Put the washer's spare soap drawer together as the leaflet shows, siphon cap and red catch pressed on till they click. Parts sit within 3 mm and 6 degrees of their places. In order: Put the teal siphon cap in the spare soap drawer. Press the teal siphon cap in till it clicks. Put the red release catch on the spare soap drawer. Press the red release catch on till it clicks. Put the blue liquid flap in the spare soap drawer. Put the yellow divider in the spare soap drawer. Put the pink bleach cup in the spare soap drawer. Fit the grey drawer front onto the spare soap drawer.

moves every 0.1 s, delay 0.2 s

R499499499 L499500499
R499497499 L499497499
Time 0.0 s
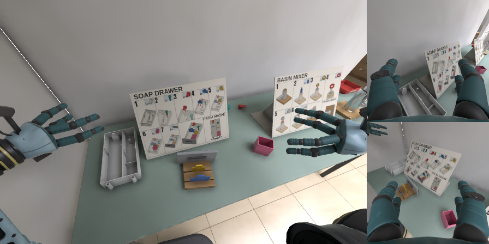C546 R580576317424537554556494583112t519434631i519566631m481566631r481434631e602600228 L429567320543520588590491458112t519566631i519434631m481434631r481566631e426619232 E489547

R500490499e500491500 L499490499e499491501
R500480499e500482500 L500480499e499482501
R500472499e501474501 L500473499e499474501
R499469499e501472501 L500470499e499472501
R499472499e500472500 L499472499e501472499
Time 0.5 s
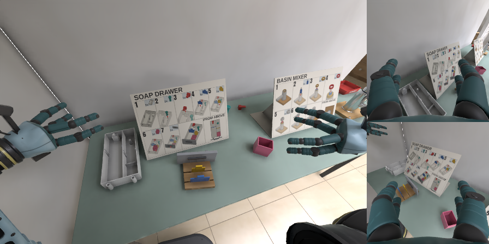C546 R580575317424537554556494582112t519434631i519566631m481566631r481434631e602599228 L429566320543520588590491458112t519566631i519434631m481434631r481566631e425617233 E489547

R499479499e498477498 L499479499e503477497
hold
hold
hold
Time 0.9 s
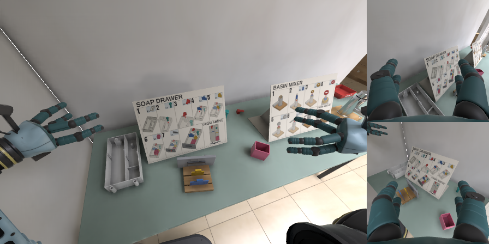C546 R580576317424537554556494583112t519434631i519566631m481566631r481434631e602599228 L429567320543520588590491458112t519566631i519434631m481434631r481566631e425618232 E489547

hold
hold
B502497498
B505490495
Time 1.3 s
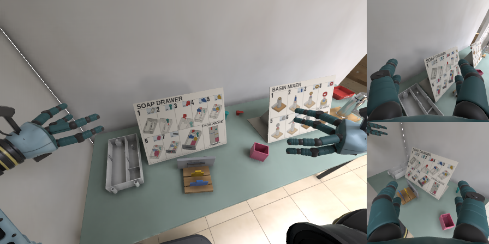C546 R580576317424537554556494582112t519434631i519566631m481566631r481434631e602600228 L429567320543520588590491458112t519566631i519434631m481434631r481566631e425619232 E489547

B509481492
B513473488
B517466484
B521460481
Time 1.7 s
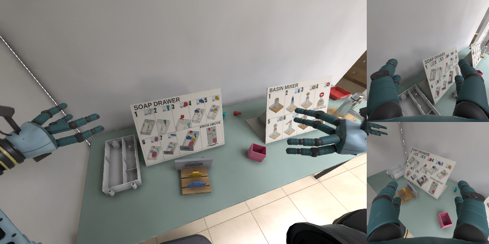C546 R581575317425537554556493582112t519434631i519566631m481566631r481434631e605600229 L429567320544519588590491457112t519566631i519434631m481434631r481566631e428619235 E489547

B523454479
B525448476
B528443474
B530440472
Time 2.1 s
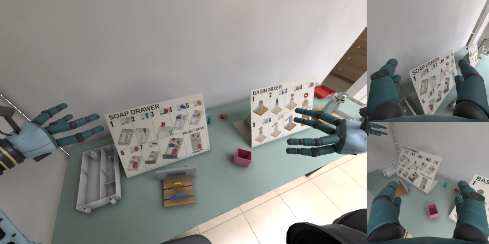C546 R581576317425537554556494582112t519434631i519566631m481566631r481434631e603600228 L429567320543519588590491458112t519566631i519434631m481434631r481566631e426619232 E489547

B530438471
B530436471
B531436471
B531437471
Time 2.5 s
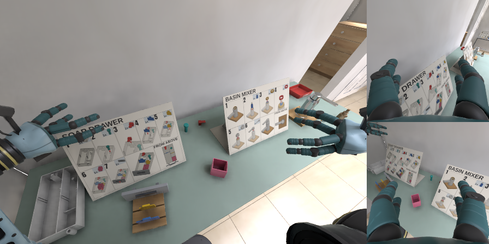C546 R580576316424537554556494582112t519434631i519566631m481566631r481434631e605600229 L429567320543520588590491458112t519566631i519434631m481434631r481566631e429618235 E489547

B530439472
B528442473
B527446475
B525450477
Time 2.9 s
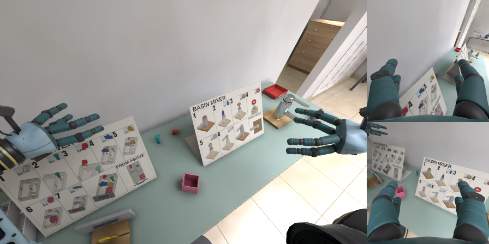C546 R580576316424537554556494583112t519434631i519566631m481566631r481434631e605600228 L429567320543520588590491458112t519566631i519434631m481434631r481566631e428618235 E489547

B522456480
B518462482
B515470486
B511477489
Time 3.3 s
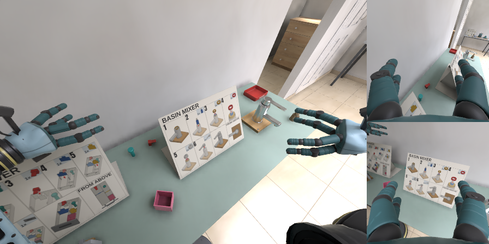C546 R580576316424537554556494583112t519434631i519566631m481566631r481434631e603600227 L429567320543520588590491458112t519566631i519434631m481434631r481566631e426618233 E489547

B508485493
hold
hold
hold
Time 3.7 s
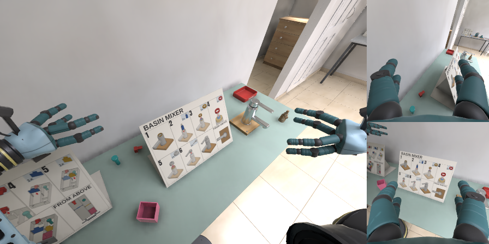C546 R580576316424537554556494583112t519434631i519566631m481566631r481434631e601600227 L429567319543520588590491458112t519566631i519434631m481434631r481566631e425618232 E489547

R499499498
hold
hold
hold
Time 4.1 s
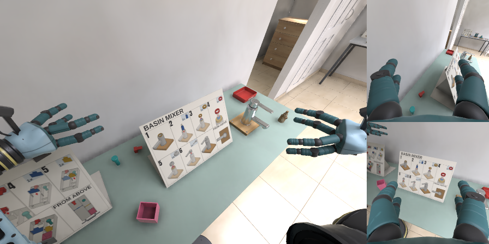C546 R580576317424537554556494582112t519434631i519566631m481566631r481434631e603600228 L429567320543519588590491458112t519566631i519434631m481434631r481566631e426619233 E489547

hold
hold
E505500
E523502
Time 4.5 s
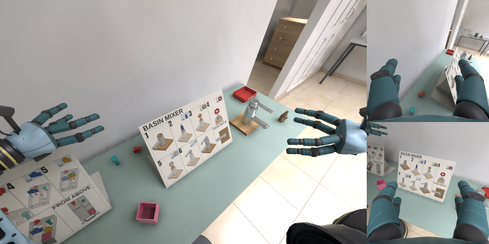C546 R580576317424537554556494583112t519434631i519566631m481566631r481434631e602600228 L429567320543520588590491458112t519566631i519434631m481434631r481566631e425618232 E489547

E553504
E587507
E617509
E636511
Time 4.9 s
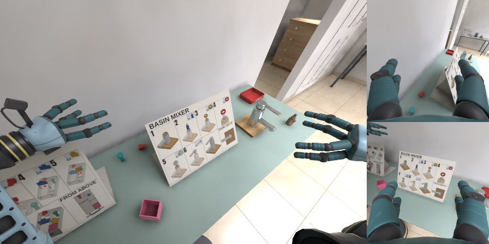C547 R590576306432537563566494575112t519434631i519566631m481566631r481434631e601600215 L441567328554520582584491447112t519566631i519434631m481434631r481566631e426618242 E496547

E644512
E639512
E621510
E591507
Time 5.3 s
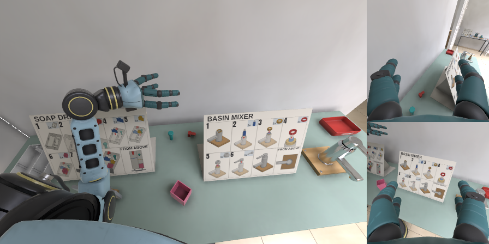C549 R616575246477537590596494527112t519434631i519566631m481566631r481434631e576599164 L502566345590520540542491410112t519566631i519434631m481434631r481566631e443617281 E529550

E555504
hold
hold
hold
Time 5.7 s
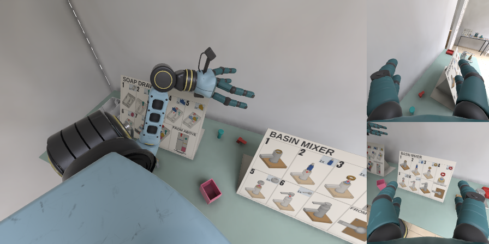C551 R613574202512537592599494490112t519434631i519566631m481566631r481434631e546598141 L544565337598520504506491401112t519566631i519434631m481434631r481566631e465617299 E551551

hold
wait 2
L510517509500499507500t500494500i500506500m500506500r500494500
L520535517501497514500t500488500i500512500m500512500r500488500
L526548521500493519500t500488500i500512500m500512500r500488500
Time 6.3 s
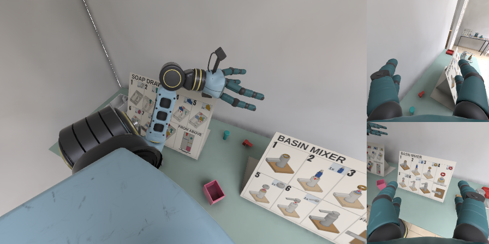C551 R613574200514537592599494488112t519434631i519566631m481566631r481434631e544598140 L546566336598520502504491400112t519566631i519434631m481434631r481566631e467617300 E552552

L525552519500489520500t500489500i500511500m500511500r500489500
L520550513500484519500t500489500i500511500m500511500r500489500
L515546507499481517500t500489500i500511500m500511500r500489500
L510542503499478515500t500489500i500511500m500511500r500489500
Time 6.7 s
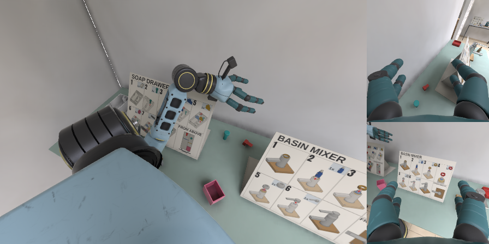C551 R613574200514537592599494488112t519434631i519566631m481566631r481434631e544598140 L554581342592538509513492401088t519552631i519447631m481447631r481553631e466616302 E552552

L507539501498477513500t500489500i500511500m500511500r500489500
L505537501498476511500t500489500i500511500m500511500r500489500
L503536502497476509500t500496500i500510500m500510500r500490500
L502536503497475509500t500496500i500505500m500505500r500495500
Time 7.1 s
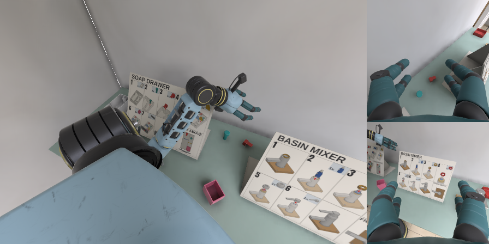C551 R613574200514537592599494488112t519434631i519566631m481566631r481434631e544598140 L558595344580553528536495407062t519538631i519460631m481460631r481540631e467617297 E552552

L500536504497475508500
L498538505497475508500t500493499i500507499m500507499r500493499
L496541507496476508500t500499500i500502500m500502500r500498500
L494545510495477508500
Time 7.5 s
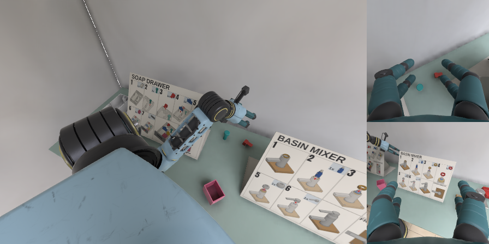C551 R613574200514537592599494488112t519434631i519566631m481566631r481434631e544598140 L559607346564561546561496421050t519533631i519466631m481466631r481534631e470619290 E552552

L492549512495478507500
L491550512496481506500t500501500i500499500m500499500r500501500e504500488
L490548511496485505500
L492534507
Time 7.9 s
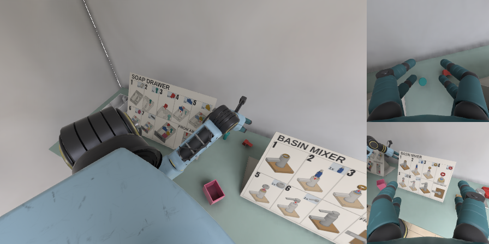C551 R613574200514537592599494488112t519434631i519566631m481566631r481434631e544598140 L557622350546569556579498439047t519532631i519469631m481469631r481531631e473619284 E552552

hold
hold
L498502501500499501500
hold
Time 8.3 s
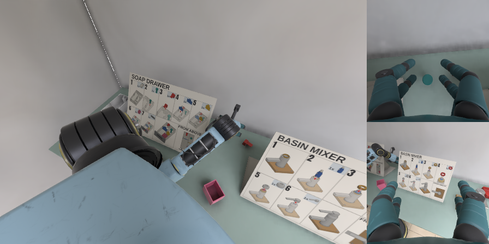C551 R613574200514537592599494488112t519434631i519566631m481566631r481434631e544598140 L555632352537572559585500447048t519532631i519468631m481468631r481532631e473619282 E552552

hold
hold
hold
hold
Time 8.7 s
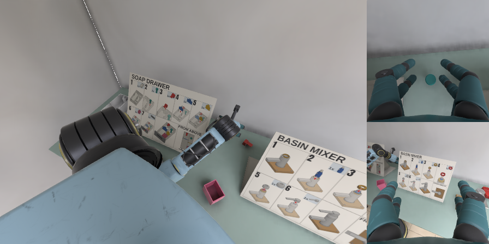C551 R613574200514537592599494488112t519434631i519566631m481566631r481434631e544598140 L555633352536572559585501447048t519532631i519468631m481468631r481532631e473619282 E552552

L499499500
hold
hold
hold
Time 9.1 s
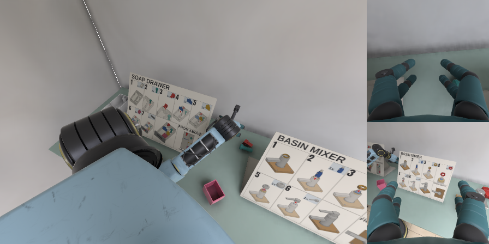C551 R613574200514537592599494488112t519434631i519566631m481566631r481434631e544598140 L555633352536572559585501447048t519532631i519468631m481468631r481532631e473619282 E552552

L496502489502503498500t500494500i500506500m500506500r500494500
L494504477504507497500t500488500i500512500m500512500r500488500
L490506461506514495500t500488500i500512500m500512500r500488500
L487507450507520494500t500487500i500513500m500513500r500487500e440495482
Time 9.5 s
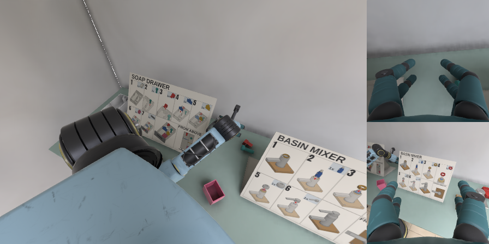C551 R613574200513537592599494488112t519434631i519566631m481566631r481434631e543598140 L554633350537571559584500446043t519529631i519470631m481470631r481530631e470619280 E552552

L484507445505529495500t500488500i500513500m500513500r500487500
L484507446502536497500t500493497i500511496m500511496r500489496
L485506453498542501500t500496500i500505500m500505500r500495500
L488504462496545505500t500493497i500511496m500511496r500489496e448479559
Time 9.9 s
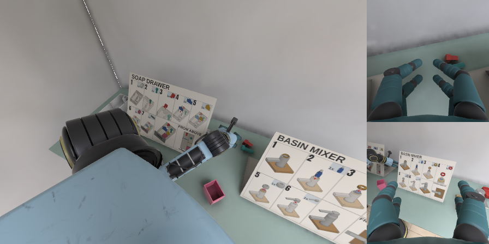C551 R613574200513537592599494488112t519434631i519566631m481566631r481434631e544598141 L551635335554565553570501428012t519514631i519485631m481485631r481515631e450617277 E552552

L491503471496546509500t500484493i500522489m500522489r500478489e463477574
L493502478496546511500t500498499i500503499m500503499r500497499
L495501483497546513500t500499500i500503499m500504499r500496499
L496501486498545514500t500504502i500496502m500497502r500503502
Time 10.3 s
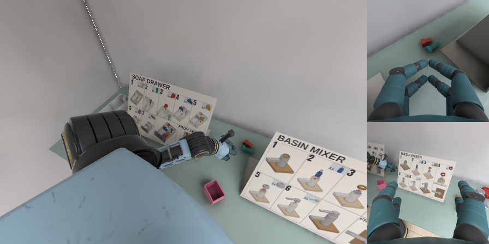C551 R613574200513537592599494488112t519434631i519566631m481566631r481434631e544598140 L548637322569570521529501404000t519506628i519495628m481494628r481506628e437610296 E552552

L496501489501545515500t500501501i500500501m500500501r500500501
L497500492502545515500t500502502i500496503m500496502r500504502
L498500493504545515500i500497502m500497501r500503501
L499499494506545514500t500501501i500497501
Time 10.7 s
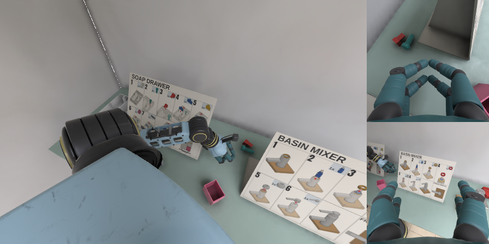C551 R613574200514537592599494488112t519434631i519566631m481566631r481434631e544598140 L547637316559580489480501402000t519509630i519493630m481492630r481508630e440603317 E552552

L500499496508544513500i500498500
L501499497510544512500
L501498498512544511500
L501498498513544510500
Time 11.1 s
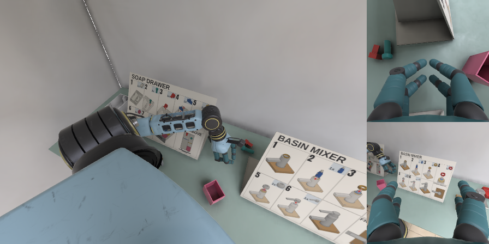C551 R613574200514537592599494488112t519434631i519566631m481566631r481434631e544598140 L546638313536589471436501423004t519510631i519490631m481490631r481510631e453600327 E552552

L501498499514544508500
L501499500514544506500
L501499502515544505500
L502498503515543503500
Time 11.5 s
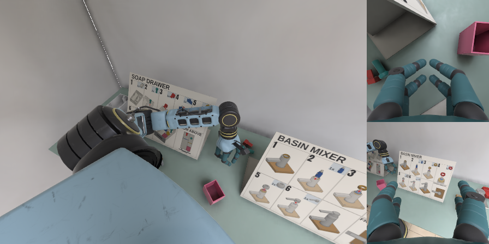C551 R613574200514537592599494488112t519434631i519566631m481566631r481434631e544598140 L547638313512596473407502463005t519510631i519489631m481489631r481511631e466598331 E552552

L503498505515543500500
L503498506515543498500
L504498508514544497500
L505498510513544495500
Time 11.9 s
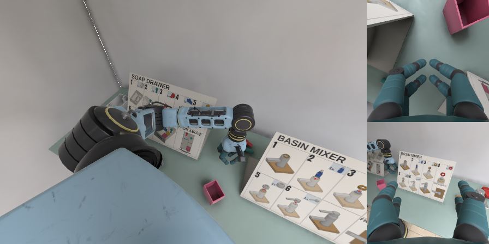C551 R613574200514537592599494488112t519434631i519566631m481566631r481434631e543598140 L547638314500599487401501511005t519510631i519489631m481489631r481511631e473595334 E552552

L507498512511544494500
L508498513510545493500
L510498515508545493500
L512498517507545493500
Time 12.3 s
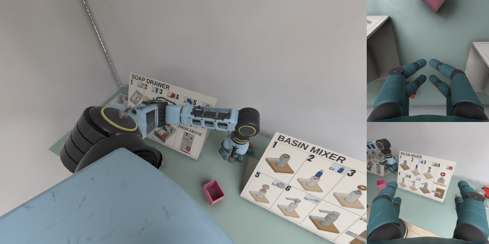C551 R613574200514537592599494488112t519434631i519566631m481566631r481434631e543598140 L549637318503600501418502557005t519510631i519489631m481489631r481511631e474591337 E552552

L515499518505545493500
L518500520503545494500
L521501521502546496500
L524503522501545498500
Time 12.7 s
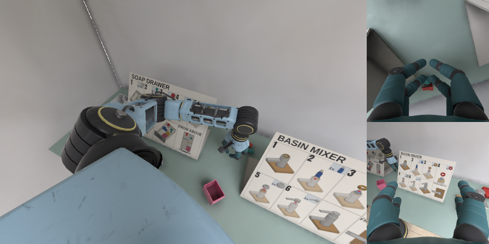C551 R613574200514537592599494488112t519434631i519566631m481566631r481434631e544598140 L554637323512599505456501590005t519510631i519489631m481489631r481511631e474587340 E552552

L526505520501543501500
L527507518501539504500
L528509517501536506500
L526510515502532507500
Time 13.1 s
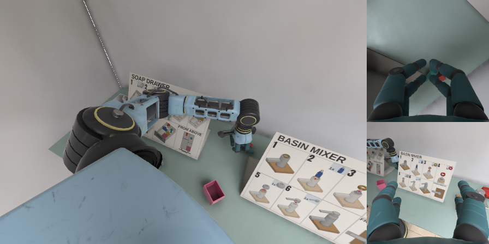C551 R613574200514537592599494488112t519434631i519566631m481566631r481434631e544598140 L562639330514599499504501600005t519510631i519489631m481489631r481511631e480584340 E552552

L520511511502524505500
L512510506502516503500
L506507503
hold
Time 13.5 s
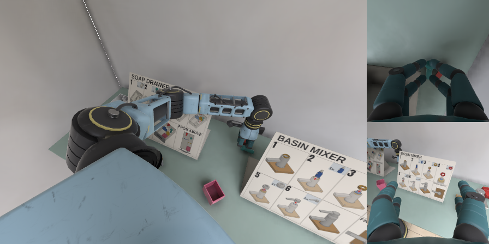C551 R612574200514537592599494488112t519434631i519566631m481566631r481434631e543598140 L570642334506600496537501593005t519510631i519489631m481489631r481511631e490583337 E552552

hold
hold
hold
hold
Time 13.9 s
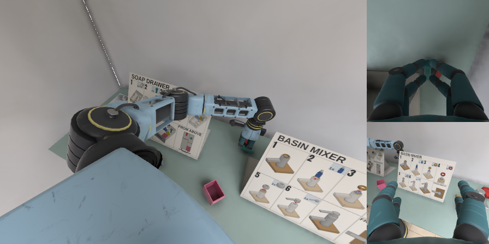C551 R612574200514537592599494488112t519434631i519566631m481566631r481434631e543598140 L571644335505600497541500591005t519510631i519489631m481489631r481511631e492583337 E552552

hold
hold
L498500500
hold
L498499500
L498499500
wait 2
L500507499
L502514498
L502516498
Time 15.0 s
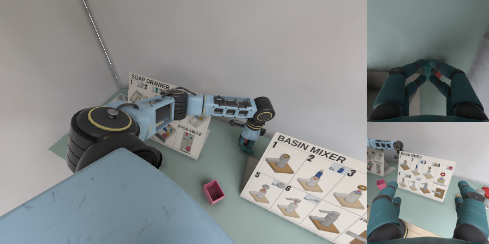C551 R612574200514537592599494488112t519434631i519566631m481566631r481434631e543598140 L571644335505600497541500591005t519510631i519489631m481489631r481511631e492583337 E552552

L501513498500500499500
L500509499
L498507500
L496504502500500500500
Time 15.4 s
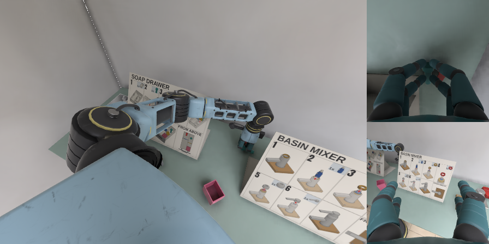C551 R612574200514537592599494488112t519434631i519566631m481566631r481434631e543598140 L572649334505600497541500591005t519510631i519489631m481489631r481511631e492585335 E552552

L492502503501500501500
L490501504501500502500
L488500504501500502500
L488499505501500502500
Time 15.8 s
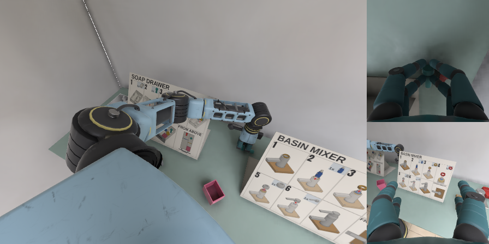C551 R612574200514537592599494488112t519434631i519566631m481566631r481434631e543598140 L570650335505600498541500591005t519510631i519489631m481489631r481511631e491585336 E552552

L489499505501500502500
L492499504
hold
L497500500500500501500
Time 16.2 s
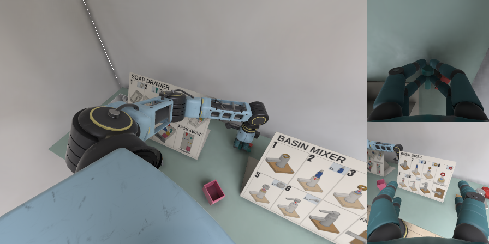C551 R612574200514537592599494488112t519434631i519566631m481566631r481434631e543598140 L567650336502600499541500591005t519510631i519489631m481489631r481511631e489585337 E552552

hold
hold
hold
L500494500t500506500i500494500m500494500r500506500
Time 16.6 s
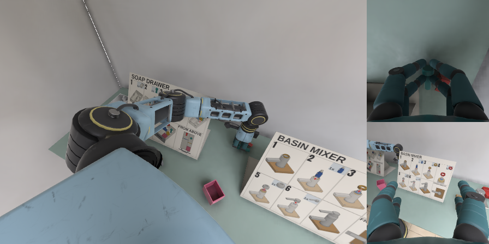C551 R612574200514537592599494488112t519434631i519566631m481566631r481434631e543598140 L566650336502600499541500591005t519510631i519489631m481489631r481511631e489585337 E552552

L500490500t500516500i500484500m500484500r500519500
L497489501
L493493502500500501500r500512500
L490496504r500503500
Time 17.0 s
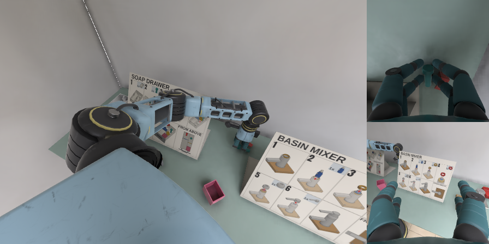C551 R612574200514537592599494488112t519434631i519566631m481566631r481434631e543598140 L567648336502600499541500591028t519523631i519478631m481479631r481523631e489584337 E552552

L489498505501500501500
hold
hold
L497500500
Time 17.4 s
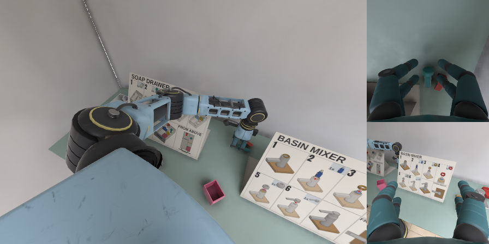C551 R612574200514537592599494488112t519434631i519566631m481566631r481434631e543598140 L564647338501600500541500591036t519526631i519474631m481474631r481527631e487584338 E552552

L498500500
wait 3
L499506500500499500500
L500513499
L500517499
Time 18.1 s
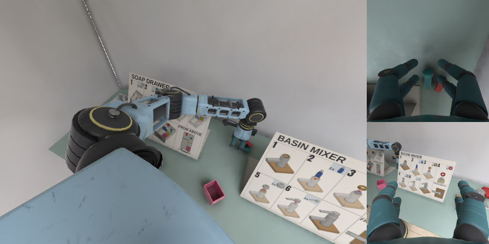C551 R612574200514537592599494488112t519434631i519566631m481566631r481434631e543598140 L563648338500600500541500591037t519526631i519473631m481474631r481526631e487584338 E552552

L499516499
L499511500500500500500
hold
hold
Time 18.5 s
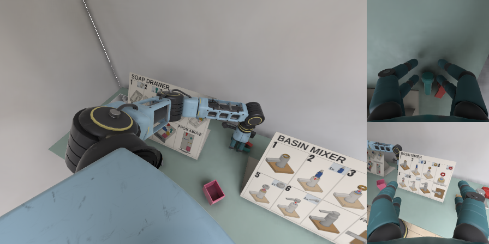C551 R612574200514537592599494488112t519434631i519566631m481566631r481434631e543598140 L564652338500600500541500591037t519526631i519473631m481474631r481526631e488586337 E552552

hold
hold
Lt500494500i500505500m500505500r500495500
hold
Li500505500m500505500r500494500
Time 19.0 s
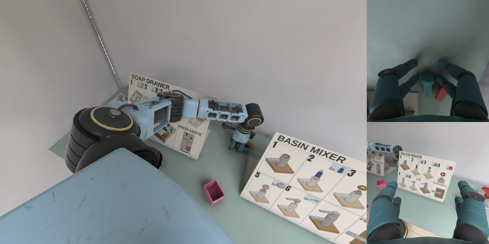C551 R612574200514537592599494488112t519434631i519566631m481566631r481434631e543598140 L564653338500600500541500591035t519525631i519474631m481474631r481526631e488586337 E552552

Lt500497500i500505500m500505500r500495500
Lt500494498i500508498m500508498r500491498
Lt500488496i500516494m500517494r500483494
Lt500500501i500501500m500502500r500499500
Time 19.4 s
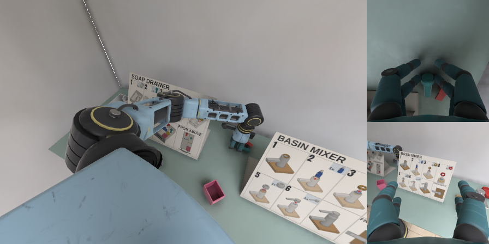C551 R612574200514537592599494488112t519434631i519566631m481566631r481434631e543598140 L564653338500600500541500591019t519517630i519482630m481480631r481520631e488586337 E552552

Lt500504502r500499500
Lt500506502i500493503
Lm500503500
Li500498501
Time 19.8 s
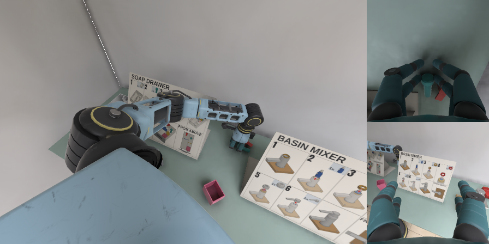C551 R612574200514537592599494488112t519434631i519566631m481566631r481434631e543598140 L564653338500600500541500591019t519518631i519483630m481479631r481520632e488586337 E552552

hold
Lm500504499r500497499
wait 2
L499494500m500504499r500496499
L499488500m500505499
L499481500
L499475500
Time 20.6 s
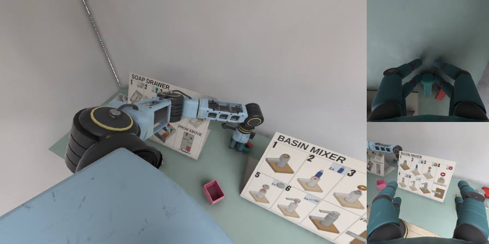C551 R612574200514537592599494488112t519434631i519566631m481566631r481434631e543598140 L564652338500600500541500591021t519518631i519481631m481480632r481520631e488585337 E552552

L499472500r500495499
L498471499500498500500m500505498
L491479494500488502500
L484488488500477503500m500506498r500494498
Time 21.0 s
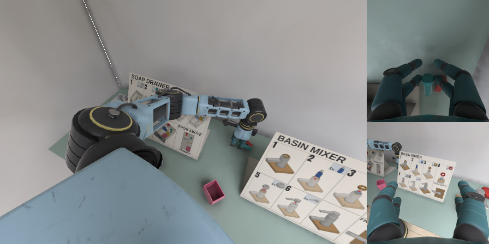C551 R612574200514537592599494488112t519434631i519566631m481566631r481434631e543598140 L564644338500600500541500591021t519518631i519481631m481480632r481520631e487583339 E552552

L477496483500467503500
L473500481500462504500
L473502481500460504500e483506501
L473503480499459505500
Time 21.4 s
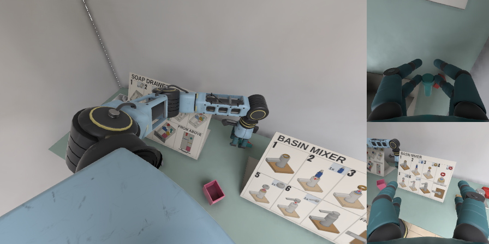C551 R612574200513537592599494488112t519434631i519566631m481566631r481434631e543598140 L559640334498600500516500599021t519519631i519481631m481480631r481520631e482584340 E552552

L475502480499459505500m500506498r500493498
L476502480498459505500
L477502481498459505500
L478501481497459504500m500507498
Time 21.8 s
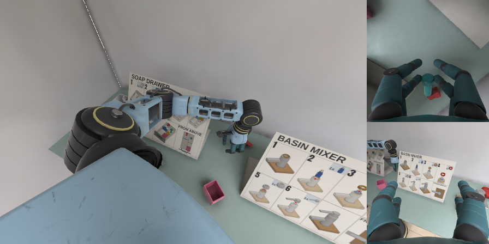C551 R613574200513537592599494488112t519434631i519566631m481566631r481434631e544598140 L550641328494600498471500596021t519519631i519481631m481480631r481520631e477586339 E552552

L480501481496459504500r500492498
L481500482496459504500
L483500483495459505500
L484499483494459504500
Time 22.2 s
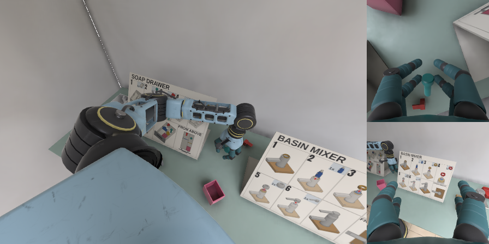C551 R613574200513537592599494488112t519434631i519566631m481566631r481434631e544598140 L544642321492599491432501573021t519519631i519481631m481480631r481520631e472589338 E552552

L486498484493459504500
L487497484493459503500r500492497
L489497485492460502500m500508498r500491497
L490496486491460501500
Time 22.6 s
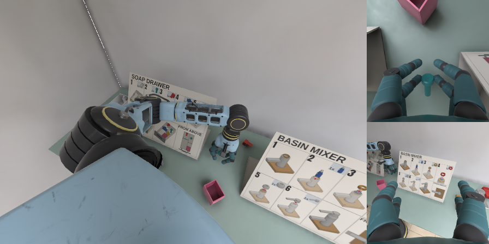C551 R613574200513537592599494488112t519434631i519566631m481566631r481434631e544598140 L539641316494598481406501535021t519519631i519481631m481480631r481520631e466591337 E552552

L491495487490460500500
L492493488489460499500
L493492489488460498500
L495491490487461496500m500509498
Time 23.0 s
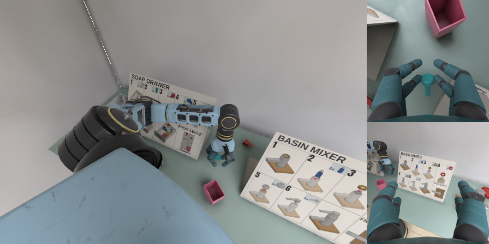C551 R613574200513537592599494488112t519434631i519566631m481566631r481434631e544598140 L537640311503596471400501491021t519519631i519481631m481480631r481519631e457592336 E552552

L497489491487462494500
L498488492486462492500
L499486493486463490500m500509497r500491498
L500485495486463488500
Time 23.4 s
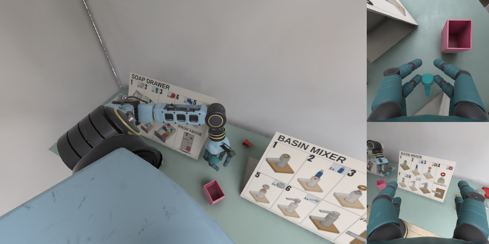C551 R613574200513537592599494488112t519434631i519566631m481566631r481434631e544598140 L536637308522590464414501449021t519519631i519481631m481480632r481519631e446590334 E552552

L503483497486465485500m500510497
L505482498487466482500
L508481501487467479500r500490497
L511481503489468476500
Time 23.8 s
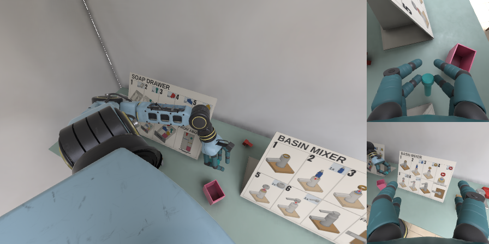C551 R613574200513537592599494488112t519434631i519566631m481566631r481434631e544598140 L538631306553578466446500416021t519519631i519481631m481481631r481520632e433583332 E552552

L516482507490470473500
L519485511493471471500m500510497
L523491518495471471500
L525498524498470471500
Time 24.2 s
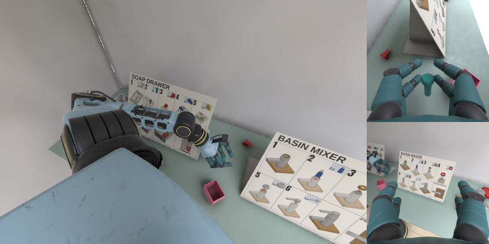C551 R613574200513537592599494488112t519434631i519566631m481566631r481434631e544598140 L542625308578559479474499403021t519519631i519481631m481481631r481520632e423583324 E552552

L526508529500468473500r500489496
L526517531502468475500m500510496
L523525531504469480500
L519529528504472484500
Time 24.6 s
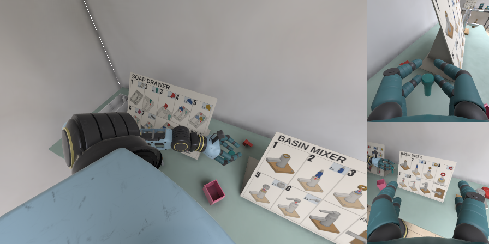C551 R613574200514537592599494488112t519434631i519566631m481566631r481434631e544598140 L551624317595531506507499400021t519519631i519481631m481481631r481520631e425602298 E552552

L514527521504477489500
L510523515503483493500
L506517509502489496500m500511497
L503513504r500489496
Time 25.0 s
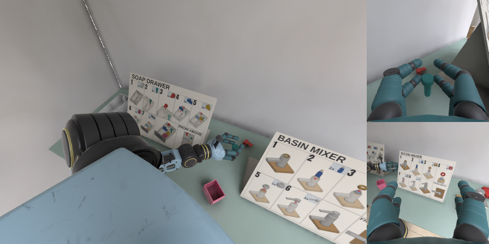C551 R613574200514537592599494488112t519434631i519566631m481566631r481434631e544598140 L556632327593514535535499406021t519519631i519481631m481480631r481519631e436612278 E552552

L501508502
hold
hold
Lm500512497
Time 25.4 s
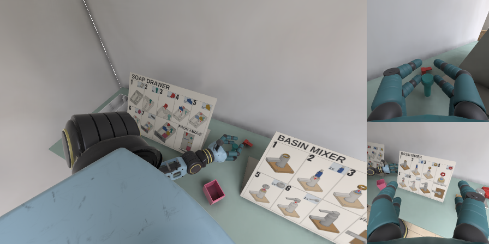C551 R613574200514537592599494488112t519434631i519566631m481566631r481434631e544598140 L557636328590511541542500409021t519519631i519481631m481480631r481519631e440613275 E552552

hold
Lm500513496
hold
hold
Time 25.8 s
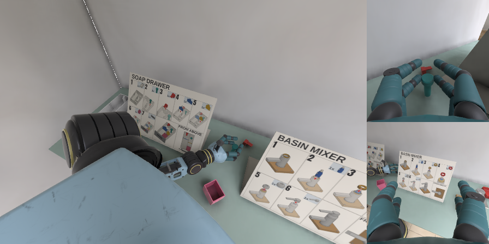C551 R613574200514537592599494488112t519434631i519566631m481566631r481434631e544598140 L558636328590511541542500409021t519519631i519481631m481480631r481519631e440613275 E552552

L500504500500500501500
L501508500500500503500r500489497
L501510500
L500510500
Lm500513496
hold
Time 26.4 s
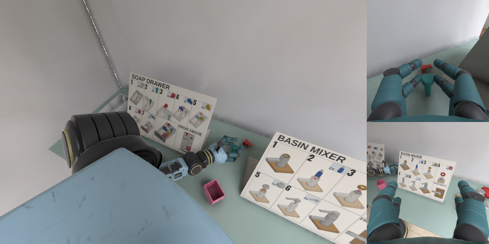C551 R613574200514537592599494488112t519434631i519566631m481566631r481434631e544598140 L558639328590513542542501409021t519519631i519481631m481481631r481520631e441614275 E552552

Lr500488496
L500500501
hold
Lm500513495r500487496
Lt500505500i500495500m500508496r500492497
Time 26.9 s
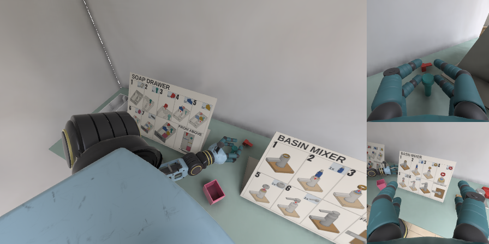C551 R613574200514537592599494488112t519434631i519566631m481566631r481434631e544598140 L558640328590513541542501409021t519519631i519481631m481481631r481520631e441614275 E552552

Lt500511500i500489500m500500497r500499497
Lm500498498r500501498
Lm500497498r500503498
Lm500496499r500504499
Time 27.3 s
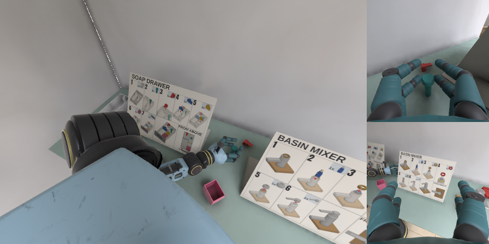C551 R613574200514537592599494488112t519434631i519566631m481566631r481434631e544598140 L558640328590513541542501409034t519525631i519475631m481480630r481521630e441614275 E552552

Lm500495500r500505500
Lm500493502r500506502
Lr500505502
Lm500496502
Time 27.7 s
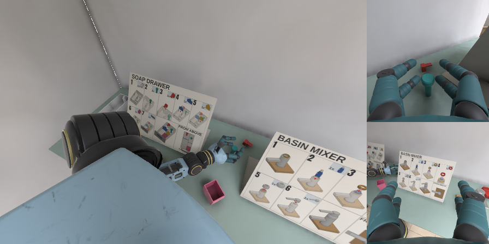C551 R613574200514537592599494488112t519434631i519566631m481566631r481434631e544598140 L558640328590513541542501409043t519529631i519471631m481476629r481525629e441614275 E552552

hold
Lr500501500
Lr500501500
hold
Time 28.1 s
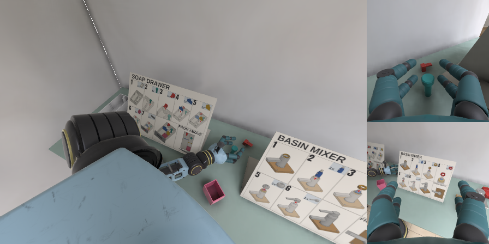C551 R613574200514537592599494488112t519434631i519566631m481566631r481434631e544598140 L558640328590513541542501409043t519529631i519470631m481471631r481529631e441614275 E552552

L500500501498500503500
L501500502495500509500
L502499502492500515500
L502498502490500519500
L502498503490500521500
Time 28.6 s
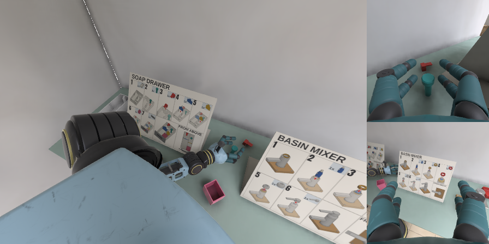C551 R613574200514537592599494488112t519434631i519566631m481566631r481434631e544598140 L559640329589519541542500409043t519529631i519470631m481471631r481529631e443614272 E552552

L503499503490500522500e528505488
L503499503490500522500
L503499503490500522500
L503499503489500522500
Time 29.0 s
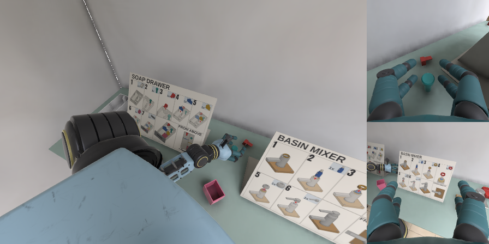C551 R613574200514537592599494488112t519434631i519566631m481566631r481434631e544598141 L560640329582543537541500409043t519530631i519470631m481471631r481529631e451616268 E552552

L503500503489500523500
L502500502491500520500
hold
L500499501
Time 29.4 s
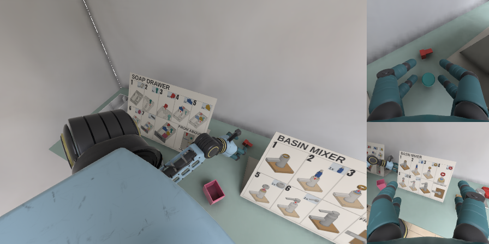C551 R613575200514537592599494488112t519434631i519566631m481566631r481434631e544598140 L561641330569566531541499409043t519530631i519470631m481471631r481529631e462618270 E552552

hold
hold
hold
L499500500
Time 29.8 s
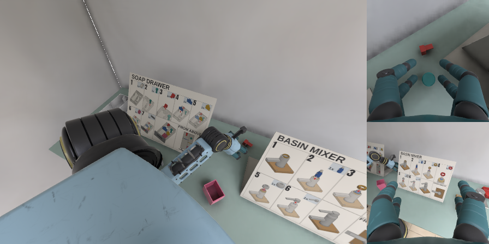C551 R613575200514537592599494488112t519434631i519566631m481566631r481434631e544598140 L561641330563572528541500409043t519530631i519470631m481471631r481529631e465618271 E552552

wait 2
L499500499500499500500t500489500i500511500m500510500r500490500
Lt500493499i500511498m500511498r500489498
L499499499t500496500i500504500m500504500r500496500
Lt500496500i500504500m500505500r500496500
Lt500489497i500515495m500515495r500486495
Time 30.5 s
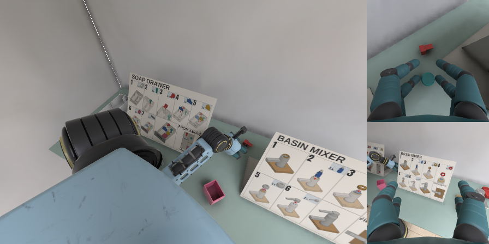C551 R613575200514537592599494488112t519434631i519566631m481566631r481434631e544598140 L561641329563572529542500409027t519522631i519479631m481479630r481521630e465618271 E552552

Lt500479491i500531485m500530486r500470486
Lt500476488i500535479m500536479r500464479
Lt500507503i500490504m500500501r500500501
hold
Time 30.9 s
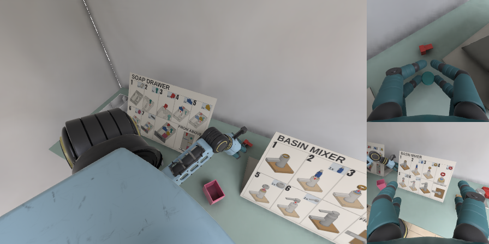C551 R613575200514537592599494488112t519434631i519566631m481566631r481434631e544598140 L561641329563572529542500409000t519508626i519497624m481482630r481519630e465618271 E552552

Lt500511505r500500502
Lm500501501r500498501
Li500497501
Lm500502500r500497500
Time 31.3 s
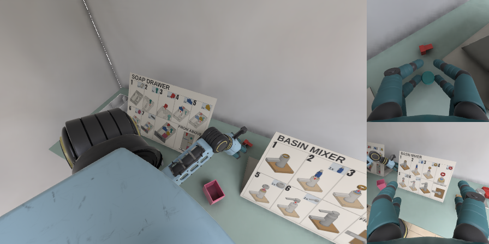C551 R613575200514537592599494488112t519434631i519566631m481566631r481434631e544598140 L561641329563572529542500409021t519519631i519482631m481479632r481521632e465618271 E552552

hold
Lm500503499r500497499
Lm500504499r500496499
L499501501
Lm500504499r500496499
hold
L499501501m500505498r500496498
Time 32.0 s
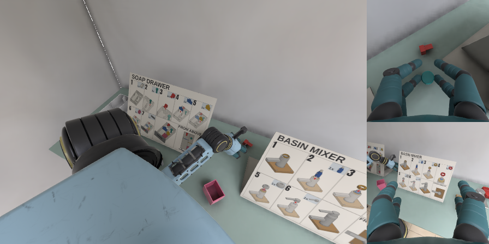C551 R613575200514537592599494488112t519434631i519566631m481566631r481434631e544598140 L561641330563572529542500409022t519519631i519481631m481480632r481520632e465618271 E552552

hold
Lr500495498
hold
L499495500
L498486500m500505498
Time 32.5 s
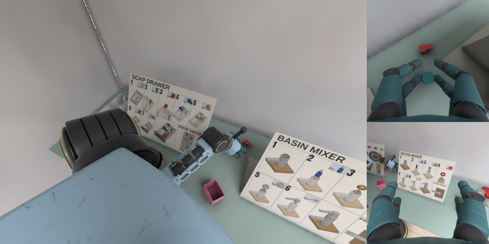C551 R613575200514537592599494488112t519434631i519566631m481566631r481434631e544598140 L561641330563572529542500409022t519519631i519481631m481480631r481520631e465618271 E552552

L495479498500503500500
L489478494500510499500r500494498
L483480489500517499500m500506499
L479482486500521498500
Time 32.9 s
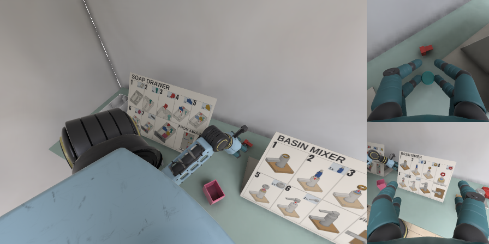C551 R613575200514537592599494488112t519434631i519566631m481566631r481434631e543598140 L560637329563572528540500409022t519519631i519481631m481480631r481520631e465618272 E552552

L476484484500523498500
L475484484500524498500r500494499
L474485484499525498500r500493499
L473485485499525498500m500507498
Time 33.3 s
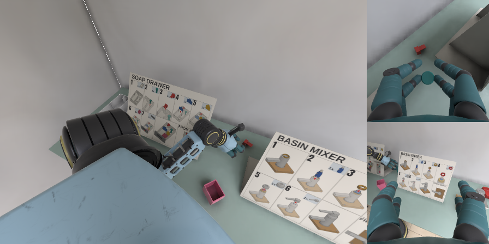C551 R613574200513537592599494488112t519434631i519566631m481566631r481434631e544598140 L554631324569571514520500402022t519519631i519481631m481480631r481520631e456618276 E552552

L472485486499525498500
L470485486499525498500r500493498
L474488489499521498500m500508498
L482492493499514499500
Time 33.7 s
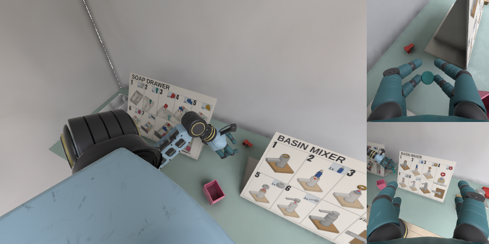C551 R613574200513537592599494488112t519434631i519566631m481566631r481434631e544598140 L545626319572569494493500400022t519519631i519481631m481480631r481520632e447616282 E552552

hold
hold
Lr500492497
Lm500508498
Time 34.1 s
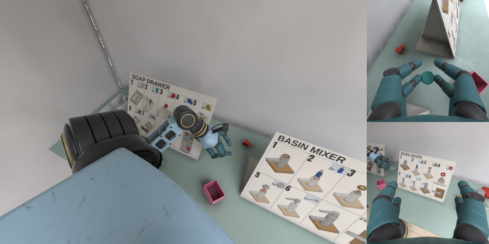C551 R613574200514537592599494488112t519434631i519566631m481566631r481434631e544598140 L540623316571568483478499403022t519519631i519481631m481480631r481520632e444615285 E552552

hold
Lm500509497
hold
hold
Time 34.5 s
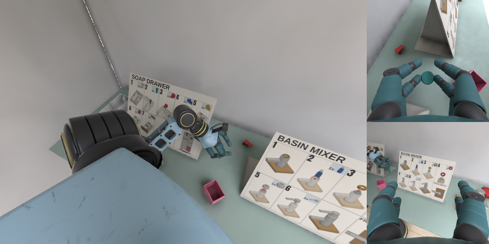C551 R613574200514537592599494488112t519434631i519566631m481566631r481434631e544598140 L540623316571569483477499403022t519519631i519481631m481480632r481519631e444615285 E552552

L480499497500508498500m500509497
L459498495500515497500m500509497
L440496498499519497500r500491497
L431494504499517497500m500509497e462481490
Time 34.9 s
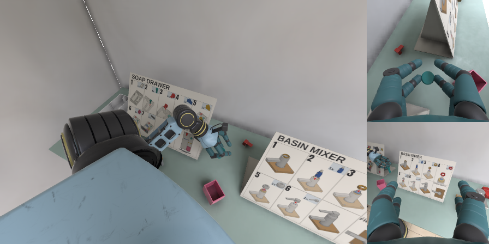C551 R613575200513537592599494488112t519434631i519566631m481566631r481434631e543598140 L537623316571568480474499404022t519519631i519481631m481481631r481520631e439613284 E552552

L429492513e467481486
L429490521499503498500e473483482
L431488527500495499500e478484480
L433487531500489500500m500510497r500490497e483486480
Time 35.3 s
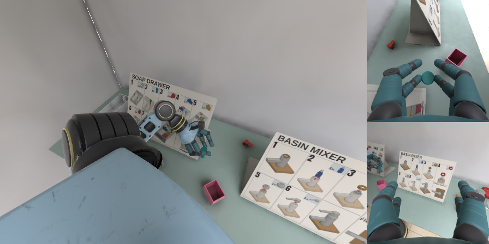C551 R613574200513537592599494488112t519434631i519566631m481566631r481434631e544598140 L516621317569566468458500409022t519519631i519481631m481481631r481520631e429607280 E552552

L434486533500484501500
L435485534500481502500
L435485534500478502500
L437485534500476502500
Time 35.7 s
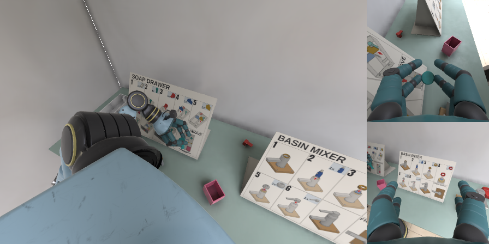C551 R613574200513537592599494488112t519434631i519566631m481566631r481434631e544598140 L495617327572565477470500405022t519519631i519481631m481481631r481520631e424603274 E552552

L438485534500474502500
L440485533500473502500r500489497
L441485533500473502500
L442485533500473503500
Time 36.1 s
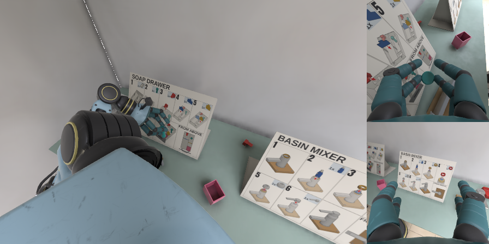C551 R613574200514537592599494488112t519434631i519566631m481566631r481434631e544598140 L475612339575566496496500400022t519519631i519481631m481481631r481520631e422600270 E552552

L442485534500473503500
L441486536500473503500
L440487537500474502500
L440489540500474502500m500511497
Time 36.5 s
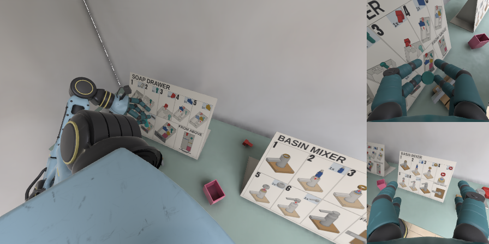C551 R613574200514537592599494488112t519434631i519566631m481566631r481434631e544598140 L456607350571568518524500403022t519519631i519481631m481481631r481520631e419598270 E552552

L440490542500475502500
L442493545500477503500r500488496
L444496549500480503500
L448501553500483502500
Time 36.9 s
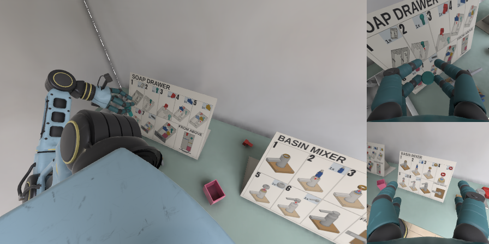C551 R613574200514537592599494488112t519434631i519566631m481566631r481434631e544598140 L437603363563570535550499413022t519519631i519481631m481481631r481520631e415595276 E552552

L455510557
L465519559500495501500
L480530556501504501500
L495538551501512501500
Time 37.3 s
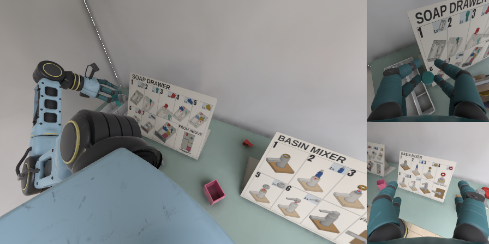C551 R613574200514537592599494488112t519434631i519566631m481566631r481434631e544598140 L419605382556570544563499422022t519519631i519481631m481481631r481519631e412590289 E552552

L508543542501518501500
L515545533502519501500m500512496r500488496
L514543522502515501500
L510540512501509501500
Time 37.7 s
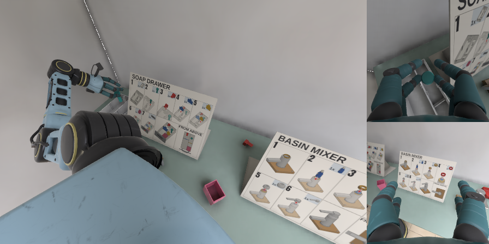C551 R613574200514537592599494488112t519434631i519566631m481566631r481434631e544598140 L419616395562570536551499414022t519519631i519481631m481481631r481519631e415586307 E552552

L505528505
Lr500487496
hold
hold
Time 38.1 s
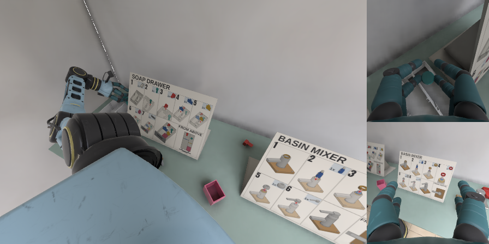C551 R613574200514537592599494488112t519434631i519566631m481566631r481434631e544598140 L422628400566569530541500409022t519519631i519481631m481481631r481519631e418586314 E552552

L500500500
hold
hold
Lm500513495
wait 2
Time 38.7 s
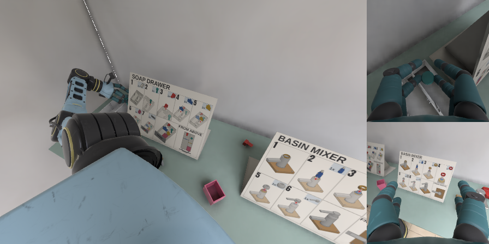C551 R613574200514537592599494488112t519434631i519566631m481566631r481434631e544598140 L422629400565570530542501409022t519519631i519481631m481481631r481519631e418586314 E552552

hold
hold
L501499498
hold
hold
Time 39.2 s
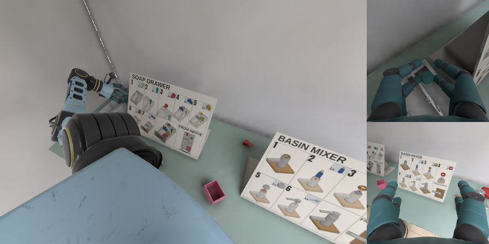C551 R613574200514537592599494488112t519434631i519566631m481566631r481434631e544598140 L422629400565570530542501409022t519519631i519481631m481481631r481519631e418586314 E552552

L501499499r500486495
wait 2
L501502500500501500500
L501506499
L501509499
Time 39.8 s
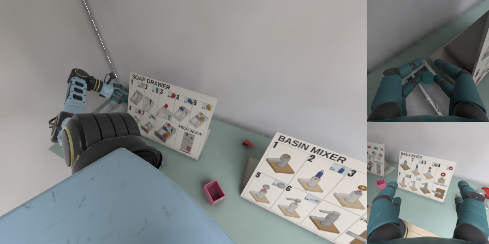C551 R613574200514537592599494488112t519434631i519566631m481566631r481434631e544598140 L423629400565570530541501409022t519519631i519481631m481481631r481519631e418586313 E552552

L501511499500501501500m500513496
L501515500
L501518500r500486495
L500517500
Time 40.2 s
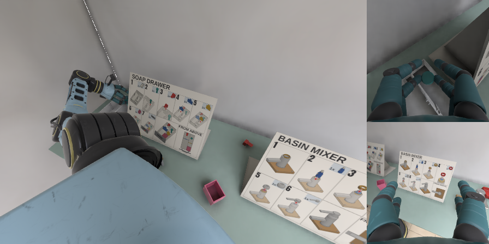C551 R613574200514537592599494488112t519434631i519566631m481566631r481434631e544598140 L423632399565570529540501409022t519519631i519481631m481481631r481519631e419586314 E552552

L500514499
Lm500514495
Lr500486495
hold
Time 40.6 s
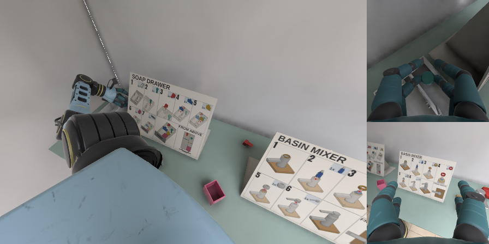C551 R613574200514537592599494488112t519434631i519566631m481566631r481434631e544598140 L423637399565570529540501408022t519519631i519481631m481481631r481519631e420587316 E552552

hold
Lt500510500i500489500m500503497r500497497
Lm500501497r500499497
Lm500499498r500501498
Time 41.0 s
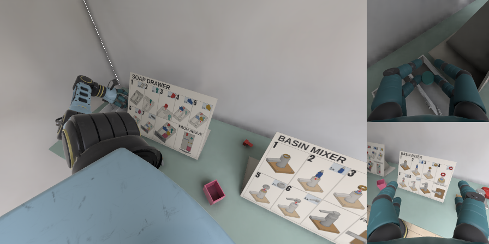C551 R613574200514537592599494488112t519434631i519566631m481566631r481434631e544598140 L423638399565570529540501408022t519520631i519481631m481481631r481519631e420587316 E552552

Lm500498499r500502499
Lm500497500r500504500
Lm500496500r500505500
Lm500494501r500507501
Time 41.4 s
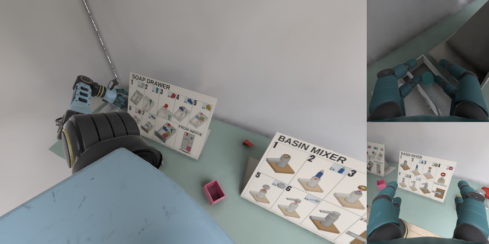C551 R613574200514537592599494488112t519434631i519566631m481566631r481434631e544598140 L423638399565570529540501408042t519529631i519471631m481478629r481521629e420587316 E552552

Lm500494502r500506502
hold
Lm500497501
hold
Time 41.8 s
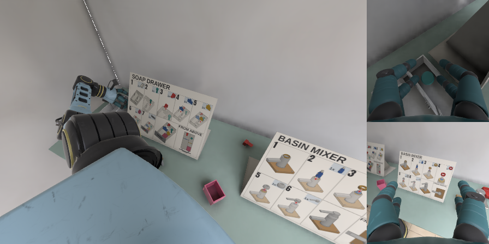C551 R613574200514537592599494488112t519434631i519566631m481566631r481434631e544598140 L423638399565570529540501408043t519529631i519471631m481473630r481528630e420587316 E552552

hold
L501490500
L500482501500499500500
L496483506500495500500
L491489511500490500500
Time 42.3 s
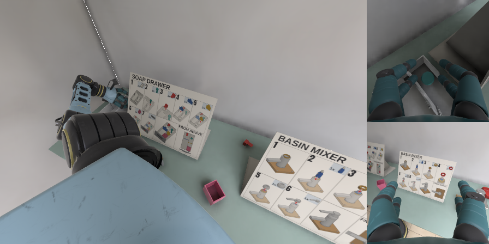C551 R613574200514537592599494488112t519434631i519566631m481566631r481434631e544598140 L423636400565570529540501409043t519529631i519471631m481471631r481529631e420587315 E552552

L488495516500486500500
L487498518501484500500
L490502513501488500500
L494505507
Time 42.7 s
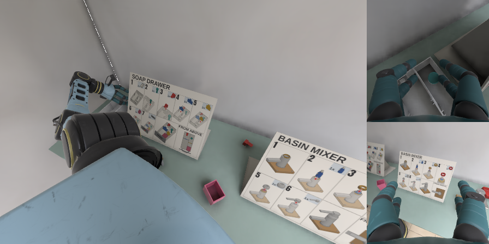C551 R613574200514537592599494488112t519434631i519566631m481566631r481434631e544598140 L419633404561570537552501414043t519529631i519470631m481471631r481529631e419586315 E552552

L498508502
L500508500
L500508500
hold
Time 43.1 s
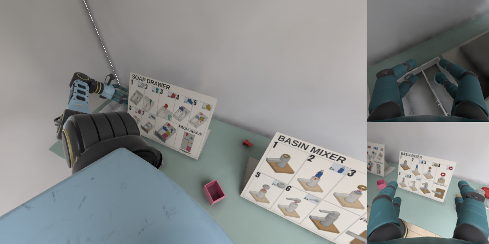C551 R613574200514537592599494488112t519434631i519566631m481566631r481434631e544598141 L418634406559570541557501418043t519529631i519470631m481471631r481529631e420586317 E552552

L499507501
Lr500501501
hold
hold
L499501501t500501500m500499500r500502501
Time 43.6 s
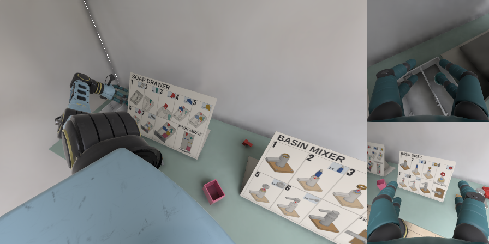C551 R613574200514537592599494488112t519434631i519566631m481566631r481434631e544598141 L418634407559570541557500418043t519529631i519470631m481471631r481529631e420586317 E552552

L499493499
L497480491e488501482
L495465480501501500500
L495455465501502499500r500499500
L497451453501504498500r500499500
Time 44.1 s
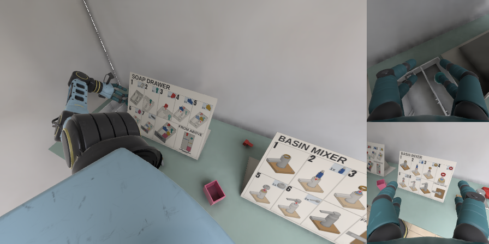C551 R613574200514537592599494488112t519434631i519566631m481566631r481434631e544598139 L417630404558570541557501418044t519530631i519470631m481470631r481531631e418586311 E552552

L506454446501507498500
L517460443501510498500
L532472445500513498500
L545483448499515499500
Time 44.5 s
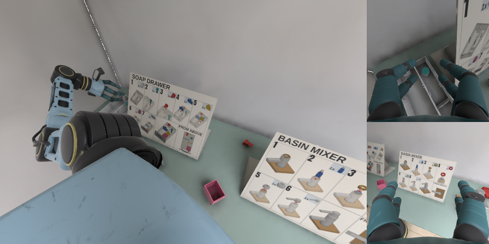C551 R613574200514537592599494488112t519434631i519566631m481566631r481434631e544598140 L418615389561569539553502415044t519530631i519470631m481470631r481530631e413589297 E552552

L554494451499517499500e504512466
L560502454499518499500
L562508456499519499500
L563510458499519500500
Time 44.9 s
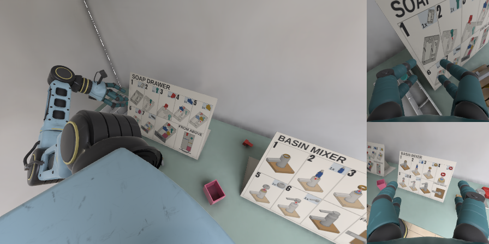C551 R613574200514537592599494488112t519434631i519566631m481566631r481434631e544598140 L433611373566569529538502408044t519530631i519470631m481470631r481530631e414593285 E552552

L564512459499519500500
L564512459498519500500
L564511459498520501500
L564510459499520501500
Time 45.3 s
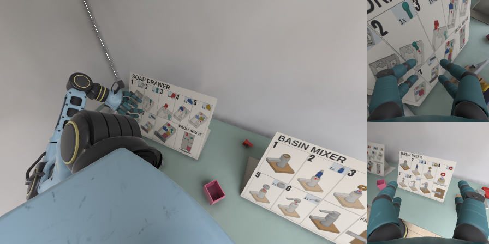C551 R613574200514537592599494488112t519434631i519566631m481566631r481434631e544598140 L454615359570570515520501402044t519530631i519470631m481470631r481530631e417597278 E552552

L564509459499520501500
L564508459499520502500
L564505459499521502500
L564502459500522503500
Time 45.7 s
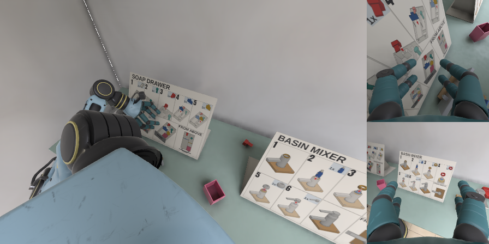C551 R613574200514537592599494488112t519434631i519566631m481566631r481434631e544598140 L474618346570572499499501400044t519530631i519470631m481470631r481530631e419599275 E552552

L565498461500522503500
L566495462501522503500
L567490466501523504500
L568485469501524505500
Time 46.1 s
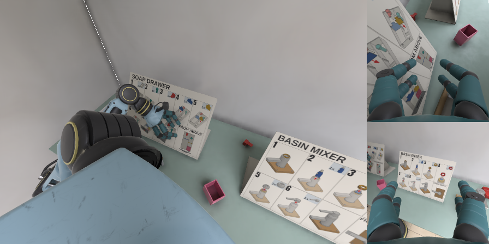C551 R613574200514537592599494488112t519434631i519566631m481566631r481434631e544598140 L497618332564575482472500404044t519530631i519470631m481470631r481530631e420600281 E552552

L568479475502524506500
L568475481503524507500
L568472491505523508500
L568472501506521509500e569473593
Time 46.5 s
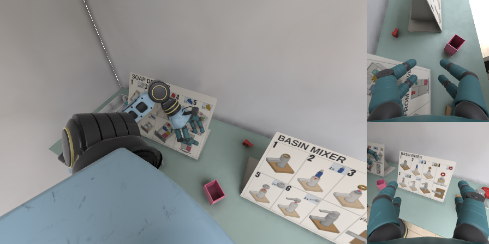C551 R613574200514537592599494488112t519434631i519566631m481566631r481434631e544598140 L517613324553579469451500413044t519530631i519470631m481470631r481530631e426600307 E552552

L567478513508518510500e582475574
L567486521509515510500e590482551
L566501525511512510500
L564515526512509510500
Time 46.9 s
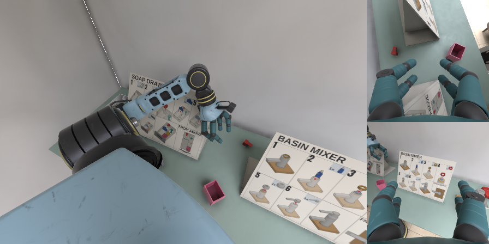C551 R613574200514537592599494488112t519434631i519566631m481566631r481434631e544598140 L539606326536586465433498426044t519530631i519470631m481470631r481530631e451593333 E552552

L559530523512506509500
L554540519511503508500
L547546515510501507500
L541548511509499506500
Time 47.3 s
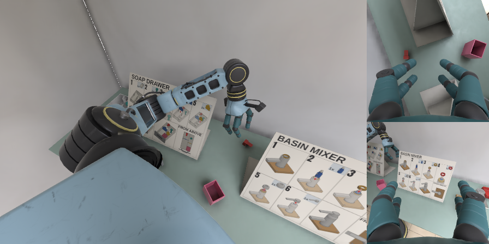C551 R613575200514537592599494488112t519434631i519566631m481566631r481434631e543598140 L558614333523593472427498432044t519530631i519470631m481470631r481530631e475590337 E552552

L536548509509498506500
L532547507508498505500
L529545506508498504500
L527543505507498504500
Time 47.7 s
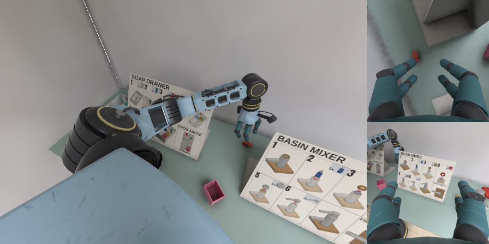C551 R612574200514537592599494488112t519434631i519566631m481566631r481434631e543598140 L571629337516597480427498431044t519530631i519470631m481470631r481530631e488591333 E552552

L524541504506498503500
L520538503505499503500
L512527502
hold
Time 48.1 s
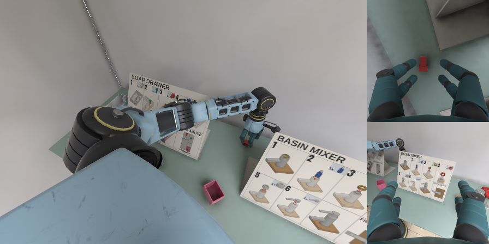C551 R612575200514537592599494488112t519434631i519566631m481566631r481434631e543598140 L579643338512598485429498430044t519530631i519470631m481470631r481530631e498590328 E552552

L501506501
hold
hold
hold
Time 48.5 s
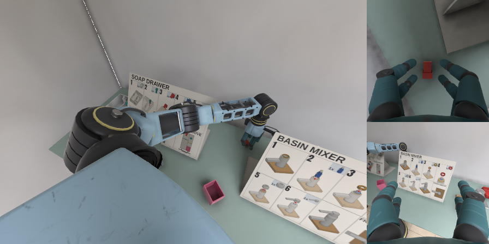C551 R612575200514537592599494488112t519434631i519566631m481566631r481434631e543599140 L581647338511599487429499430044t519530631i519470631m481470631r481530631e500590327 E552552

hold
hold
hold
L497499501
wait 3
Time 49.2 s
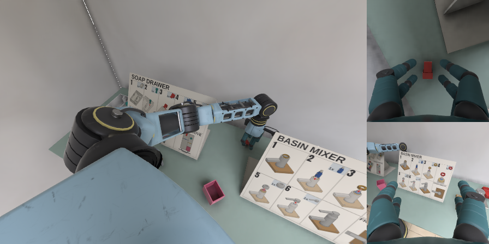C551 R612575200514537592599494488112t519434631i519566631m481566631r481434631e543599140 L581647339511599487429499430044t519530631i519470631m481470631r481530631e500590327 E552552

hold
L499502499t500488500i500512500m500512500r500487500
L500505499501500499500
L500511499t500488500i500511500m500512500
L500515500t500493498i500511497m500511497r500488496
L499513500t500498500i500503500m500503500r500498500
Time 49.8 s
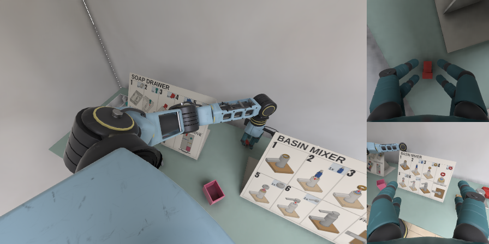C551 R612575200514537592599494488112t519434631i519566631m481566631r481434631e543598140 L581649339512599488429500430022t519519631i519481631m481480631r481519632e500591327 E552552

hold
Lr500499500
Lm500503500r500498500
Lr500497499
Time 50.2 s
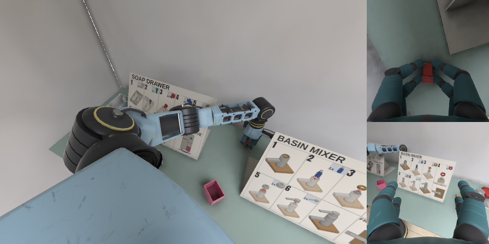C551 R612575200514537592599494488112t519434631i519566631m481566631r481434631e543599140 L581652339512599488429500430017t519517631i519484631m481481631r481519632e500591326 E552552

Lm500504500
Lr500496499
hold
Lm500505499r500496499
hold
L499495500m500505498r500495499
L498486500
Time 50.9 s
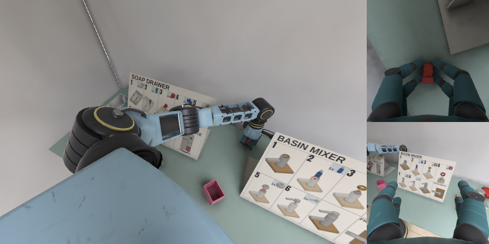C551 R612575200514537592599494488112t519434631i519566631m481566631r481434631e543599140 L581652339512599488429500430018t519517631i519483631m481482632r481519631e500591326 E552552

L494473500500497501500m500505498r500494499
L487461500501492501500m500505498
L477452498500486501500r500494498
L468448496499482499500m500506498r500493498
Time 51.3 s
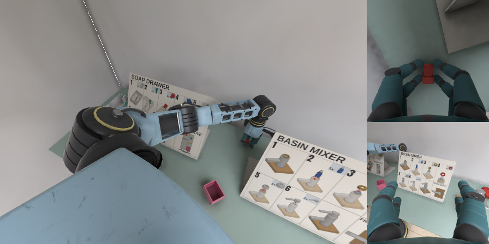C551 R612575200513537592599494488112t519434631i519566631m481566631r481434631e543599140 L580645338512599489431500428017t519517631i519483631m481482632r481518632e498591328 E552552

L458450492496481496500e455506517
L451456486494484492500e443509515
L447464477492491490500m500507498
L448473467491500490500r500493497
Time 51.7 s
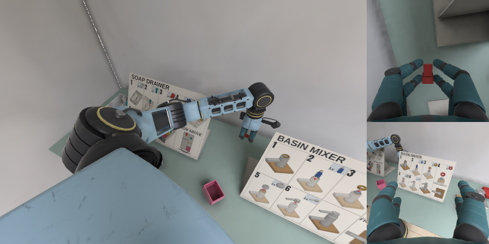C551 R612574200513537592599494488112t519434631i519566631m481566631r481434631e543598140 L569629336518598490446501416017t519517631i519483631m481482631r481518632e484593333 E552552

L455482460493509493500
L464492456495517497500r500492497
L474499456498521501500m500508497
L481505458501523503500
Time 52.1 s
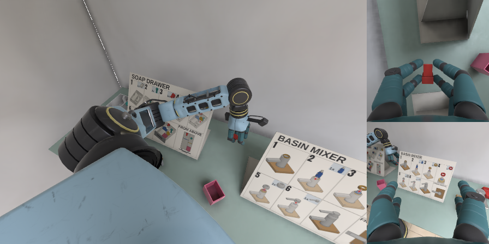C551 R613574200513537592599494488112t519434631i519566631m481566631r481434631e544598140 L554622325527595482442501418017t519517631i519483631m481482631r481518631e468595334 E552552

L486509461503523505500
L489512463505523506500m500508497r500492497
L491510471504519505500m500509497r500491497
L494506481503513503500
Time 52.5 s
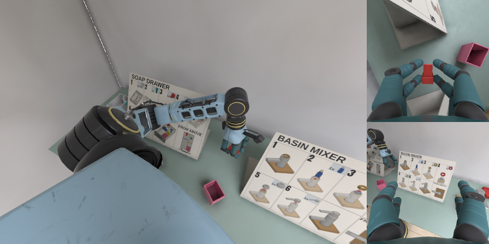C551 R613574200513537592599494488112t519434631i519566631m481566631r481434631e544598140 L549624312518596479424500435017t519517631i519483631m481482631r481518631e467597333 E552552

hold
L498501497
hold
Lm500510497
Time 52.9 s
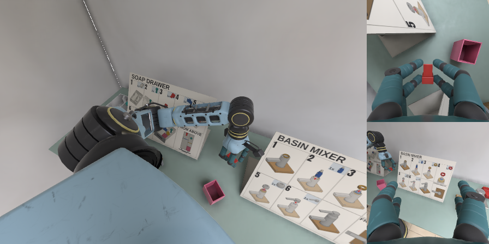C551 R613574200514537592599494488112t519434631i519566631m481566631r481434631e544598140 L548626308513597480417500444017t519517631i519483631m481482631r481518631e469597332 E552552

Lr500490497
L499499500
R499495500e500496500 L499495500e500495500
R499488500e500488500 L499488500e500488500
R499479500e500480500 L499479500m500511497e500480500
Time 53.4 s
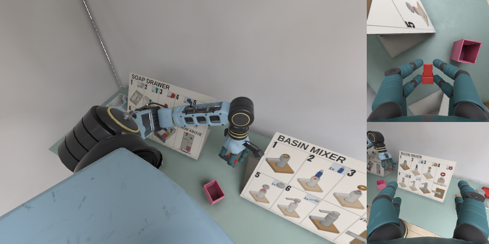C551 R613574200514537592599494488112t519434631i519566631m481566631r481434631e544598140 L548626308513597480417500444017t519517631i519483631m481482631r481518631e469597332 E552552

R498471500e502474499 L499471500r500489497e501474500
R498466500e503471499 L499466500e502471501
R498467500e502470499 L499467500e502471501
R499469500e502471499 L499469500e501471500
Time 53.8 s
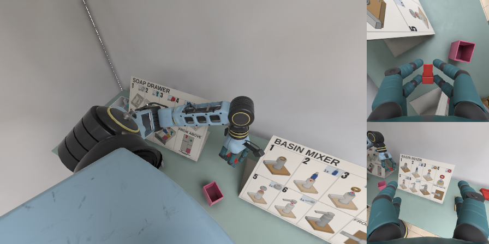C551 R613573200514537592599494488112t519434631i519566631m481566631r481434631e544599140 L548625308513597480417500444017t519517631i519483631m481482631r481518631e470598333 E552552

R499470500e501471500 L499471500e501472500
R499471500e500472500 L499472500r500488496e500472500
R498472500e500472500 L498473500m500512496e500472500
R498473500e499473500 L498473499e500473500
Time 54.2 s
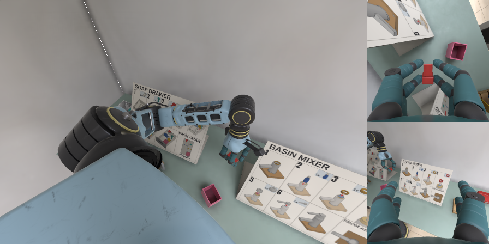C551 R613573200514537592599494488112t519434631i519566631m481566631r481434631e545598140 L548624308513597480417500444017t519517631i519483631m481482631r481518631e470597333 E552552

R498477500e497474501 L498477499e499474499
R499484500e496479502 L499484500e498479499
L499492500
R499496499
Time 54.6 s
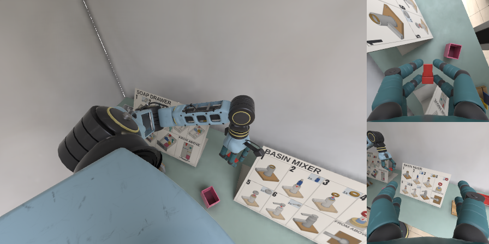C551 R613574200513537592599494488112t519434631i519566631m481566631r481434631e544599140 L548626308513597480417500444017t519517631i519483631m481482631r481518631e469598332 E552552

Lm500513496r500487496
hold
R498499500 Lr500487495
Lm500513495
B499501500
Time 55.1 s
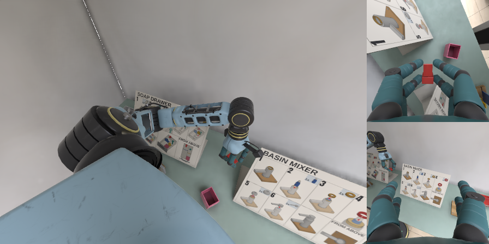C551 R613575200514537592599494488112t519434631i519566631m481566631r481434631e543598140 L548626308513597480417500444017t519517631i519483631m481482632r481517631e469597332 E552552

B495505498
Lr500487495 B488512495
Lm500514495 B480520491
B472527488
Lr500486495 B465534486
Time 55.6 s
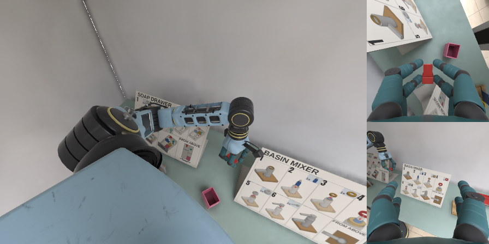C551 R612575200513537592599494488112t519434631i519566631m481566631r481434631e539599140 L547626308513597480417499444017t519517631i519483631m481482631r481518631e465597333 E552552

B459539484
Lm500514494 B456543482
B454546481
Lr500486494 B452548480
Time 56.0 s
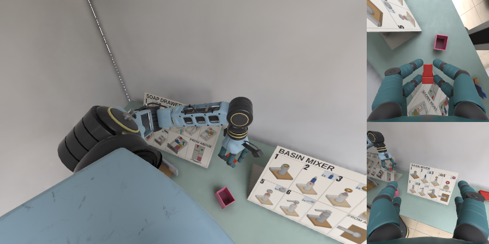C551 R612574200513537592599494488112t519434631i519566631m481566631r481434631e539599140 L547626308513597480417500444017t519517631i519483631m481482631r481518631e466597333 E552552

R499499501 B452547480
B455545481
B459541483
Lm500515495 B463537485
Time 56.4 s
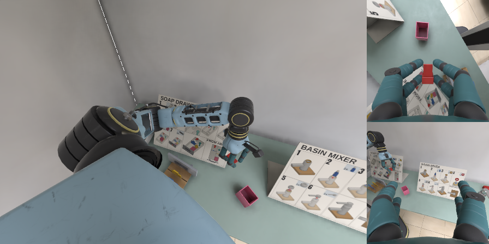C551 R613574200514537592599494488112t519434631i519566631m481566631r481434631e540598140 L548626308513597480417500444017t519517631i519483631m481483631r481517631e467597333 E552552

Lr500485495 B469531487
B476523490
B483515493
B491508497
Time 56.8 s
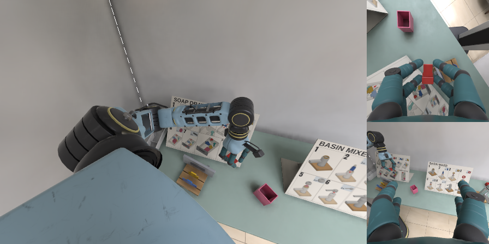C551 R613574200514537592599493488112t519434631i519566631m481566631r481434631e543598140 L548626308513597480417500444017t519517631i519483631m481483631r481517631e469597332 E552552

Lm500515494r500485494
hold
hold
Lm500516494r500484494
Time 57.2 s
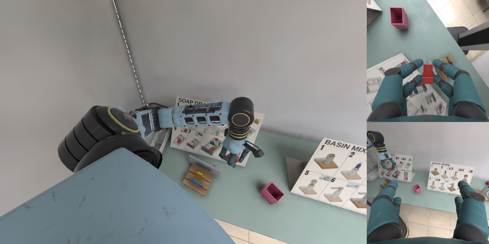C551 R613574200514537592599494488112t519434631i519566631m481566631r481434631e544598140 L548626308513597480417500444017t519517631i519483631m481483631r481518631e470597332 E552552

hold
hold
hold
hold
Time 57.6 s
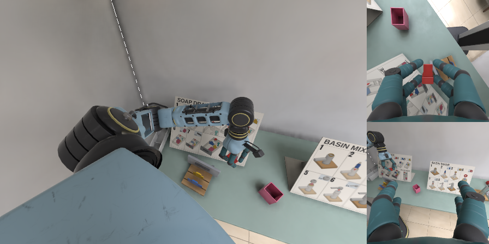C551 R613574200514537592599494488112t519434631i519566631m481566631r481434631e543598140 L548626308513597480417500444017t519517631i519483631m481483631r481517631e469597332 E552552

hold
hold
hold
L479507511500504500500
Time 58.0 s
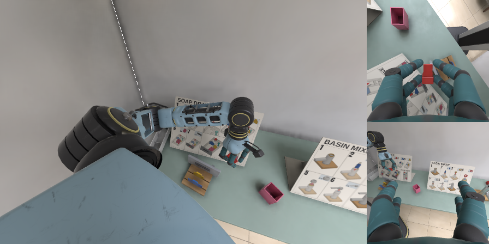C551 R613575200513537592599494488112t519434631i519566631m481566631r481434631e543598140 L548626308513597480417500444017t519517631i519483631m481483631r481517631e469597332 E552552

L460514522500508500500r500483494
L444520532500511500500m500517494
L438521536500513500500
L437520537500513500500
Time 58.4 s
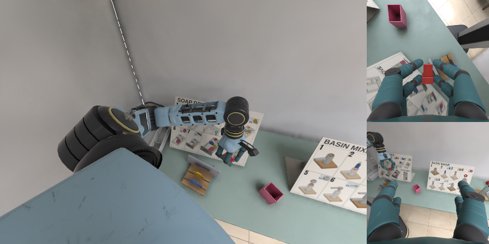C551 R613575200513537592599494488112t519434631i519566631m481566631r481434631e543598140 L538630313512597479414500450017t519517631i519483631m481483631r481517631e458594334 E552552

L438519537500514500500
L439518538500515500500
L438516539500516501500
L438514540501517501500
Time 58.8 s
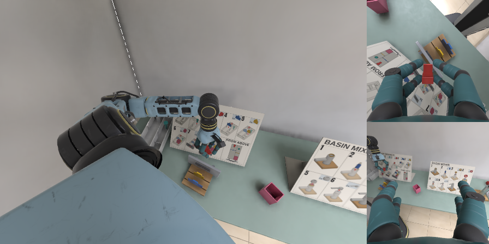C551 R613574200513537592599494488112t519434631i519566631m481566631r481434631e544598140 L519637325509597477407500463017t519517631i519483631m481483631r481517631e437580336 E552552

L439511541501518501500m500517493
L440509542501519500500r500482493
L441507543501520500500
L441505545501521500500
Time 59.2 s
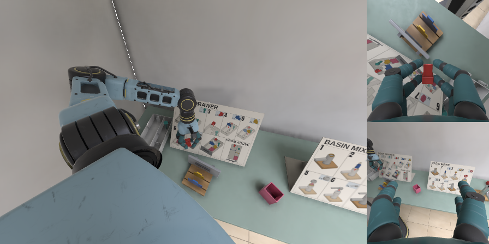C551 R613574200514537592599494488112t519434631i519566631m481566631r481434631e544598140 L502641336505597476402500479017t519517631i519483631m481483631r481517631e430553339 E552552

L441504547502522501500m500518493
L441504548502522501500
L442505549502522501500
L446507551502522500500
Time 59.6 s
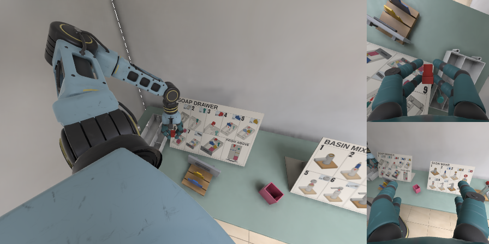C551 R613574200514537592599494488112t519434631i519566631m481566631r481434631e544598140 L483643351500597477400500502017t519517631i519483631m481483631r481517631e432537339 E552552

L452509555502520500500
L461513559502516500500
L469518562503512500500
L477525560503506500500
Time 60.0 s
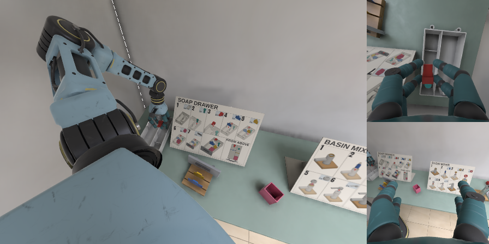C551 R613574200514537592599494488112t519434631i519566631m481566631r481434631e544598140 L465646371495598479404501527017t519517631i519483631m481483631r481517631e430541339 E552552

L483533554503500500500r500481493
L489538543503495500500
L495540532503493501500r500481492
L500530518
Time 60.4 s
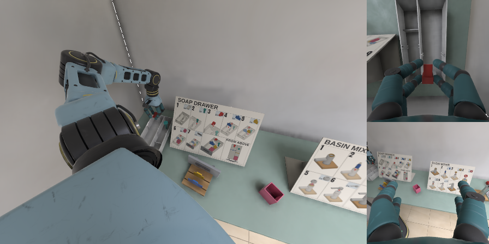C551 R613574200513537592599494488112t519434631i519566631m481566631r481434631e544598140 L459653388496598482405502532017t519517631i519484631m481483631r481517631e431565338 E552552

Lm500519492
L502507501
hold
hold
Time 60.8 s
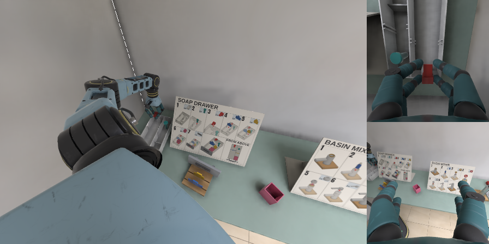C551 R613574200514537592599494488112t519434631i519566631m481566631r481434631e544598140 L458662394496598483404501526017t519517631i519483631m481483631r481517631e437575338 E552552

hold
hold
hold
hold
hold
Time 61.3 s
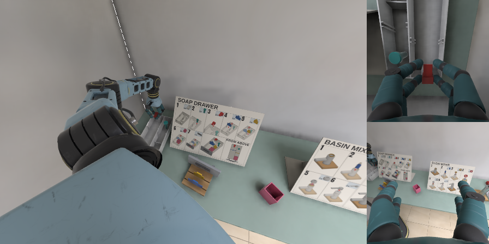C551 R613574200514537592599494488112t519434631i519566631m481566631r481434631e544598140 L458662394496599484404500526017t519517631i519483631m481483631r481517631e437576338 E552552

hold
L501499498
Lr500480491
hold
Lm500520492
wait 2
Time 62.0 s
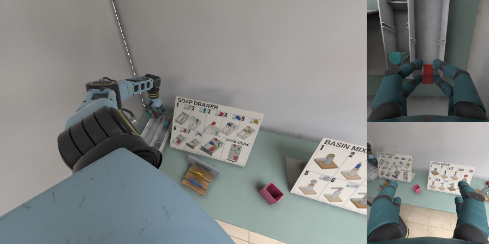C551 R613574200514537592599494488112t519434631i519566631m481566631r481434631e544598140 L458662394496599484404500526017t519517631i519483631m481483631r481517631e437575338 E552552

L501500500498501500500m500520491
L502501500497501500500
L503503500
L502504500
L501506500
L500508499
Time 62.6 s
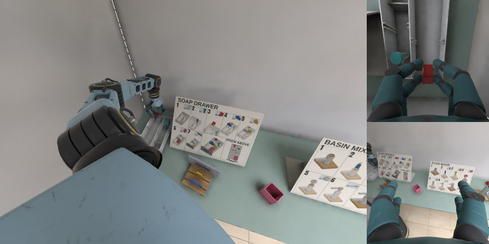C551 R613574200514537592599494488112t519434631i519566631m481566631r481434631e544598140 L459663394496598481404501527017t519517631i519483631m481483631r481517631e440578338 E552552

L500510499
L500509499
L500507499
hold
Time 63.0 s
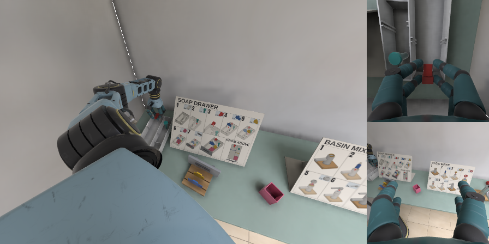C551 R613574200514537592599494488112t519434631i519566631m481566631r481434631e544598140 L459666394496598481404501527017t519517631i519483631m481483631r481517631e442580338 E552552

Lm500521491
hold
hold
hold
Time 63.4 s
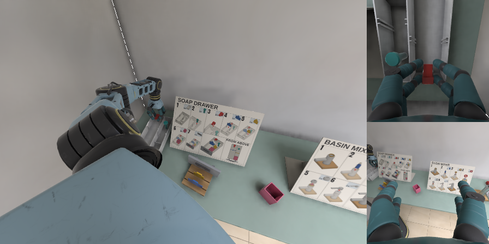C551 R613574200514537592599494488112t519434631i519566631m481566631r481434631e544598140 L459667394495598481404501527017t519517631i519483631m481483631r481517631e443580338 E552552

Lt500510500i500490500m500510493r500489493
Lm500509494r500491494
Lt500508500m500507494r500493494
Lm500506496r500494496
Lm500504497r500496497
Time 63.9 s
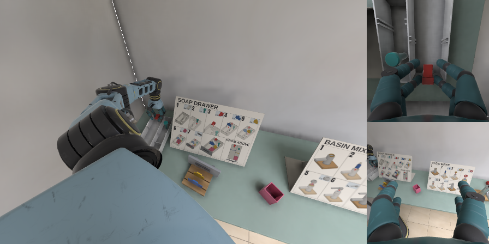C551 R613574200514537592599494488112t519434631i519566631m481566631r481434631e544598140 L459667394495598481404501527035t519526631i519475631m481482629r481518629e443580338 E552552

Lm500502499r500497498
Lm500501500r500498499
Lm500500501r500500501
Lm500498501r500501501
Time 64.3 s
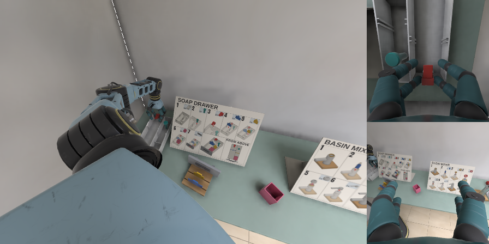C551 R613574200514537592599494488112t519434631i519566631m481566631r481434631e544598140 L459667394495598481404501527037t519527631i519474631m481481628r481519628e443580338 E552552

Lm500497501r500502502
Lm500496502r500503502
Lm500495502r500505502
Lm500495502r500505502
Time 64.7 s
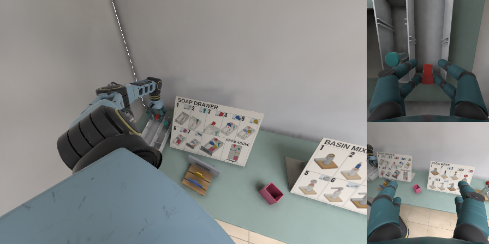C551 R613574200514537592599494488112t519434631i519566631m481566631r481434631e544598140 L459667394495598481404501527037t519527631i519474631m481479629r481521630e443580338 E552552

Lm500496501r500505501
hold
hold
L499488499
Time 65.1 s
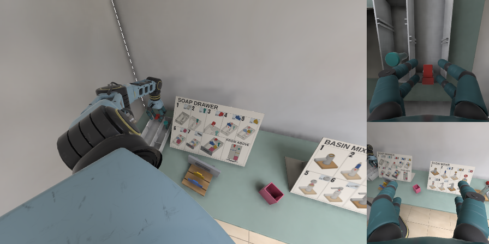C551 R613574200514537592599494488112t519434631i519566631m481566631r481434631e544598140 L459667394495598481404501527037t519527631i519474631m481474631r481526631e443580338 E552552

L497480500
L486480503
L476488505
L477497504
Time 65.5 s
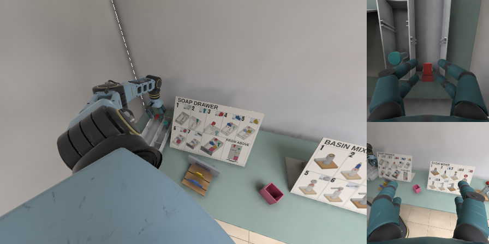C551 R613574200514537592599494488112t519434631i519566631m481566631r481434631e544598140 L458663395495598481404501527037t519527631i519474631m481474631r481527631e440577338 E552552

L485502503
L494506501
L498507500
L499508499
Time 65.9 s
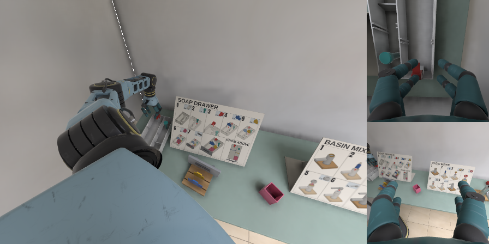C551 R613574200514537592599494488112t519434631i519566631m481566631r481434631e544598140 L452662396496598481404501527037t519527631i519474631m481474631r481527631e440577339 E552552

L499510499
L499510499
hold
hold
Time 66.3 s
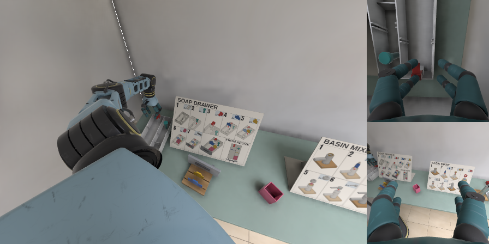C551 R613575200514537592599494488112t519434631i519566631m481566631r481434631e544599141 L452663397497598482404502527037t519527631i519474631m481475630r481527631e440578340 E552552

Lm500498502
L499508500
Lm500498503
hold
Lm500497503
L498505500t500494500i500505500m500503502r500495500
L498499500m500503501
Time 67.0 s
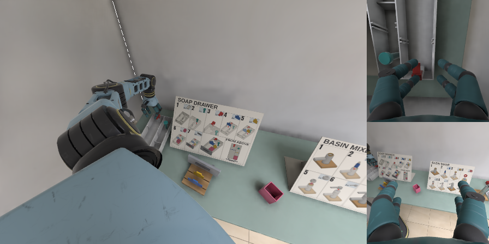C551 R613575200514536592599494488112t519434631i519566631m481566631r481434631e544599141 L452663397497598482404502527037t519527631i519474631m481475630r481527631e440578340 E552552

L499489497498500503500i500505500m500504501r500495500
L501476492497500503500t500494498i500510497m500511497r500490497
L506463480495500502500t500500499i500501500m500503500r500499500
L512456464492501502500t500501500
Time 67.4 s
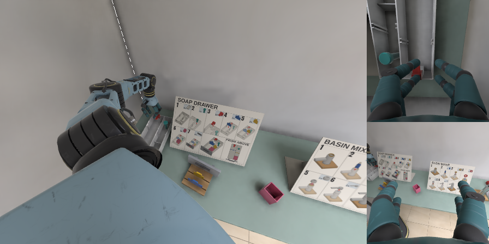C551 R613574200514537592599494488112t519434631i519566631m481566631r481434631e544598139 L453659395495598480404501527021t519519630i519481630m481481630r481519630e438575338 E552552

L519456450490500502500r500503501
L525462441488498502500
L531470436488495501500
L536478434489491500500e503447503
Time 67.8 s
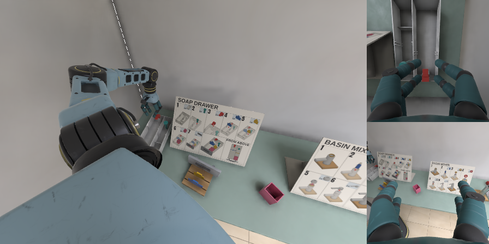C551 R613574200514537592599494488112t519434631i519566631m481566631r481434631e544598140 L457647384493596474404501527026t519521631i519479631m481480631r481521631e430558339 E552552

L541484435491487500500e504458500
L544489437493483499500
L547492439495480499500
L550494441496478498500
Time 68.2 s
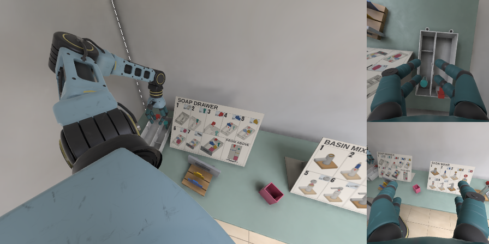C551 R613574200514537592599494488112t519434631i519566631m481566631r481434631e544598140 L470642363496593465401502516026t519521631i519479631m481479631r481521631e431542339 E552552

L551495442497477498500
L550497442497476498500
L548498442498475498500
L546499442498474498500
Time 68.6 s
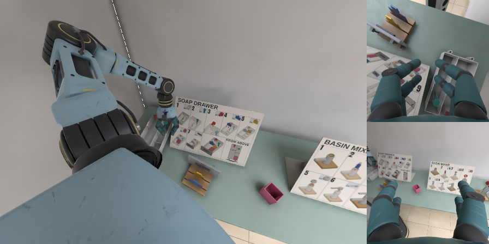C551 R613574200514537592599494488112t519434631i519566631m481566631r481434631e544598140 L486640345506593462400503492026t519521631i519479631m481479631r481521631e431539339 E552552

L543501442498473498500
L539504443498473498500
L534507445498473497500
L530510448498473497500
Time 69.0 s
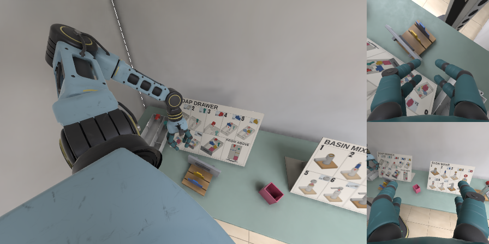C551 R613574200514537592599494488112t519434631i519566631m481566631r481434631e544598140 L500641327517592465407503464026t519521631i519479631m481479631r481521631e431543340 E552552

L526513451498473497500
L524515454498473497500
L520518457499473496500e487556483
L518520460499473496500e487559477
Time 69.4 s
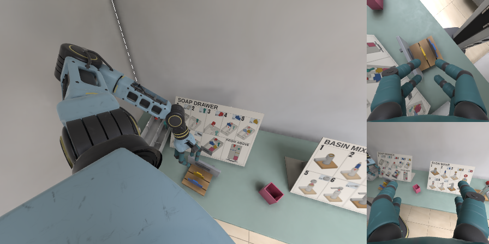C551 R613574200514537592599494488112t519434631i519566631m481566631r481434631e544598140 L510646310529591471424504435026t519521631i519479631m481479631r481521631e429555339 E552552

L515522463499475496500
L512523468499477497500
L508520476499482498500
L505513485
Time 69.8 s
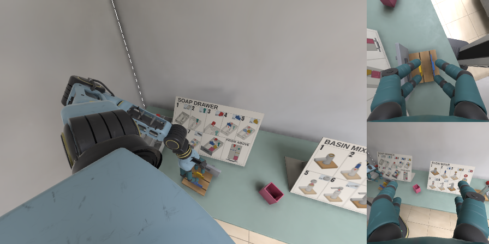C551 R613574200514537592599494488112t519434631i519566631m481566631r481434631e544598140 L515652300539590478442505419026t519521631i519479631m481479631r481521631e425574331 E552552

L501507493500495499500
hold
hold
hold
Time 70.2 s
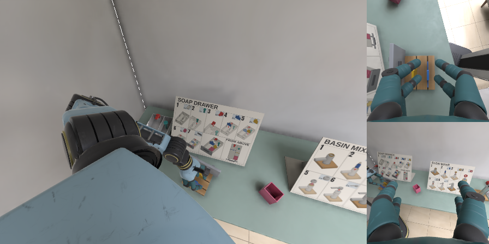C551 R613574200514537592599494488112t519434631i519566631m481566631r481434631e544598140 L516655296542589482450505413026t519521631i519479631m481479631r481521631e424581326 E552552

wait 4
L500500501
hold
hold
hold
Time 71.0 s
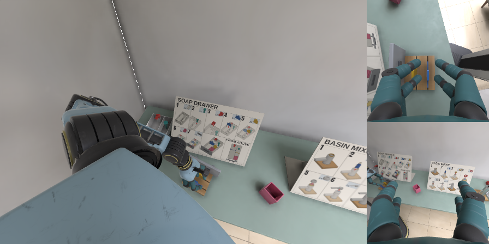C551 R613574200514537592599494488112t519434631i519566631m481566631r481434631e544598140 L516655296542589482450506414026t519521631i519479631m481479631r481521631e424581326 E552552

L501508500500499500500t500495500i500505500m500505500r500496500
L502516500500498500500
L502522500t500495500i500505500m500506500r500496500
L501522500t500495500i500505500m500506500r500496500
L500516500t500495500i500505500m500505500r500496500
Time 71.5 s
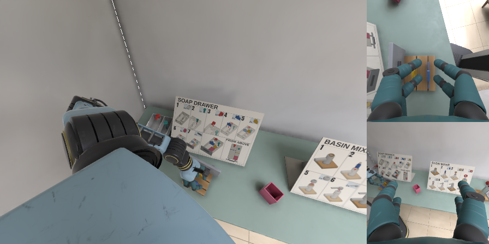C551 R613574200514537592599494488112t519434631i519566631m481566631r481434631e544598140 L517658297542589482451505413018t519517631i519483631m481483631r481518631e424584324 E552552

Lt500495500i500505500m500506500r500496500
Lt500495500i500505500m500506500r500496500
Lt500495500i500505500m500506500r500496500
Lt500495500i500505500m500506500r500496500
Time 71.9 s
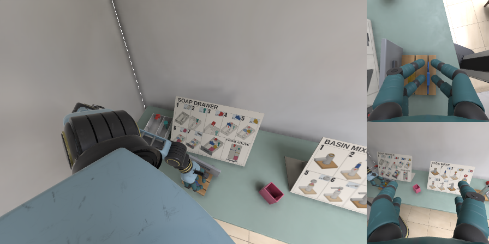C551 R613574200514537592599494488112t519434631i519566631m481566631r481434631e544598140 L517663297542589482452505413007t519511631i519488631m481489631r481514631e424586322 E552552

Lt500495500i500505500r500495500
Lt500499500i500501500m500502499r500499500
Lt500494497i500510495m500512494r500488495
Lt500491495i500515492m500517491r500484492
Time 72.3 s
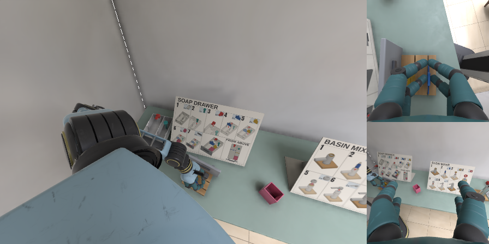C551 R613574200514537592599494488112t519434631i519566631m481566631r481434631e544598140 L517663297542589482452506413000t519506631i519492631m481493632r481512632e424586322 E552552

Lt500483490i500526484m500528482r500472484
L500495501t500490495i500517491m500519490r500482491
L500487500t500498498i500506496m500509495r500492496
L501480500t500501500i500501499m500505498r500496498
L504475498500499500500t500501500m500505498
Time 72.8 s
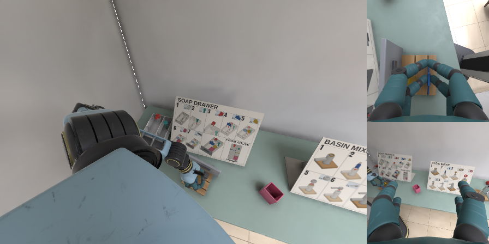C551 R613574200514537592599494488112t519434631i519566631m481566631r481434631e544598140 L517662297542589482452505413000t519505630i519494630m481494631r481511631e424586322 E552552

L515472495501496502500i500501499
L531469489501491503500
L546465487501487504500
L555461489501485505500
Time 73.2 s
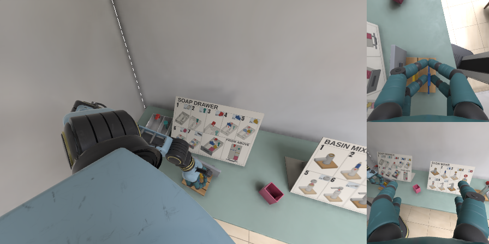C551 R613574200514537592599494488112t519434631i519566631m481566631r481434631e544598140 L521653295541590484455505411000t519507630i519493630m481493631r481512631e426588322 E552552

L554456501501488505500t500489494i500516491m500520489r500480490
L546453518500494504500t500480488i500530480m500533477r500467479
L528455536499502502500t500478486i500532476m500536472r500463475
L508460549498511500500t500485491i500524484m500529481r500471483
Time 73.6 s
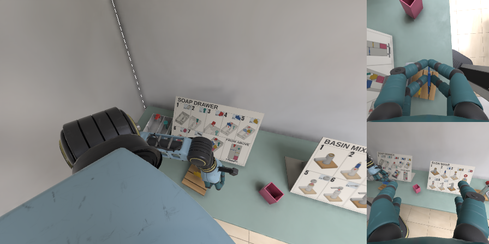C551 R613574200514537592599494488112t519434631i519566631m481566631r481434631e544598141 L537640295538592491467504406000t519505629i519495629m481495631r481511630e443605317 E552552

L489467555497518498500t500491495i500515491m500520488r500480490
L474473554497522497500t500498499i500505497m500511494r500489495
L463479552496524496500t500503501i500498500m500504498r500496499
L454484549496524496500t500503501i500498501e454455512
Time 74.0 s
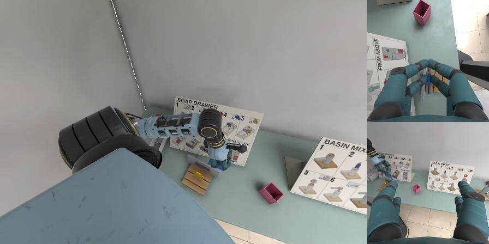C551 R613574200514537592599494488112t519434631i519566631m481566631r481434631e544598140 L537629311536592482453502412000t519506629i519495629m481494631r481511631e443598326 E552552

L448489548495522496500i500498500e454459502
L444493548496518497500t500496498i500506497m500512494r500488495e459470491
L442498548497513497500t500485491i500522486m500527483r500473484
L441502549498507499500t500477484i500533474m500538470r500462472
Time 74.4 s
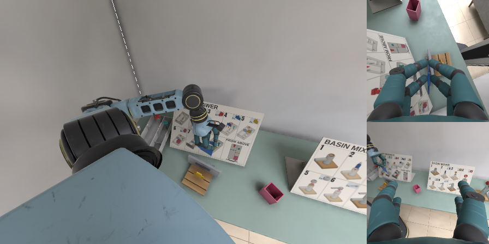C551 R613574200513537592599494488112t519434631i519566631m481566631r481434631e544598140 L522624326535589469433500426000t519508630i519493629m481493631r481512631e429585327 E552552

L440507549498502500500t500480487i500529478m500536473r500464475
L440510548499498501500t500487492i500521486m500529481r500472483
L441514547499495501500t500494496i500512492m500520488r500480489
L442518547500492502500t500500499i500503498m500511494r500489495
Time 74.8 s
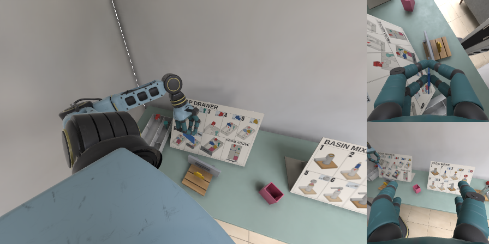C551 R613574200513537592599494488112t519434631i519566631m481566631r481434631e544598140 L504625342535587465429500429000t519505628i519495627m481495631r481510630e421584320 E552552

L444520545500489503500t500505502i500495502m500504498r500496499
L447522541500487503500i500495502
L450523538501485503500
L453524535501485503500t500491495i500513493m500520489r500480490
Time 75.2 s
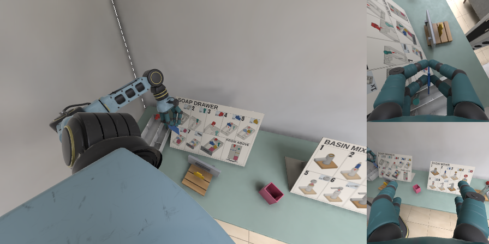C551 R613574200514537592599494488112t519434631i519566631m481566631r481434631e544598140 L487631357538587468437499422001t519510629i519493628m481493631r481512631e418585315 E552552

L456524532501484504500t500479488i500528481m500533477r500467478
L459524530501484504500t500475485i500533474m500538469r500461471
L461524527501484504500t500483491i500524484m500532477r500468479
L463524526501484504500t500490495i500515491m500524485r500475486
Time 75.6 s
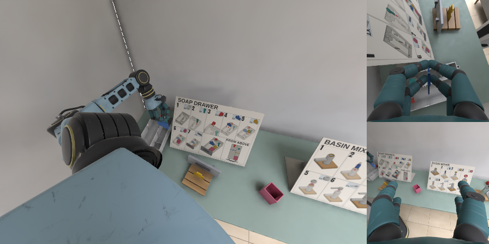C551 R613574200514537592599494488112t519434631i519566631m481566631r481434631e544598140 L471639369542587475453498412000t519505627i519496627m481495630r481510630e418586313 E552552

L465524523501485503500t500497499i500507497m500516492r500484493
L469525521501486503500t500503501i500497501m500507497r500494497e501500502
L475522516501489503500t500505502i500494502m500504498r500496498
Li500495502r500496498
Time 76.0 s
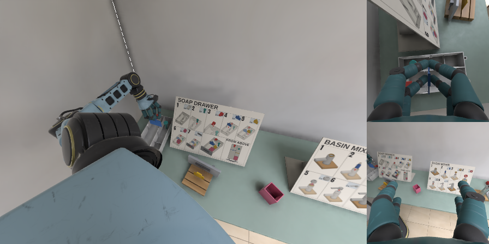C551 R613574200514537592599494488112t519434631i519566631m481566631r481434631e544598140 L462645376543588481466497406000t519507628i519495627m481494631r481511631e419587313 E552552

Lt500497499i500504498m500511494r500488495
R500500499 Lt500484492i500522487m500526483r500473485
Lt500475485i500534475m500537471r500461473
Lt500480488i500528480m500535473r500464475
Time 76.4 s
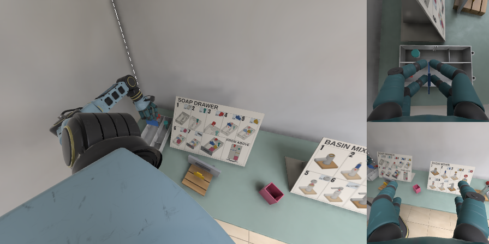C551 R613574200514537592599494488112t519434631i519566631m481566631r481434631e544598140 L458649379543589484471497404000t519507628i519495627m481495630r481511631e419587314 E552552

Lt500487493i500519488m500528482r500471483
Lt500493497i500511494m500520489r500480490
Lt500499500i500501499m500511495r500489495
Lt500504502i500494503m500504499r500496499
Lt500504501
Lt500503501i500496502m500505498
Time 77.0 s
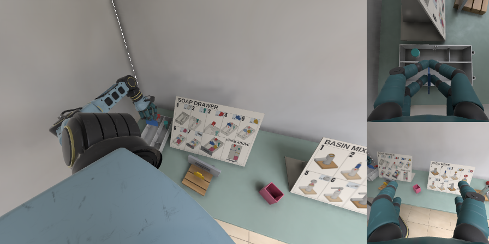C551 R613574200514537592599494488112t519434631i519566631m481566631r481434631e544598140 L458649379542589485472497404000t519507628i519495627m481494631r481511631e419587314 E552552

Lt500491496i500513493m500520489r500480490
Lt500480489i500528481m500533477r500467479
Lt500476485i500534474m500538469r500461471
Lt500483490i500524483m500532476r500467478
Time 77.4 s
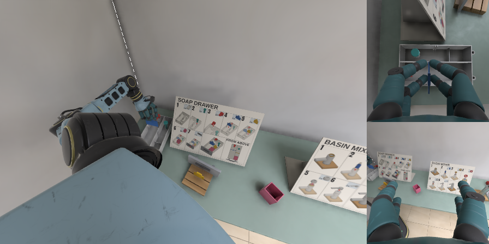C551 R613574200514537592599494488112t519434631i519566631m481566631r481434631e544598140 L458649379542589485472497404000t519507628i519495627m481494631r481511631e419587314 E552552

Lt500490495i500515491m500524485r500475486
Lt500496498i500506496m500516491r500484492
Lt500503501i500497501m500506497r500493497
Lt500505502i500495502m500504498r500496498
Li500495502
Lt500497499i500504498m500511494r500488495
Lt500484492i500521488m500526484r500473485
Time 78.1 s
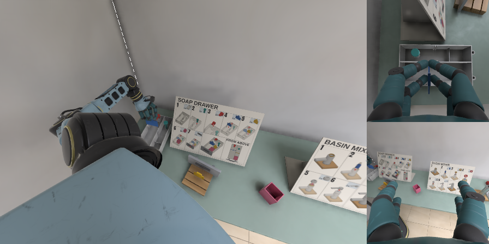C551 R613574200514537592599494488112t519434631i519566631m481566631r481434631e544598140 L458649379542589485472497404001t519509629i519492628m481494631r481512631e419587314 E552552

Lt500475484i500534475m500537470r500461472
Lt500478486m500537470r500461471
Lt500485491i500522485m500531478r500468480
Lt500491496i500514492m500523486r500476487
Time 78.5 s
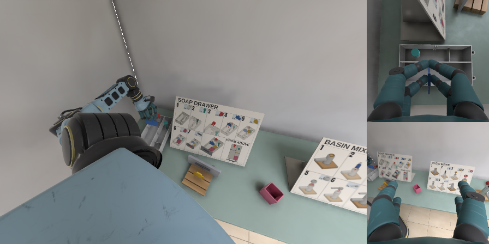C551 R613574200514537592599494488112t519434631i519566631m481566631r481434631e544598140 L458649379542589485472497404000t519507628i519496626m481495630r481511631e419587314 E552552

Lt500497499i500505497m500515492r500485493
Lt500504502i500495502m500505498r500494498
Lt500505502i500494503m500504499r500496499
Li500495502
Lt500496498i500506497m500513493r500487494
Lt500483491i500523486m500528482r500472483
Lt500474483i500534473m500538468r500460470
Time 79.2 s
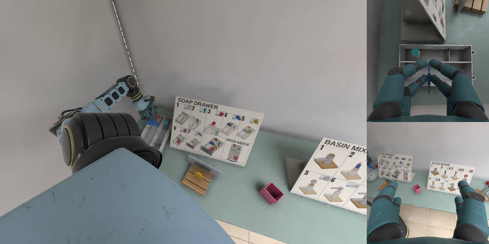C551 R613574200514537592599494488112t519434631i519566631m481566631r481434631e544598140 L458649379542589485472497404003t519510630i519491628m481494631r481512631e419587314 E552552

Lt500479487i500528479m500536471r500462473
Lt500486492i500520487m500529480r500470481
Lt500492496i500512493m500522487r500478488
Lt500499500i500503499m500513494r500487494
Lt500505503i500493503m500504499r500496499
hold
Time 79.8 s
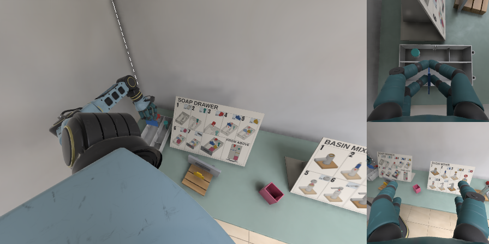C551 R613574200514537592599494488112t519434631i519566631m481566631r481434631e544598140 L458649379542589485472497404000t519507628i519496626m481495631r481511631e419587314 E552552

Lt500503501
Lt500493496i500510495m500516491r500483492
Lt500481489i500526484m500530479r500469481
Lt500475484i500534474m500538468r500460470
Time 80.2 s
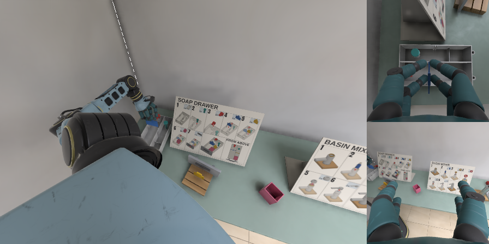C551 R613574200514537592599494488112t519434631i519566631m481566631r481434631e544598140 L458649379542589485472497404002t519509629i519491628m481494631r481512631e419587314 E552552

Lt500482490i500525482m500533475r500466477
Lt500489495i500517490m500526484r500473485
Lt500495498i500508496m500517490r500482491
Lt500502501i500498501m500508496r500491496
Lt500504502i500494502m500504498r500496498
Lt500504502i500494502
Lt500501500i500499500m500508496r500492497
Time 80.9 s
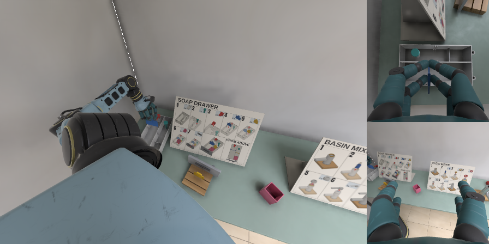C551 R613574200514537592599494488112t519434631i519566631m481566631r481434631e544598140 L458649379542589485472497404000t519509629i519493627m481494631r481512631e419587314 E552552

Lt500488493i500517490m500524486r500476487
Lt500477486i500531478m500535473r500463475
Lt500477485i500531476m500538469r500461471
Lt500481488i500526480m500535472r500463474
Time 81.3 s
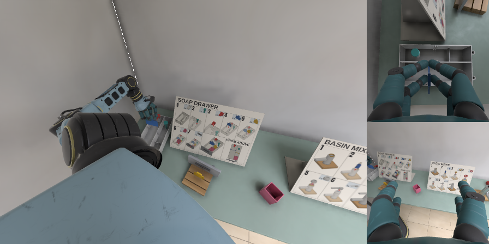C551 R613574200514537592599494488112t519434631i519566631m481566631r481434631e544598140 L458649379542589485472497404000t519506627i519496626m481495630r481511630e419587314 E552552

Lt500487493i500518488m500529481r500471482
Lt500494497i500510494m500521488r500479489
Lt500500501i500501500m500512495r500488495
Lt500506503i500493504m500504499r500496499
Li500493503m500504498
Lt500502501i500496502m500507497r500494498
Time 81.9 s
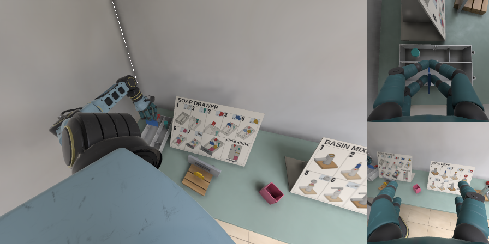C551 R613574200514537592599494488112t519434631i519566631m481566631r481434631e544598140 L458649379542589485472497404000t519508629i519494627m481494631r481511631e419587314 E552552

Lt500488494i500515491m500522487r500477488
Lt500477486i500531479m500535474r500464476
Lt500476485i500533475m500538469r500461471
Lt500483489i500525482m500534474r500465476
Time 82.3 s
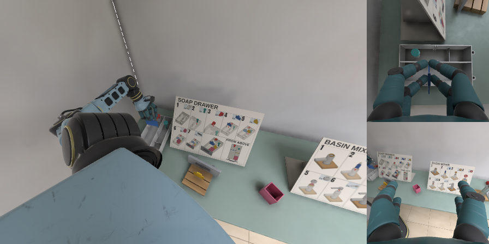C551 R613574200514537592599494488112t519434631i519566631m481566631r481434631e544598140 L458649379542589485472497404000t519506627i519496626m481495631r481511631e419587314 E552552

Lt500489494i500517489m500527482r500473483
Lt500495498i500508496m500518490r500481491
Lt500502501i500499501m500509495r500491496
Lt500505502i500493503m500504498r500496498
hold
Lt500502501i500497501m500507497r500493497
Lt500488494i500516491m500522487r500477488
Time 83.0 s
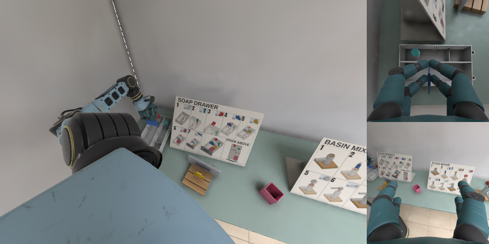C551 R613574200514537592599494488112t519434631i519566631m481566631r481434631e544598140 L458649379542589485472497404004t519511629i519491628m481494631r481512631e419587314 E552552

Lt500478487i500530479m500535474r500464476
Lt500476485i500532475m500538469r500461471
Lt500482490i500525483m500534475r500465477
Lt500489494i500517490m500526483r500473484
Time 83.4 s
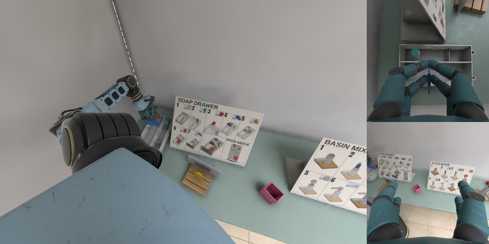C551 R613574200514537592599494488112t519434631i519566631m481566631r481434631e544598140 L458649379542589485472497404000t519506627i519496626m481495630r481511631e419587314 E552552

Lt500495498i500508496m500518490r500481491
L501500499501500500500t500501501i500499501m500509496r500491496
L501501500502500499500t500505503i500494503m500504499r500496499
L501502500m500504498
L501504500r500495498
L500506500t500490495i500513493m500519489r500480490
L500507499t500479488i500528481m500532477r500466478
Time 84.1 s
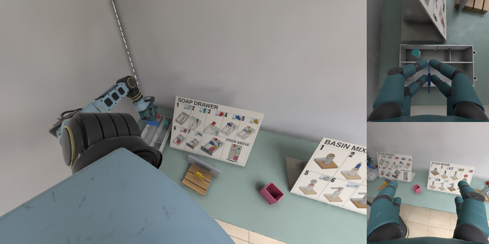C551 R613574200514537592599494488112t519434631i519566631m481566631r481434631e544598140 L458650379543589486472499404004t519511630i519491628m481494631r481512631e419587313 E552552

L500507499t500475484i500533475m500538469r500461471
L500506499t500481488i500527481m500535473r500464475
L500510499t500487492i500518488m500528481r500471482
L500517499t500493497i500510495m500520489r500480490
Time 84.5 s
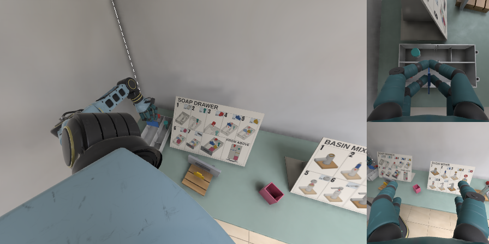C551 R613574200514537592599494488112t519434631i519566631m481566631r481434631e544598140 L458652379543589486472499404000t519506628i519497626m481495630r481510631e419588313 E552552

L500524500t500499500i500501500m500511495r500489495
L500528500t500505502i500493503m500504498r500496498
L500527500m500504498
L500521499r500495498
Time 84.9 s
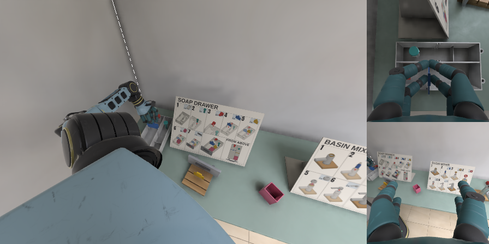C551 R613574200514537592599494488112t519434631i519566631m481566631r481434631e544598140 L458659379543589486471499404000t519508629i519494627m481494631r481512631e421590314 E552552

L500513499t500491496i500513494m500519490r500480491
Lt500479488i500528481m500532477r500467479
L500502500t500475484i500534474m500538469r500461471
Lt500481488i500527480m500535473r500464475
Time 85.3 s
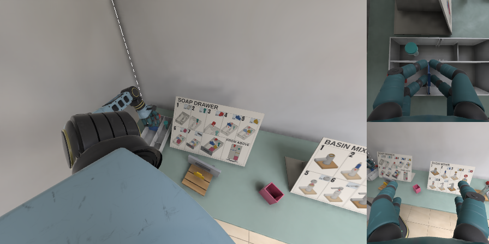C551 R613574200514537592599494488112t519434631i519566631m481566631r481434631e544598140 L458664379543589486472499404000t519506627i519496626m481495630r481511631e423592315 E552552

Lt500487493i500519488m500528481r500471483
Lt500494497i500510494m500520488r500480489
Lt500500501i500501499m500511494r500489495
Lt500505503i500494503m500504499r500496499
Li500494503
L500500499t500503501
Lt500490494i500514492m500521488r500479489
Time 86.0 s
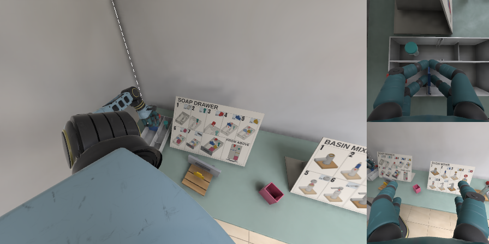C551 R613574200514537592599494488112t519434631i519566631m481566631r481434631e544598140 L458664379543589486472499404000t519509629i519493627m481494631r481512631e423592315 E552552

Lt500478487i500529480m500534476r500465478
Lt500475484i500534474m500538468r500461470
Lt500483490i500524483m500532476r500467478
Lt500490495i500516491m500525484r500474486
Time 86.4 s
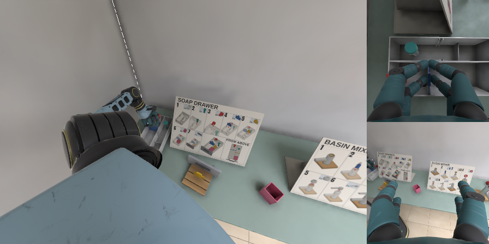C551 R613574200514537592599494488112t519434631i519566631m481566631r481434631e544598140 L458664379543589486472499404000t519507629i519495627m481494631r481511631e423592315 E552552

Lt500496499i500507497m500516491r500483492
Lt500502502i500497502m500507497r500492497
Lt500505502i500494502m500504498r500496498
hold
Lt500497498i500504498m500511494r500488495
Lt500484492i500521488m500526484r500473485
Lt500475484i500534475m500537470r500461472
Lt500479486
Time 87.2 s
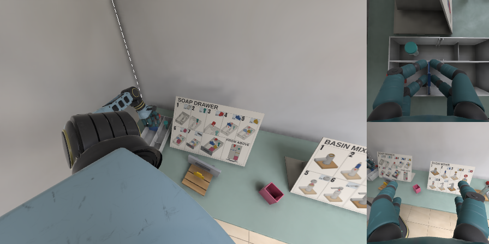C551 R613574200514537592599494488112t519434631i519566631m481566631r481434631e544598140 L458664379543589486472499404000t519508629i519493627m481494631r481512631e423592315 E552552

Lt500488493i500519487m500526482r500472482
Lt500505501i500498500m500505496r500491496
Lt500515503i500484504m500490500r500504500
Lt500515504i500482505m500489501r500506501
Lt500510503i500486504m500489501r500507501
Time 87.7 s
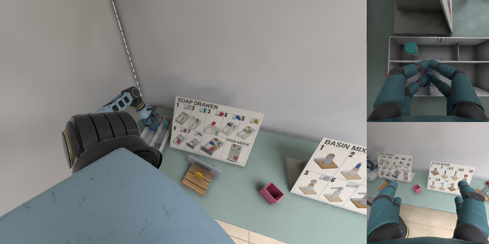C551 R613574200514537592599494488112t519434631i519566631m481566631r481434631e544598140 L458664379543589486472499404001t519510628i519493627m481492630r481511630e423592315 E552552

Lt500503501i500494502m500494501
Lt500499500m500498500r500502500
Lt500498500i500501500m500501500
Lt500498500i500502500r500499500
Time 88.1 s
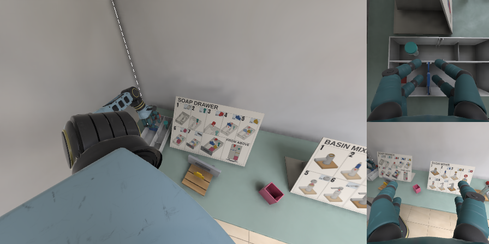C551 R613574200514537592599494488112t519434631i519566631m481566631r481434631e544598140 L458664379543589486472499404022t519519631i519480631m481483631r481517631e423592315 E552552

hold
Lt500499500i500502500
Lt500501500i500499500m500497500r500503500
L500492499t500504500i500496500m500495500r500505500
L501480499i500496500
L507470491500503498500t500502500
L517467478499509496500i500499500
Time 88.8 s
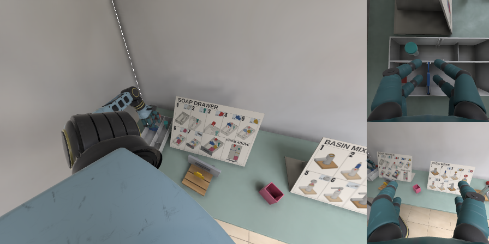C551 R613574200514537592599494488112t519434631i519566631m481566631r481434631e544598140 L458662379543589486472499404026t519521631i519479631m481480631r481520631e423591314 E552552

L528469464498514493500
L536472454497517491500i500501500
L542476448496518491500e491502481
L545480445496518491500e494502483
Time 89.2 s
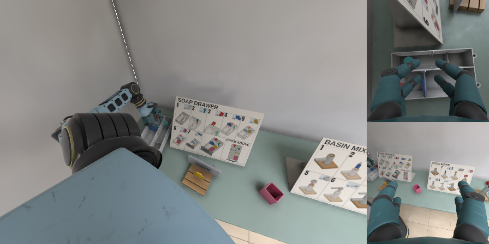C551 R613574200514537592599494488112t519434631i519566631m481566631r481434631e544598140 L467651368546586479458500409027t519521631i519479631m481479631r481521631e419590309 E552552

L547485444496517492500e496504485
L549489443496515492500e499506486
L549492443497513493500
L550494443497511494500
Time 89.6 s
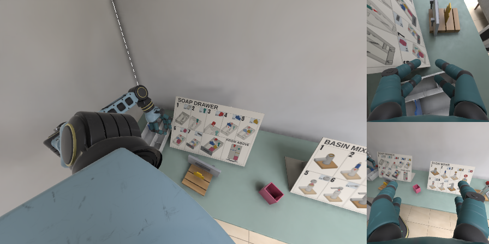C551 R613574200514537592599494488112t519434631i519566631m481566631r481434631e544598140 L480647352548582469444501417026t519521631i519479631m481479631r481521631e417591304 E552552

L550495442498508495500
L550496442498505495500
L549498442498501495500
L548501442498498495500
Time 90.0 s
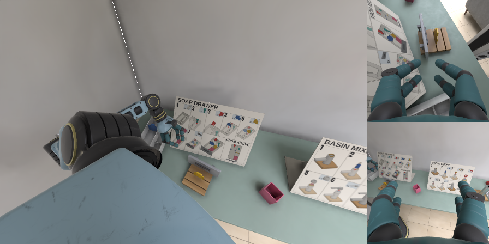C551 R613574200514537592599494488112t519434631i519566631m481566631r481434631e544598140 L496645334548579462436502423026t519521631i519479631m481479631r481521631e417594300 E552552

L546506443498494495500
L543513446498490494500
L537519453498488494500
L531525461498488494500
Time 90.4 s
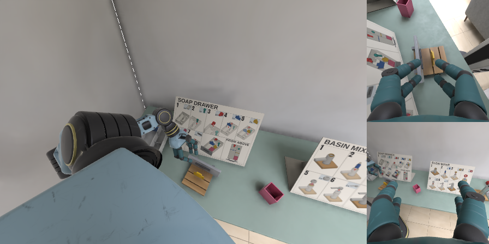C551 R613574200514537592599494488112t519434631i519566631m481566631r481434631e544598140 L511647316554576464440504420026t519521631i519479631m481479631r481521631e419598293 E552552

L522522472499490495500
L513515484
hold
hold
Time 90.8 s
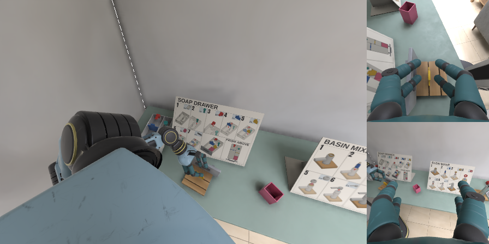C551 R613574200514537592599494488112t519434631i519566631m481566631r481434631e544598140 L520654306562573469450506413026t519521631i519479631m481479631r481521631e421602284 E552552

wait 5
L499501501
hold
hold
hold
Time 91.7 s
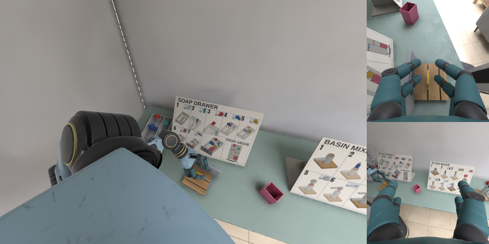C551 R613574200514537592599494488112t519434631i519566631m481566631r481434631e544598140 L520655306562572470451506413026t519521631i519479631m481479631r481521631e422602283 E552552

L500508500t500495500i500504500m500505500r500495500
L501515500
L501521500t500495500i500504500m500505500r500495500
L501521501t500495500i500504500m500505500r500495500
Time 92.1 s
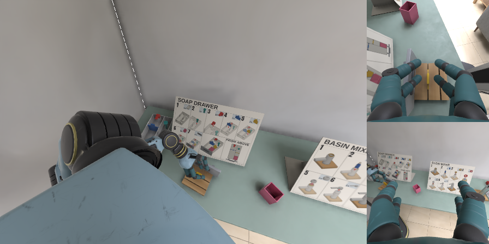C551 R613574200514537592599494488112t519434631i519566631m481566631r481434631e544598140 L520657306562572470451506413020t519518631i519482631m481482631r481518631e422602283 E552552

L500516501t500495500i500504500m500505500r500495500
Lt500495500i500504500m500505500r500495500
Lt500495500i500504500m500505500r500495500
Lt500495500i500504500m500505500r500495500
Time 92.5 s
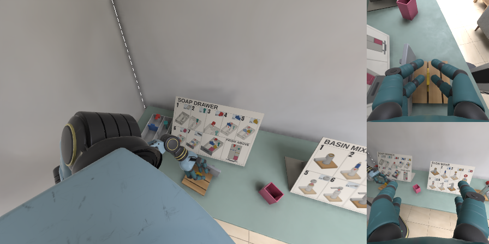C551 R613574200514537592599494488112t519434631i519566631m481566631r481434631e544598140 L520662306562572470451506413010t519512631i519486631m481487631r481513631e424604283 E552552

Lt500495500i500504500m500505500r500495500
Lt500495500i500504500m500503500r500497500
Li500504501m500500499r500500499
Li500504500m500500499r500500499
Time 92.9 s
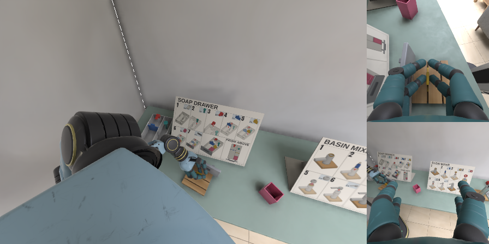C551 R613574200514537592599494488112t519434631i519566631m481566631r481434631e544598140 L520662306562572470451506413000t519506631i519490631m481490632r481510632e424604283 E552552

Li500505500
Lt500493496i500510495m500512495r500488495
L500496500t500489494i500515492m500517492r500482492
L500488501t500496498i500504497m500507498r500493498
L499479501
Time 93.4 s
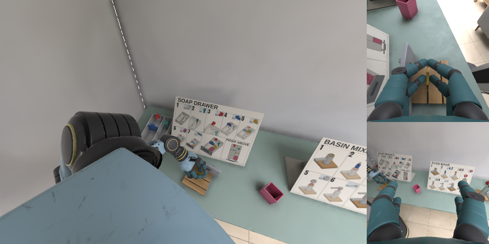C551 R613574200514537592599494488112t519434631i519566631m481566631r481434631e544598140 L520662306562572470451506413000t519505631i519493631m481491631r481509631e424604283 E552552

L497473502t500498499i500503498m500506498
L491465505499504500500m500506498
L482455512499511500500
L474451523498516500500
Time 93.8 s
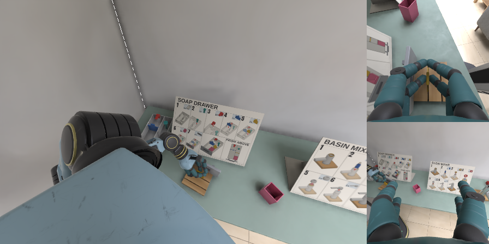C551 R613574200514537592599494488112t519434631i519566631m481566631r481434631e544598140 L520656306562572470451506413000t519504631i519492631m481491631r481509631e421602284 E552552

L467452536498517501500t500498499e491484536
L464461547498514501500
L462471556
L461483560499503501500
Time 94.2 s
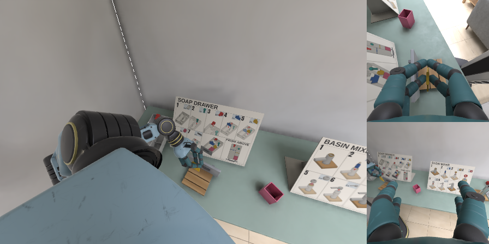C551 R613574200514537592599494488112t519434631i519566631m481566631r481434631e544598140 L511641314556572460438504421000t519505631i519492631m481491631r481509631e418596294 E552552

L459492563499497501500
L457500563499491501500
L455505562499486501500
L455510559499484501500i500503499
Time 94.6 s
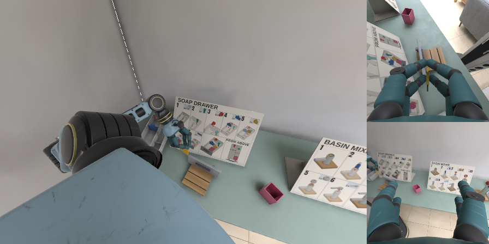C551 R613574200514537592599494488112t519434631i519566631m481566631r481434631e544599140 L499636333554572457436502423000t519505631i519492631m481491631r481509631e417594301 E552552

L456515554500483501500t500498499
L458518548500482501500
L460521544500482501500i500503498
L462524539500483501500
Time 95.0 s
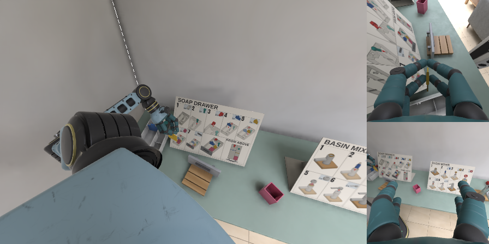C551 R613574200514537592599494488112t519434631i519566631m481566631r481434631e544599140 L485639351560572466450501414000t519505630i519492631m481491631r481509631e418593302 E552552

L466527534500484501500
L473524526500487500500
hold
L492508507
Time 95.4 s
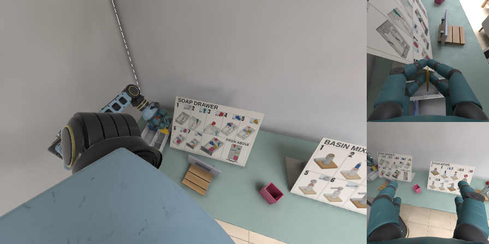C551 R613574200514537592599494488112t519434631i519566631m481566631r481434631e544598140 L474646364566572476466500406000t519504630i519491630m481491631r481509631e419594304 E552552

hold
hold
hold
hold
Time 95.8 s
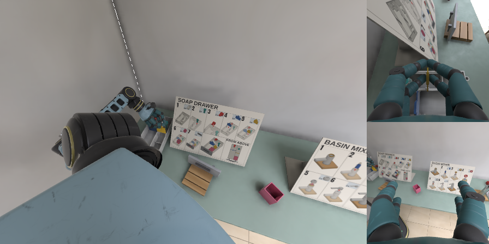C551 R613574200514537592599494488112t519434631i519566631m481566631r481434631e544598140 L471649367567572480471500404000t519504630i519491630m481491631r481509631e420595304 E552552

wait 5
L501499499
hold
hold
hold
L500501500501499501500
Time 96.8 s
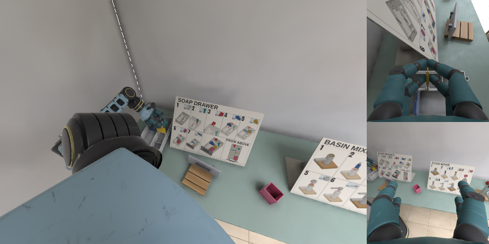C551 R613574200514537592599494488112t519434631i519566631m481566631r481434631e544598140 L471649366567572480471500404000t519504630i519491630m481491631r481509631e420595304 E552552

L501502500
L501504499
L501505499500499501500
L500506500i500504499
L500507500
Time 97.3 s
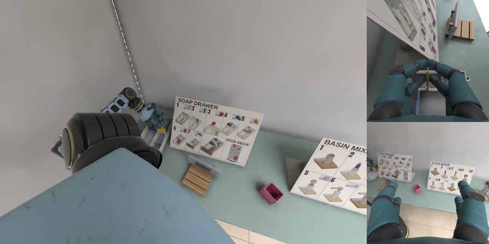C551 R613574200514537592599494488112t519434631i519566631m481566631r481434631e544598140 L471650366566573481472501404000t519504630i519491630m481491631r481509631e420595303 E552552

L500514500
L500521499
L500527499
L500528500
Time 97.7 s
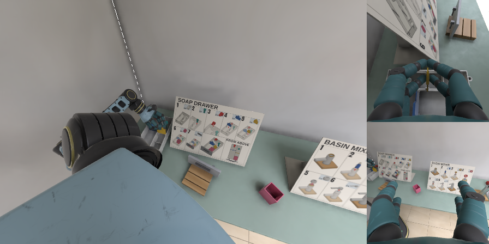C551 R613574200514537592599494488112t519434631i519566631m481566631r481434631e544598140 L471654366566573481473500404000t519504630i519491631m481491631r481509631e421596304 E552552

L500524500
L500517500
L500510499
hold
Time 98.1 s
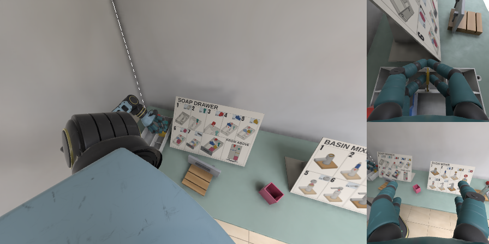C551 R613574200514537592599494488112t519434631i519566631m481566631r481434631e544598140 L471662367566573481473500404000t519504630i519491631m481491631r481509631e424598305 E552552

hold
hold
hold
Lt500500499i500502499m500505498r500495498
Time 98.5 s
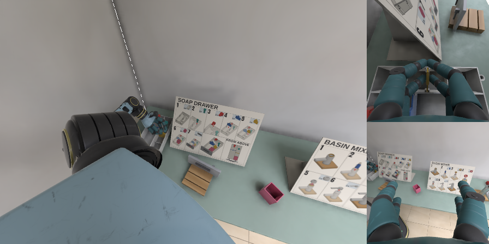C551 R613574200514537592599494488112t519434631i519566631m481566631r481434631e544598140 L471664366566573482473500404000t519505630i519491631m481491631r481509631e424599305 E552552

Lt500505500i500498500m500500499r500500499
Lt500511501i500493501m500495500r500505500
Lt500511501i500491501m500494500r500507500
Li500493501m500494500r500507500
Lr500504500
Li500499500m500498500
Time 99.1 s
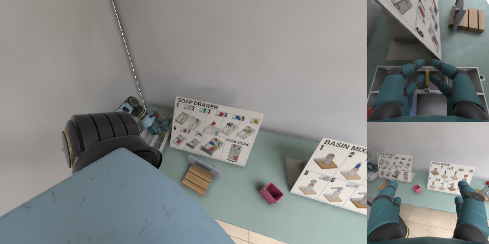C551 R613574200514537592599494488112t519434631i519566631m481566631r481434631e544598140 L471664366566573481473500404016t519516631i519484631m481485631r481515631e424599305 E552552

Lt500499500
Lt500499500i500501500
hold
hold
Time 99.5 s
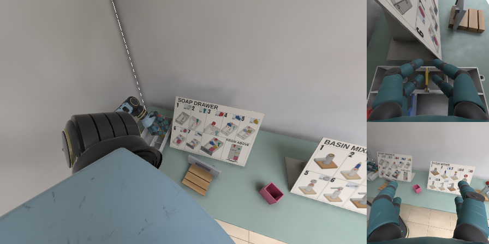C551 R613574200514537592599494488112t519434631i519566631m481566631r481434631e544598140 L471664366566573481473500404016t519516631i519484631m481484631r481516631e424599305 E552552

L500487499t500512500i500489500m500489500r500512500
L499474496500501499500t500524500i500476500m500477500r500524500
L498463485499503497500t500532500i500467500m500468500r500532500
L498457473498506494500i500474499e480489480
L499454461497509492500m500484499
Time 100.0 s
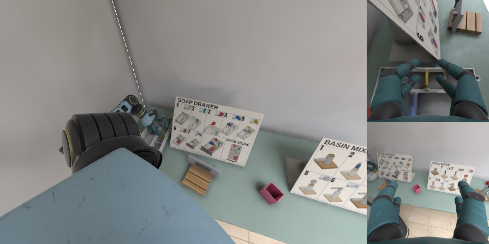C551 R613574200514537592599494488112t519434631i519566631m481566631r481434631e544598140 L471657365566573481472500404055t519537632i519466632m481466632r481534632e422597303 E552552

L502451453496511490500r500507499
L510451451496512490500
L521453452495513490500
L535458459496512492500
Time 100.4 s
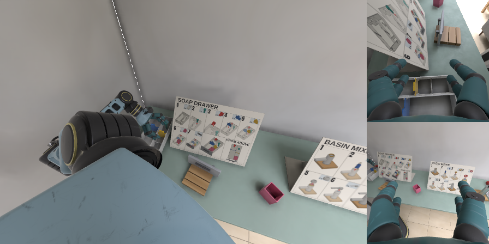C551 R613574200514537592599494488112t519434631i519566631m481566631r481434631e544598140 L471642352570566473463501407083t519550631i519450631m481450631r481549631e415594294 E552552

L548464467496510494500
L559472476498507497500
L567478483499504499500
L571482488501502501500
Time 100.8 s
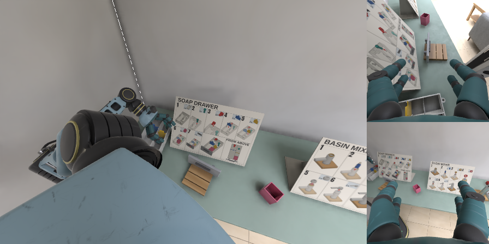C551 R613574200514537592599494488112t519434631i519566631m481566631r481434631e544598140 L485630340570561463453500412083t519550631i519450631m481450631r481550631e415594292 E552552

L572484490502499503500e514504532
L572486491503497505500
L572486489504494507500
L572486487505492508500
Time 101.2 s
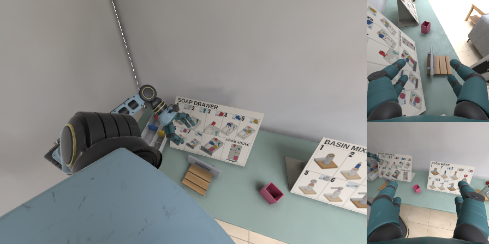C551 R613574200514537592599494488112t519434631i519566631m481566631r481434631e544598140 L507625337567564463452500412083t519550631i519450631m481450631r481550631e419596301 E552552

L572485484505490510500
L571485480506488511500
L569485476506486512500e549502547
L566487472505483512500e562510538
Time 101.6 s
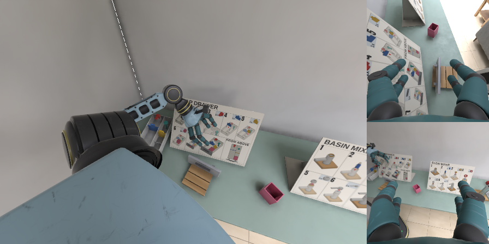C551 R613574200514537592599494488112t519434631i519566631m481566631r481434631e544598140 L531621332562573472460499408084t519550631i519450631m481450631r481550631e428595317 E552552

L565489469505481512500e576518526
L565494467504479511500
L565499466504478510500
L564506465503477508500
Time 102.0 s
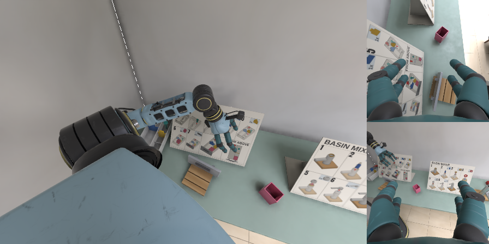C551 R613574200514537592599494488112t519434631i519566631m481566631r481434631e544598140 L552619323554583487479499402084t519550631i519450631m481450631r481550631e450600326 E552552

L563514465502476506500
L560523466501476503500
L556530467501476499500
L552537467502476496500
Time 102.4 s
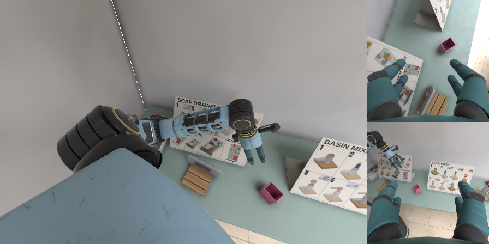C551 R613575200514537592599494488112t519434631i519566631m481566631r481434631e543598140 L572623313548588502505499400084t519550631i519450631m481450631r481550631e476606321 E552552

L548543467503477493500
L542546467504478491500
L537546467504480489500e521509461
L531545468505481489500
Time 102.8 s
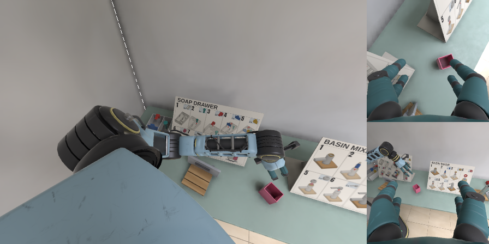C551 R612575200514537592599494488112t519434631i519566631m481566631r481434631e543598140 L588636303549586516530500405084t519550631i519450631m481450631r481550631e489610309 E552552

L527543469505483489500
L522542471505485489500
L518539474505488490500
L511527482504492493500
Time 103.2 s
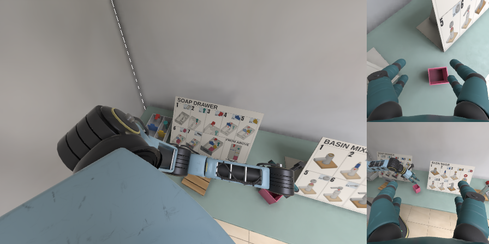C551 R612574200514537592599494488112t519434631i519566631m481566631r481434631e543598140 L598650294553579531549501413084t519550631i519450631m481450631r481550631e495612296 E552552

L505515490
hold
hold
hold
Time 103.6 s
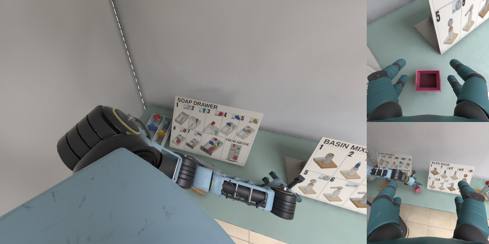C551 R612575200514537592599494488112t519434631i519566631m481566631r481434631e543598141 L601657290555575537556501417084t519550631i519450631m481450631r481550631e497612290 E552552

hold
hold
L499499500
hold
L498499501
L498499501
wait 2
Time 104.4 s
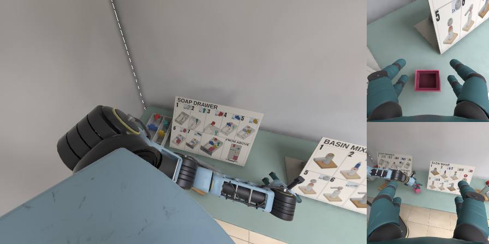C551 R612574200514537592599494488112t519434631i519566631m481566631r481434631e543598140 L601657290555574537555500417084t519550631i519450631m481450631r481550631e497612290 E552552

L498506500t500495500i500506500m500506500r500494500
L497513500t500489500i500512500m500512500r500488500
L497519500499500500500t500489500i500512500m500512500r500488500
L497520500t500497500i500506500m500506500r500494500e501499500
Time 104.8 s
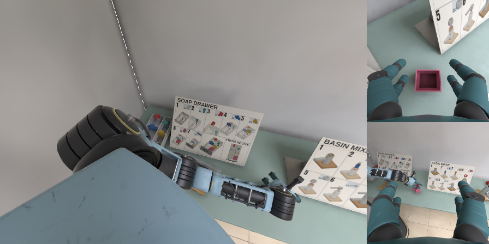C551 R612575200514537592599494488112t519434631i519566631m481566631r481434631e543598140 L601659290555574537555500417075t519545631i519454631m481454631r481546631e497612290 E552552

L498514500t500487499i500521498m500521498r500479498
Lt500495500i500507500m500507500r500493500
L498503500t500486498i500520497m500521497r500479497
Lt500504500i500493501m500501500r500499500
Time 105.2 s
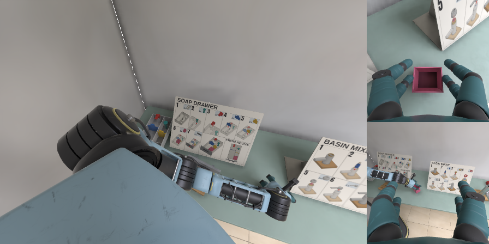C551 R612575200514537592599494488112t519434631i519566631m481566631r481434631e543599141 L601664290555575537555500417047t519533631i519470631m481462631r481538631e497612290 E552552

L498502500500500500500
Lt500507501i500488501
Li500494500m500503500
Lr500497500
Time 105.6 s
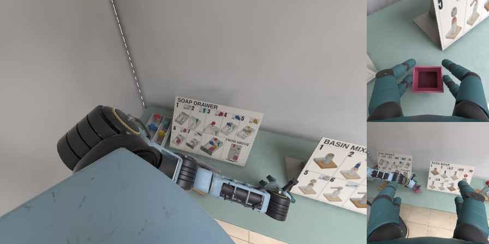C551 R612575200514537592599494488112t519434631i519566631m481566631r481434631e543598141 L601665290555575537555500417056t519536631i519465631m481461631r481539631e497612290 E552552

hold
Lm500504500r500496500
L498494501
L497483502m500505500
L492469508r500495500
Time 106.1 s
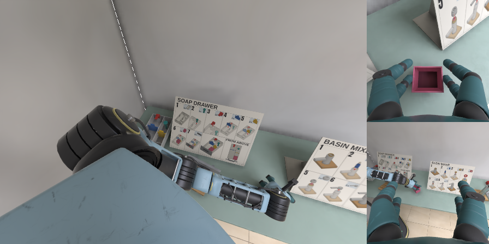C551 R612575200514537592599494488112t519434631i519566631m481566631r481434631e543598141 L601664290555575537555500417057t519537631i519463631m481461631r481539631e497612290 E552552

L485457516500499500500
L476449525499498501500m500505500e481504521
L470445530499497501500r500494500e479503525
L466444534499498502500m500506500e479502527
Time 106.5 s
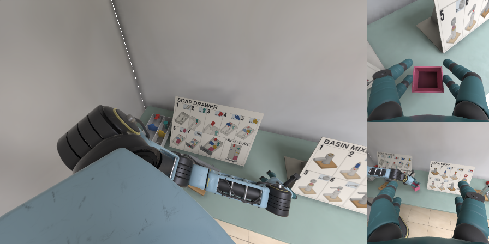C551 R612575200513537592599494488112t519434631i519566631m481566631r481434631e543599141 L597653294555575537556499417057t519537631i519463631m481462631r481539631e492613294 E552552

L464445536m500506499e479500527
L462445537500500502500r500493500e478498528
L461447538500502502500m500507499
L459449540499504502500
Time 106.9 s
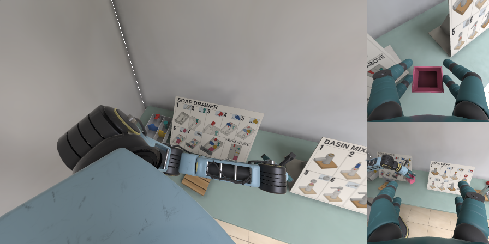C551 R612574200513537592599494488112t519434631i519566631m481566631r481434631e543598140 L586635305553576536557499418057t519537631i519463631m481462631r481538631e485613303 E552552

L457452541499506502500r500493499
L454455543499509502500r500492499e467489534
L452459544500512502500e461486535
L449462545500515501500m500508500e454482535
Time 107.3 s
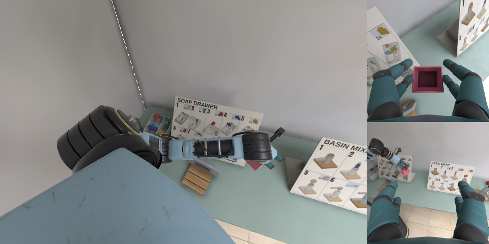C551 R612575200513537592599494488112t519434631i519566631m481566631r481434631e543599140 L573620317554578532552499414057t519537631i519463631m481462631r481538631e476612312 E552552

L447466545500518501500r500492499
L444471544500521501500
L441476542501523501500m500509499
L439482539501525500500
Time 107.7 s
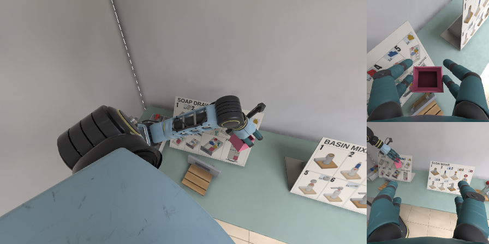C551 R613574200513537592599494488112t519434631i519566631m481566631r481434631e543598140 L557609331558579521535499406057t519537631i519463631m481462631r481538631e459605322 E552552

L436487536501525500500r500491499e436476496
L433494531501525499500m500509499e442484482
L431501525501523499500e451493471
L429510520500520499500e459500462
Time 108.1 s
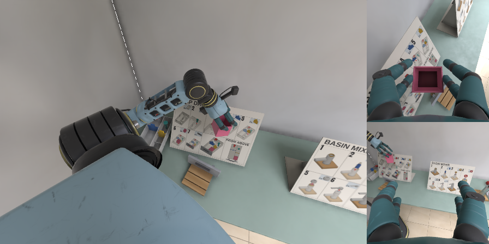C551 R613574200513537592599494488112t519434631i519566631m481566631r481434631e544598140 L537605343562578504508499400057t519537631i519463631m481462631r481538631e439598322 E552552

L429517515500517499500m500510499r500490499
L430525510500514499500
L431531506500512499500
L433536503500509499500
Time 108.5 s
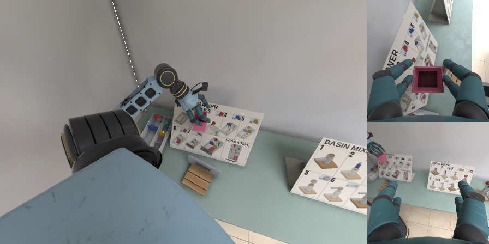C551 R613574200513537592599494488112t519434631i519566631m481566631r481434631e544598140 L515609348563577492487500401057t519537631i519463631m481462631r481538631e427599309 E552552

L436540500500507500500r500489499
L439542498500506500500m500511499
L443543497500505500500
L447542496499504500500
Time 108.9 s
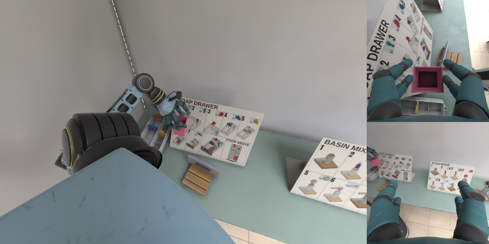C551 R613574200513537592599494488112t519434631i519566631m481566631r481434631e544598140 L492623348564576485477500403057t519537631i519463631m481462631r481538631e421600294 E552552

L451541495499503500500
L454540495499502500500r500488499
L455540495500502500500
L459539495500502499500m500512499
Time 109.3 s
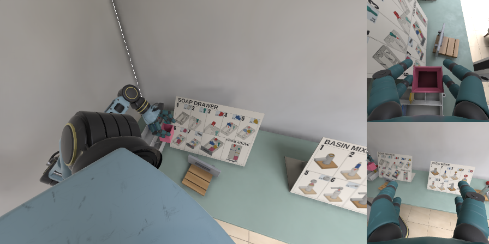C551 R613574200514537592599494488112t519434631i519566631m481566631r481434631e544598140 L479634347564575482474500403057t519537631i519463631m481462631r481538631e419599285 E552552

L463539495
L472532496r500488499
L483521497
hold
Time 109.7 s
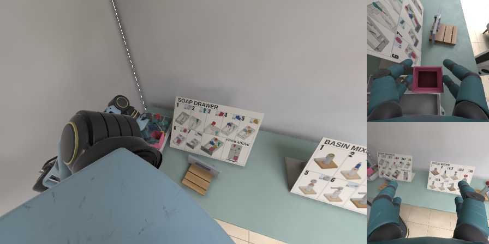C551 R613574200514537592599494488112t519434631i519566631m481566631r481434631e544598140 L467647346565574481472500404057t519537631i519463631m481462631r481538631e419599281 E552552

L497503499m500513499r500487499
hold
hold
hold
Lm500513498
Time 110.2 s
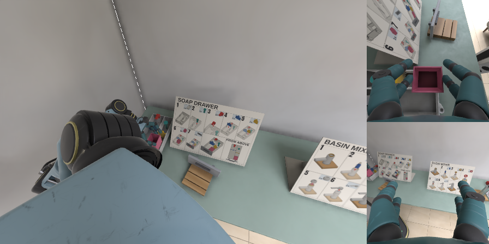C551 R613574200514537592599494488112t519434631i519566631m481566631r481434631e544598140 L464649345564574481472500404057t519537631i519463631m481462631r481538631e418599281 E552552

hold
Lm500514498r500486498
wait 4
L501500500
Lm500514498
Lr500485498
hold
hold
L497501504498501494500m500515498
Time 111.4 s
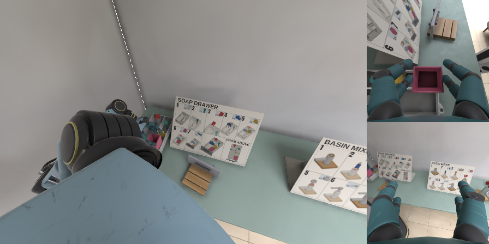C551 R613574200514537592599494488112t519434631i519566631m481566631r481434631e544598140 L465649345564574481472500404057t519537631i519463631m481463631r481538631e418599281 E552552

L494501506496501489500
L494502507
L495504505498500494500r500484498
L497505502
L499506500
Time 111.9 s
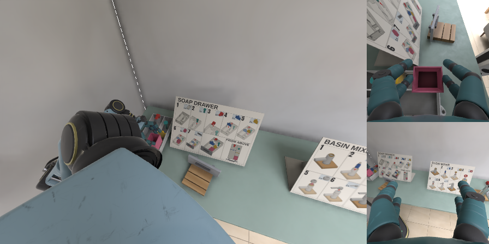C551 R613574200514537592599494488112t519434631i519566631m481566631r481434631e544598140 L463649347571568478471499404057t519537631i519463631m481463631r481538631e420600284 E552552

L502506499501500503500
L504506498502500506500r500484497
L506507497503500509500
L507508497503500510500m500516498
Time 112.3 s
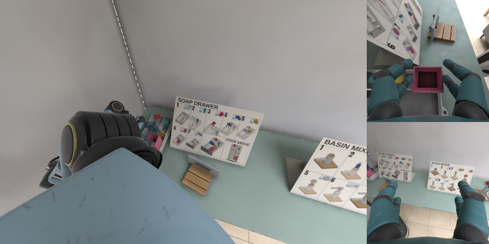C551 R613574200514537592599494488112t519434631i519566631m481566631r481434631e544598140 L463651347570568479471499404057t519537631i519463631m481463631r481538631e420600284 E552552

L505509496
L503513497r500483498
L501520498
L500526499
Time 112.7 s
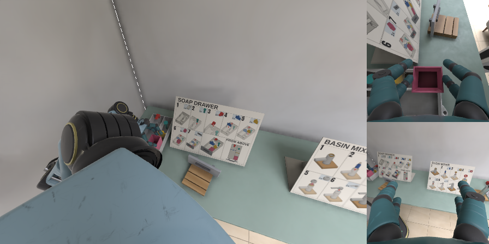C551 R613574200514537592599494488112t519434631i519566631m481566631r481434631e544598140 L465654346564575480471499404057t519537631i519463631m481463631r481537631e420600282 E552552

L500524500
L500518500
L500510500
Lm500517498
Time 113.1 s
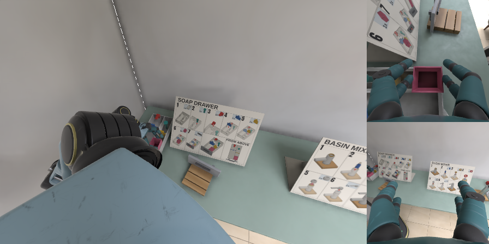C551 R613574200514537592599494488112t519434631i519566631m481566631r481434631e544598140 L465662345564575480471499404057t519537631i519463631m481463631r481537631e422602283 E552552

hold
hold
Lr500482498
hold
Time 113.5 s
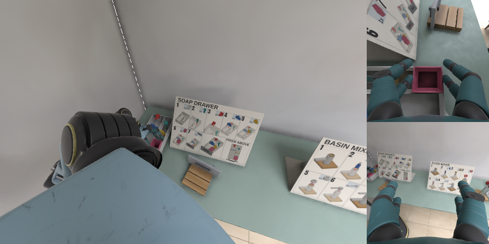C551 R613574200514537592599494488112t519434631i519566631m481566631r481434631e544598140 L465663346563575481471500404057t519537631i519463631m481463631r481537631e422602283 E552552

Lt500510500i500490500m500507500r500493500
Lm500505500r500494500
Lm500503500r500496500
Lm500502500r500497500
Lm500501501r500499501
Lm500499501r500500501
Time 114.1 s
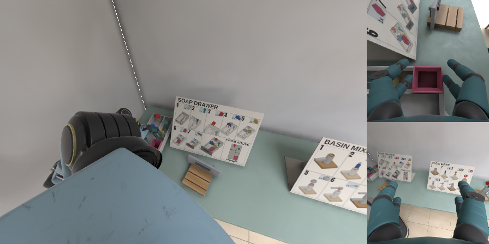C551 R613574200514537592599494488112t519434631i519566631m481566631r481434631e544598140 L465663345563575481471499404076t519546631i519454631m481461631r481538631e422602283 E552552

Lm500498500r500502500
Lm500497500r500503500
Lm500495500r500504500
Lm500495500r500505500
Lm500495499r500505499
Lr500504499
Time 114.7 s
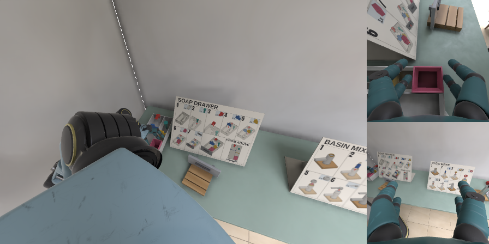C551 R613574200514537592599494488112t519434631i519566631m481566631r481434631e544598140 L465664345563575481471499404077t519546631i519454631m481457632r481542632e422602283 E552552

hold
hold
L501488500t500489500i500512500m500512500r500488500
L503477499
L515469496500502500500t500489500i500512500m500512500r500488500
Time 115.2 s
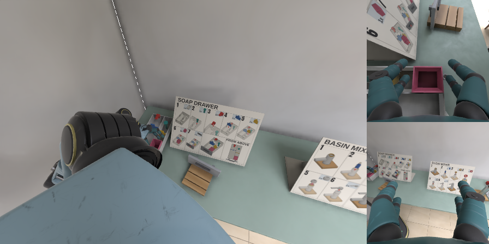C551 R613574200514537592599494488112t519434631i519566631m481566631r481434631e544598140 L465663345563575481471499404076t519546631i519454631m481454631r481546631e422602283 E552552

L530469490500504499500t500488500i500512500m500512500r500488500
L546472485500506499500t500488500i500512500m500512500r500488500
L556476480500506499500t500496499i500507499m500507499r500493499
L562480476500506500500t500486496i500522494m500522494r500478494
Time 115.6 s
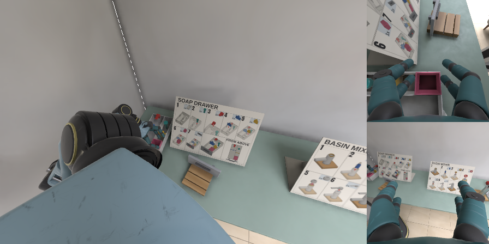C551 R613574200514537592599494488112t519434631i519566631m481566631r481434631e544598140 L471654344563575479469500405047t519531632i519468631m481468631r481532631e421601282 E552552

L565483473501506501500t500495499i500506499m500506499r500494499
L566487471502506503500t500487497i500517495m500517495r500483495
L566489470503505505500t500504502i500493503m500493503r500507503
L566493469503504506500i500493502r500508502
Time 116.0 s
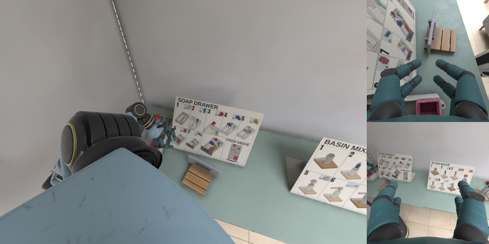C551 R613574200514537592599494488112t519434631i519566631m481566631r481434631e544598140 L490648336560576476463500407021t519520629i519483629m481483629r481517629e423603282 E552552

L565496469503504506500i500490503m500490503
L561502470503505505500
L555508472503506504500
L546517475502506502500
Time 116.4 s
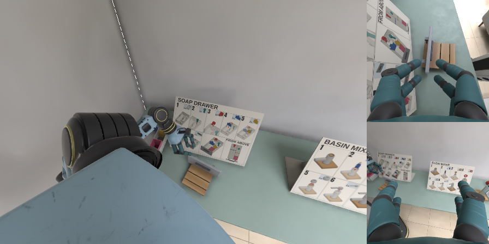C551 R613574200514537592599494488112t519434631i519566631m481566631r481434631e544598140 L511646326553581475458500409030t519524631i519477631m481477631r481523631e429607287 E552552

L537522480502506501500
L524519487
hold
hold
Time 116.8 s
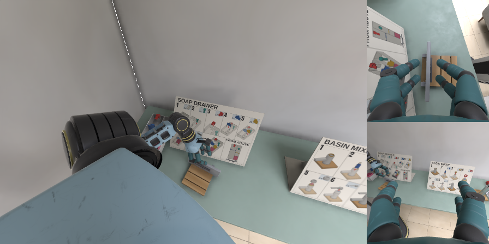C551 R613574200514537592599494488112t519434631i519566631m481566631r481434631e544598140 L526652318549583474452501413032t519524631i519476631m481476631r481524631e436611290 E552552

hold
hold
hold
hold
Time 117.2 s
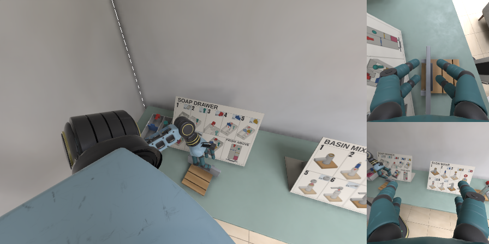C551 R613574200514537592599494488112t519434631i519566631m481566631r481434631e544598140 L527653317549583474451501413032t519524631i519476631m481476631r481524631e437612290 E552552

hold
hold
hold
L498500500
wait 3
L500507500t500495500i500505500m500505500r500496500
L501515499499500500500
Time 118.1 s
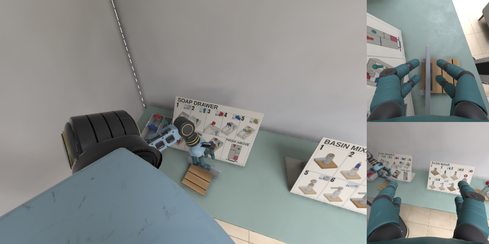C551 R613574200514537592599494488112t519434631i519566631m481566631r481434631e544598140 L527653317549583474451501413032t519524631i519476631m481476631r481524631e437611290 E552552

L501520499t500495500i500505500m500505500
L500521500t500495500i500505500m500505500r500496500
L499515500t500495500i500505500m500505500r500496500
L499509500t500495500i500505500m500505500r500496500
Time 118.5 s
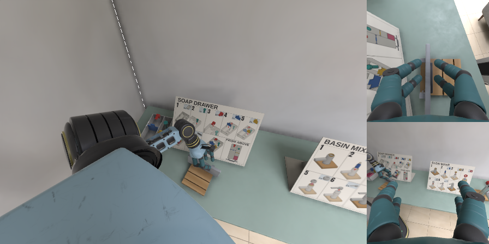C551 R613574200514537592599494488112t519434631i519566631m481566631r481434631e544598140 L528659317549583473451500413021t519518631i519481631m481481631r481520631e437612290 E552552

Lt500495500i500505500m500505500r500496500
Lt500495500i500505500m500505500r500496500
Lt500495500i500505500m500505500r500496500
Lt500495500i500505500m500505500r500496501
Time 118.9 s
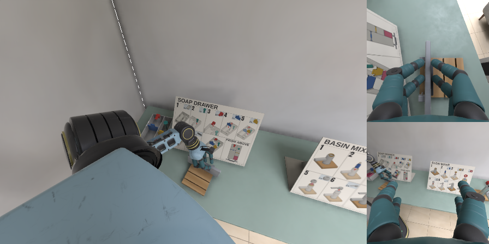C551 R613574200514537592599494488112t519434631i519566631m481566631r481434631e544598140 L528661317549583473451500413007t519511631i519488631m481488631r481515631e438612289 E552552

Lt500495500i500505500m500501500r500501500
Lt500495500i500505500r500501500
Lt500499499i500501499m500503499r500497499
Lt500493496i500511494m500514494r500486495
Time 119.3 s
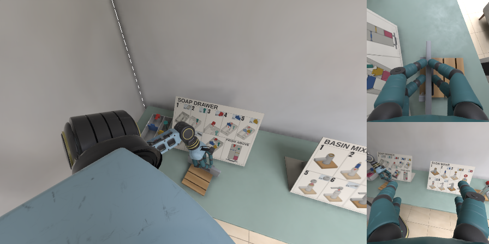C551 R613574200514537592599494488112t519434631i519566631m481566631r481434631e544598140 L528661317549583473451500413000t519506631i519492631m481488632r481515631e438612289 E552552

Lt500491495i500515492m500518492r500481493
Lt500489494i500517491m500520490r500480491
Lt500496498i500507497m500510496r500490496
Lt500500499i500502499m500505498r500495498
L499495500i500501499
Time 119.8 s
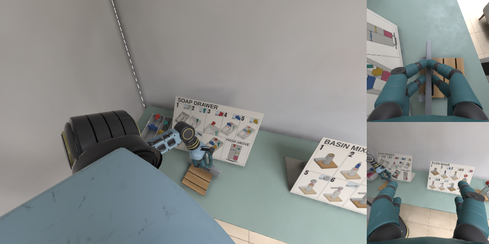C551 R613574200514537592599494488112t519434631i519566631m481566631r481434631e544598140 L528661317549583473451500413000t519506630i519494630m481490631r481513631e438612289 E552552

L499488500m500506498
L499480500t500499500e499499499
L498475501e498499500
L489470505500499499500
L476465512500498499500
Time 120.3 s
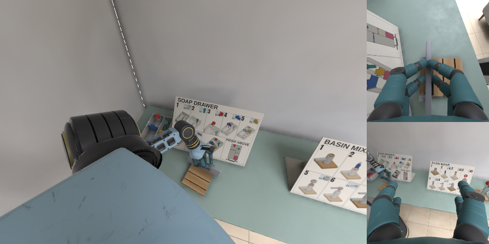C551 R613574200514537592599494488112t519434631i519566631m481566631r481434631e544598140 L527657317549583473451500413000t519507630i519493630m481489631r481514631e437612289 E552552

L462461517499497500500t500498499i500503499
L450462519499496500500
L441466518499495501500
L436471516499495501500
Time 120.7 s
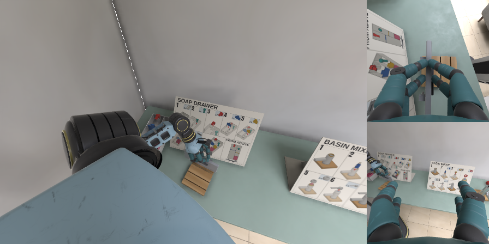C551 R613575200513537592599494488112t519434631i519566631m481566631r481434631e543598140 L520646321550583474453501412000t519506630i519493630m481489632r481514631e430608289 E552552

L432477513499495501500e472479471
L430484511499495501500
L428490509499494501500
L426496508500494501500
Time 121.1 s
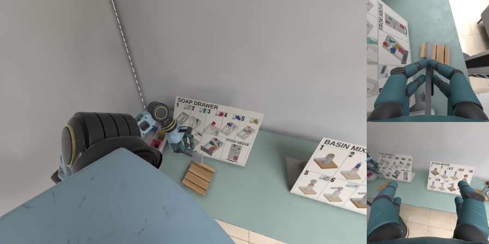C551 R613574200513537592599494488112t519434631i519566631m481566631r481434631e544598140 L497636326551583477459500409000t519506630i519493630m481489632r481514631e421601280 E552552

L427502507499494501500
L428508506499495501500
L432514506499495501500
L438520505500495501500
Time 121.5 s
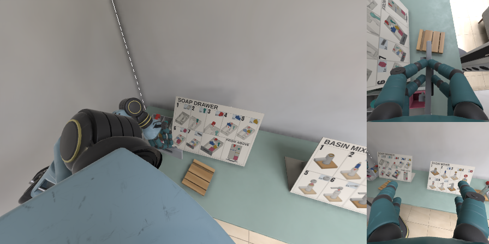C551 R613574200514537592599494488112t519434631i519566631m481566631r481434631e544599140 L477635329552583480465499406000t519506630i519493630m481489632r481514631e416595270 E552552

L446525505500496501500
L455530506500496501500
L468533507
L481536508
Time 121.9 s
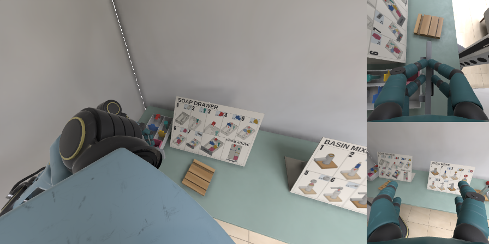C551 R613574200514537592599494488112t519434631i519566631m481566631r481434631e544598140 L457642331553583482470499405000t519506630i519493630m481489632r481514631e415592266 E552552

L492531507
L498520505
hold
hold
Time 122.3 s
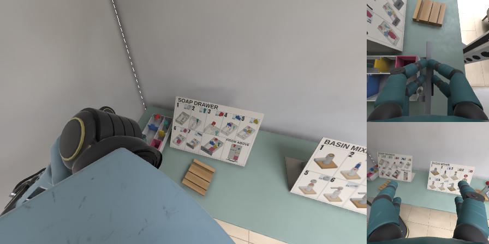C551 R613574200514537592599494488112t519434631i519566631m481566631r481434631e544598140 L451652333554583482471498404000t519506630i519493630m481489632r481514631e416594268 E552552

L500501500
hold
hold
hold
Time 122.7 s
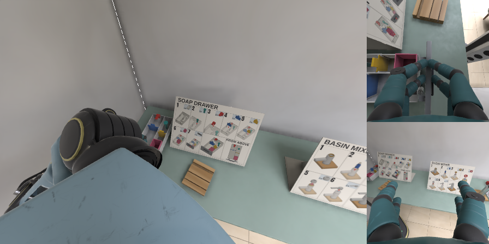C551 R613574200514537592599494488112t519434631i519566631m481566631r481434631e544598140 L451654333553583483471498404000t519506630i519493630m481489632r481514631e416594268 E552552

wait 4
L500499500
hold
hold
L502503503500499500500
L503506506
L503508506
L502507505500499500500
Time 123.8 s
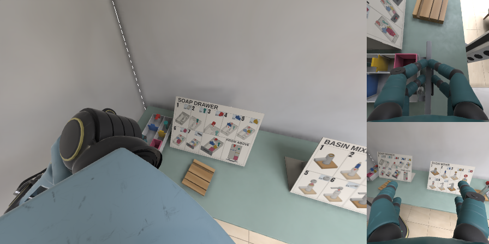C551 R613574200514537592599494488112t519434631i519566631m481566631r481434631e544598140 L451654334553583483472498404000t519506630i519493630m481489632r481514631e417595269 E552552

L501506502
L500507501
L500511500
L500516500
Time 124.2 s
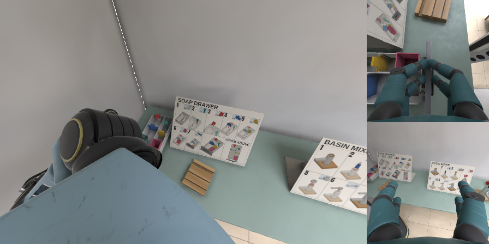C551 R613574200514537592599494488112t519434631i519566631m481566631r481434631e544598140 L452657335554583483473498404000t519506630i519493630m481489632r481514631e417596270 E552552

L500516500
L500513500
L500508500
hold
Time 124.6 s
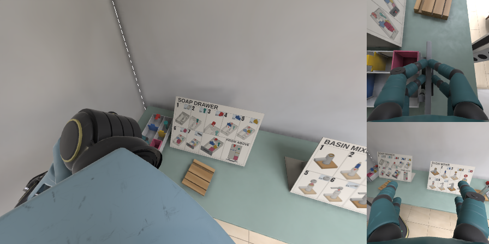C551 R613574200514537592599494488112t519434631i519566631m481566631r481434631e544598140 L452661335554583484473498404000t519506630i519493630m481489632r481514631e418597270 E552552

hold
hold
hold
Lt500502500i500499500m500503498r500497499
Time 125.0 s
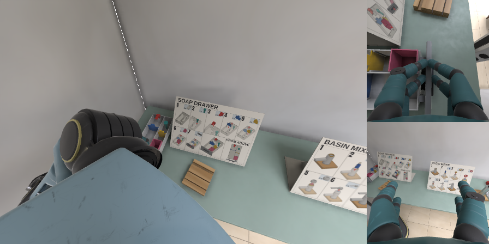C551 R613574200514537592599494488112t519434631i519566631m481566631r481434631e544598140 L452663335553583484473499404000t519506630i519493630m481489632r481514631e418597271 E552552

Lt500508501i500493501m500496499r500502500
Lt500512501i500489501m500492500r500505500
Li500489501m500492500r500505500
Lr500504500
hold
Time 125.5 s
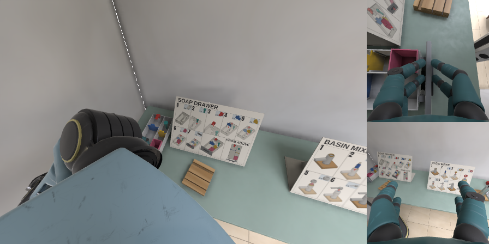C551 R613574200514537592599494488112t519434631i519566631m481566631r481434631e544598140 L452663335553583484473498404016t519517631i519484631m481483631r481517631e418597270 E552552

Lt500501500m500499500
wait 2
L500485501
L501470501
L503456502
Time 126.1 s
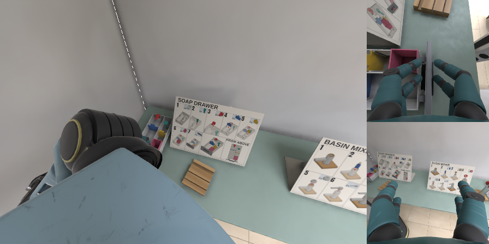C551 R613574200514537592599494488112t519434631i519566631m481566631r481434631e544598140 L452662335553583484473498404022t519519631i519481631m481481631r481519631e418597270 E552552

L506448502
L509442504
L511441505499500499500
L509456503
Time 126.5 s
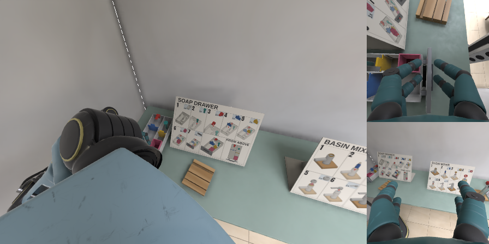C551 R613574200514537592599494488112t519434631i519566631m481566631r481434631e544599140 L453649336553583484473499404022t519519631i519481631m481481631r481519631e415593269 E552552

L506475502
hold
hold
hold
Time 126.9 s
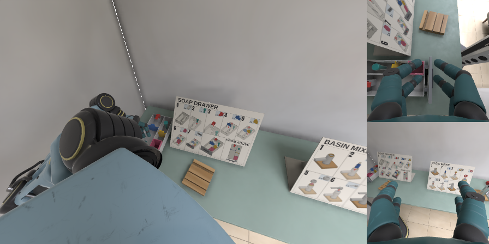C551 R613574200514537592599494488112t519434631i519566631m481566631r481434631e544599140 L455635336553583484473498404022t519519631i519481631m481481631r481519631e414592271 E552552

hold
hold
hold
hold
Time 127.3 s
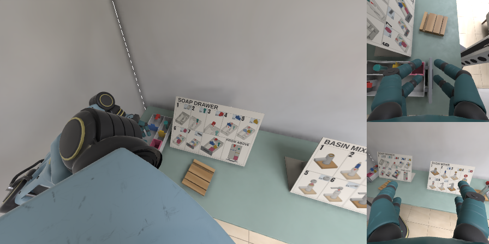C551 R613574200514537592599494488112t519434631i519566631m481566631r481434631e544598140 L455635337554583483473498404022t519519631i519481631m481481631r481519631e414592271 E552552

hold
hold
hold
hold
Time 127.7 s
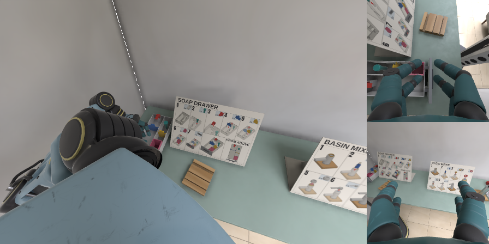C551 R613574200514537592599494488112t519434631i519566631m481566631r481434631e544598140 L455635337554583483473498404022t519519631i519481631m481481631r481519631e414592271 E552552

done
